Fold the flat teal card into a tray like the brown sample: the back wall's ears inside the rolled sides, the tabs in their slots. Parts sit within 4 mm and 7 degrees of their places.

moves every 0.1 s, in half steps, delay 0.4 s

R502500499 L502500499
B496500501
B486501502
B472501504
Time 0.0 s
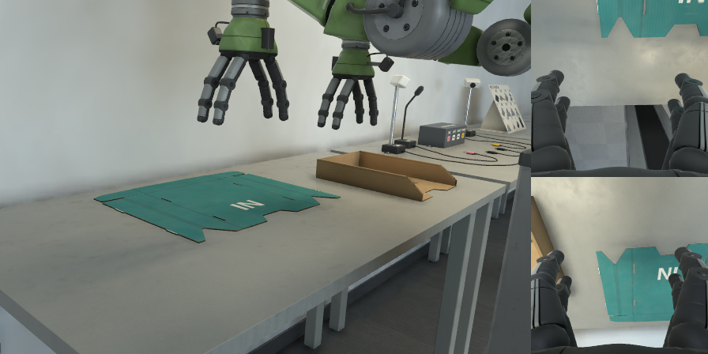C513 R547525513500600500432500427126t518426647i518574647m482574647r482426647e608486472 L493518448500600500568500573126t518574647i518426647m482426647r482574647e544482397

B458502505
B448502507
B441503507
B438502508
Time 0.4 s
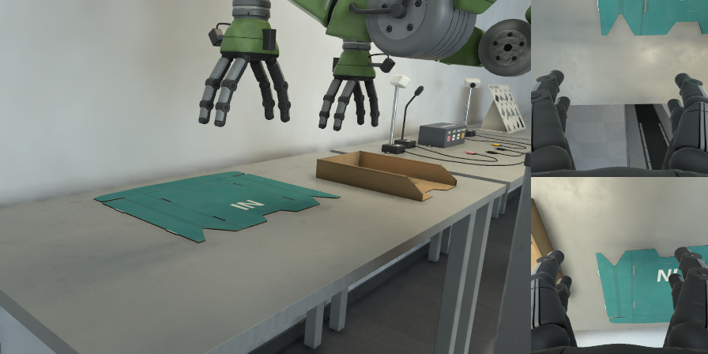C513 R548526511501600500432500427126t518426647i518574647m482574647r482426647e610486471 L494519447500600500568500573126t518574647i518426647m482426647r482574647e545482395

B439502508
B446502508
L496500505 B455502506
B466502504
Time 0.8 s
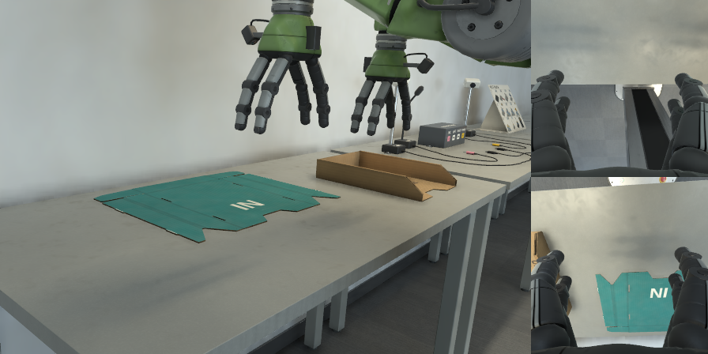C513 R561525496500600500433500425126t518426647i518574647m482574647r482426647e624486457 L508518430500600500567500574126t518574647i518426647m482426647r482574647e560482380

B480501502
hold
hold
hold
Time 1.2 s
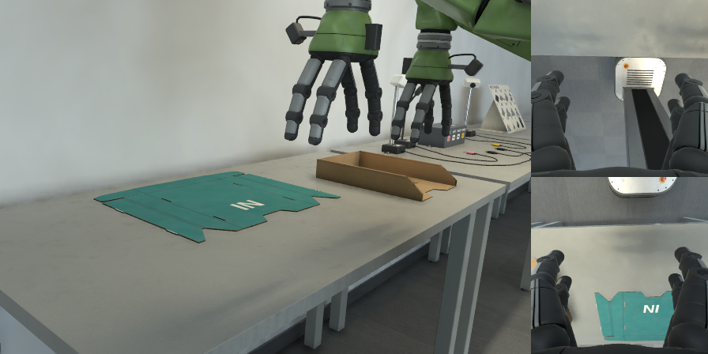C513 R577525477500600500435500424126t518426647i518574647m482574647r482426647e638486442 L526518411500600500565500576126t518574647i518426647m482426647r482574647e577482363

hold
hold
hold
hold
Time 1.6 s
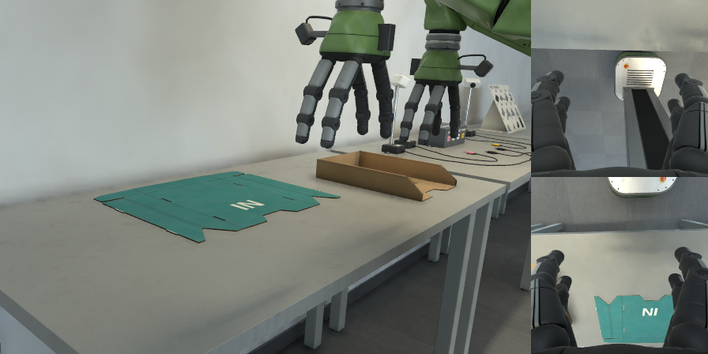C513 R578526476500600500435500424126t518426647i518574647m482574647r482426647e642486438 L528518409500600500565500576126t518574647i518426647m482426647r482574647e580482360

hold
hold
hold
R482506506501500502500 L491506505500526500500t500498500i500502500m500502500r500498500
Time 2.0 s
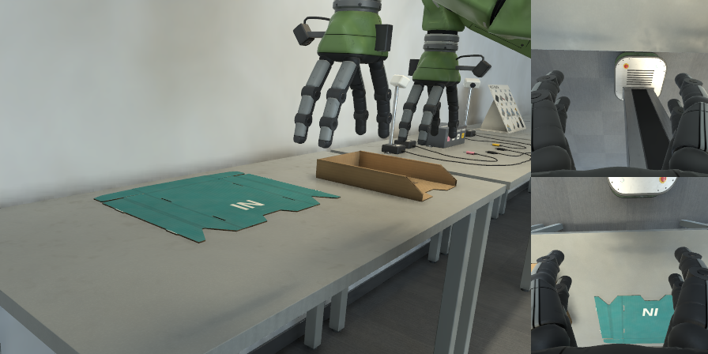C513 R579525475500600500435500424126t518426647i518574647m482574647r482426647e642486438 L528518409500600500565500576126t518574647i518426647m482426647r482574647e581482360

R463512511504500505500 L482510506500554500500t500493500i500507500m500507500r500493500
R445520517505500506500e460528523 L469514509500582500500t500488500i500512500m500512500r500488500e489510511
R429524522505500506500 L461520512500600500500t500489500i500511500m500511500r500489500
R420528527505500506500 L455524514500610500500t500491500i500511500m500511500r500489500
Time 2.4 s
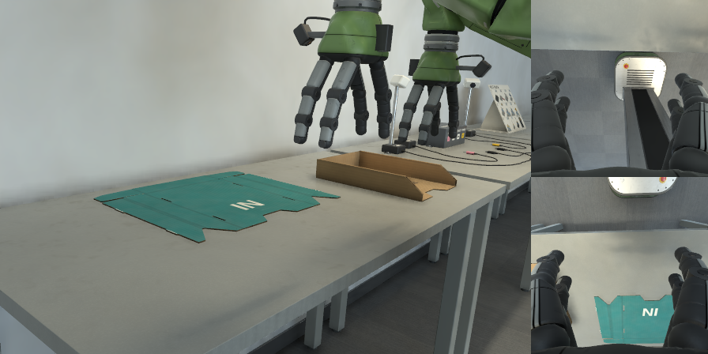C513 R578526476500600500435500424126t518426647i518574647m482574647r482426647e642486438 L527518409500600500566500575126t518574647i518426647m482426647r482574647e581482360

R415528528505500506500 L452522517500612500500t500494500i500504500m500504500r500496500
R415532528505500506500 L452524517500612500500t500495500i500504500m500504500r500496500
R415532528505500506500 L454524516500612500500t500499501i500505501m500505501r500495501
R417532526505500506500e465506514 L455524514503612500500t500490502i500525500m500525500r500475500e464518525
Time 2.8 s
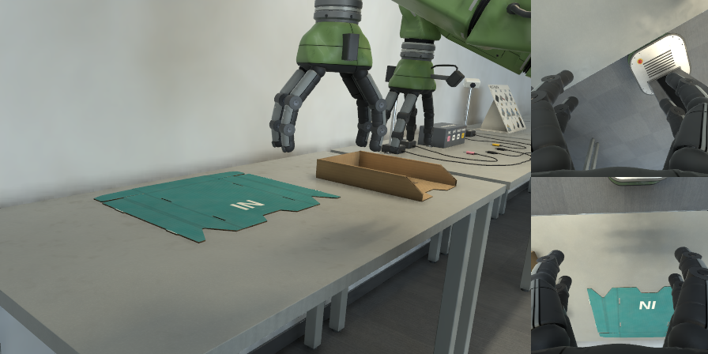C513 R566530480497600503435500424126t518426647i518574647m482574647r482426647e634490443 L521522411500600500597500523107t518562647i518438647m482438647r482562647e577485363

R417532526506500508500e475494510 L455522514503612500500t500501500i500502500m500502500r500498500e469506522
R418534528506500508500e475490510 L455522514501612502500t500495500i500507500m500507500r500493500e467502523
R418536528506500505500e471492512 L455522514501612502500t500503498i500489499m500489499r500511499e467500523
R415538528505500504500 L454524516501612502500
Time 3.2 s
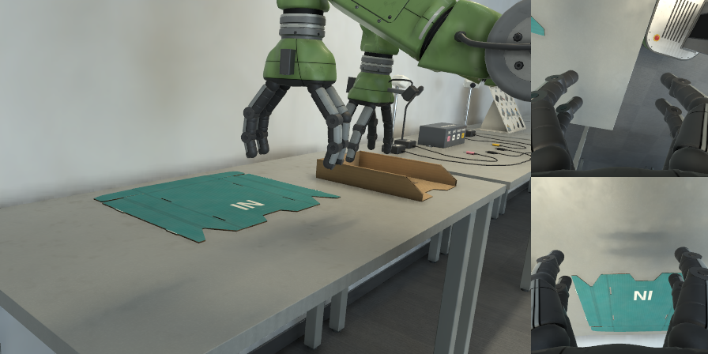C513 R547537486493600506435500424126t518426647i518574647m482574647r482426647e621493449 L510527415501600500584499446096t518557647i518444647m482444647r482556647e568491370

R415538528504500505500 L454524516501612502500e466504521
R418540528505500506500 L455524517501612502500
R424544526506500508500 L457522516501612502500
R433546521506500508500 L458520515501612502500
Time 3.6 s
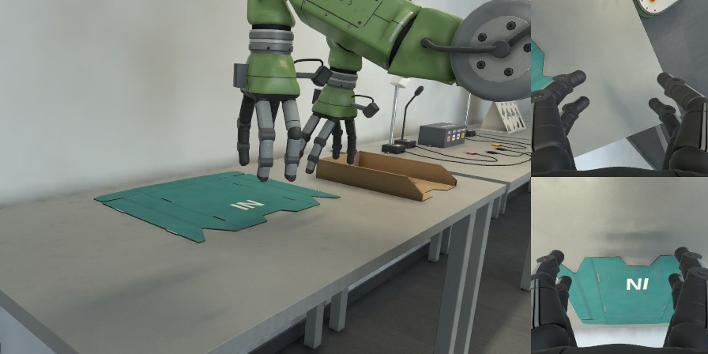C513 R530545491489599510435500424126t518426647i518574647m482574647r482426647e609491453 L501532418501600500520500402087t518553647i518450647m482450647r482550647e561492375

R445546517506500508500 L460520513501610502500
R463542511506500508500 L469516512501594502500
R479534506505500506500 L478512507501570502500
R494520502502500506500 L490504503501540502500
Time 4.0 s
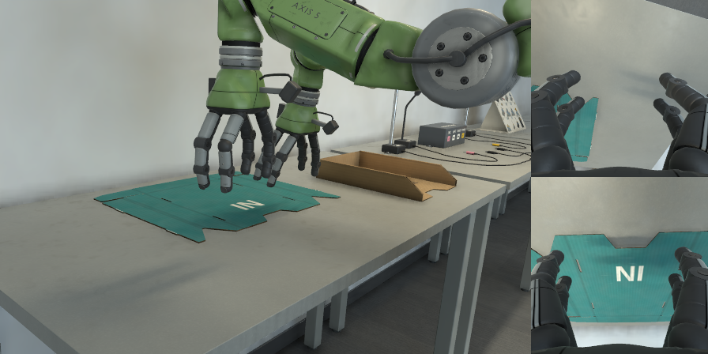C513 R513554497487598512435500424126t518426647i518574647m482574647r482426647e594488459 L491538421501600500443500418093t518555646i518446647m482446647r482554647e553494379

R501506502
L503496500498502501500
hold
hold
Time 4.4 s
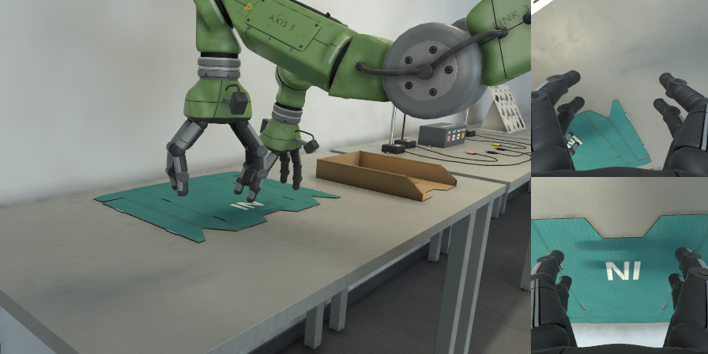C513 R505562499483597515435501424126t518426647i518574647m482574647r482426647e587487461 L484542423501600500407501464093t518555646i518446647m482446647r482554647e547498383

L503500500
hold
R503498498 L504498499
R506496498 L506498498
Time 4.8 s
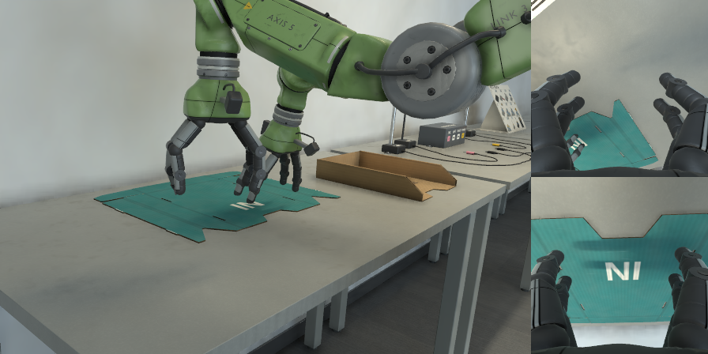C513 R505562499482597515435500424126t518426647i518574647m482574647r482426647e587487461 L484541423500600499406500467093t518555646i518446647m482446647r482554647e547498383

hold
L504498499
hold
hold
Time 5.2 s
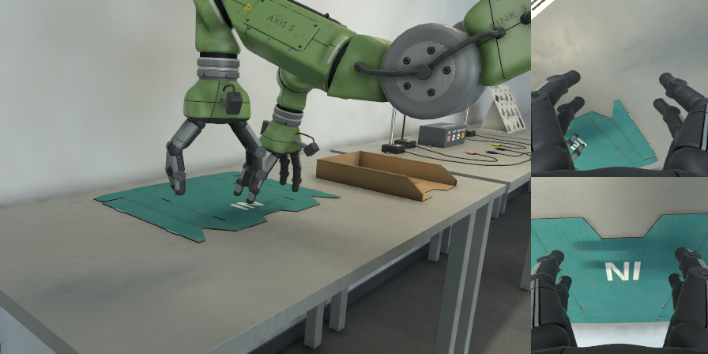C513 R505562499482597515435500424126t518426647i518574647m482574647r482426647e587487461 L484541423500600499406500467093t518555646i518446647m482446647r482554647e547498383

R499528493498500497500 L500498503500508500500
R499552486496500495500 L496498508502518499500
R501548489 L492498516500522497500
R504526495499500498500 L492500526499522498500
R513510487 L498500537500522500500
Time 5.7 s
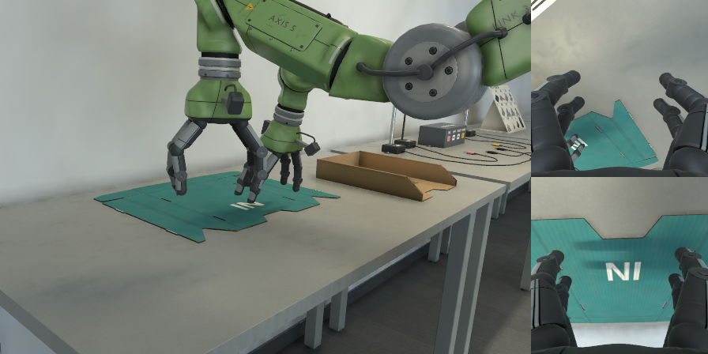C513 R505562499482597515435500424126t518426647i518574647m482574647r482426647e588488461 L484541423500600499406500467093t518555646i518446647m482446647r482554647e547498383

R527506476 L504500545500522500500
R542506463499500498500 L510498548500522500500
R550506451496500495500 L514500547502522499500
R560506441494500492500t501502501 L517500548502522499500
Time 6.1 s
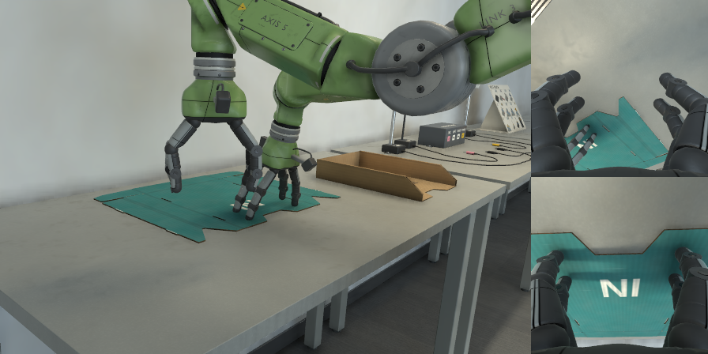C513 R505570497484598514435500424126t518426646i518574647m482574647r482426647e584487461 L482541427502600499402501480093t518555646i518446647m482446647r482554647e544497385

R567506436490500490500i500498501 L518502547499522498500
R570506433489500489500 L518502547499522498500
R569506432489500489500t501503501i500497501 L520502545502522499500
R569506432490500487500 L521504547502522499500
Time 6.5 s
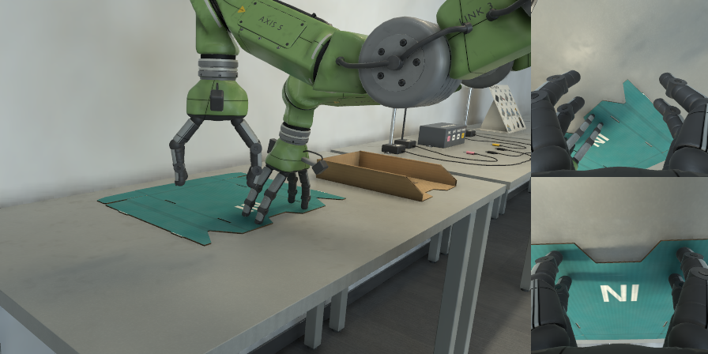C513 R511571491485598513435500424126t518425646i518575646m482574647r482426647e591492457 L484542436502600499400502496093t518555646i518446647m482446647r482554647e542496390

R569504432490500487500 L523504546502522499500
R571504432490500490500 L524504544500522500500
R571504432492500493500t500502501 L525502542500522500500
R572504429i500498501 L526504543502522499500
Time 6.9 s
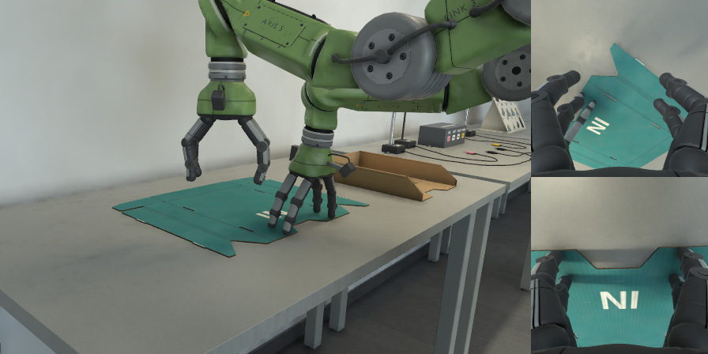C513 R524571478492599506435500424126t518425646i518575646m482574647r482426647e602496451 L487543446503600498401504512093t518555646i518446647m482446647r482554647e541494396

R572502429498500497500t499500500i500500501 L526506543502522499500
R572502429t500499499i500501500 L526506540502522499500
R570502431t500498499 L528506539500522497500
R570502431 L526508540499522498500
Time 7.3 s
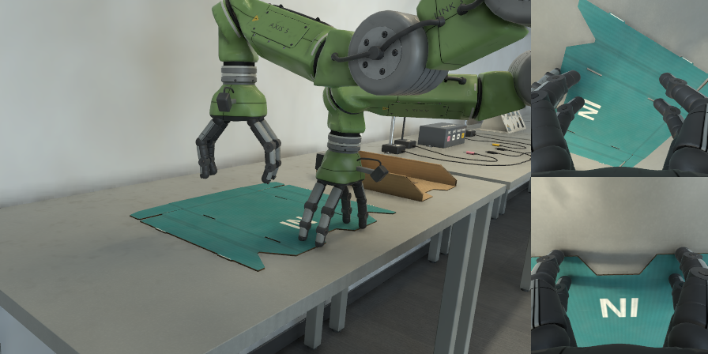C513 R538571464499600501435500424126t519427647i518573647m482574647r482426646e614498446 L491544456504600497404504528093t518555646i518446647m482446647r482554647e541493401

R570502433r500502501 L527508542500522500500
R562508442m500499501 L528510536502522499500
R550510451m500499500 L529510534502522499500
R536510462r500499500 L524510527502522499500
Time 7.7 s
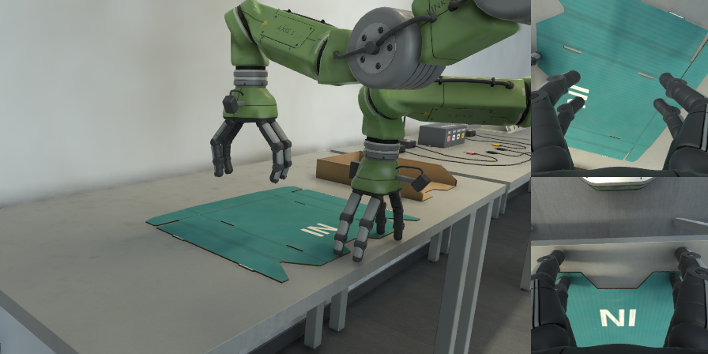C513 R552572450499600501435500424126t519427647i518574647m482575646r482425646e629498441 L496546464505600497410506543093t518555646i518446647m482446647r482554647e542491407

R525510473r500499500 L518508519502520499500
R512506486 L509504508500512500500
Rm500501500 L504500502500506500500
hold
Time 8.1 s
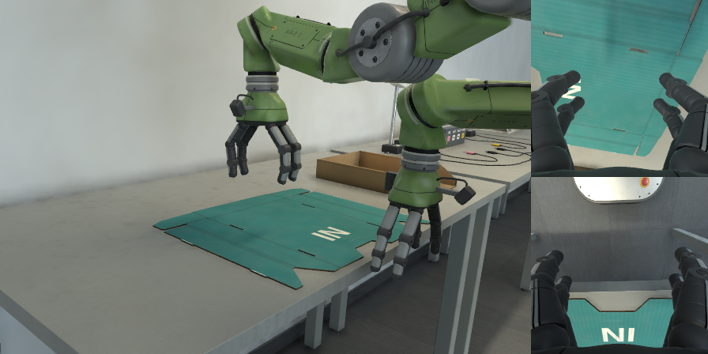C513 R565573439500600500435500424126t519426646i518574647m482574647r482427647e641498440 L502548473505600495418507557093t518555646i518445647m482445647r482554647e543490412

hold
hold
hold
L500498497
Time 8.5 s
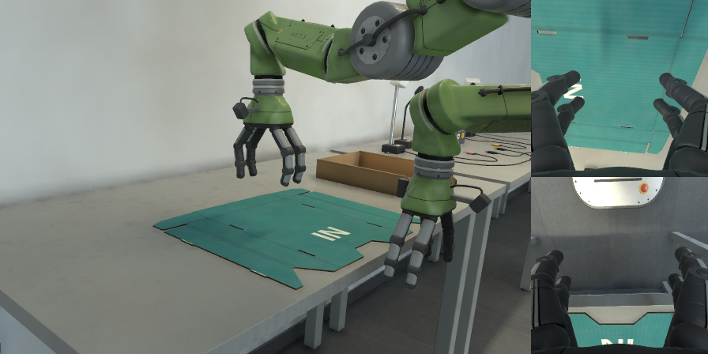C513 R568574435500600500435500424126t519426646i518574647m482574646r482426647e644498440 L504549476505600495424507565093t518555646i518445647m482445647r482554647e543489414

L499498496
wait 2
L502498499
hold
R498490501
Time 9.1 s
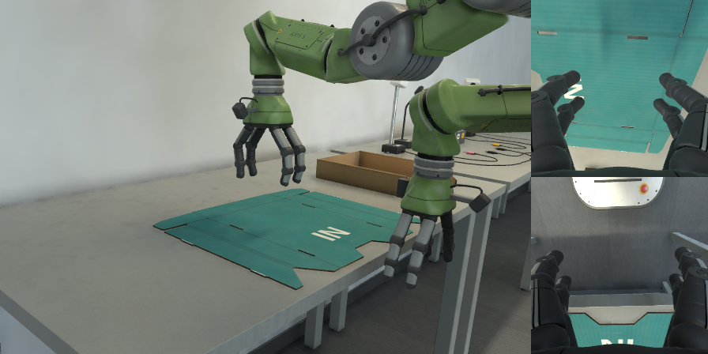C513 R568574435500600500435500424126t519426646i518574647m482574646r482426647e644498440 L504549475505600495424507565093t518555646i518445647m482445647r482554647e543489414

R492472509
R479460522
R464458538
R451466551500502500500
R443476557e439506507 Le498496501
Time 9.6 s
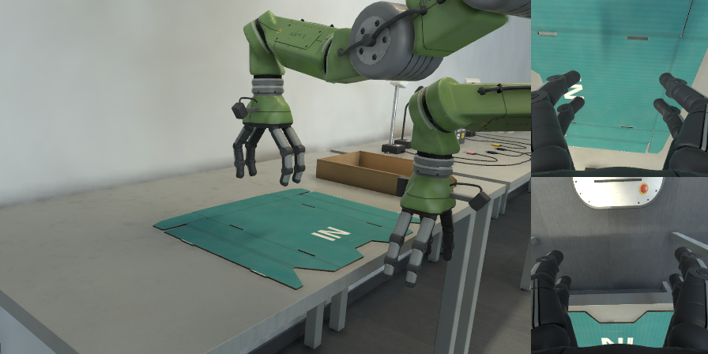C513 R568574435500600500435500424126t519426646i518574647m482574647r482426647e643498440 L504549475505600495424507565093t518555646i518445647m482445647r482554647e543489414

R440488559
R441502561
R451516551
R466528534501502502500
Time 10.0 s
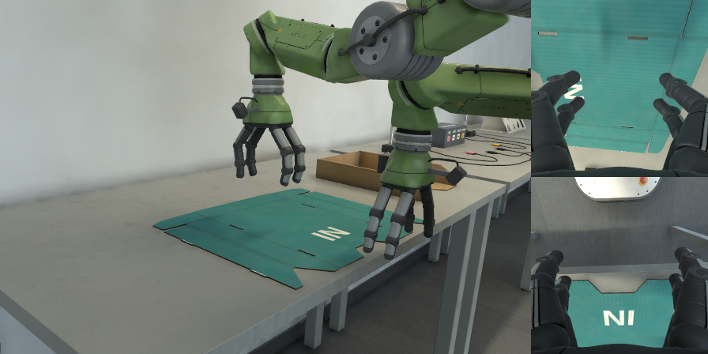C513 R559566444500600499434499425126t519426646i518574647m482574647r482426647e637496440 L504549475505600495424507565093t518555646i518445647m482445647r482554647e543489414

R483532518
R495530506
R500520500
hold
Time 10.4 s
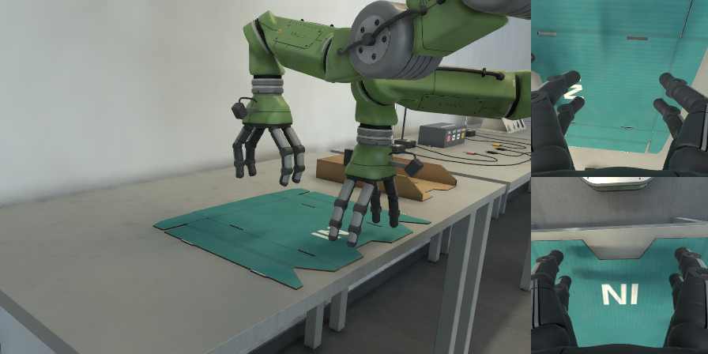C513 R547567456500600499434500425126t519426646i518574647m482574647r482426647e624497442 L504549475505600495424507565093t518555646i518445647m482445647r482554647e543489414

R503508498r500501500
Rt500501501
Rm500499500r500502500
R509508493
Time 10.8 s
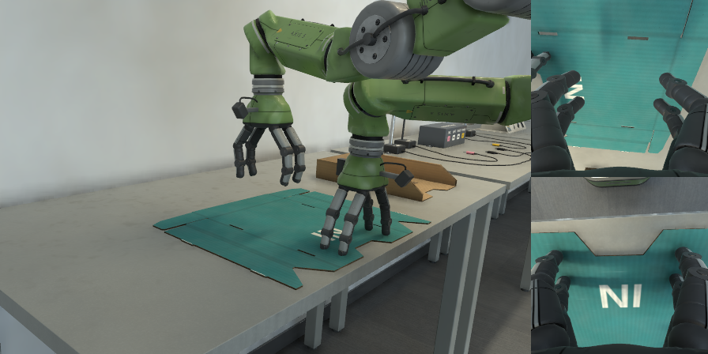C513 R546571457500600500434500425126t519425646i518574647m482574646r482425647e621499443 L504549475505600495424507565093t518555646i518445647m482445647r482554647e543489414

R519508482
R533508467t500502501r500502501
R546508454
R557508443m500499501r500503501
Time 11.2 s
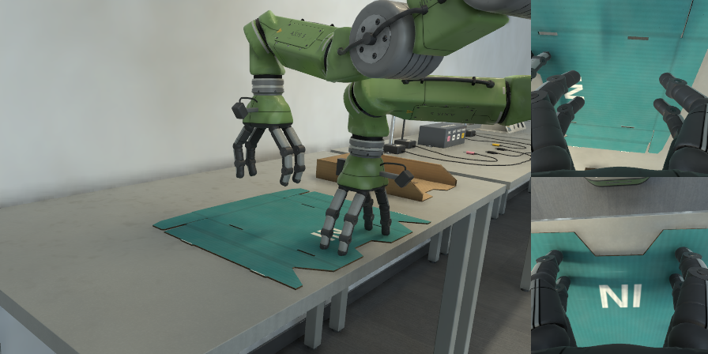C513 R545571457500600500434500425126t519425646i518574647m482574646r482425646e621499443 L504549475505600495424507565093t518555646i518445647m482445647r482554647e543489414

R564508435t500503500i500499500
R564510435
R557512443499500498500r500502501
R546514454
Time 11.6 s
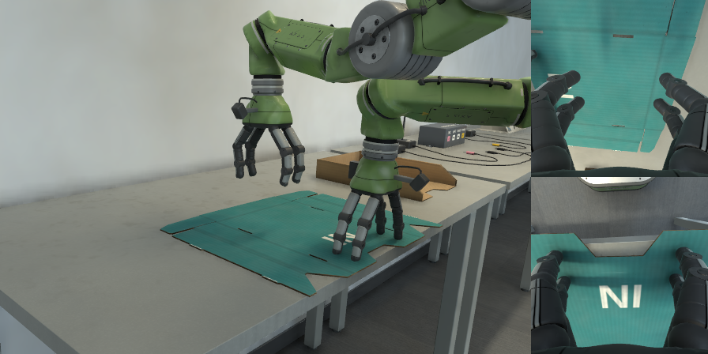C513 R550571452499600500434500425126t518425647i518575647m482574646r482425646e626499441 L504549475505600495424507565093t518555646i518445647m482445647r482554647e543489414

R534514469
R521510481t500499500m500497501
R510504490r500500501
hold
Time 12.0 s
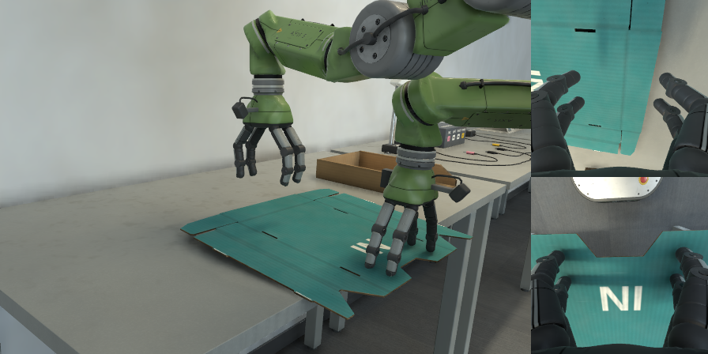C513 R562572440499600501434500425126t518427646i518574646m482575646r482426646e638498440 L504549475505600495424507565093t518555646i518445647m482445647r482554647e543489414

Rt500499500
Rr500501500
Rr500500499 L506512495496500495500
L516534488490500487500
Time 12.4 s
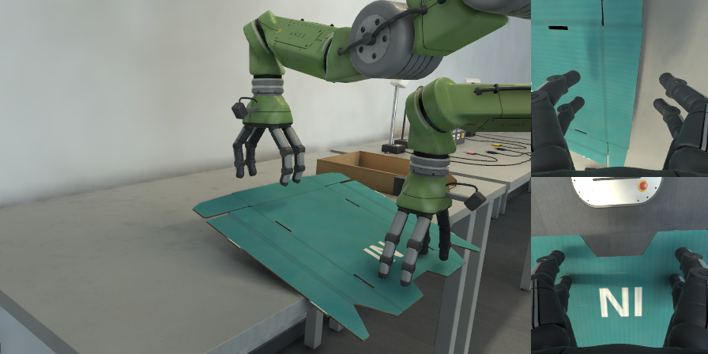C513 R566574436500600500434500425126t518427647i518574646m482574647r482427647e642498440 L504549475505600495424507565093t518555646i518445647m482445647r482554647e543489414

L521548481485502484500
L524544479486502485500
L524532476491500489500
L524518476
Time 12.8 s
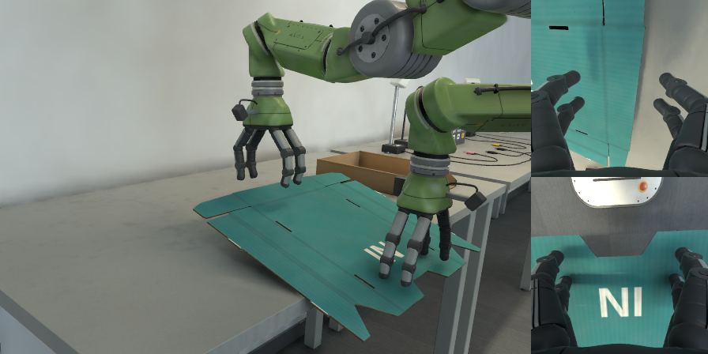C513 R566574436500600500434500425126t518426646i518574646m482574647r482427647e642498440 L505551475508599493425510565093t518555646i518445647m482445647r482555647e543488414

R502502499 L519512482504500505500e524538472
R502506499 L511514491512500516500
L504522495518500519500
R502498499m500499500 L502524499515500516500
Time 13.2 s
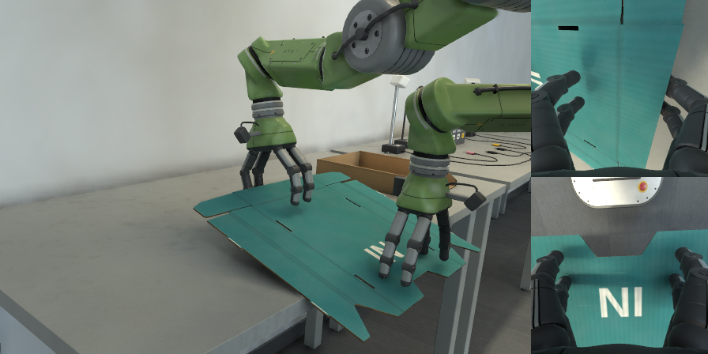C513 R566574436500600500434500425126t518426646i518574646m482574647r482426647e642498440 L510559470517597485427523564093t518555646i518445647m482445647r482555647e541487416

R499496498 L502532496513500513500
R497496500 L504536495510500513500
R498496501 L505536494510500513500
R500496500 L508534494510500513500t500495501i500503501m500503501
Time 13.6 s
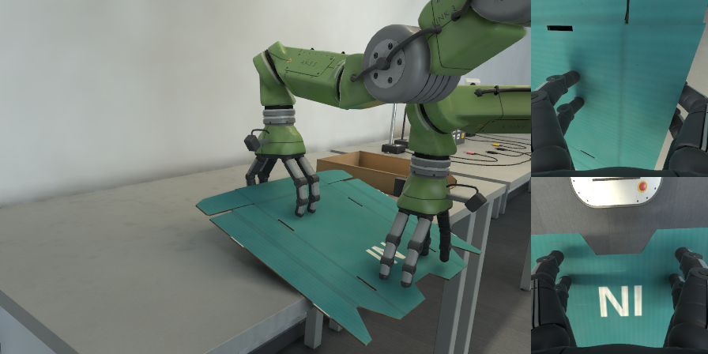C513 R567574436499600499434499425126t518426646i518574646m482574647r482426646e643499440 L511562469508600494425510565095t518555646i518445646m482445647r482555647e547496409

R500496500r500502501 L509530493511500511500t500493501i500504501
R500494500 L508522494t500492501i500504501m500503501
R497488512m500497502r500503502 L506514495506498508500t500492501i500504501m500503501r500498500
R487476535 L505510496t500495501i500505501m500504501r500497500
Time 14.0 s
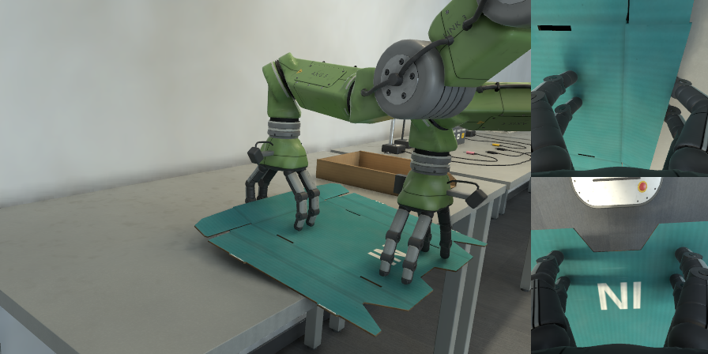C513 R566573436500600500434500425126t518426646i518574646m482575646r482425646e643499440 L511568469501600499425501566102t518560646i518442646m482443646r482556647e550501405

R474468561m500499501r500501501 Lt500492501i500513501m500513501r500489501
R467472584m500501500 Lt500487500i500523500m500524500r500480500
R463482597r500499499 Lt500482500i500529499m500531499r500475500
R460490602m500501499 Lt500488500i500518500m500519500r500483500
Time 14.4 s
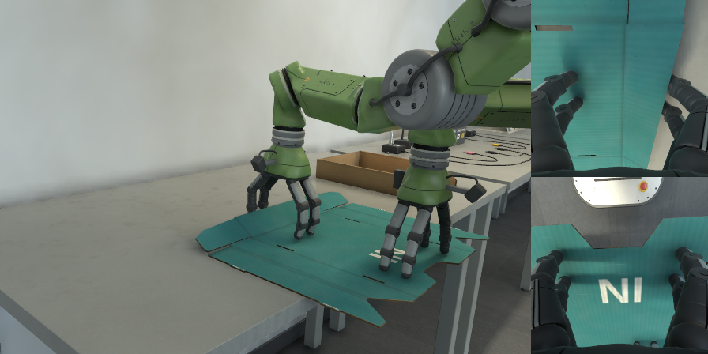C513 R566571438500600500434500425126t518426646i518574646m482573647r482426647e643498440 L511570469497600502425497566098t518557646i518443646m482443646r482556646e553503402

R460496602 Lt500491500i500508500r500488500
R458502603503498500500 Lt500494499i500500501m500500501r500494499
R465512593 Lt500496499i500498500m500498500r500497499
R472520572 Lt500498499i500497500m500497500r500500499
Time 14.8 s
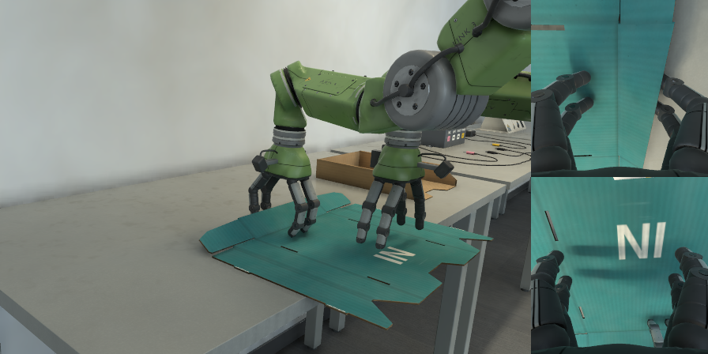C513 R559566455500600499434499425126t518426647i518574646m482574647r482427647e635498440 L511570469497600503425496565067t518545647i518462646m482463646r482542647e553504402

R483528543 Lt500500501i500496501m500496501r500503500
R492534519 Lt500501500i500496501m500496501r500503500
R500528503 Li500496501m500496501r500502500
R502514499 Lr500501500
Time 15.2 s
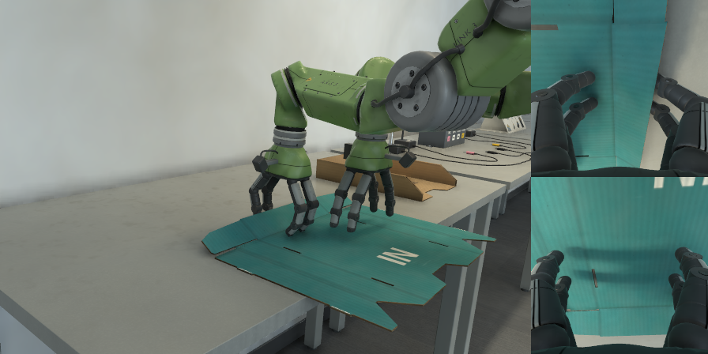C513 R551567476501600499434500425126t518426647i518574646m482574647r482426646e623498446 L511570469497600503425495565063t518542646i518463646m482464646r482539647e553504401

R503514498500500500500 Lt500499500i500495501m500495501
Rr500501501 Lt500499500
Rt500501501 Lt500500501
hold
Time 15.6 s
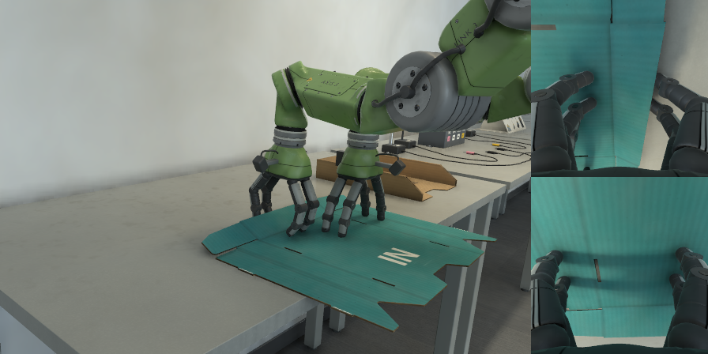C513 R549572480500600500434500425126t518425646i518574646m482574646r482425646e619499449 L511570469496600503425495565067t518545647i518462646m482462646r482543647e553504401

Rt500502501m500499501 Lr500500499
Rr500502501 Lt500499499
Ri500499501
L504508495
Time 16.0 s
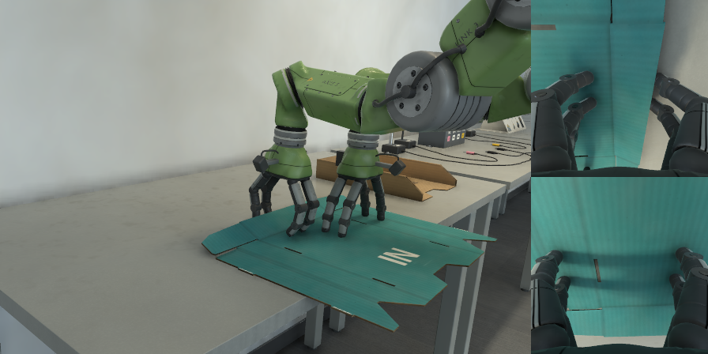C513 R549572480500600500434500425126t519425646i518574646m482574646r482425646e618499449 L511570469496600504425495565068t518546647i518462646m482462646r482545647e553504401

Rt499502500 L507496492499498498500r500498500
L510478490495496494500t500499500
L513468487
Rt499502501 L516470485
L519476482
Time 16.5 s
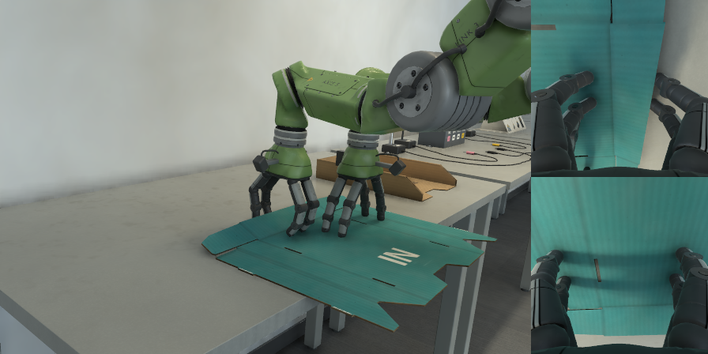C513 R549572480500600500434500425126t519426647i518574646m482575647r482426647e618499449 L511570469496600504425494565069t518546646i518462646m482462646r482546646e553504401

Rm500498501r500502500 L521480481
Ri500498501 L524488479502500503500
L526496478507500509500
Rr500502501 L529502475510500513500
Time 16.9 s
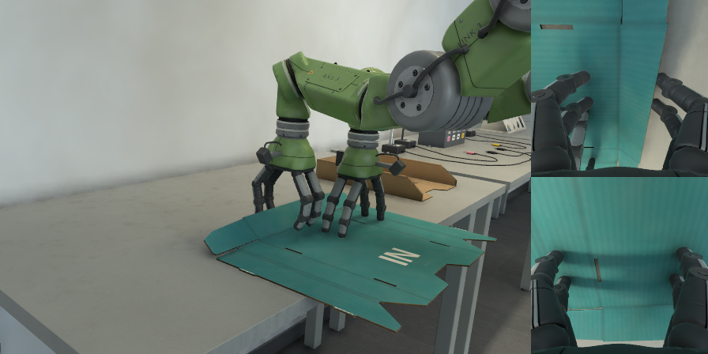C513 R549572480500600500435500424126t518426646i518575646m482575646r482426647e619499449 L514566467499600502423498564076t518549646i518457647m482458647r482549646e554504400

Rt500502501 L532504473509500511500
Rm500497501 L532508473507500509500
L529512475506500508500
L515512486504500505500
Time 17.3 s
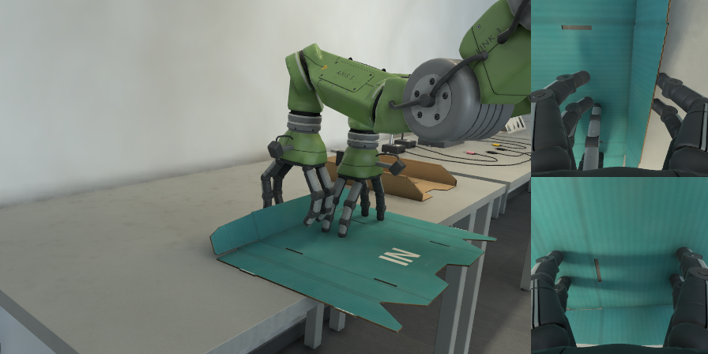C513 R549572480500600500435500424126t518426646i518575647m482575647r482426646e619499449 L518563463495600504423494564076t518549646i518457647m482458647r482549646e559506394

Ri500497501 L502508499502500503500
L484510512502500503500
Rr500503501 L470516526504500505500
Rm500497501 L460518533502500503500
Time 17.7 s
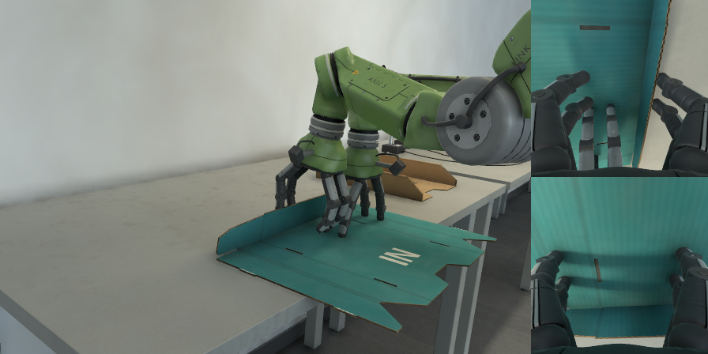C513 R549572480500600500435500424126t518426646i518574647m482574647r482426646e618499449 L523563459487599511424483563076t518549646i518457647m482458647r482549646e566511384

Rt500503502 L455512537
L468506527
Rr500503502 L485500514t500501500i500495499m500494499r500503500
L509498493501500502500t500508500i500489499m500489499r500509500
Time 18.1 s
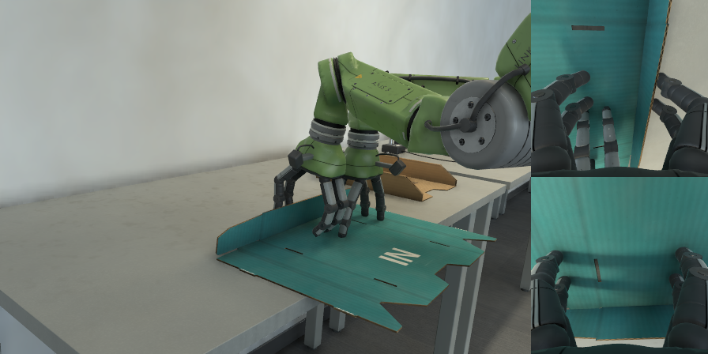C513 R549572480500600500435500424126t518425646i518574647m482574647r482426646e618499449 L520565461484598514425479563074t518547646i518457647m482458647r482547646e565511384

L526496478504500505500t500509501i500489500m500488500r500510501
L537500469t500507500m500492500r500508500
Rt500503500 L538502468t500503500
L529504475
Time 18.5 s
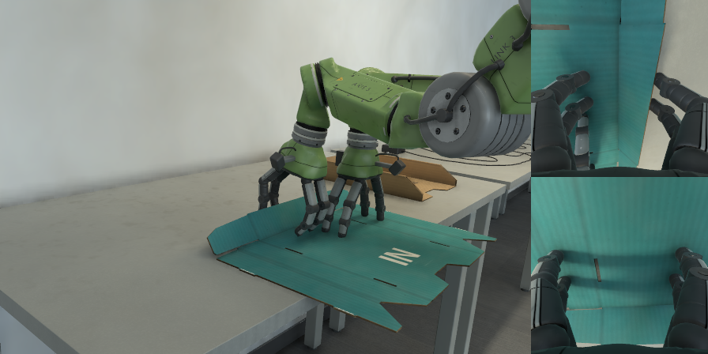C513 R549572480500600500435500424126t519426647i518574647m482574646r482426646e618499449 L514567466483598514425479563074t518546646i518456647m482457647r482545646e561509390

Rr500503501 Lt500497501
Lt500495501r500497501
Rt499503501 Lr500496501
Rt499505501i500496501m500496501r500504501 Lt500494500
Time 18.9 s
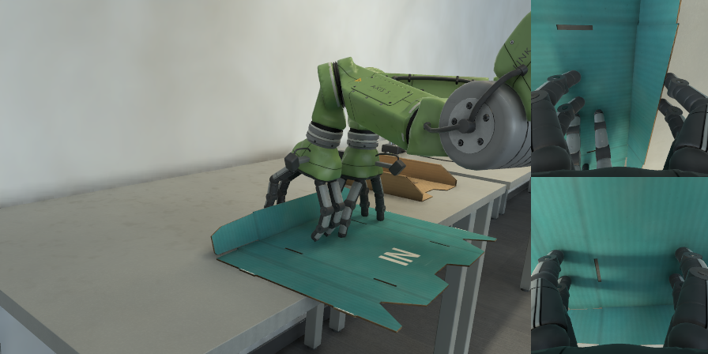C513 R549571480500600500435500424126t519426647i518574647m482574646r482426647e618499449 L520565462481597516426475562097t518559646i518446647m482446647r482558646e566512383

Rt500508500i500492500m500492500r500508500 L502506499t500494500r500495500
Rt500513500i500487500m500487500r500512500 L500508497499498498500t500494500
R503512498t500514501i500486501m500486501r500513501 L500516497t500494500r500496500
R505510496t500513501i500484501m500485501r500515501 L500526497t500495501
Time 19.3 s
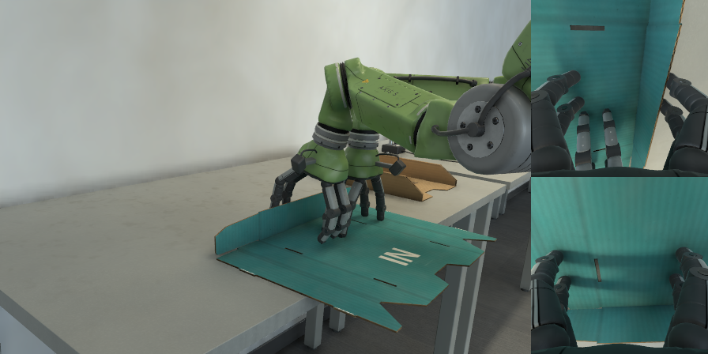C513 R549572480500600500435500424126t518426646i518574646m482574646r482426647e618499449 L522566460481597516426475562096t518558646i518446647m482445647r482558646e567512381

R505498496t500511501i500486501m500491501r500514501 L500524497
R505482496t500509501i500491501m500492501r500507501 L502520496t500496501r500500501
R512458509500498503500t500506501i500494501m500493501r500507501
R522438528501494507500t500504502i500483501m500481501r500516501 Lr500501500
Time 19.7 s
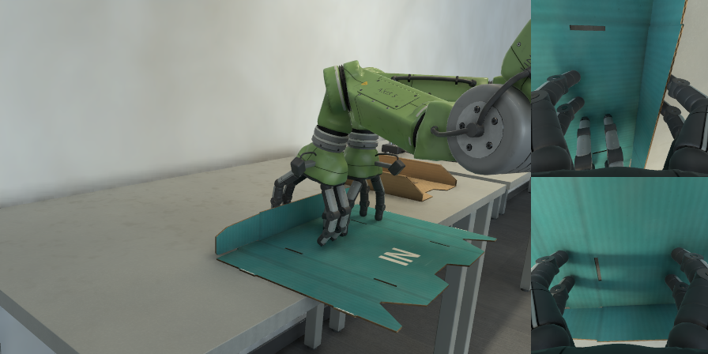C513 R548571480500600500434500424118t518433645i518568645m482567645r482432646e618499449 L521567460481597515425476562093t518555646i518445647m482445646r482554646e567512382

R526438553502494509500t500493500i500498500m500498500r500501500 Lt500497501
R518450575502498506500t500498500m500501500r500499500 Lm500501501
R503466589502500506500
R491478596502500506500t500505500i500504500
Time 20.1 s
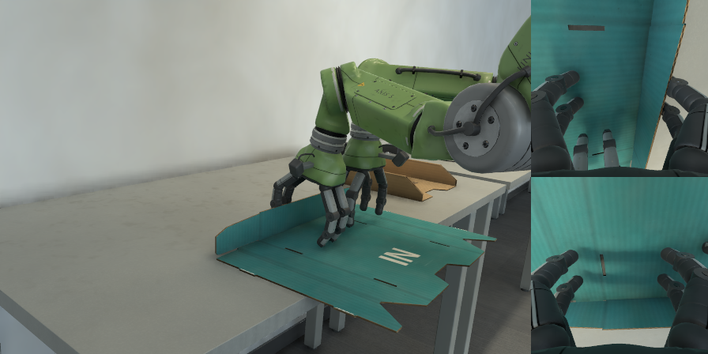C513 R550566481499600500435499424096t518444647i518556646m482557646r482443647e620498449 L521568460482597514425477562093t518554646i518445646m482445646r482554647e566512382

R486486599504500505500
R486488599504500505500 Lm500501501
R489500597505500506500
R494518593503500508500 Li500501501
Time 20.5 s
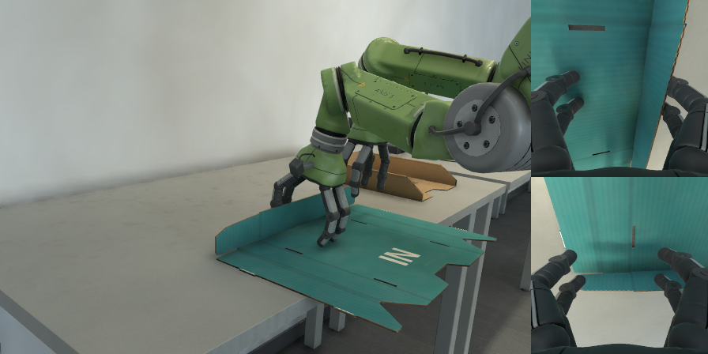C513 R552556497493600501437496423096t518442647i518554646m482554647r482445647e621496452 L521568460482597514425477562094t518555647i518445646m482445646r482554647e566512383

R499540577505500506500
R503554559 Lt500496500
R520550525502500503500 Lm500501502
R539528495
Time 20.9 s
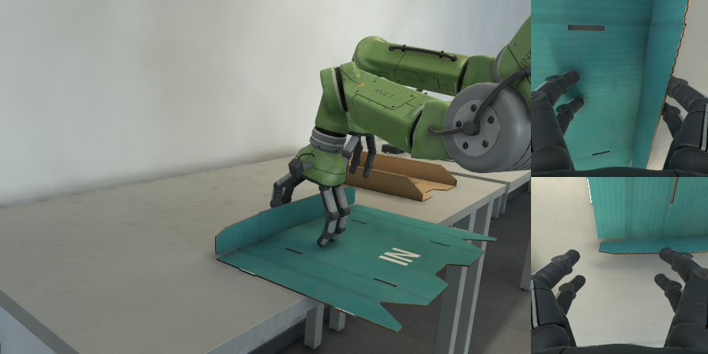C513 R550555515489599502437495422094t518445647i518555647m482555647r482445647e614493463 L521568460482597514425477562094t518555647i518445646m482445646r482554647e566512383

R553512461498500504500 Lt500497500
R555506440495498506500 Lm500502501
R541506425493498508500
R523508416492498506500 Li500501501
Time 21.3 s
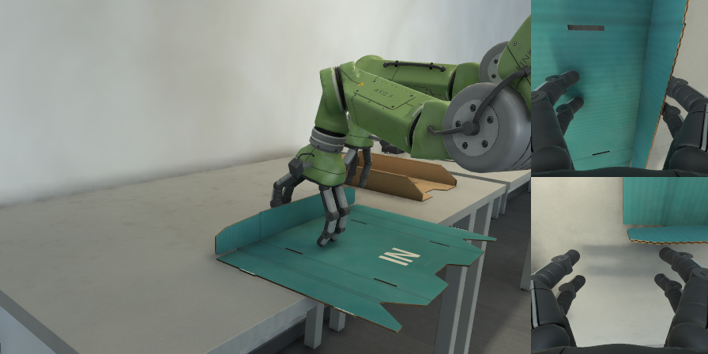C513 R552565528486599503437494422094t518445647i518555647m482555647r482445647e611495470 L521568460483597514425478562094t518554647i518444646m482444646r482554647e566512382

R510506409494498505500 Lt500498501
R505504402494498502500
R497502404
R484502414498500501500
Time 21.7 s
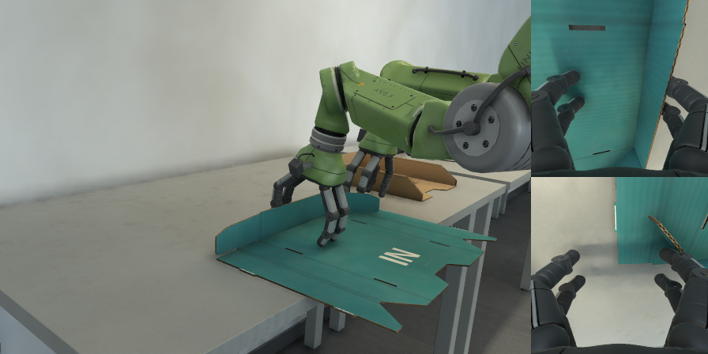C513 R561566516481598500438488422094t518445647i518555647m482555647r482445647e622499459 L521568460483597514425478562092t518554646i518446647m482446647r482554647e566512383

R464502437498500501500 Li500501500
R444500460
R434500483
R436500496
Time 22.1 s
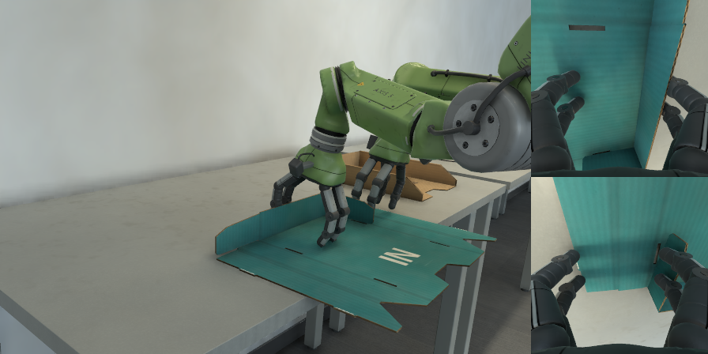C513 R562566498480598497439485422094t518445647i518555647m482554647r482445647e631501448 L521568460483597514425478562094t518555647i518445647m482445647r482554647e566512383

R450500504 Lt500497500i500500501
R464498505m500501500
R502498503 Li500501500
R546498494
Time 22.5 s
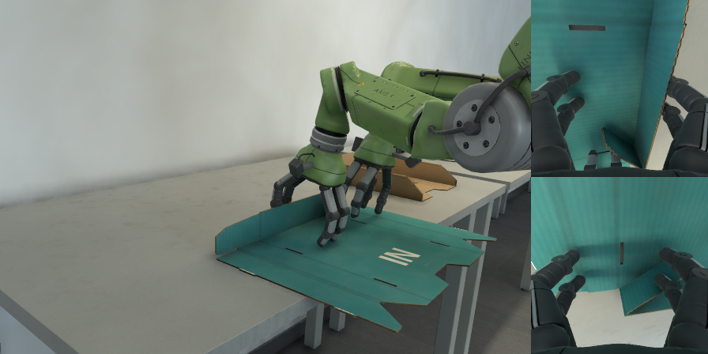C513 R552567489480598497439485422094t518445647i518555647m482554647r482445647e628500447 L521568460483597514425478562094t518555647i518446647m482445647r482554647e566512383

R578498500499500498500
R591494516496500495500 Lt500496500
R596490529491500495500
R599488532484500495500
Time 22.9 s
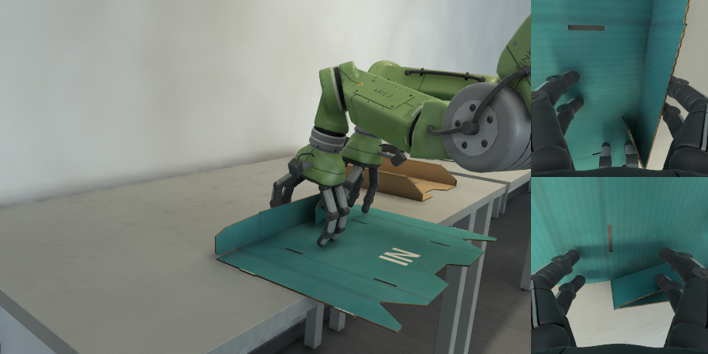C513 R547567489480598496439485422094t518445647i518555647m482555647r482445647e623500450 L521568460483598514425478562095t518555646i518445647m482445647r482554647e566512383

R572490525485500497500 Li500500501
R534496511 Lt500497501
hold
hold
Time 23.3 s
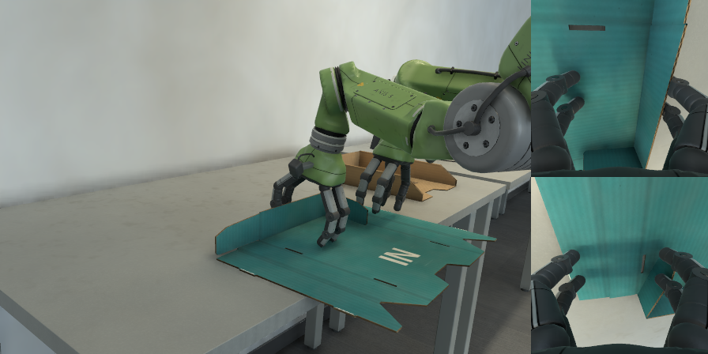C513 R566565493482598492439482423094t518445647i518555647m482555647r482445647e633500446 L521568460483597515425478562093t518555646i518445646m482445647r482555647e566512383

hold
hold
hold
R498500501
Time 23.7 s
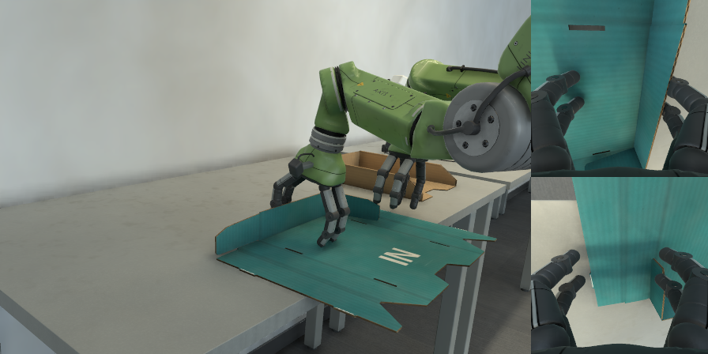C513 R573564495483598487439479424094t518445647i518555647m482555647r482445647e634499446 L521568460483597514425478562094t518555647i518445647m482445647r482555647e566512383

hold
Lm500501500
hold
hold
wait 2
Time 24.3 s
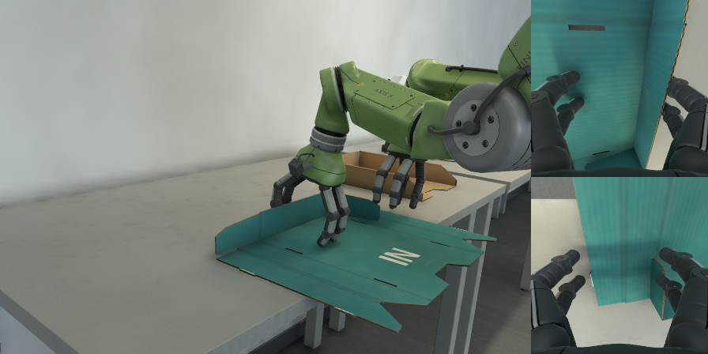C513 R573564495483598487439479424094t518445647i518555647m482555647r482445647e634499446 L521568460483597514425478562094t518555647i518445647m482445647r482555647e566512383

Re500490500 Lt500496501e507508489
R503500498498500501500t500503500i500497500m500497500r500502500
R515496493491500502500t500509500i500491500m500492500r500508500e503482500 L504516495505500506500e505508491
R530494487484500502500t500511500i500488500m500488500r500511500 L504514495508500507500
R547492482481500502500t500509500i500488500m500488500r500511500 Lm500501501
R557492476478500502500t500506500i500488500m500488500r500511500
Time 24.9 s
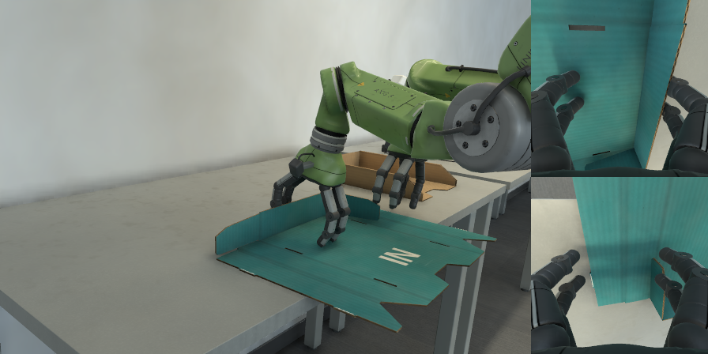C513 R573564495483598487439479424094t518445647i518555647m482555647r482445647e634498446 L521568460483597514425478562094t518555647i518445647m482445646r482555647e566512383

R560492476478500502500i500488500m500488500r500511500 Lm500500501
R562494475478500502500t500504500i500490500m500489500r500512500e512502486 L502516496504498505500t500497500
R560498473480502500500t500506500i500495500m500495500r500505500e512516486 Le507510487
R559502475480500500500t500510500i500497500m500496500r500505500e509516488
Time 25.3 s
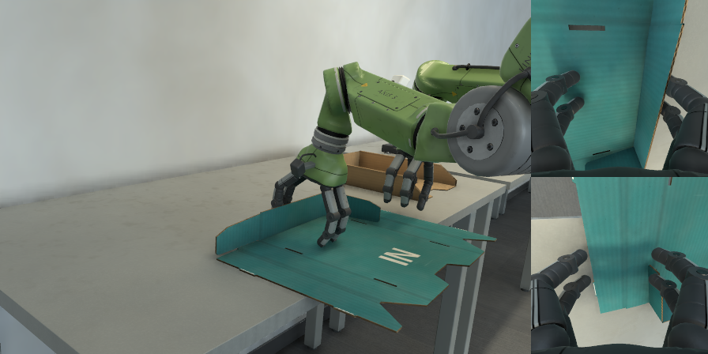C513 R578563493482596478439471426073t518456647i518544647m482545647r482455647e635495445 L521567460481597516425475562093t518554647i518445646m482445646r482555647e567512381

R550512479478500502500t500510498i500485496m500485496r500515496e503508500 Lt500498499m500500501
R539528485480500500500t500502500i500498500m500498500r500502500
R520552490t500505499i500495499m500495499r500506499 Li500499501
R500564490t500500501i500506502m500507502r500494502
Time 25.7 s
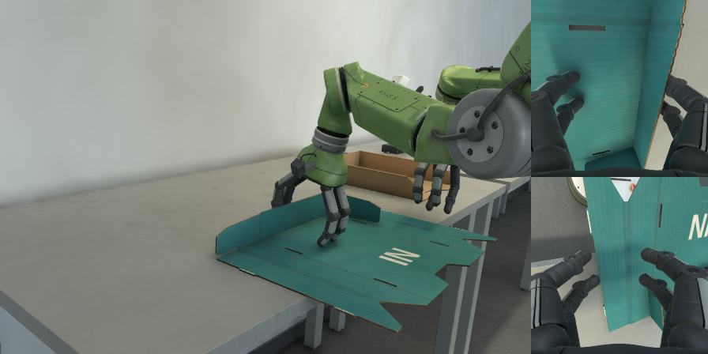C513 R591562487480591464439460432056t518461647i518533647m482533647r482466647e638495442 L522567460481597516425475561092t518554647i518445646m482445646r482555647e567513381

R484544479500500500500t500501500 Lt500499500
R475510471
R478476474i500502500m500502500r500498500 Lm500500501
R485456484e506490485
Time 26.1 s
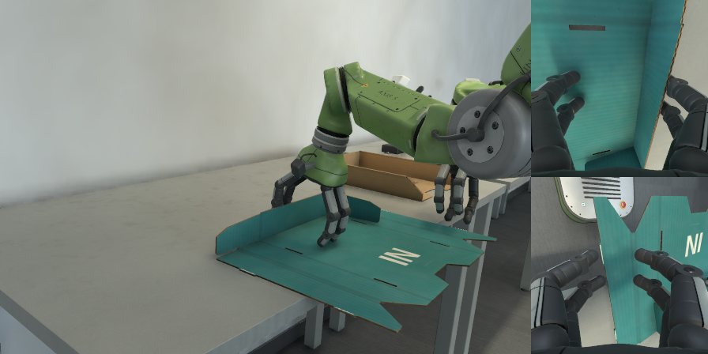C513 R599566484479586454439451437042t518468646i518526645m482526645r482474646e638498443 L522567460481597516425475561092t518554646i518446647m482445647r482555647e567513381

R484448492503500498500e504494489 Lt500498501e507504487
R474450495506498495500e502496496 Lt500498501
R457448500506498495500t500503500e496496505
R444450500509498495500t500504500e494500512 Li500499500e507506487
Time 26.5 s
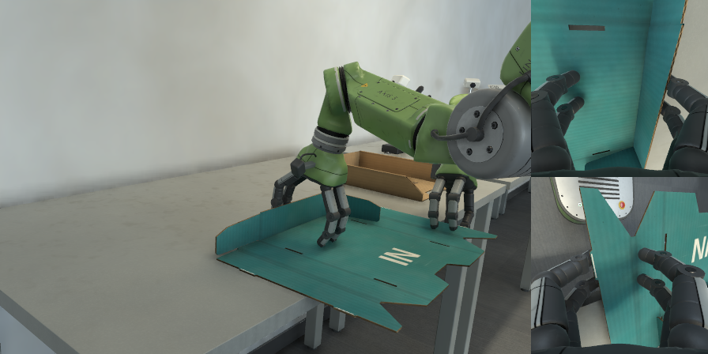C513 R596571479480586453439451437047t518468647i518530647m482531647r482469647e639499440 L521567460481597516425475562093t518555646i518445647m482445647r482555647e567513381

R435454497513498497500e493504511 Le507504487
R499500498500500500500t500505499 L499500498500500500500
Rt500506499
hold
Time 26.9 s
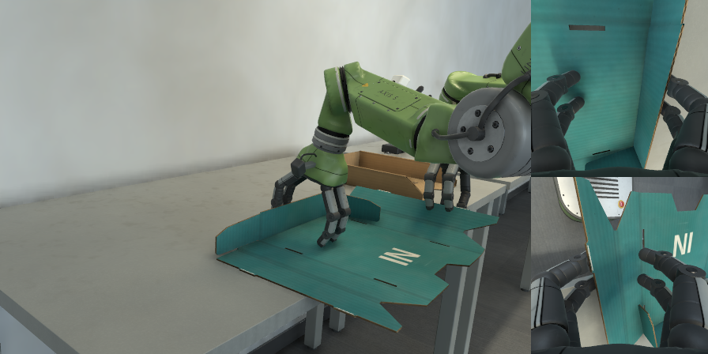C513 R591561478482588456438455435049t518466647i518531647m482531647r482469647e640498439 L522567460481597516425475561094t518555647i518445647m482445647r482555647e567513381

Lt500497500m500502500
R502498499
Rt500502499 L502504499i500501500
L502506499498500497500
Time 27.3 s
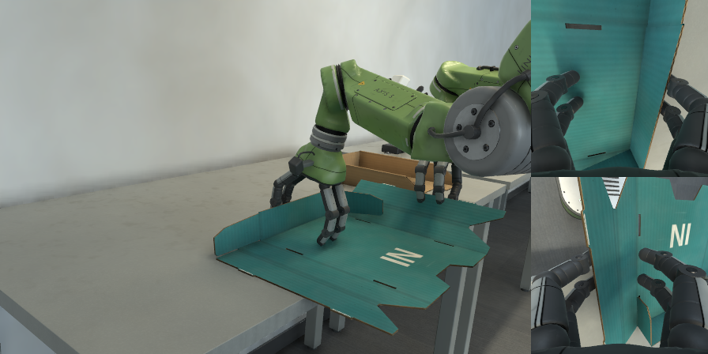C513 R588559478483589458438457434046t518469647i518531647m482531647r482468647e640500440 L521567460482597515425477562095t518555647i518445647m482444647r482555647e567513382

Rt500501499 L502512496490504490500m500503500
L502522496489504489500
L502530496490502490500
R488498507500502500500t500501500 L504528495496500498500
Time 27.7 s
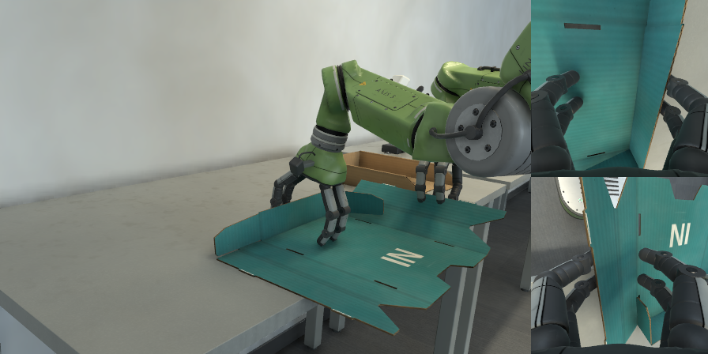C513 R588559478483589458438457434045t518470647i518531647m482531647r482469647e640500440 L521567460482597516425476562094t518555647i518445647m482443647r482555647e567513382

R469496522500506497500t500501500 L505522491506500508500m500502501
R452492530501506494500 L509518488515500516500i500500501
R442488527502502493500 L509514488519498521500
R441480515505500494500 L507516489516498518500
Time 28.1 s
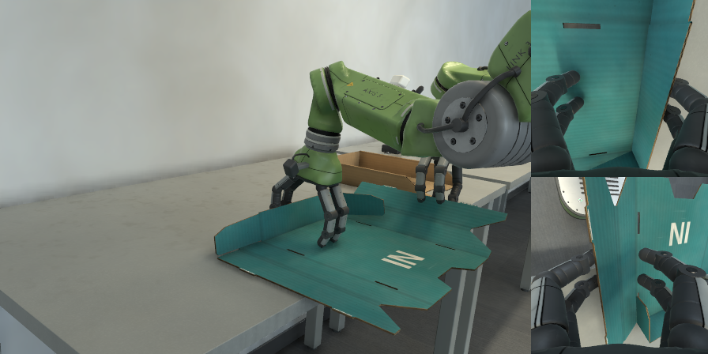C513 R588559479483589458438457434045t518470646i518531647m482531647r482469647e639499440 L521569460489599509425486565093t518555646i518445646m482445646r482555647e564511386

R443472501508498497500 Li500498501
R449472484510500500500 Li500497501
R457478467508500504500
R465494461506500505500t500505500 Li500496501m500499502
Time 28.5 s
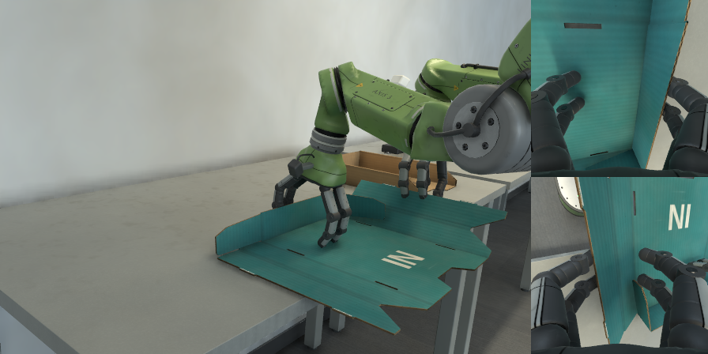C513 R579557483484590459435459436047t519468647i518531647m482531647r482469647e634499447 L522568460483597515427477564092t518555647i518447646m482446646r482555647e567513382

R469514460506500508500
R473532465503500508500 Li500495501m500498502
R480538470502500506500t500504499r500502499
R498524494
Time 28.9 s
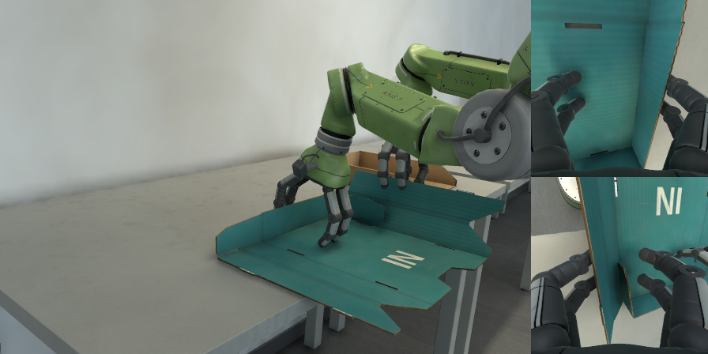C513 R569552481485592464435464433048t519467647i518531647m482531647r482468647e631497448 L522567459480597517427474563092t518555647i518447646m482447646r482555647e568513380

R523502523 Li500494500m500498501
R544482547 Lm500497501
R555470561501500502500
R564466567t499503500r500500501 Lt500498500i500494500
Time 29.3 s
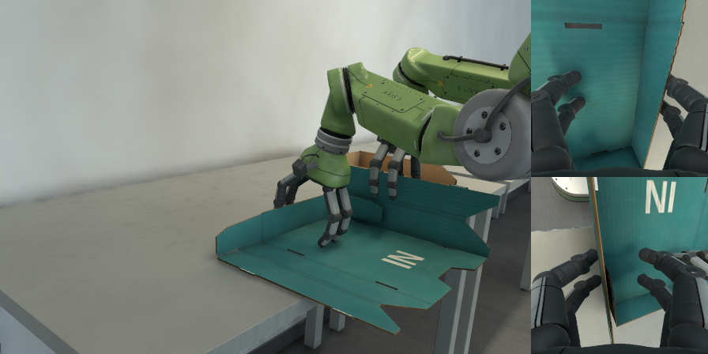C513 R564557475482593467437463432046t519468647i518531647m482531647r482468647e633500445 L522567459481597517427474563092t518555647i518447647m482447647r482555647e568513380

R570466567501500502500 Li500493500
R573480562505500504500t500501500
R573498555508500507500t500498500 Lm500497500
R562522548506500505500t501497500 Li500493500
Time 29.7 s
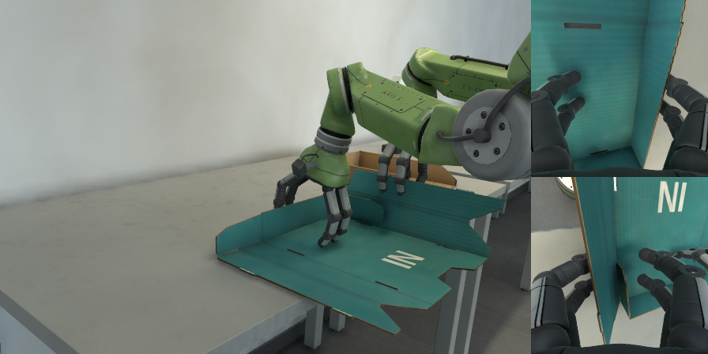C513 R571554482480593468437463431045t519470646i518531647m482531647r482469646e634499446 L522567459481597518427474563092t518555647i518447647m482446647r482555647e568513380

R546544540504500502500 Lt500499500m500496500
R528542529 Li500492500
Rt500499500
R504504502
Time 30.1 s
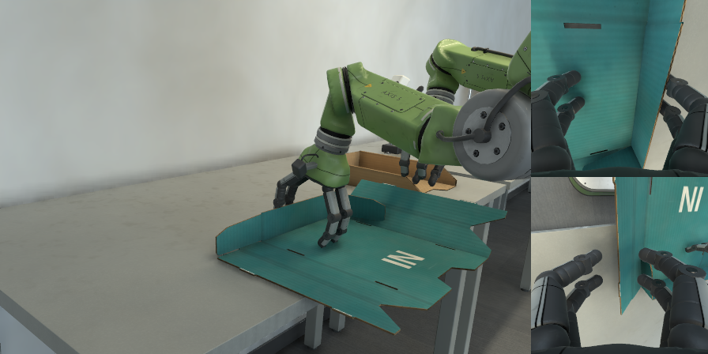C513 R585550496477593470439462431043t518472646i518531647m482531647r482469647e636498447 L522567460481597518427474563092t518554647i518446647m482446647r482555647e568513380

R500500497
hold
hold
R499524496 L505524494507498509500
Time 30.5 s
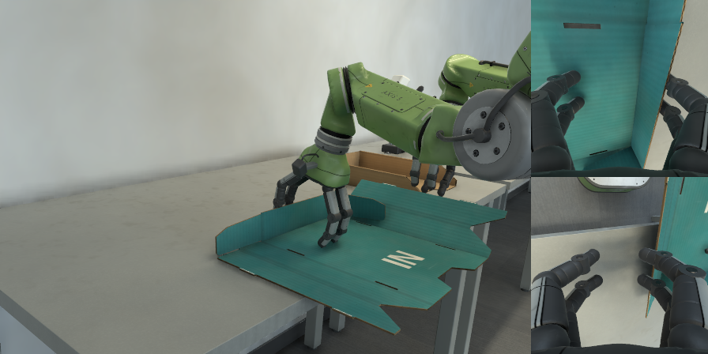C513 R591557502475593472439462430046t519469646i518531647m482531647r482469647e636501449 L522567460480596517427474563093t518555646i518446647m482445647r482555647e568513380

R500546490 L505522491510498513500i500492499
R495550486 L505524491509500511500
R486534485
R469504476 L502526493
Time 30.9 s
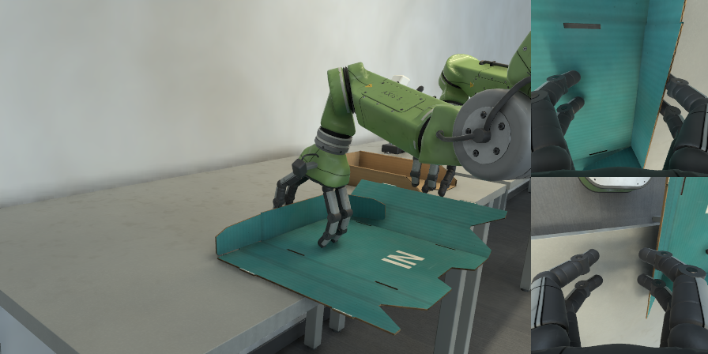C513 R591557502476593472439463430046t519469646i518531647m482531647r482469647e636501448 L522567460480596517427474563093t518555646i518446647m482445647r482555647e568513380

R456476466 L502526493504498505500t500497501i500492500m500496501
R448452462
R446442463 Li500492500
R439442457
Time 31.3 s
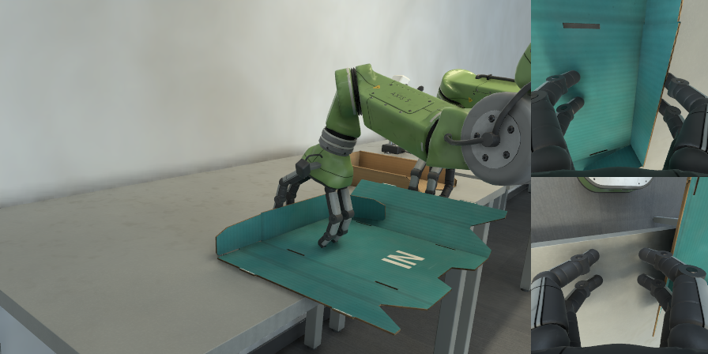C513 R590565499476593472439463430046t519469646i518531647m482531647r482469647e636504447 L522567459477595520429469563094t518556646i518446646m482445646r482555647e569514377

R432454449i500501500
R442476448 Lt500496500
R457500455
R471520459497500502500i500502500m500502500
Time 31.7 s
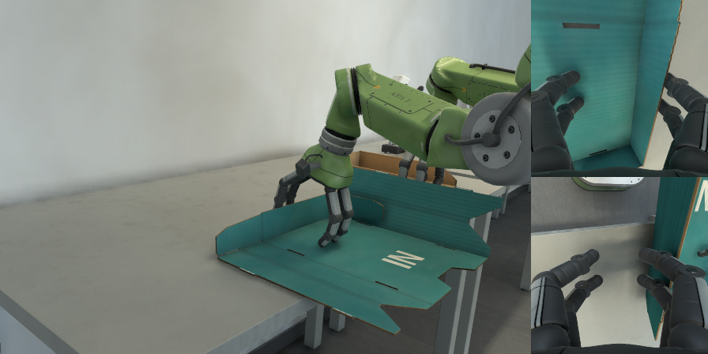C513 R581557492476593473439464430046t519469646i518530646m482531647r482469647e637501444 L522566459477595521428469563094t518556647i518445647m482445647r482555647e569514377

R482532461495500504500 Li500491499
R493538465495500504500i500503501
R500542467m500504501 Lt500496500
R507540469507500492500i500505502
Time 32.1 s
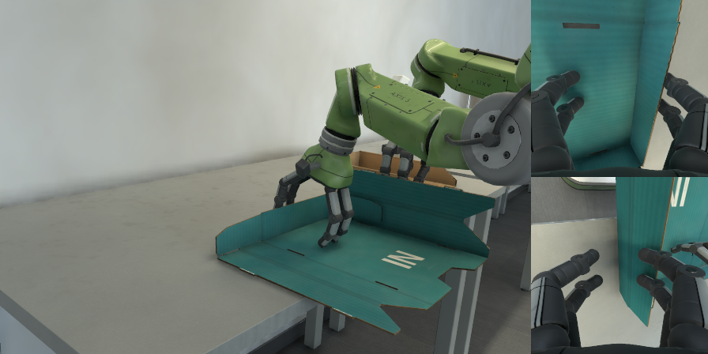C513 R569552482476593473439464430045t519469646i518530646m482530646r482469647e636499443 L522566459477595521428469563094t518555647i518445647m482445647r482555647e569514377

R512536473516500485500i500505502m500504502
R512526480519498482500m500503501
R510520487519498482500i500502501
R510520490518500484500
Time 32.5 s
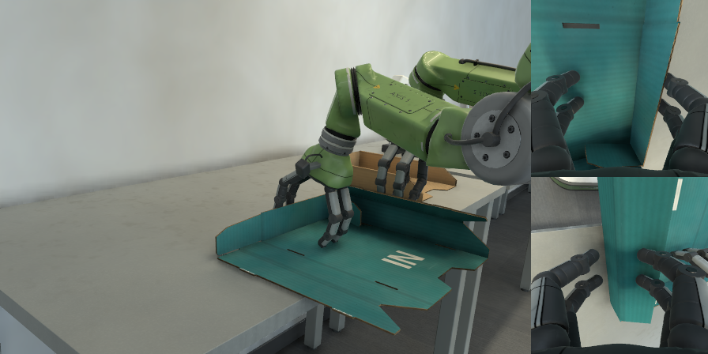C513 R567557476473592470440460431044t519469646i518529646m482529646r482469647e638502441 L522566460477595521429469563094t518555647i518445647m482445646r482555647e569514377

R511520491516500485500i500499500m500498500 Lt500502500
R511522494510498487500i500497500 Lt500503500
Ri500496501m500496500
R510524497i500495501
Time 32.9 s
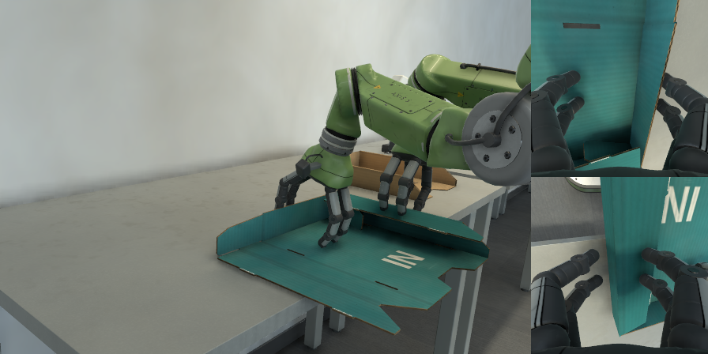C513 R568561472481596479437472428049t519469646i518534647m482534647r482469647e641502438 L522566459477595521428469562091t518552647i518446647m482445647r482555647e569514377

Ri500494501m500495501 Li500490499
R510522497i500493501m500494501
R508514497499500496500i500492501m500493501
R505504496496500501500i500492501 Li500489499
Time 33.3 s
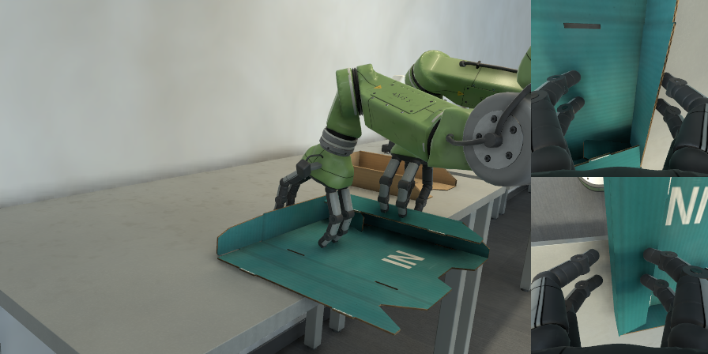C513 R569561471486598487435481426051t519469646i518536646m482535646r482469647e642502438 L523566459476595521428468562092t518554647i518446647m482446647r482555647e570514377

R504496502491498505500i500492500m500493500 Lm500495500
R505492506491498507500i500494500
R503496508494498505500
Rm500499500
R501502502i500500501m500503500
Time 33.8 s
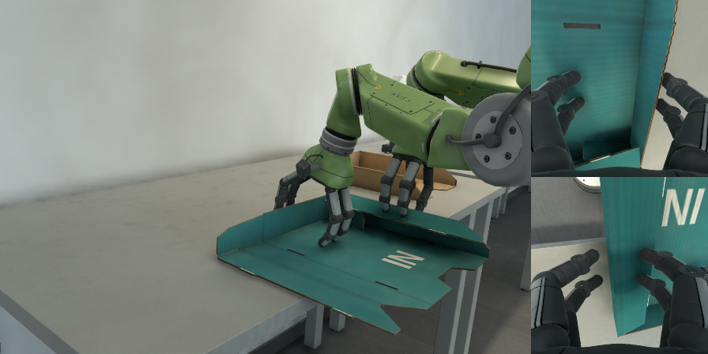C513 R569561471484597484435477427046t519469646i518531647m482531647r482469647e642502438 L523566459477595521428469562092t518554647i518446647m482446647r482555647e570514377

Ri500501500m500504500 Li500489499
R501504502i500502500
Ri500503500 Lt500498500
R501506502i500503500 L502526493505498506500
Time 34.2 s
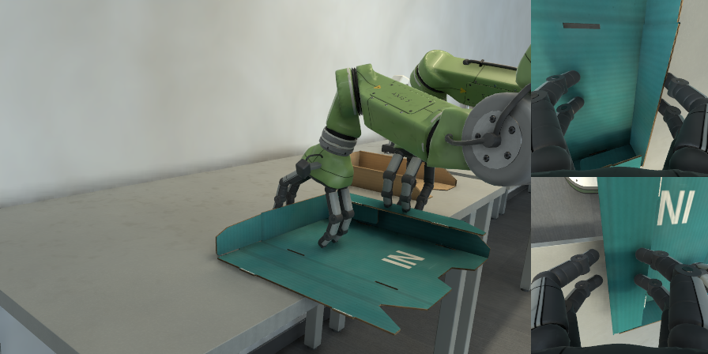C513 R569559471481596479437472428042t519469646i518527647m482527647r482469647e642501438 L522566459476595521428469562095t518556647i518445647m482445646r482555647e570514377

R501510502i500504500 L504524492507498509500
R500516500504500495500i500504500 Lt500498500
R500520500508500491500i500503500
R500522500515500486500
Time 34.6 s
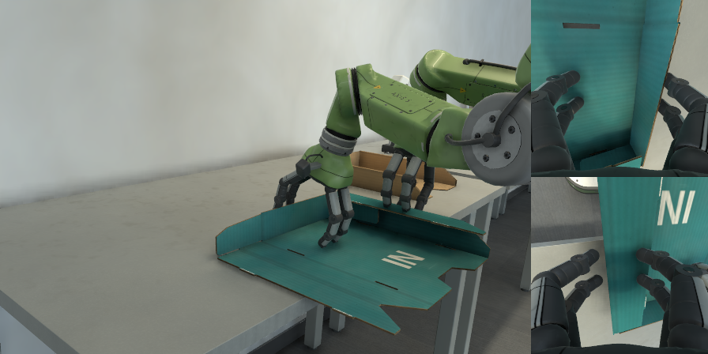C513 R569559472481596479437472427043t519469646i518528647m482531647r482469647e642501438 L522566459476595521428468562095t518556647i518445647m482445646r482555647e570514377

R501524502518500484500 Lt500498500
R501522502513502487500i500501501m500498500
hold
Rm500497499
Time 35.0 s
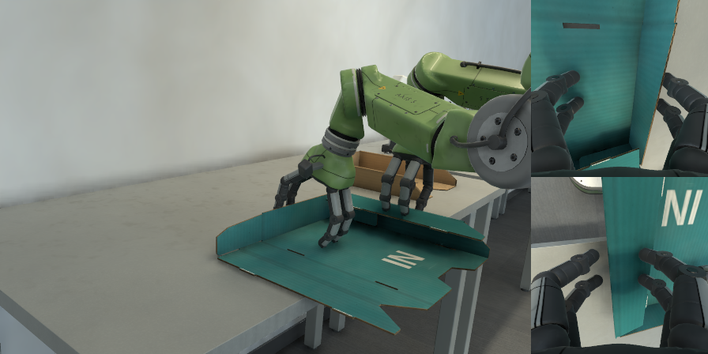C513 R569561471485597483436477427047t519469646i518531646m482533647r482469647e641502438 L523566459474594523429466562094t518555647i518445647m482445646r482555647e570514376

Ri500499501m500497500
R502510503502500496500t500502500i500501500m500499500r500503499
R500518500510500490500t500505500m500500501r500506499 Lt499500500i500488498
R498528497519500482500i500500501r500506500
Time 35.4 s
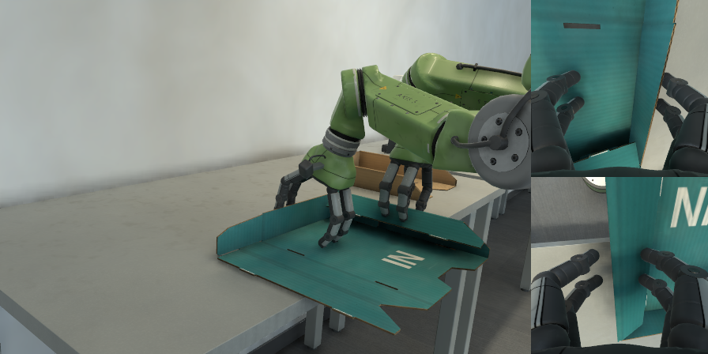C513 R569563471490599489435485426048t519469646i518533646m482533647r482469647e641502439 L523566459474594523429465561092t518554647i518446647m482445647r482555647e570514375

R498532497523500477500t500505500i500500501
R500526500523500477500t500505500i500499500m500499500r500504500 Lt500499500
R502520503520500480500i500499500m500499500r500505500 Lt501499500
R502516503516500485500t500504500r500505500 Lm500496501
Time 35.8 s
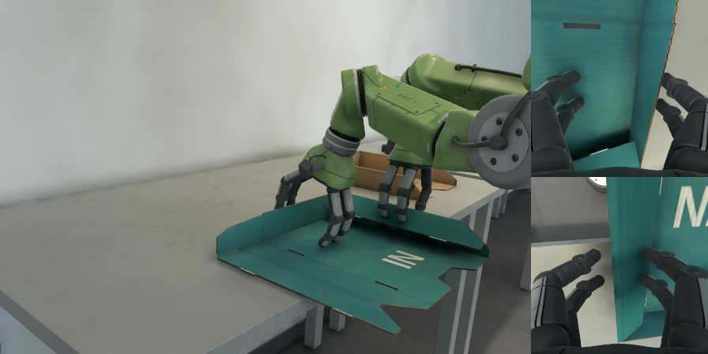C513 R569564471493600493434490425046t519472646i518534646m482534646r482473646e641502439 L523566459474594523429465561092t518554647i518446647m482445646r482555647e570514375

R504512502510500490500t500504500r500505500
R503508500t500504500r500505500
Rt500504500r500505500
R501506502t500504500r500505500
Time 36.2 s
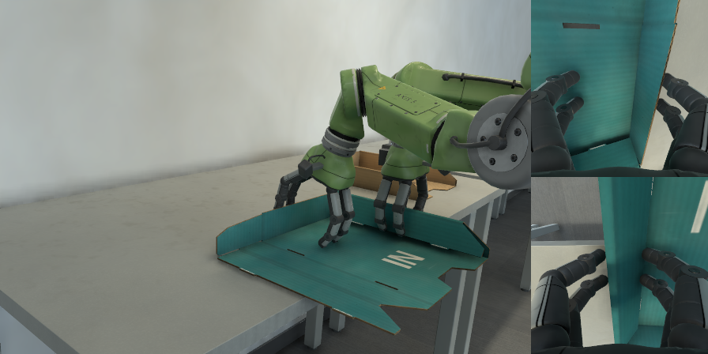C513 R569568471506600508435510425041t519477646i518534647m482534647r482478647e637503440 L523566459474594523429465561094t518555646i518445646m482445646r482555647e570514375

R502506503t500504500r500505500 Lm500497501
Rt500504500r500501500
Rt500506498i500488498m500488498r500511496
Rt500519490i500467489m500467489r500529484
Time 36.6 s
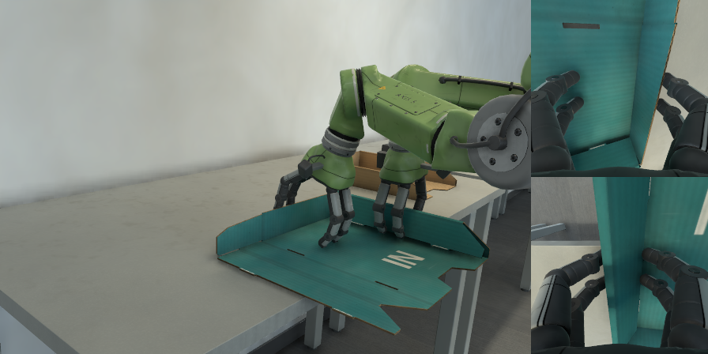C513 R569569471509599510435514425036t519482646i518534647m482534647r482483647e636503441 L523566459474594523429466561094t519555646i518445646m482445646r482555647e570514375

Rt500530482i500451477m500451477r500543470
R501502502t500531480i500455476m500455476r500544466
R501500502i500461480m500461480r500542468 Li500489499
Rt500525483i500467482m500467482r500539470 Li500489499
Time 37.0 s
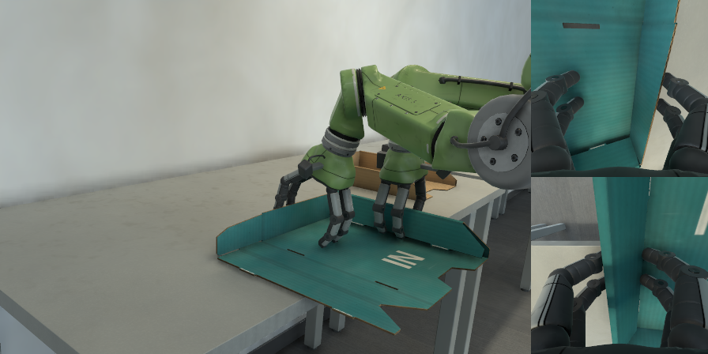C513 R569569471509599510435514425031t519485646i518533647m482533646r482486646e636503441 L523566459474594523429466562094t519555646i518445646m482445646r482555647e570514375

R494496499t500521486i500473486m500473486r500535474
Lt500499501
hold
R494496499 Li500490499
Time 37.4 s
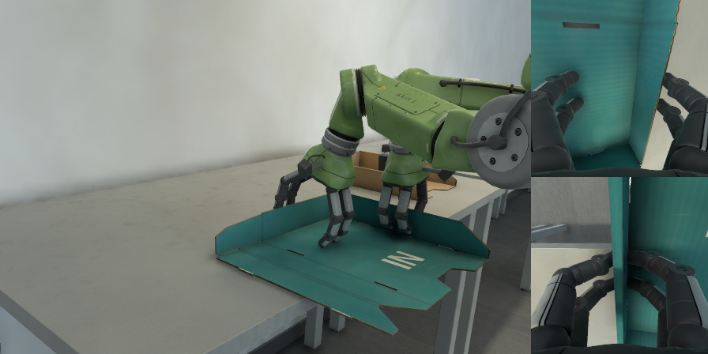C513 R570570472510599511435514426003t519495641i518514641m482514641r482495642e636503441 L523566459474594522429466562095t519555646i518444646m482445646r482555647e570514375

Lm500498501
hold
Rt500516490i500478489m500478489r500528481 Lt500498500
R496502501t500506497i500492497m500492497r500510495
R497508502t500499500i500500501m500500501r500500501 Li500491499
Rt500499500i500501500m500501500r500499500
R497506502t500499500i500502500m500502500r500499500 Lt500498499
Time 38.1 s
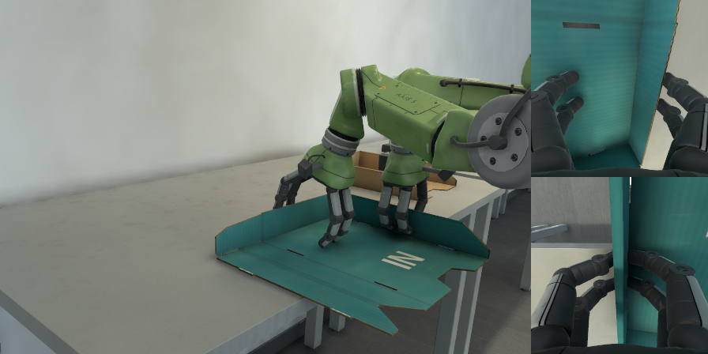C513 R570570472510599511435514426003t519495641i518514642m482514642r482495642e637503441 L523566459474594522429466562095t519556647i518444646m482445646r482555647e570514375

R498502504t500499500i500502500m500502500r500499499
R500494503t500492501i500507501m500507501r500493500 Lm500498501
R498476501494500505500t500479503i500517503m500517503r500479502 L502526496t500497500
R498458501490500510500t500479503i500518503m500518503r500478503 L502522496
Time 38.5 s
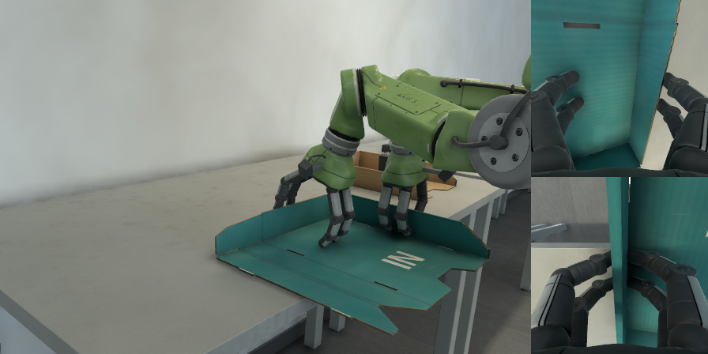C513 R570570472509599511435514426007t519493642i518516642m482516642r482493643e637504441 L523566459474594523429466562095t519556647i518445647m482445647r482555647e570514375

R500442500492500509500t500485503i500512503m500512503 L499502498
R501436502494500505500i500503502m500503502r500492502 L496478501504496505500
R505444506i500498501m500498501r500497501 L490460497506484501500t499498501i500494500
R511462511i500496500m500497500 L485450491506470495500t500501501i500504501m500502500
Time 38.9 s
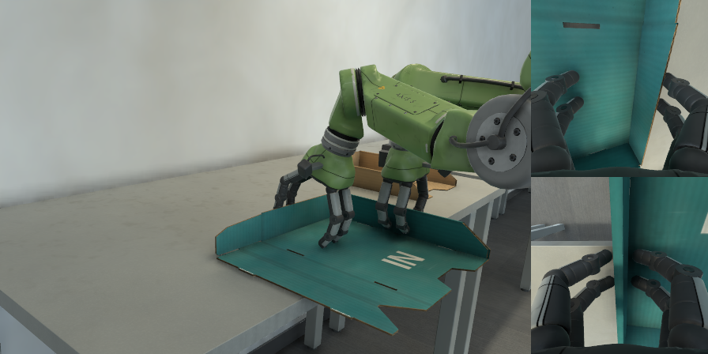C513 R570567472507599508435511425031t519480644i518526644m482526644r482481644e637503441 L522566459475594522429466562095t519555646i518444646m482445647r482555647e570514376

R519484515 L482456483505464491500t500502500i500508501m500502499
R521500517i500499500 L479462483505462491500i500508500
R517510515e503510498 L478472484504462489500i500505500
R507514509e502512499 L475480484504462489500
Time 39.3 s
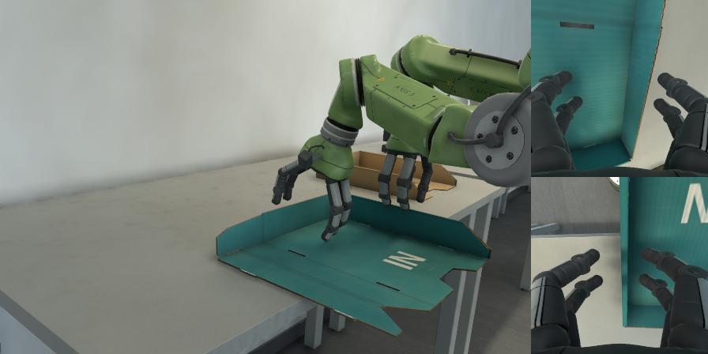C513 R570556473503600504434505425048t519469646i518533647m482533647r482469647e639499440 L521561459474594522425466556101t518553647i518436646m482443647r482555647e570514376

R502520503e502512499 L472486484504464489500
R502522499 L469488483504464489500
R503524498 L468492482504464489500
R504528499 L465496481504464489500
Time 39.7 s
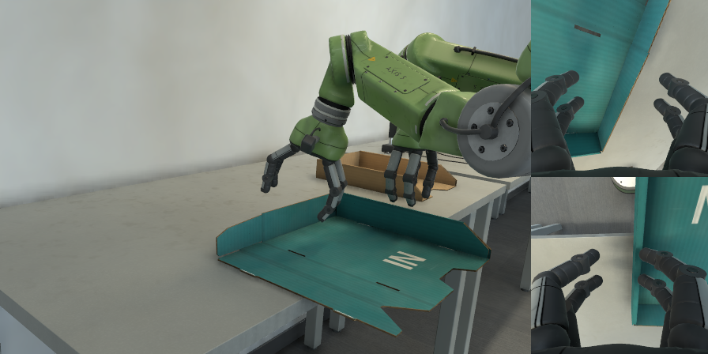C513 R573555476504600504434505425046t519469647i518531646m482532646r482469647e640499440 L517554456475595519412469535094t518555646i518444646m482445647r482555647e568512378

Rm500502502 L462500481503462490500
L461502482503462490500
R507524502i500504503 L461502485504464489500
Rm500504503 L462502484504466489500
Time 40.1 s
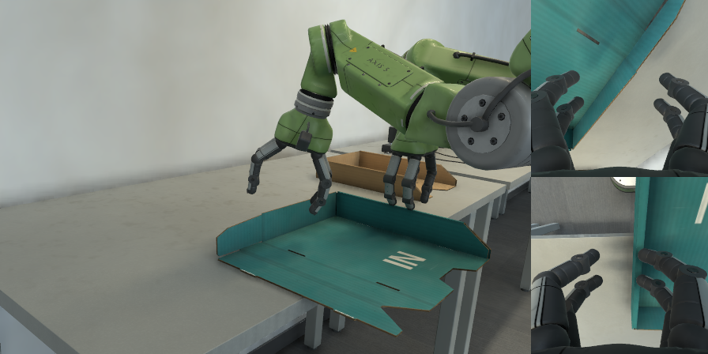C513 R573558476502600504434504425044t519469647i518529645m482529645r482469647e640501439 L510552452478596516403477506094t518555646i518445647m482445647r482555647e566510380

Ri500505504 L474502490502478493500
Rm500505503
Ri500506504m500506503
Rm500506503
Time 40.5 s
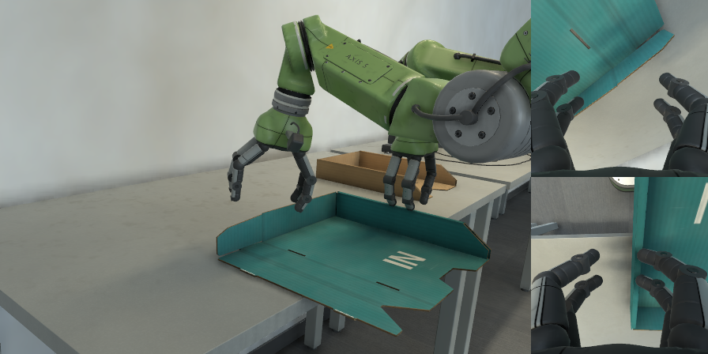C513 R573558476501600503435503424043t519469647i518529645m482529645r482469647e640501439 L502552447482597514403485480094t518555646i518445647m482445647r482555647e562509381

Ri500506504m500506503
Ri500507504m500506503
Rm500507503 L498502504
Ri500507503 L498504507
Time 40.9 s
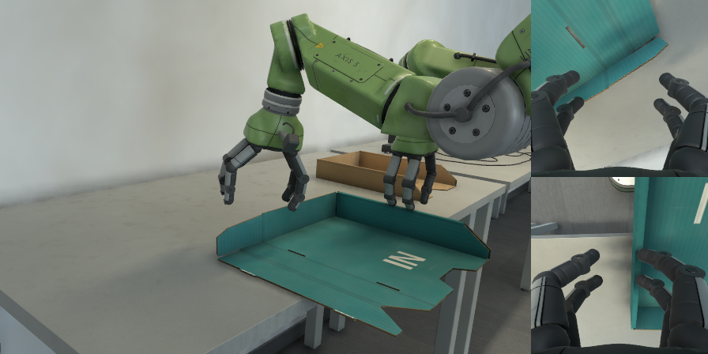C513 R573558476501600503435503424044t519469647i518529646m482529646r482469647e640501439 L500552446483598513405487473094t518555646i518445647m482445647r482555647e560508382

Rm500507502 L498504507
Ri500508503
Rm500508502
hold
R504522499i500508502 L496500501499498498500
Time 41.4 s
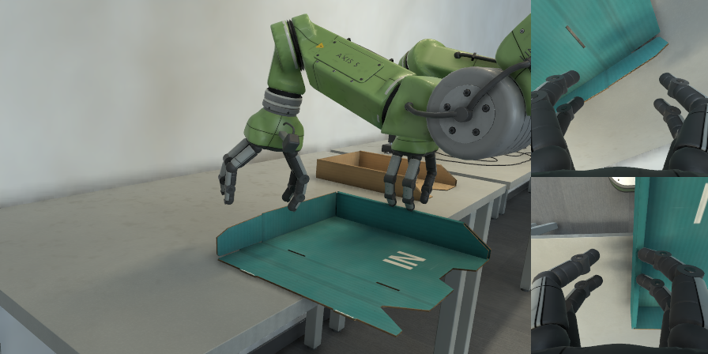C513 R573558476501600503435503424044t519469647i518530647m482530647r482469647e640501440 L500552446483598513405487473094t518555646i518445647m482445647r482555647e560508382

R504492499 L488502497500490497500
R499464496i500508502m500508501 L475502491502482496500
R469464483502500499500i500502500m500503500 L464500483502474493500
R443490466i500496498m500496498 L458498475503468490500
R427516455498500501500i500494498m500494498 L456502473504466489500
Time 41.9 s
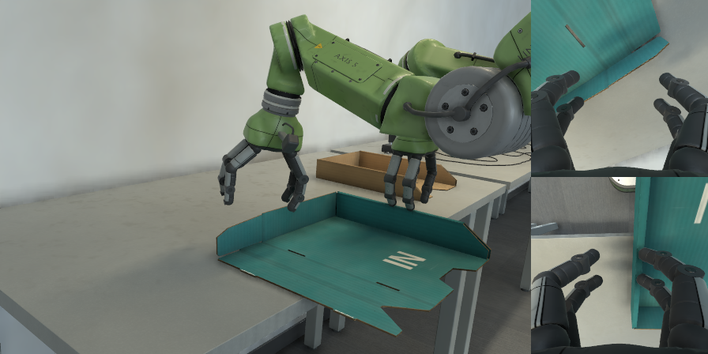C513 R573558477502600503434503425046t519469647i518531647m482531647r482469647e640501440 L500552447484598513405488472094t518555646i518445647m482445647r482555647e560508382

R424528455 L456504476504464489500
R427540458498500504500 L458508479504464489500
R433550463496500505500 L460512481505466491500
R451558472 L461520482504468492500
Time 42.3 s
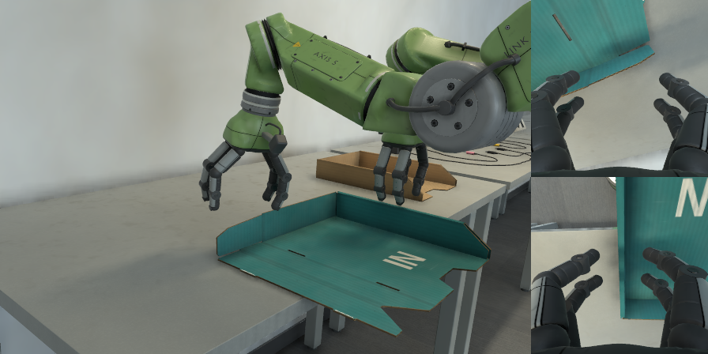C513 R566554472503600503434504425049t519469647i518535648m482535648r482469647e636499441 L492553443487598512412494454094t518555646i518445647m482445647r482555647e556507383

R471558482496500505500 L462528484504470492500
R489552493 L462542487503480498500
R499540498 L463554485
R503522500 L488542471502500503500
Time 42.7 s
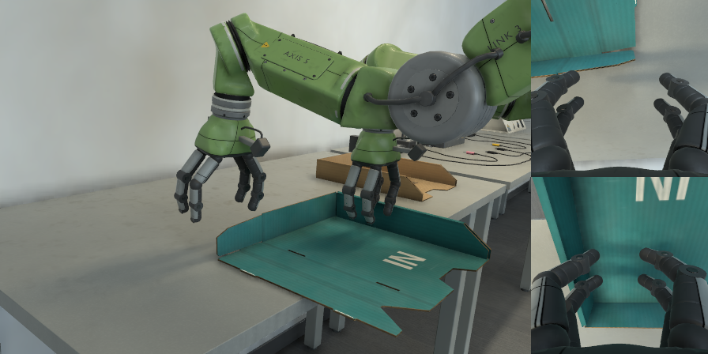C513 R551563464502600501434502425046t519469647i518532647m482532646r482469647e626500443 L483555439492599512426502433094t518555646i518445647m482445647r482555647e550504384

L519522455503502500500
L552512452505502496500
Rt500499500 L571508460508502494500e561528455
L581508478508502494500e565526460
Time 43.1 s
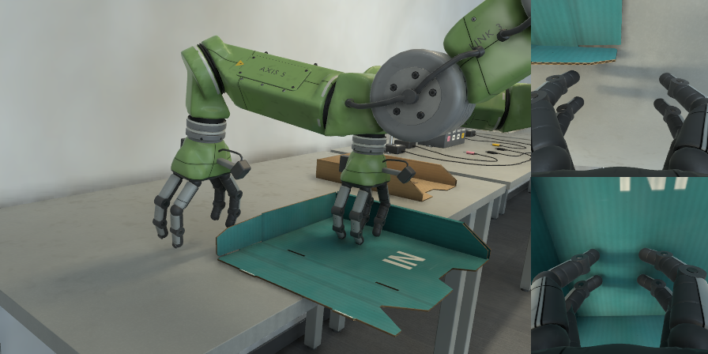C513 R548571462500600500434500425045t519469646i518531646m482531646r482469646e623503444 L475564436493599513434505425094t518555646i518445647m482445647r482555647e545504385

Ri500501501m500501501 L586506494507502492500e563518467
R506516501 L593504506505502494500e563510467
Rr500501501 L597504511e563508467
L590504521e551506471
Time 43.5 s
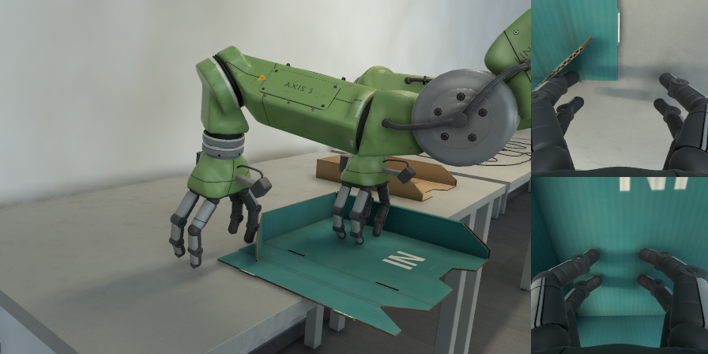C513 R548571462499600500434500425045t519469646i518531646m482531646r482469646e622503444 L486567427495598518434510426094t518555646i518445647m482445647r482555647e554509377

Rt499500501i500502502 L576502532502500499500
Rm500501501 L549502550
Rr500501501 L525502564
Rm500502501r500501501 L503500569
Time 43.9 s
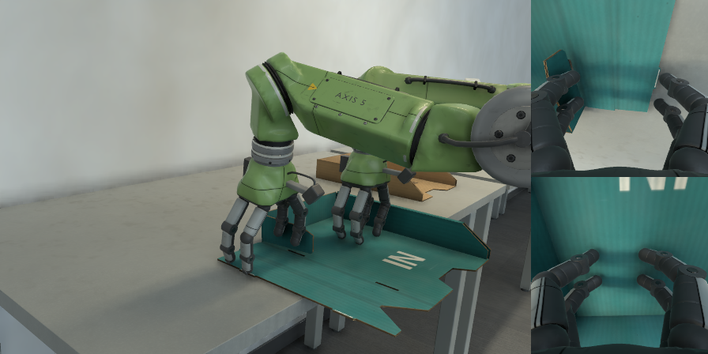C513 R548571462499600500434500425046t519469646i518530646m482531646r482468646e622503444 L506567428498598521433514427094t518555646i518445647m482445647r482555647e567512370

Rt500499500 L492500562
L488498547
Ri500503501 L490498526
L501500484
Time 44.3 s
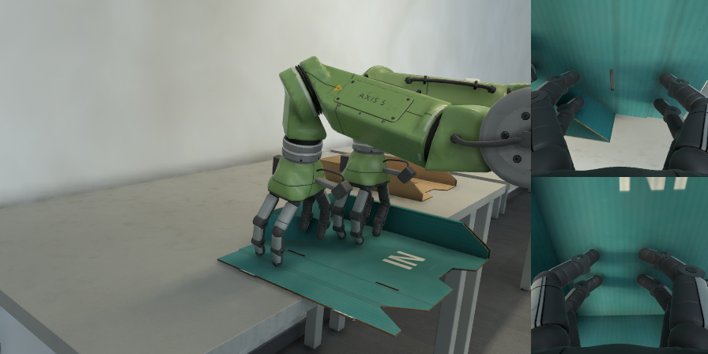C513 R548571462499600500434500425045t518469647i518530647m482530647r482469647e622503444 L515568439498598521434515427094t518555646i518445647m482445647r482555647e570512370

L513500445
L506498417498500497500
L492492408495500494500
L481490401497500487500
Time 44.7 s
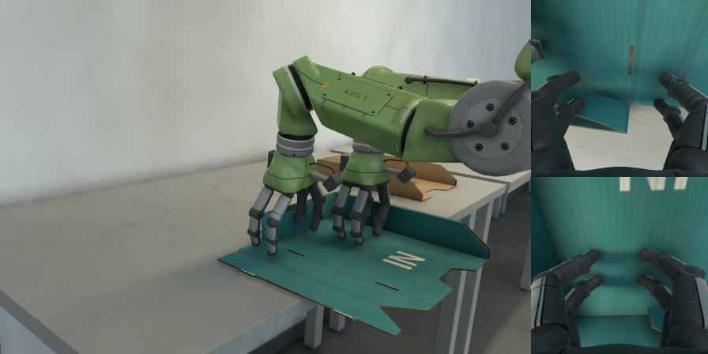C513 R548571462499600500434500425046t518469647i518530647m482531647r482469647e623503444 L513567447498598521433515427094t518555646i518445647m482445647r482555647e565511376

L481490403499502483500
L487492437499502488500
Rm500503500 L496498475498500494500
hold
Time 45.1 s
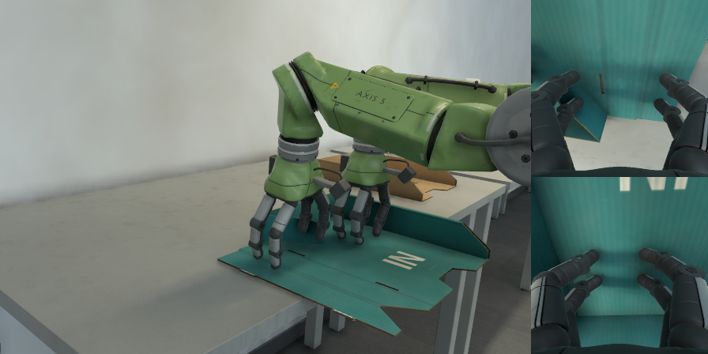C513 R548571462499600500434500425046t518469647i518531647m482531647r482469647e623503444 L513566430501598520434516427094t518555646i518445647m482445646r482555647e571511369

Ri500504501
L500500500t500498500i500503500m500503500r500497500
Ri500504502 L504498489501500492500t500493500i500508500m500509500r500491500
Rm500501501 L512494476503500485500t500489500i500512500m500512500r500488500
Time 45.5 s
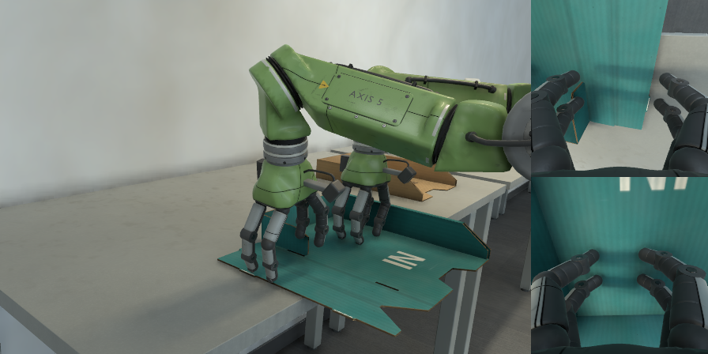C513 R548571462499600500434500425046t518469647i518531646m482531647r482469647e623503444 L512565419509597520435521427094t518555646i518445647m482445646r482555647e572510367

L518492461505500481500t500490500i500512500m500512500r500488500
L523492454504500479500t500493500i500512500m500512500r500488500
L525494450504500479500t500496500i500512500m500512500r500488500
L526496449504500479500t500496500i500510500m500510500r500490500
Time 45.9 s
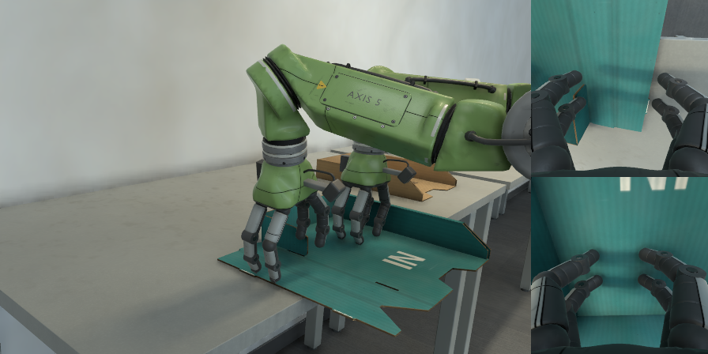C513 R548571462499600500434500425046t518469647i518531646m482532647r482469647e622503444 L513565417512597521436524427085t518551646i518450647m482450646r482550647e572510367

Rm500501500 L526498449504500479500t500493500i500505500m500505500r500495500
L525502450504500479500i500501500m500501500r500499500
Rt501500500 L520512457504500479500t500490499i500514497m500514497r500486497
Ri500505501 L516526468504500482500t500499500i500502500m500502500r500498500
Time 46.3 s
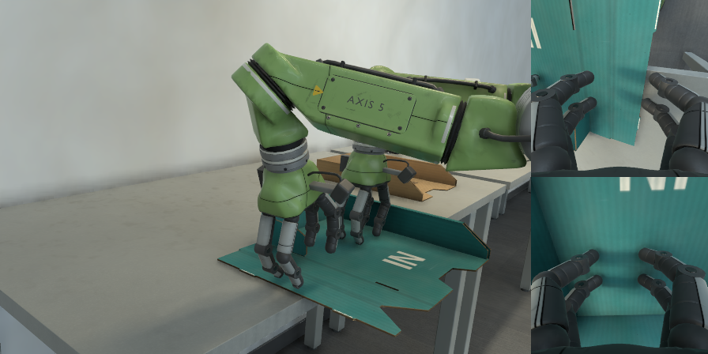C513 R548571462499600500434499425046t518469647i518531647m482532647r482469647e623503444 L518563407526593525440536428062t518542646i518464647m482464647r482536647e573508365

L509550485501500489500t500499500i500502500m500501500r500499500
Rm500501500 L508566501t500499500i500495501m500495501r500505501
Rt499500500m500499500r500500501 L516548518
L525516529t500498500e519512495
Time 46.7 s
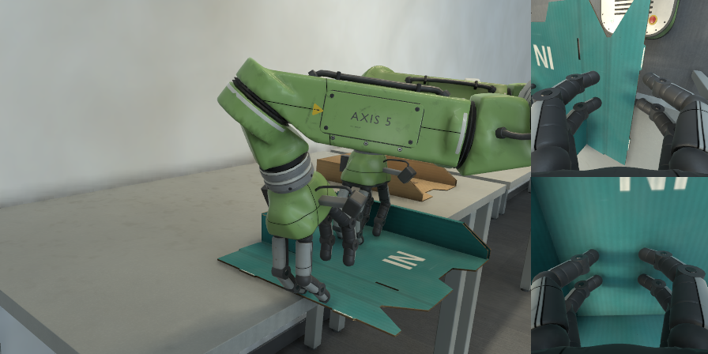C513 R548571462499600500434499425046t519469647i518531647m482532647r482469647e622503444 L523564398539588529446547430045t518533646i518472646m482472646r482527646e575506365

L522480526e519500495
L515458519e513492497
L502448522497500502500
L495450529495500504500t500497500
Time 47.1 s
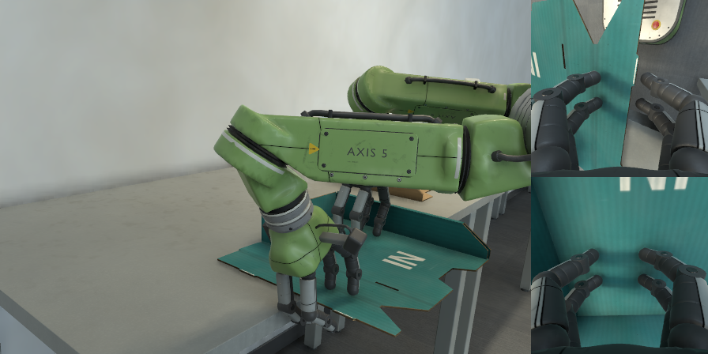C513 R548571462499600500434500425046t519469647i518531646m482532647r482469647e623503444 L526574399542586529448549430046t518532646i518470646m482470646r482530646e574509365

Ri500506502 L487448545495502506500
L485450559495502509500t500496500
L489454567494502512500t500495500
L495460569497500515500t500497500i500502500m500502500r500498500
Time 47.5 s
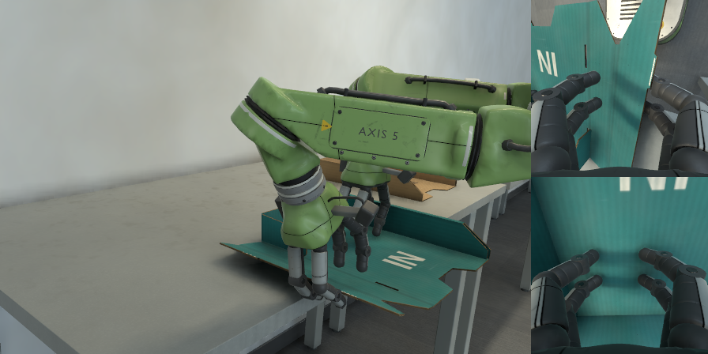C513 R548571462499600501434500425046t518469647i518531646m482532647r482469647e622503444 L529566403540587527447547429048t518534646i518469646m482470646r482530646e577508364

L506470566501500514500t500493498i500509498m500509498r500490498
L515482562506500511500t500489497i500516496m500515496r500483496
L522504551506500508500i500513497m500512497
Rm500499500 L525522542508500507500t500494499i500507499m500506499r500489498
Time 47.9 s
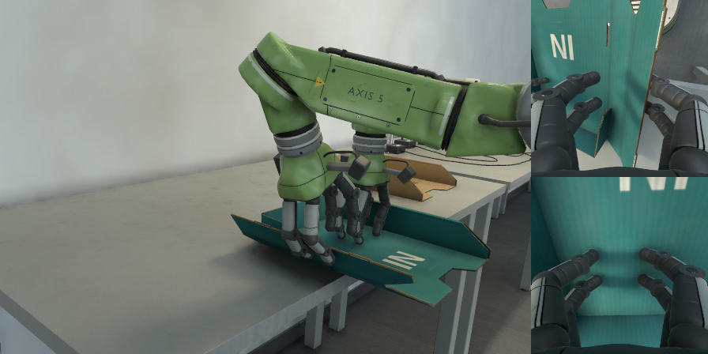C513 R548571462499600500434500425046t518469647i518531646m482532647r482469647e622503444 L526556415534591523443539428048t519533647i518469646m482470646r482532646e573505365

Ri500507502 L525534529506500505500i500500501m500500501r500495500
Rm500498500 L519534515506500505500t500501501i500496502m500497502r500500501
Rt501500500 L495518491t500503501i500495502m500496502r500501501
L469496466t500503501i500495501m500496501r500501501
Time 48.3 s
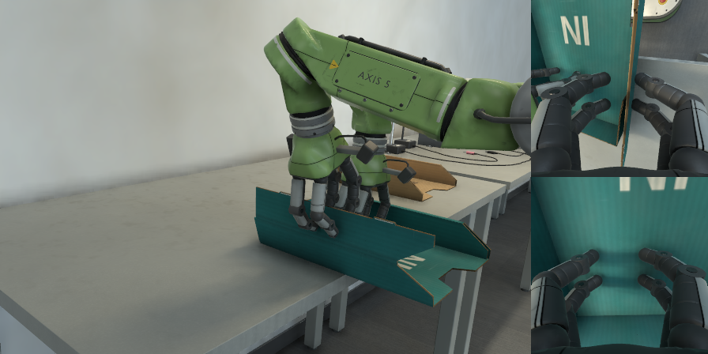C513 R548571462499600500434500425046t518469647i518531646m482532647r482469647e622503444 L528553425527593525440537429027t519525645i518482644m482481643r482523645e573506366

L450478448t500503501i500496501m500496501r500501501
L441468437
Rt499500500 L440468425t500505501i500491501m500491501r500508501
Ri500507502 L440472420r500509501
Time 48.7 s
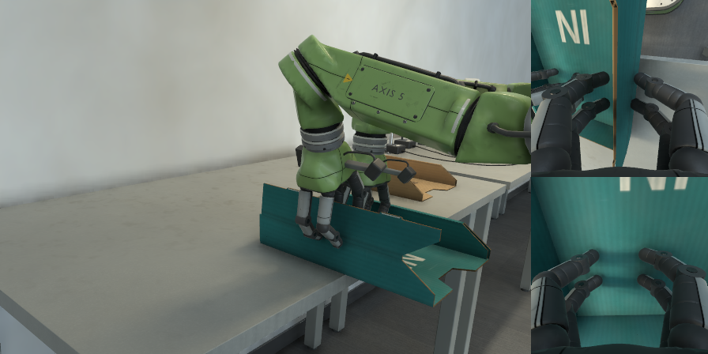C513 R548571462499600500434500425046t519469647i518531646m482531647r482469647e622503444 L530558427523593529439537430029t519525645i518480645m482480645r482523645e576508364

L447486422r500507501
L452506428r500502500
Rm500501500 L459532441
L467546455
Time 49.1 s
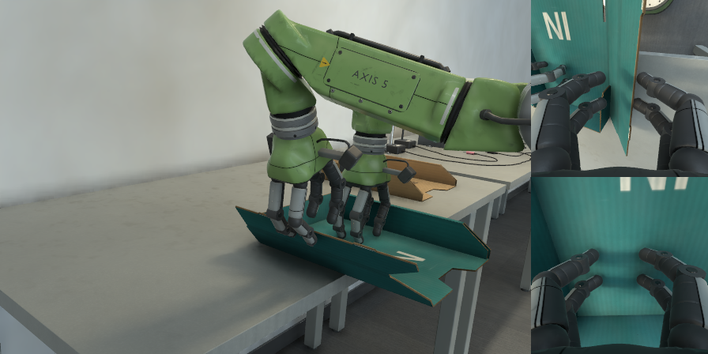C513 R548571462499600500434500425046t519469647i518531647m482530647r482469647e622503444 L518552414523593530439538430039t519529647i518474646m482474646r482527647e574506365

Rt501500500 L483536475e490520500
Rr500499500 L493514491e497512500
Le500504500
hold
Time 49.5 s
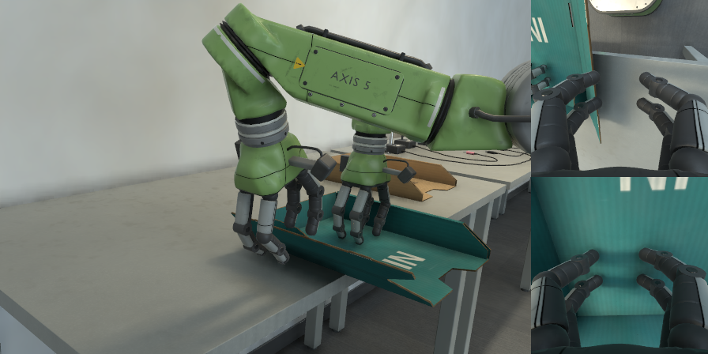C513 R548571462499600500434500425046t518469647i518531647m482530647r482469647e622503444 L509554400524593529439538430045t519531647i518469646m482469646r482531647e569505366

Rt499500500
hold
hold
Ri500508502r500499501 L502500499
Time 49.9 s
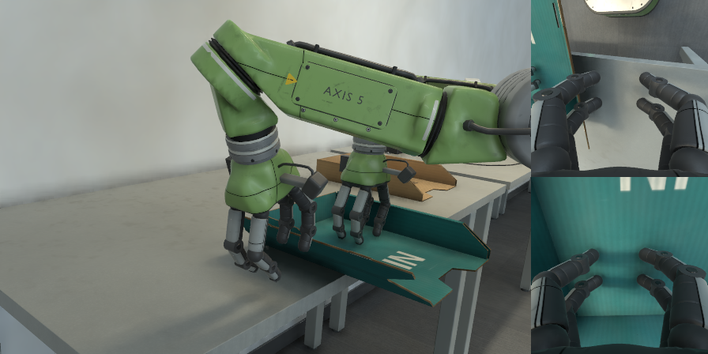C513 R548571462499600500434499424046t519469647i518531646m482531647r482469646e623504444 L507557398524593529439537430046t519531647i518469646m482469646r482531647e568507366

Rm500501501
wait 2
Rm500502500 L500516510
L499532518
Rr500499501 L503540520
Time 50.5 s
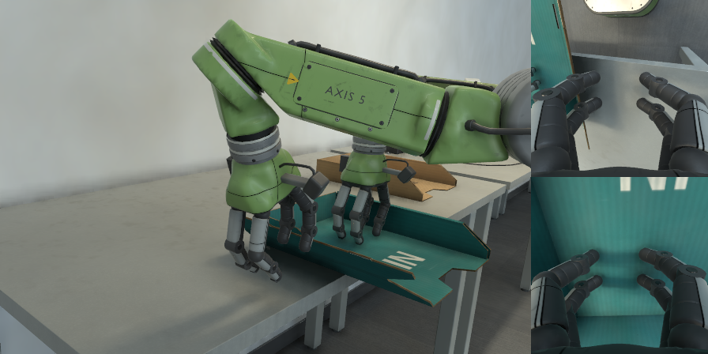C513 R548571462499600500434499425046t518469647i518531647m482531647r482469646e622503444 L508557398524593529439537430046t519531647i518469646m482469646r482531647e568507366

L510534520
Rt501500500 L525506529
L536476540
L541454544
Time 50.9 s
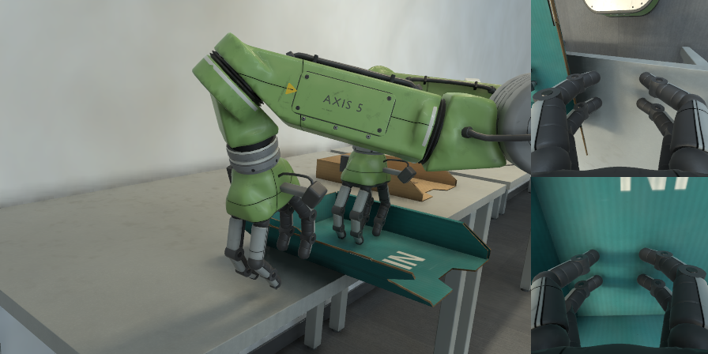C513 R548571462499600500434499425046t518469647i518531647m482531647r482469646e623503444 L508561400524593529439537430046t519531647i518469646m482469646r482531647e568508366

L541446544
L545448551
Rt499500500m500500501 L551458559m500499501
Rm500499500 L548480556
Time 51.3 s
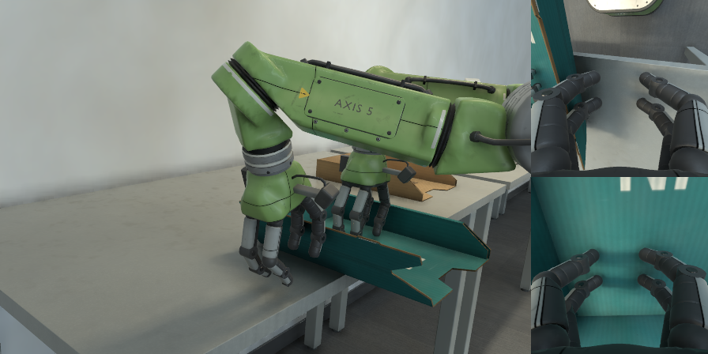C513 R548571462499600500434499424046t519469647i518531646m482531646r482469646e623503444 L513561407523593529439537430045t519531647i518469646m482469646r482531647e571509366

L541502547
L531520537503500498500i500498501
L525532529505502496500
L521538524i500497501
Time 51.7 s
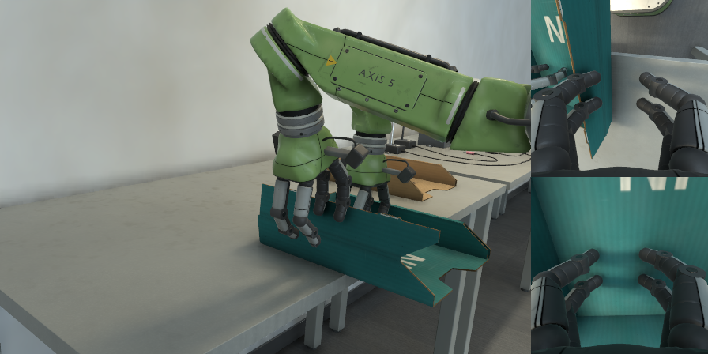C513 R548571462499600500434499424046t519469647i518531647m482532647r482469646e622503444 L523551417523593528439537430045t519531647i518470646m482470647r482531647e575506365

Rr500499502 L518542519m500497500
L511540514492498506500i500497501m500497500
Ri500509502 L506534508485498514500i500496501m500497500
Rr500498501 L504524505481500518500m500499500
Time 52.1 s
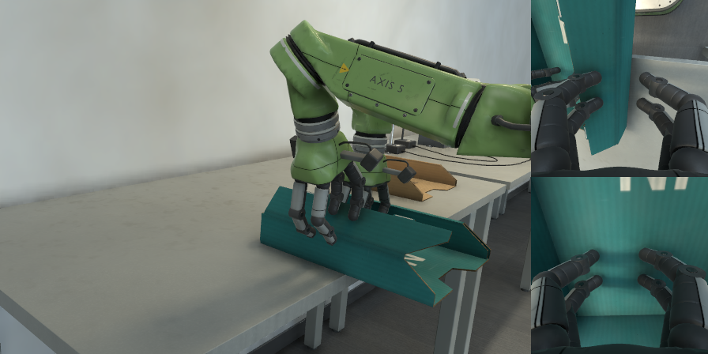C513 R548571462499600500434500424046t518469647i518531647m482531647r482469646e622503444 L529555424525592531439539431044t519531647i518471646m482471647r482531647e577507364

L501518502481500518500m500501500
L501518502482500516500
L500518500484500515500
L499514498487500510500
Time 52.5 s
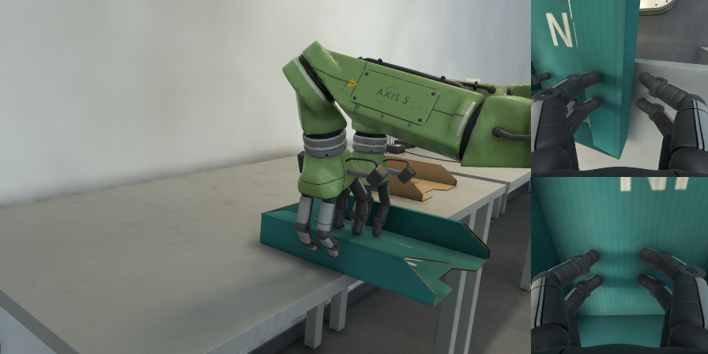C513 R548571462499600501434500424046t518469647i518531647m482531647r482469647e622503444 L531561427520595525437532429046t519531647i518469646m482468647r482531647e577509363

Rr500497501 Li500502501
Li500502500m500502501
Li500503500
Ri500508502 L499512496494500502500t500497500i500501500m500500501r500497500
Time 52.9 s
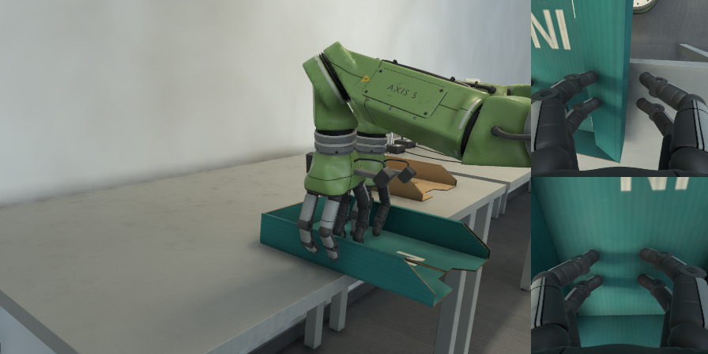C513 R548571462499600500434500424046t518469647i518531647m482531647r482470647e622503444 L531563427510598515435518426049t519531647i518466647m482468646r482531647e577509363

L505520496487500510500t500495500r500495500
L510530497478500517500t500495500r500495500
Rr500496501 L508532497473500521500t500495500i500501500r500494500
L502528496474500522500t500495500i500501500m500501500r500495500
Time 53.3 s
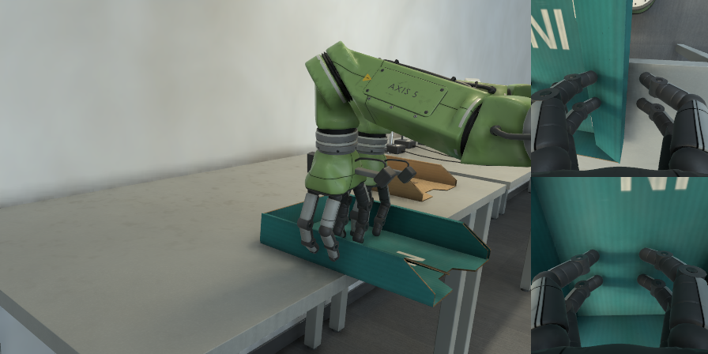C513 R548571462499600500434499424046t518469647i518531647m482531647r482470647e622503444 L531563427510599514435517426049t519531647i518466647m482468646r482531647e577509363

L496522495478500520500t500495500r500494500
L496518495481500515500t500495500r500494500
L498512497489500509500t500495500r500494500
L500508497t500495500r500494500
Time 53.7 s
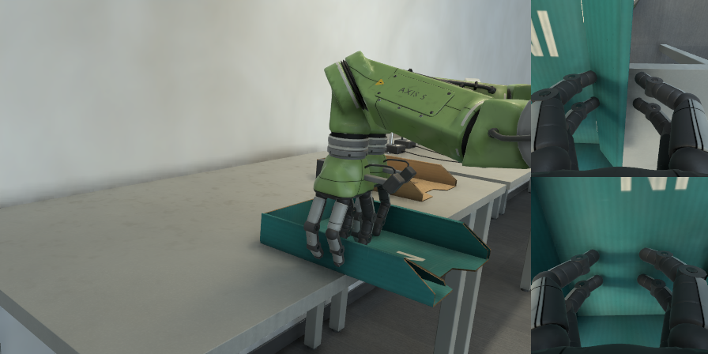C513 R548571462499600500434499424046t518469647i518531647m482531647r482470647e622503444 L532567427499600501434500425043t519525647i518465647m482466647r482525647e576509363

Lt500495500r500494500e500508503
L499504498t500495500r500494500
Rr500495501 Lt500495500r500494500
Lt500499500r500498499
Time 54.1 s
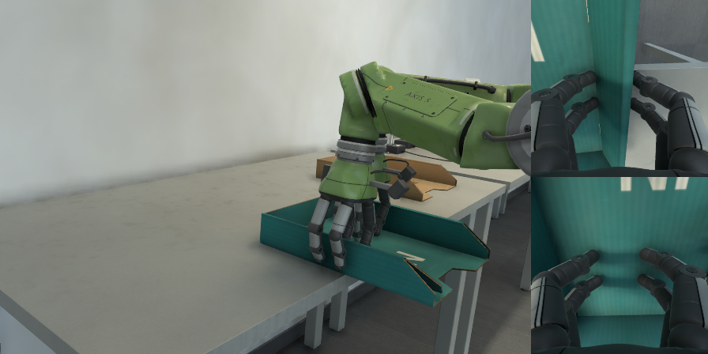C513 R548571462499600500434499424046t518469647i518531647m482531647r482469646e622503444 L532569427490599491435487426037t519518647i518465647m482466647r482519647e575510365

Lt500486493i500522494m500522494r500480490
Lt500474485i500542484m500541484r500463477
Ri500508501 L498504497t500466477i500552473m500552473r500454464
Rt501500500 Lt500469479i500541478m500542478r500456466
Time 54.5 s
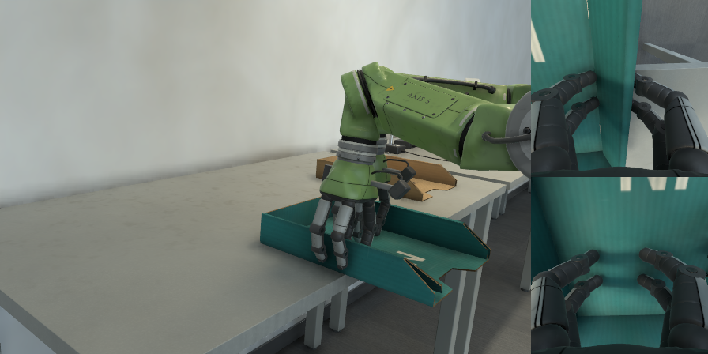C513 R548571462499600500434499424046t518469647i518531647m482531647r482469646e622503444 L532569427490599491435487425033t519514647i518465647m482466647r482514648e575510365

Li500538480m500538480
Ri500509502m500501500 L499494506t500479485i500530484m500529484r500465473
Rr500499501 Lm500530484
Ri500510502m500502500 L498494504t500479486
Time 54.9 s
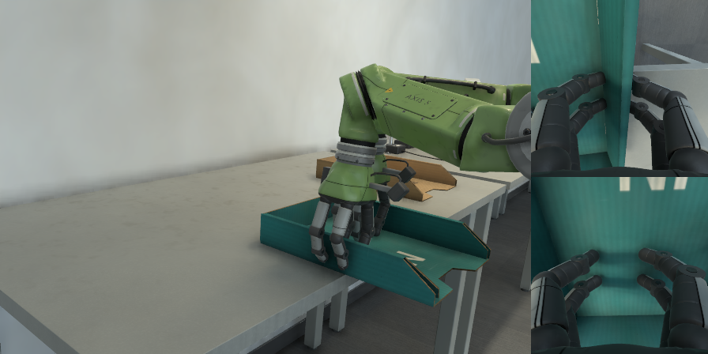C513 R548571462499600500435500424045t518469647i518530646m482530646r482468646e622503444 L532570426490599490435486426010t519506643i518480644m482481643r482507644e575510365

Rm500502501r500500502 L498496504500500500500
hold
Rr500501502
Ri500510502
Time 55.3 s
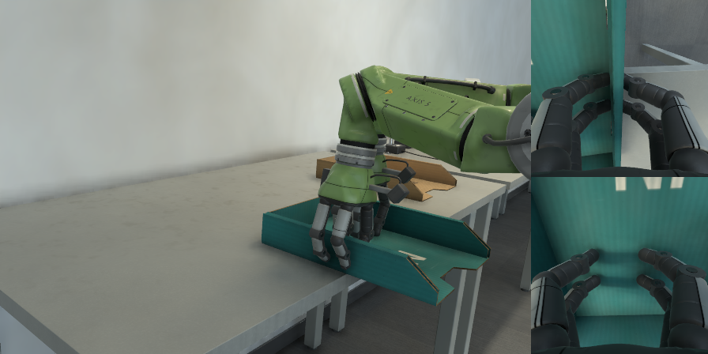C513 R547571462499600501435500424045t519469646i518530646m482530646r482466646e622503444 L532570425490599490435486425003t519503642i518484642m482484642r482503642e575511365

Lt500484490i500524489m500524489r500473482
Rr500501501 L500502503500498500500t500494497i500509497m500509497r500490495
L501506502t500501500i500499500m500500501r500500501
Lt500501500m500499500r500501500
Rr500501500 L500506500t500501500i500498500m500498500r500501500
Rr500502500 L500502500t500501499i500498500m500498499r500501499
L499496498t500507501i500493501m500494501r500507500
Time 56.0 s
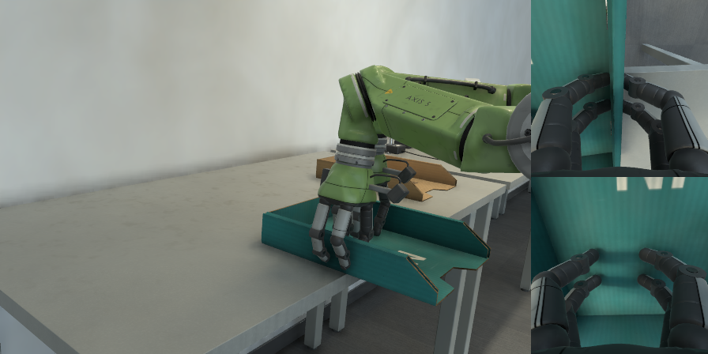C513 R548571462499600501434500424046t519469646i518531646m482531647r482468647e623503444 L531570425490599490435486425003t519503642i518484643m482484642r482503642e575510365

L500478500506500495500t500521503i500485503m500484503r500521502
Ri500509502 L500458503510500490500t500524503i500484503m500484503r500525502
L496440505508500491500t500517502r500518502
L494436505505500494500t500507501i500496501m500496501r500509501
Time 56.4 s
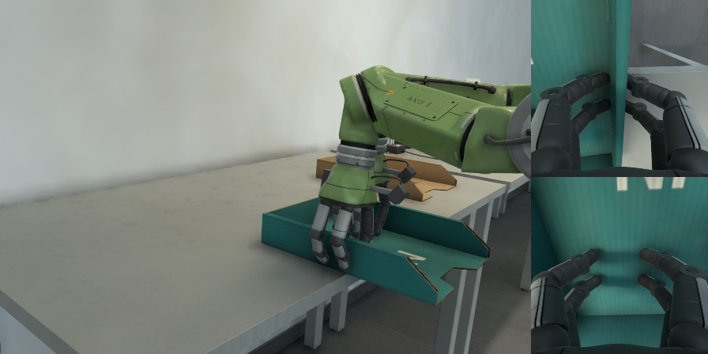C513 R548571462499600501434500424046t519469646i518531646m482531647r482468647e623503444 L532570426490599490436486425009t519507643i518481643m482482643r482507643e575511365

Rr500503500 L490446500i500500501m500501501r500502501
Re502502499 L487464490i500503501m500503501r500501501e498496504
L482484481
L481500479i500503500
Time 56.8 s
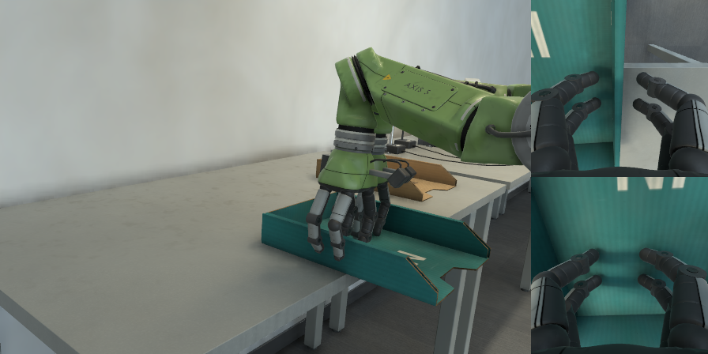C513 R548571463499600500434500424047t519469646i518532646m482532647r482468647e623503444 L532563426494600495435493424047t519529646i518467646m482467646r482528645e576509364

Rm500499500 L485510484
L491514492
Ri500508502r500504501 L495520496
L497524500
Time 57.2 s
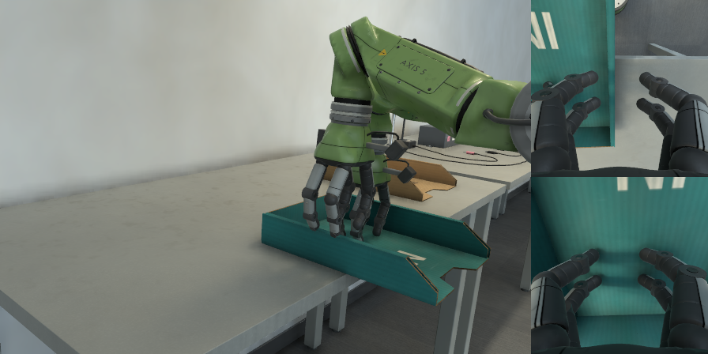C513 R548571463499600500434499425047t519469646i518532646m482532647r482468647e623503444 L530554425496600497435495424047t519531646i518467647m482468647r482531646e575507365

L499524498
L498526497
Rr500504500 L498526497i500499501
Ri500507502 Lm500498501
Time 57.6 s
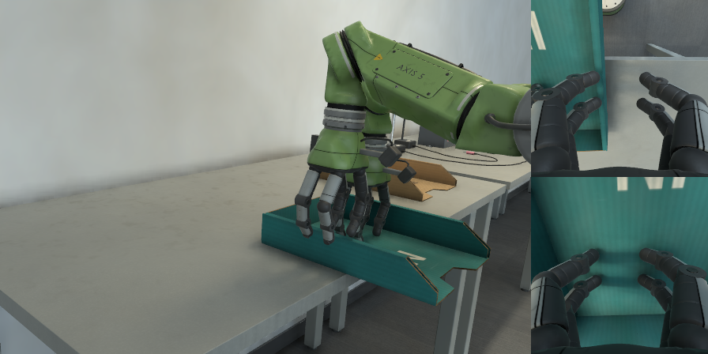C513 R548571463499600500434499425047t519469646i518532646m482532647r482468647e623503444 L528557422496600497435495424046t519531646i518469647m482469647r482531647e576508364

Li500498502
Li500498503m500497502
Li500497503
L496514495m500496502
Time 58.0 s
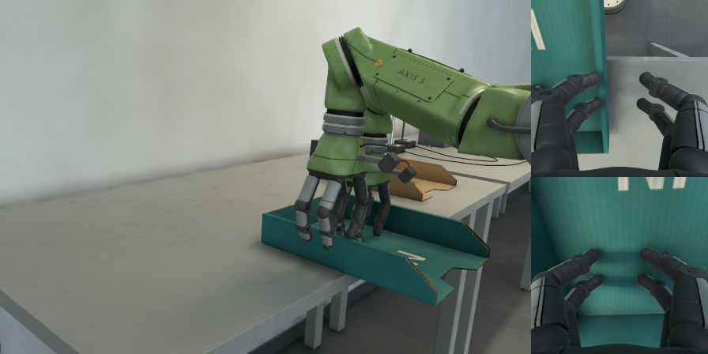C513 R548571463499600501434500425047t519469646i518532647m482531647r482469647e622503444 L528559423496600498435496424045t519531646i518470645m482470646r482531647e576509364

Ri500506502 L498486494i500497503m500496502
L496458501i500497503m500496502
L485460529500498503500m500499501
L473482559i500501499m500501499
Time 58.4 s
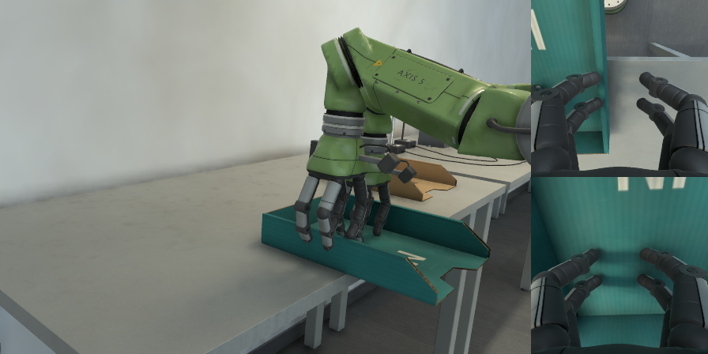C513 R548571463499600500434500425047t519469646i518532647m482531647r482469647e622503444 L528559423497600499434497425044t519531646i518470645m482471645r482531647e576509364

L464498581503500500500m500502499
L459500590506500501500i500502498m500502499
Rr500505499 L457500594507500499500i500501499
Ri500506502 L458500596
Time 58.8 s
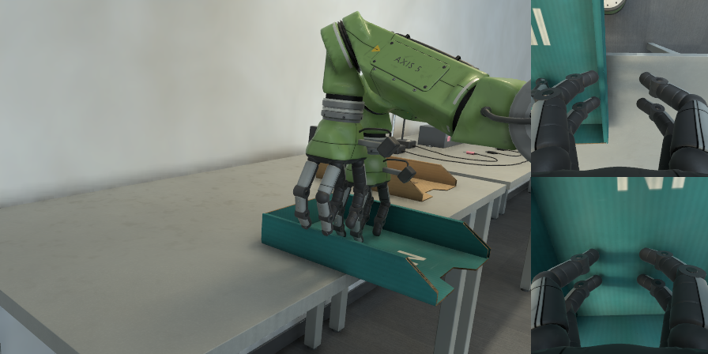C513 R548571463499600500434500425047t519469646i518532647m482531647r482468647e622503444 L527553423496600497435495424048t519531646i518467648m482467648r482531647e574507366

L462498598506500501500
R506518498t499500500m500501500r500503500 L466496597507500502500
R506524498r500501500 L468502596508500504500
R506528498 L471512593508500507500
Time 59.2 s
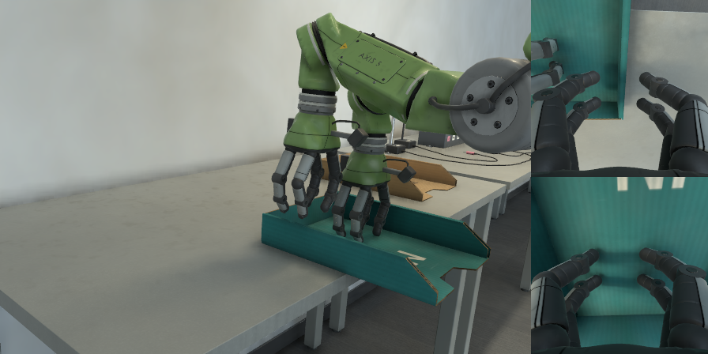C513 R548571463499600500434500425047t519469646i518532647m482531647r482468647e622503444 L518553442496600500435497424046t519531646i518469646m482468647r482531647e564505381

R506530498i500507502m500502500r500500501 L484534573508500507500
Rr500499501 L495552549
L507546515
Rr500498501 L514524492
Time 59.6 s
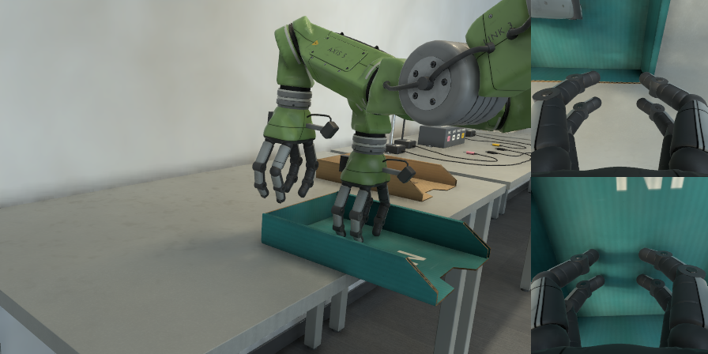C513 R547571462499600500434499424046t519469646i518531646m482530646r482472646e622503444 L511553462496600503435499424046t519531646i518469646m482469647r482531647e555500397

Rt500500501m500502501r500497501 L520508480
Ri500508503m500503501 L521502481
Rr500496502 L513502487
hold
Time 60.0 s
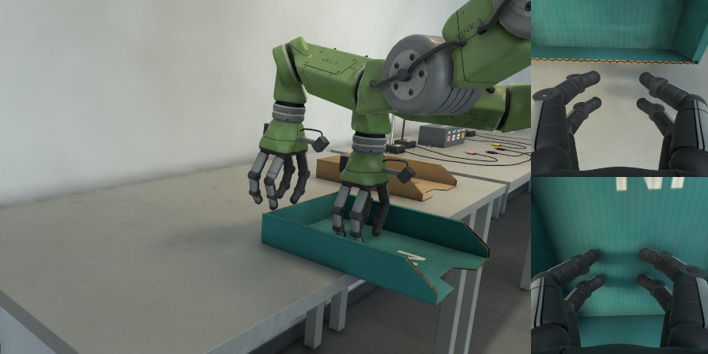C513 R547571462499600500434499424046t518469646i518531646m482530646r482472646e622503444 L509560473493600505435499424046t519531646i518469646m482469647r482531647e552500404

Rr500496502
Rt499500501m500502501r500496502
Rt499500501r500495502 Lt501500500i500499500
L508502497500502500500
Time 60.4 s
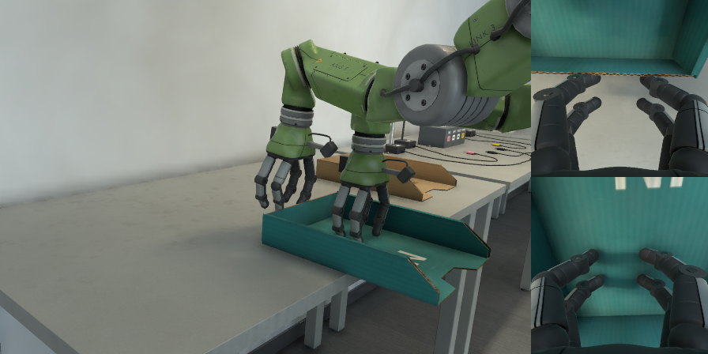C513 R547571462499600500435499424046t519469646i518531646m482531646r482471646e622503444 L512561470492599507436500423046t518531647i518470646m482469647r482531647e555502400

Li500498501
Rr500495501
Ri500506502m500500501 Lt500498500i500497501
hold
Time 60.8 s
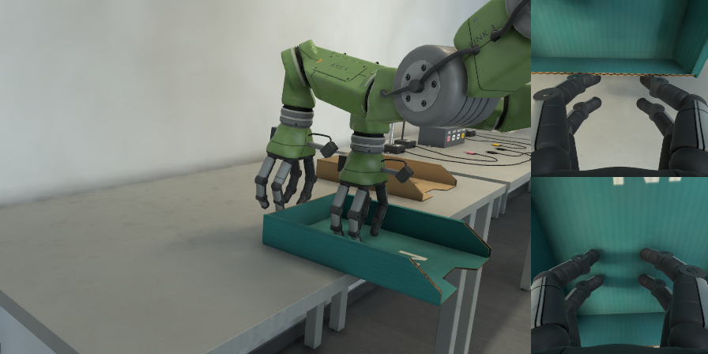C513 R547571462499600500434499424046t518470647i518532647m482532647r482470646e622503444 L512561470492599506436500423045t518531646i518470646m482469647r482531647e555502399

R510526497502500499500t500493500i500510501m500504500r500492501 L501496502i500496500
R506512498504500502500t500486500i500516501m500511500r500486501 L495476506
R494498499509498505500t500478500i500524500m500519500r500478500 L483460498
R477482503513496513500t500473499i500532499m500526499r500471499 L462460464499500498500
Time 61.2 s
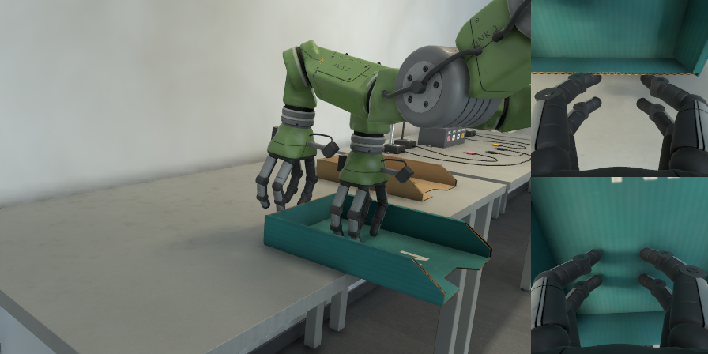C513 R547571462499600500434499424046t518471647i518532647m482532647r482468647e622503444 L512561470492599507436500424045t519532647i518471647m482469647r482531647e556502399

R458476505518496519500t500481499i500536496m500519499r500478498 L450470430498500497500t500501500i500501500
R445484510519498521500t500486499i500518497m500515499r500486499 L448474414498500497500
R441502513519500521500t500489501i500508500m500513500r500490500 L455474409498500497500i500502500
R445514517516500518500t500486500i500505501m500515500r500488500 L463474407
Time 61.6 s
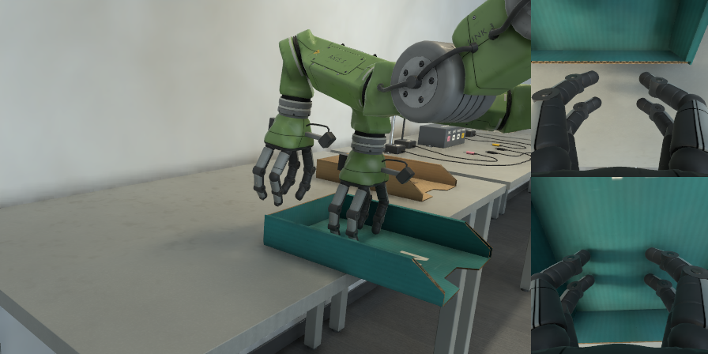C513 R545570463496600503435500424076t518454647i518546648m482544647r482453647e623503443 L510556470492599507435500424047t519530647i518467647m482469647r482531647e555501400

R452516522513500513500i500504502 L471474406496498498500
R452508532m500506500r500495500 L482472405495498496500
R449502542 L491472403
R444500551 L501472403496500498500
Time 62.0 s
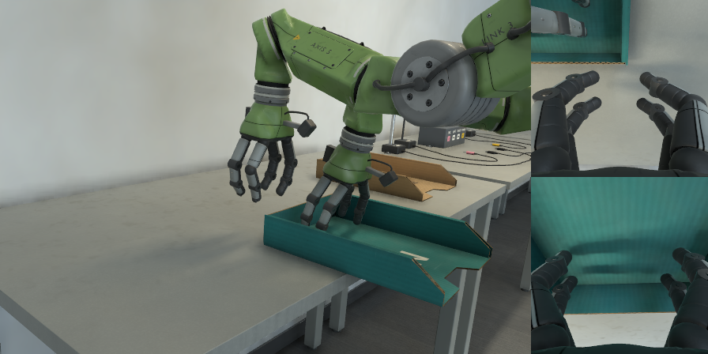C513 R535568465484598514436500423118t518436646i518570645m482563647r482435646e621505443 L501551454494600506435501424047t519531647i518468647m482469647r482531647e553501392

R434500559i500498501 L510472409496500498500
R423500567501500502500 L516476419495500496500
R421500571i500497501 L518482435
R431500564 L519488455496498495500
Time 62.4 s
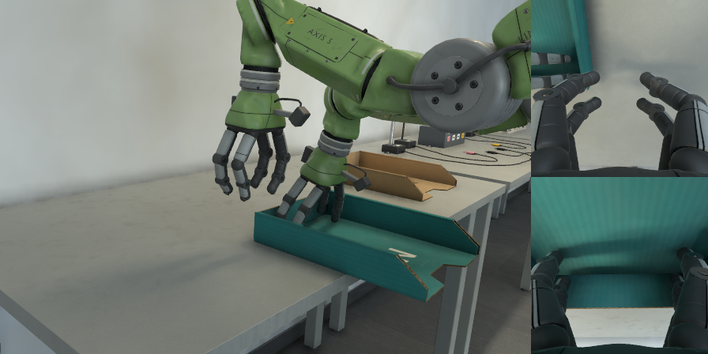C513 R522570472478596519436501423126t518425646i518576646m482574647r482426646e613504445 L497544432496600504436500423047t519531647i518469647m482469647r482531647e555501382

R445498550 L515492473
R460498536i500497501 L509496488
R474500522i500497501
R490500510
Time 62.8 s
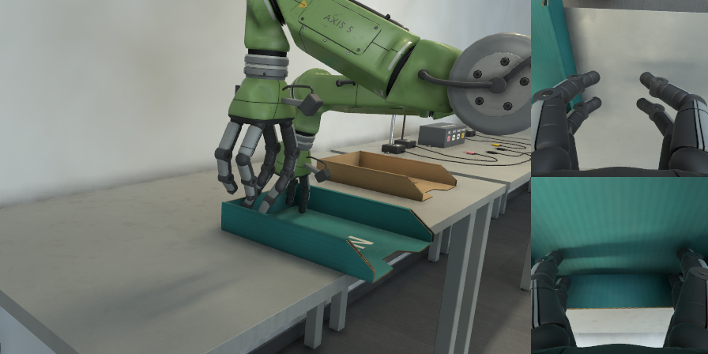C513 R506570486478596519436500423126t518425646i518575646m482574647r482426646e596498452 L500539416497600502436500423047t519531647i518469647m482469647r482531647e561500374

Ri500497501
hold
hold
hold
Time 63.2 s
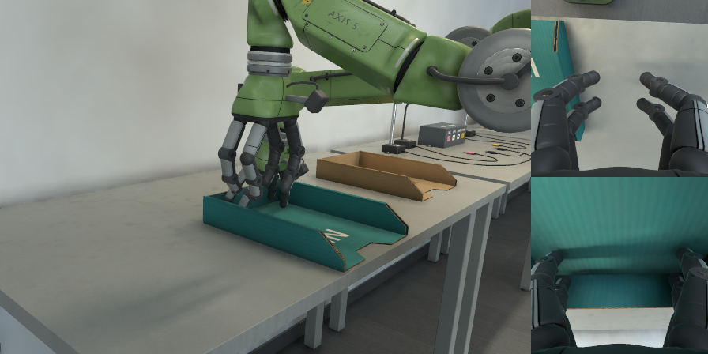C513 R498570492478596519436500423126t518425646i518575646m482574647r482426646e584491457 L501539414499600501436500423047t519531647i518469647m482469647r482531647e563499373

hold
L504498499
Ri500497502
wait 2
R513480487499500498500 Lt500504500i500495500m500496500r500504500
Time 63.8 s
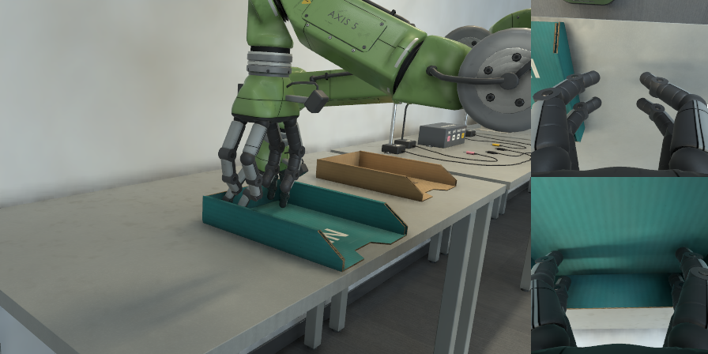C513 R498570493478596519436500423126t518425646i518574646m482574647r482426646e584491458 L501539414499600501436500423047t519531647i518469647m482469647r482531647e563499373

R527458476496500495500i500497501 Lt500510500i500490500m500490500r500510500
R543436467494500492500i500499500 Lt500515500i500485500m500485500r500515500
R556424464493500491500i500502499 Lt500517500i500482500m500482500r500518500
R571422468493500491500 Lt500518500i500481500m500481500r500519500
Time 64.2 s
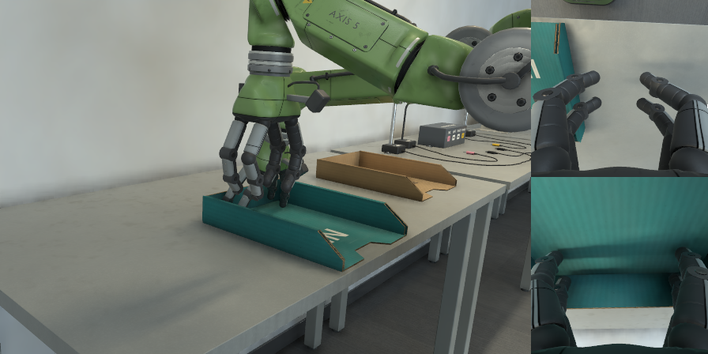C513 R499570492478596519436500423126t518425646i518574647m482574647r482426646e584491458 L501539414499600501436500423047t519531647i518469647m482469647r482531647e563499373

R579428474493500491500i500502499e555506486 Lt500518500i500481500m500481500r500519500
R587438485493500491500 Lt500517500i500481500m500481500r500519500
R592446495493500491500 Lt500515500i500482499m500482499r500518499
R598454505491500489500
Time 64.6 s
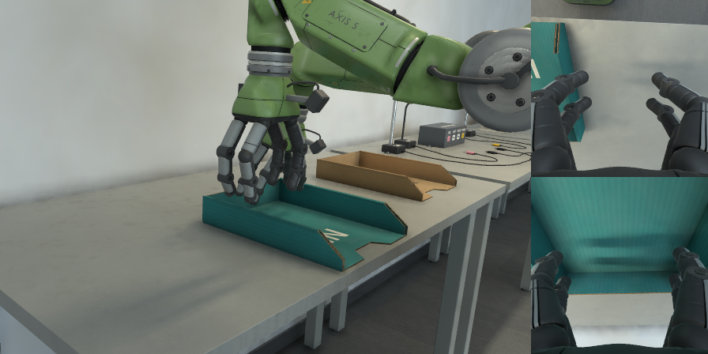C513 R508557486482597515436500423126t518425646i518572648m482574647r482426646e592492454 L501539414499600501436500423080t519548647i518452647m482453647r482547647e563499372

R599460517491500489500 Lt500507500r500506500
R598470525493500491500 Lt500503500i500499500m500499500
R592476530493500491500
R576484527494500492500
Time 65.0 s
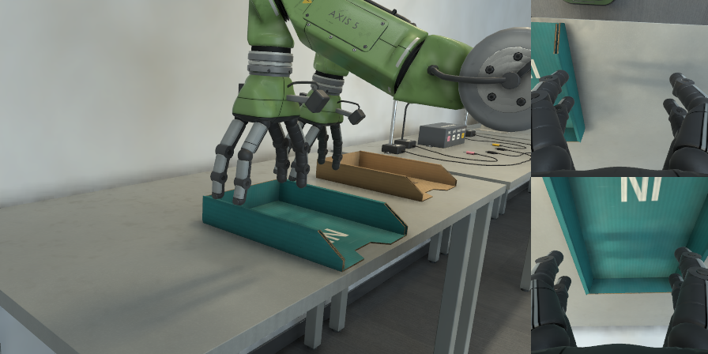C513 R524546483487599511436500423126t518425646i518574647m482574647r482426646e605494452 L501539414499600501436500423120t519568647i518431647m482432647r482568647e563499373

R557488522495500494500
R533494513
hold
hold
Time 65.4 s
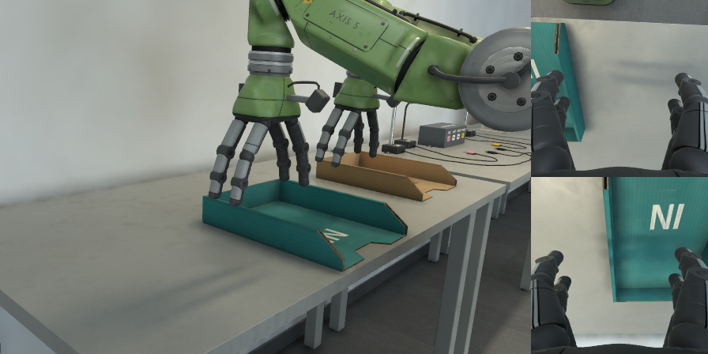C513 R545539489494600505436500423126t518425646i518574647m482574647r482426646e616492451 L501539414499600501436500423126t519574647i518426646m482426646r482574647e563499373

hold
hold
hold
hold
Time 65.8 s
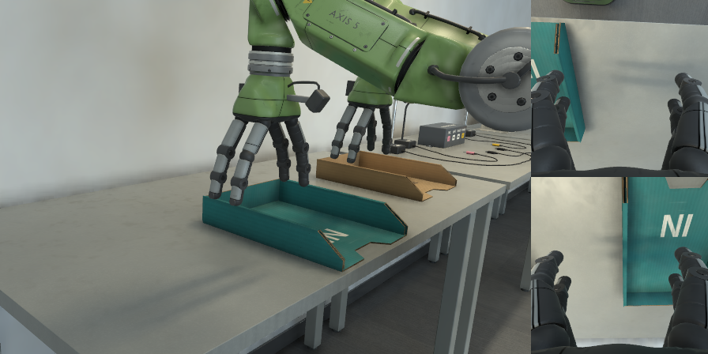C513 R551538491496600504436500423126t518425646i518574647m482574647r482426646e619492451 L501539414499600501436500423126t519574647i518426646m482426646r482574647e563499373

hold
hold
hold
hold
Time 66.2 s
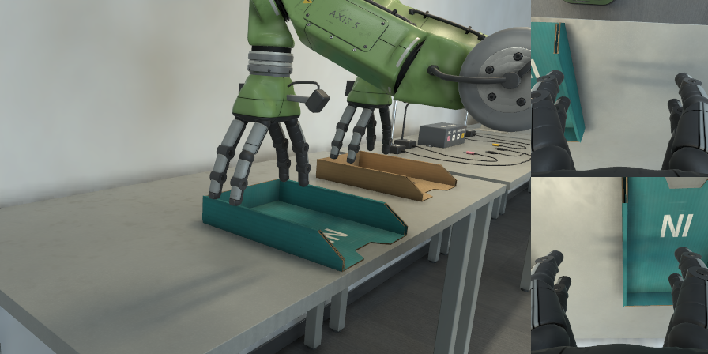C513 R551538491496600504436500423126t518425646i518574647m482574647r482426646e619492451 L501539414499600501436500423126t519574647i518426646m482426646r482574647e563499373

hold
hold
hold
hold
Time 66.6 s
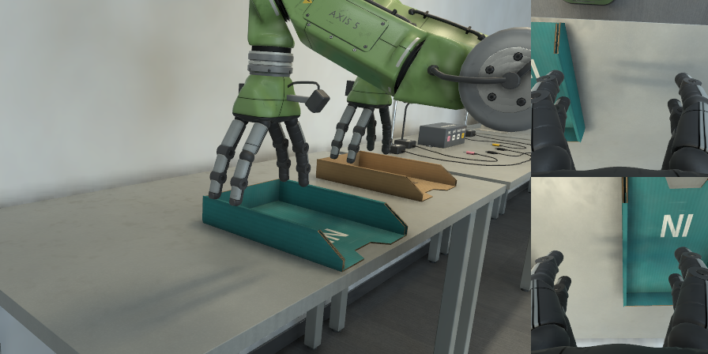C513 R551538491496600504436500423126t518425646i518574647m482574647r482426646e619492451 L501539414499600501436500423126t519574647i518426646m482426646r482574647e563499373

done
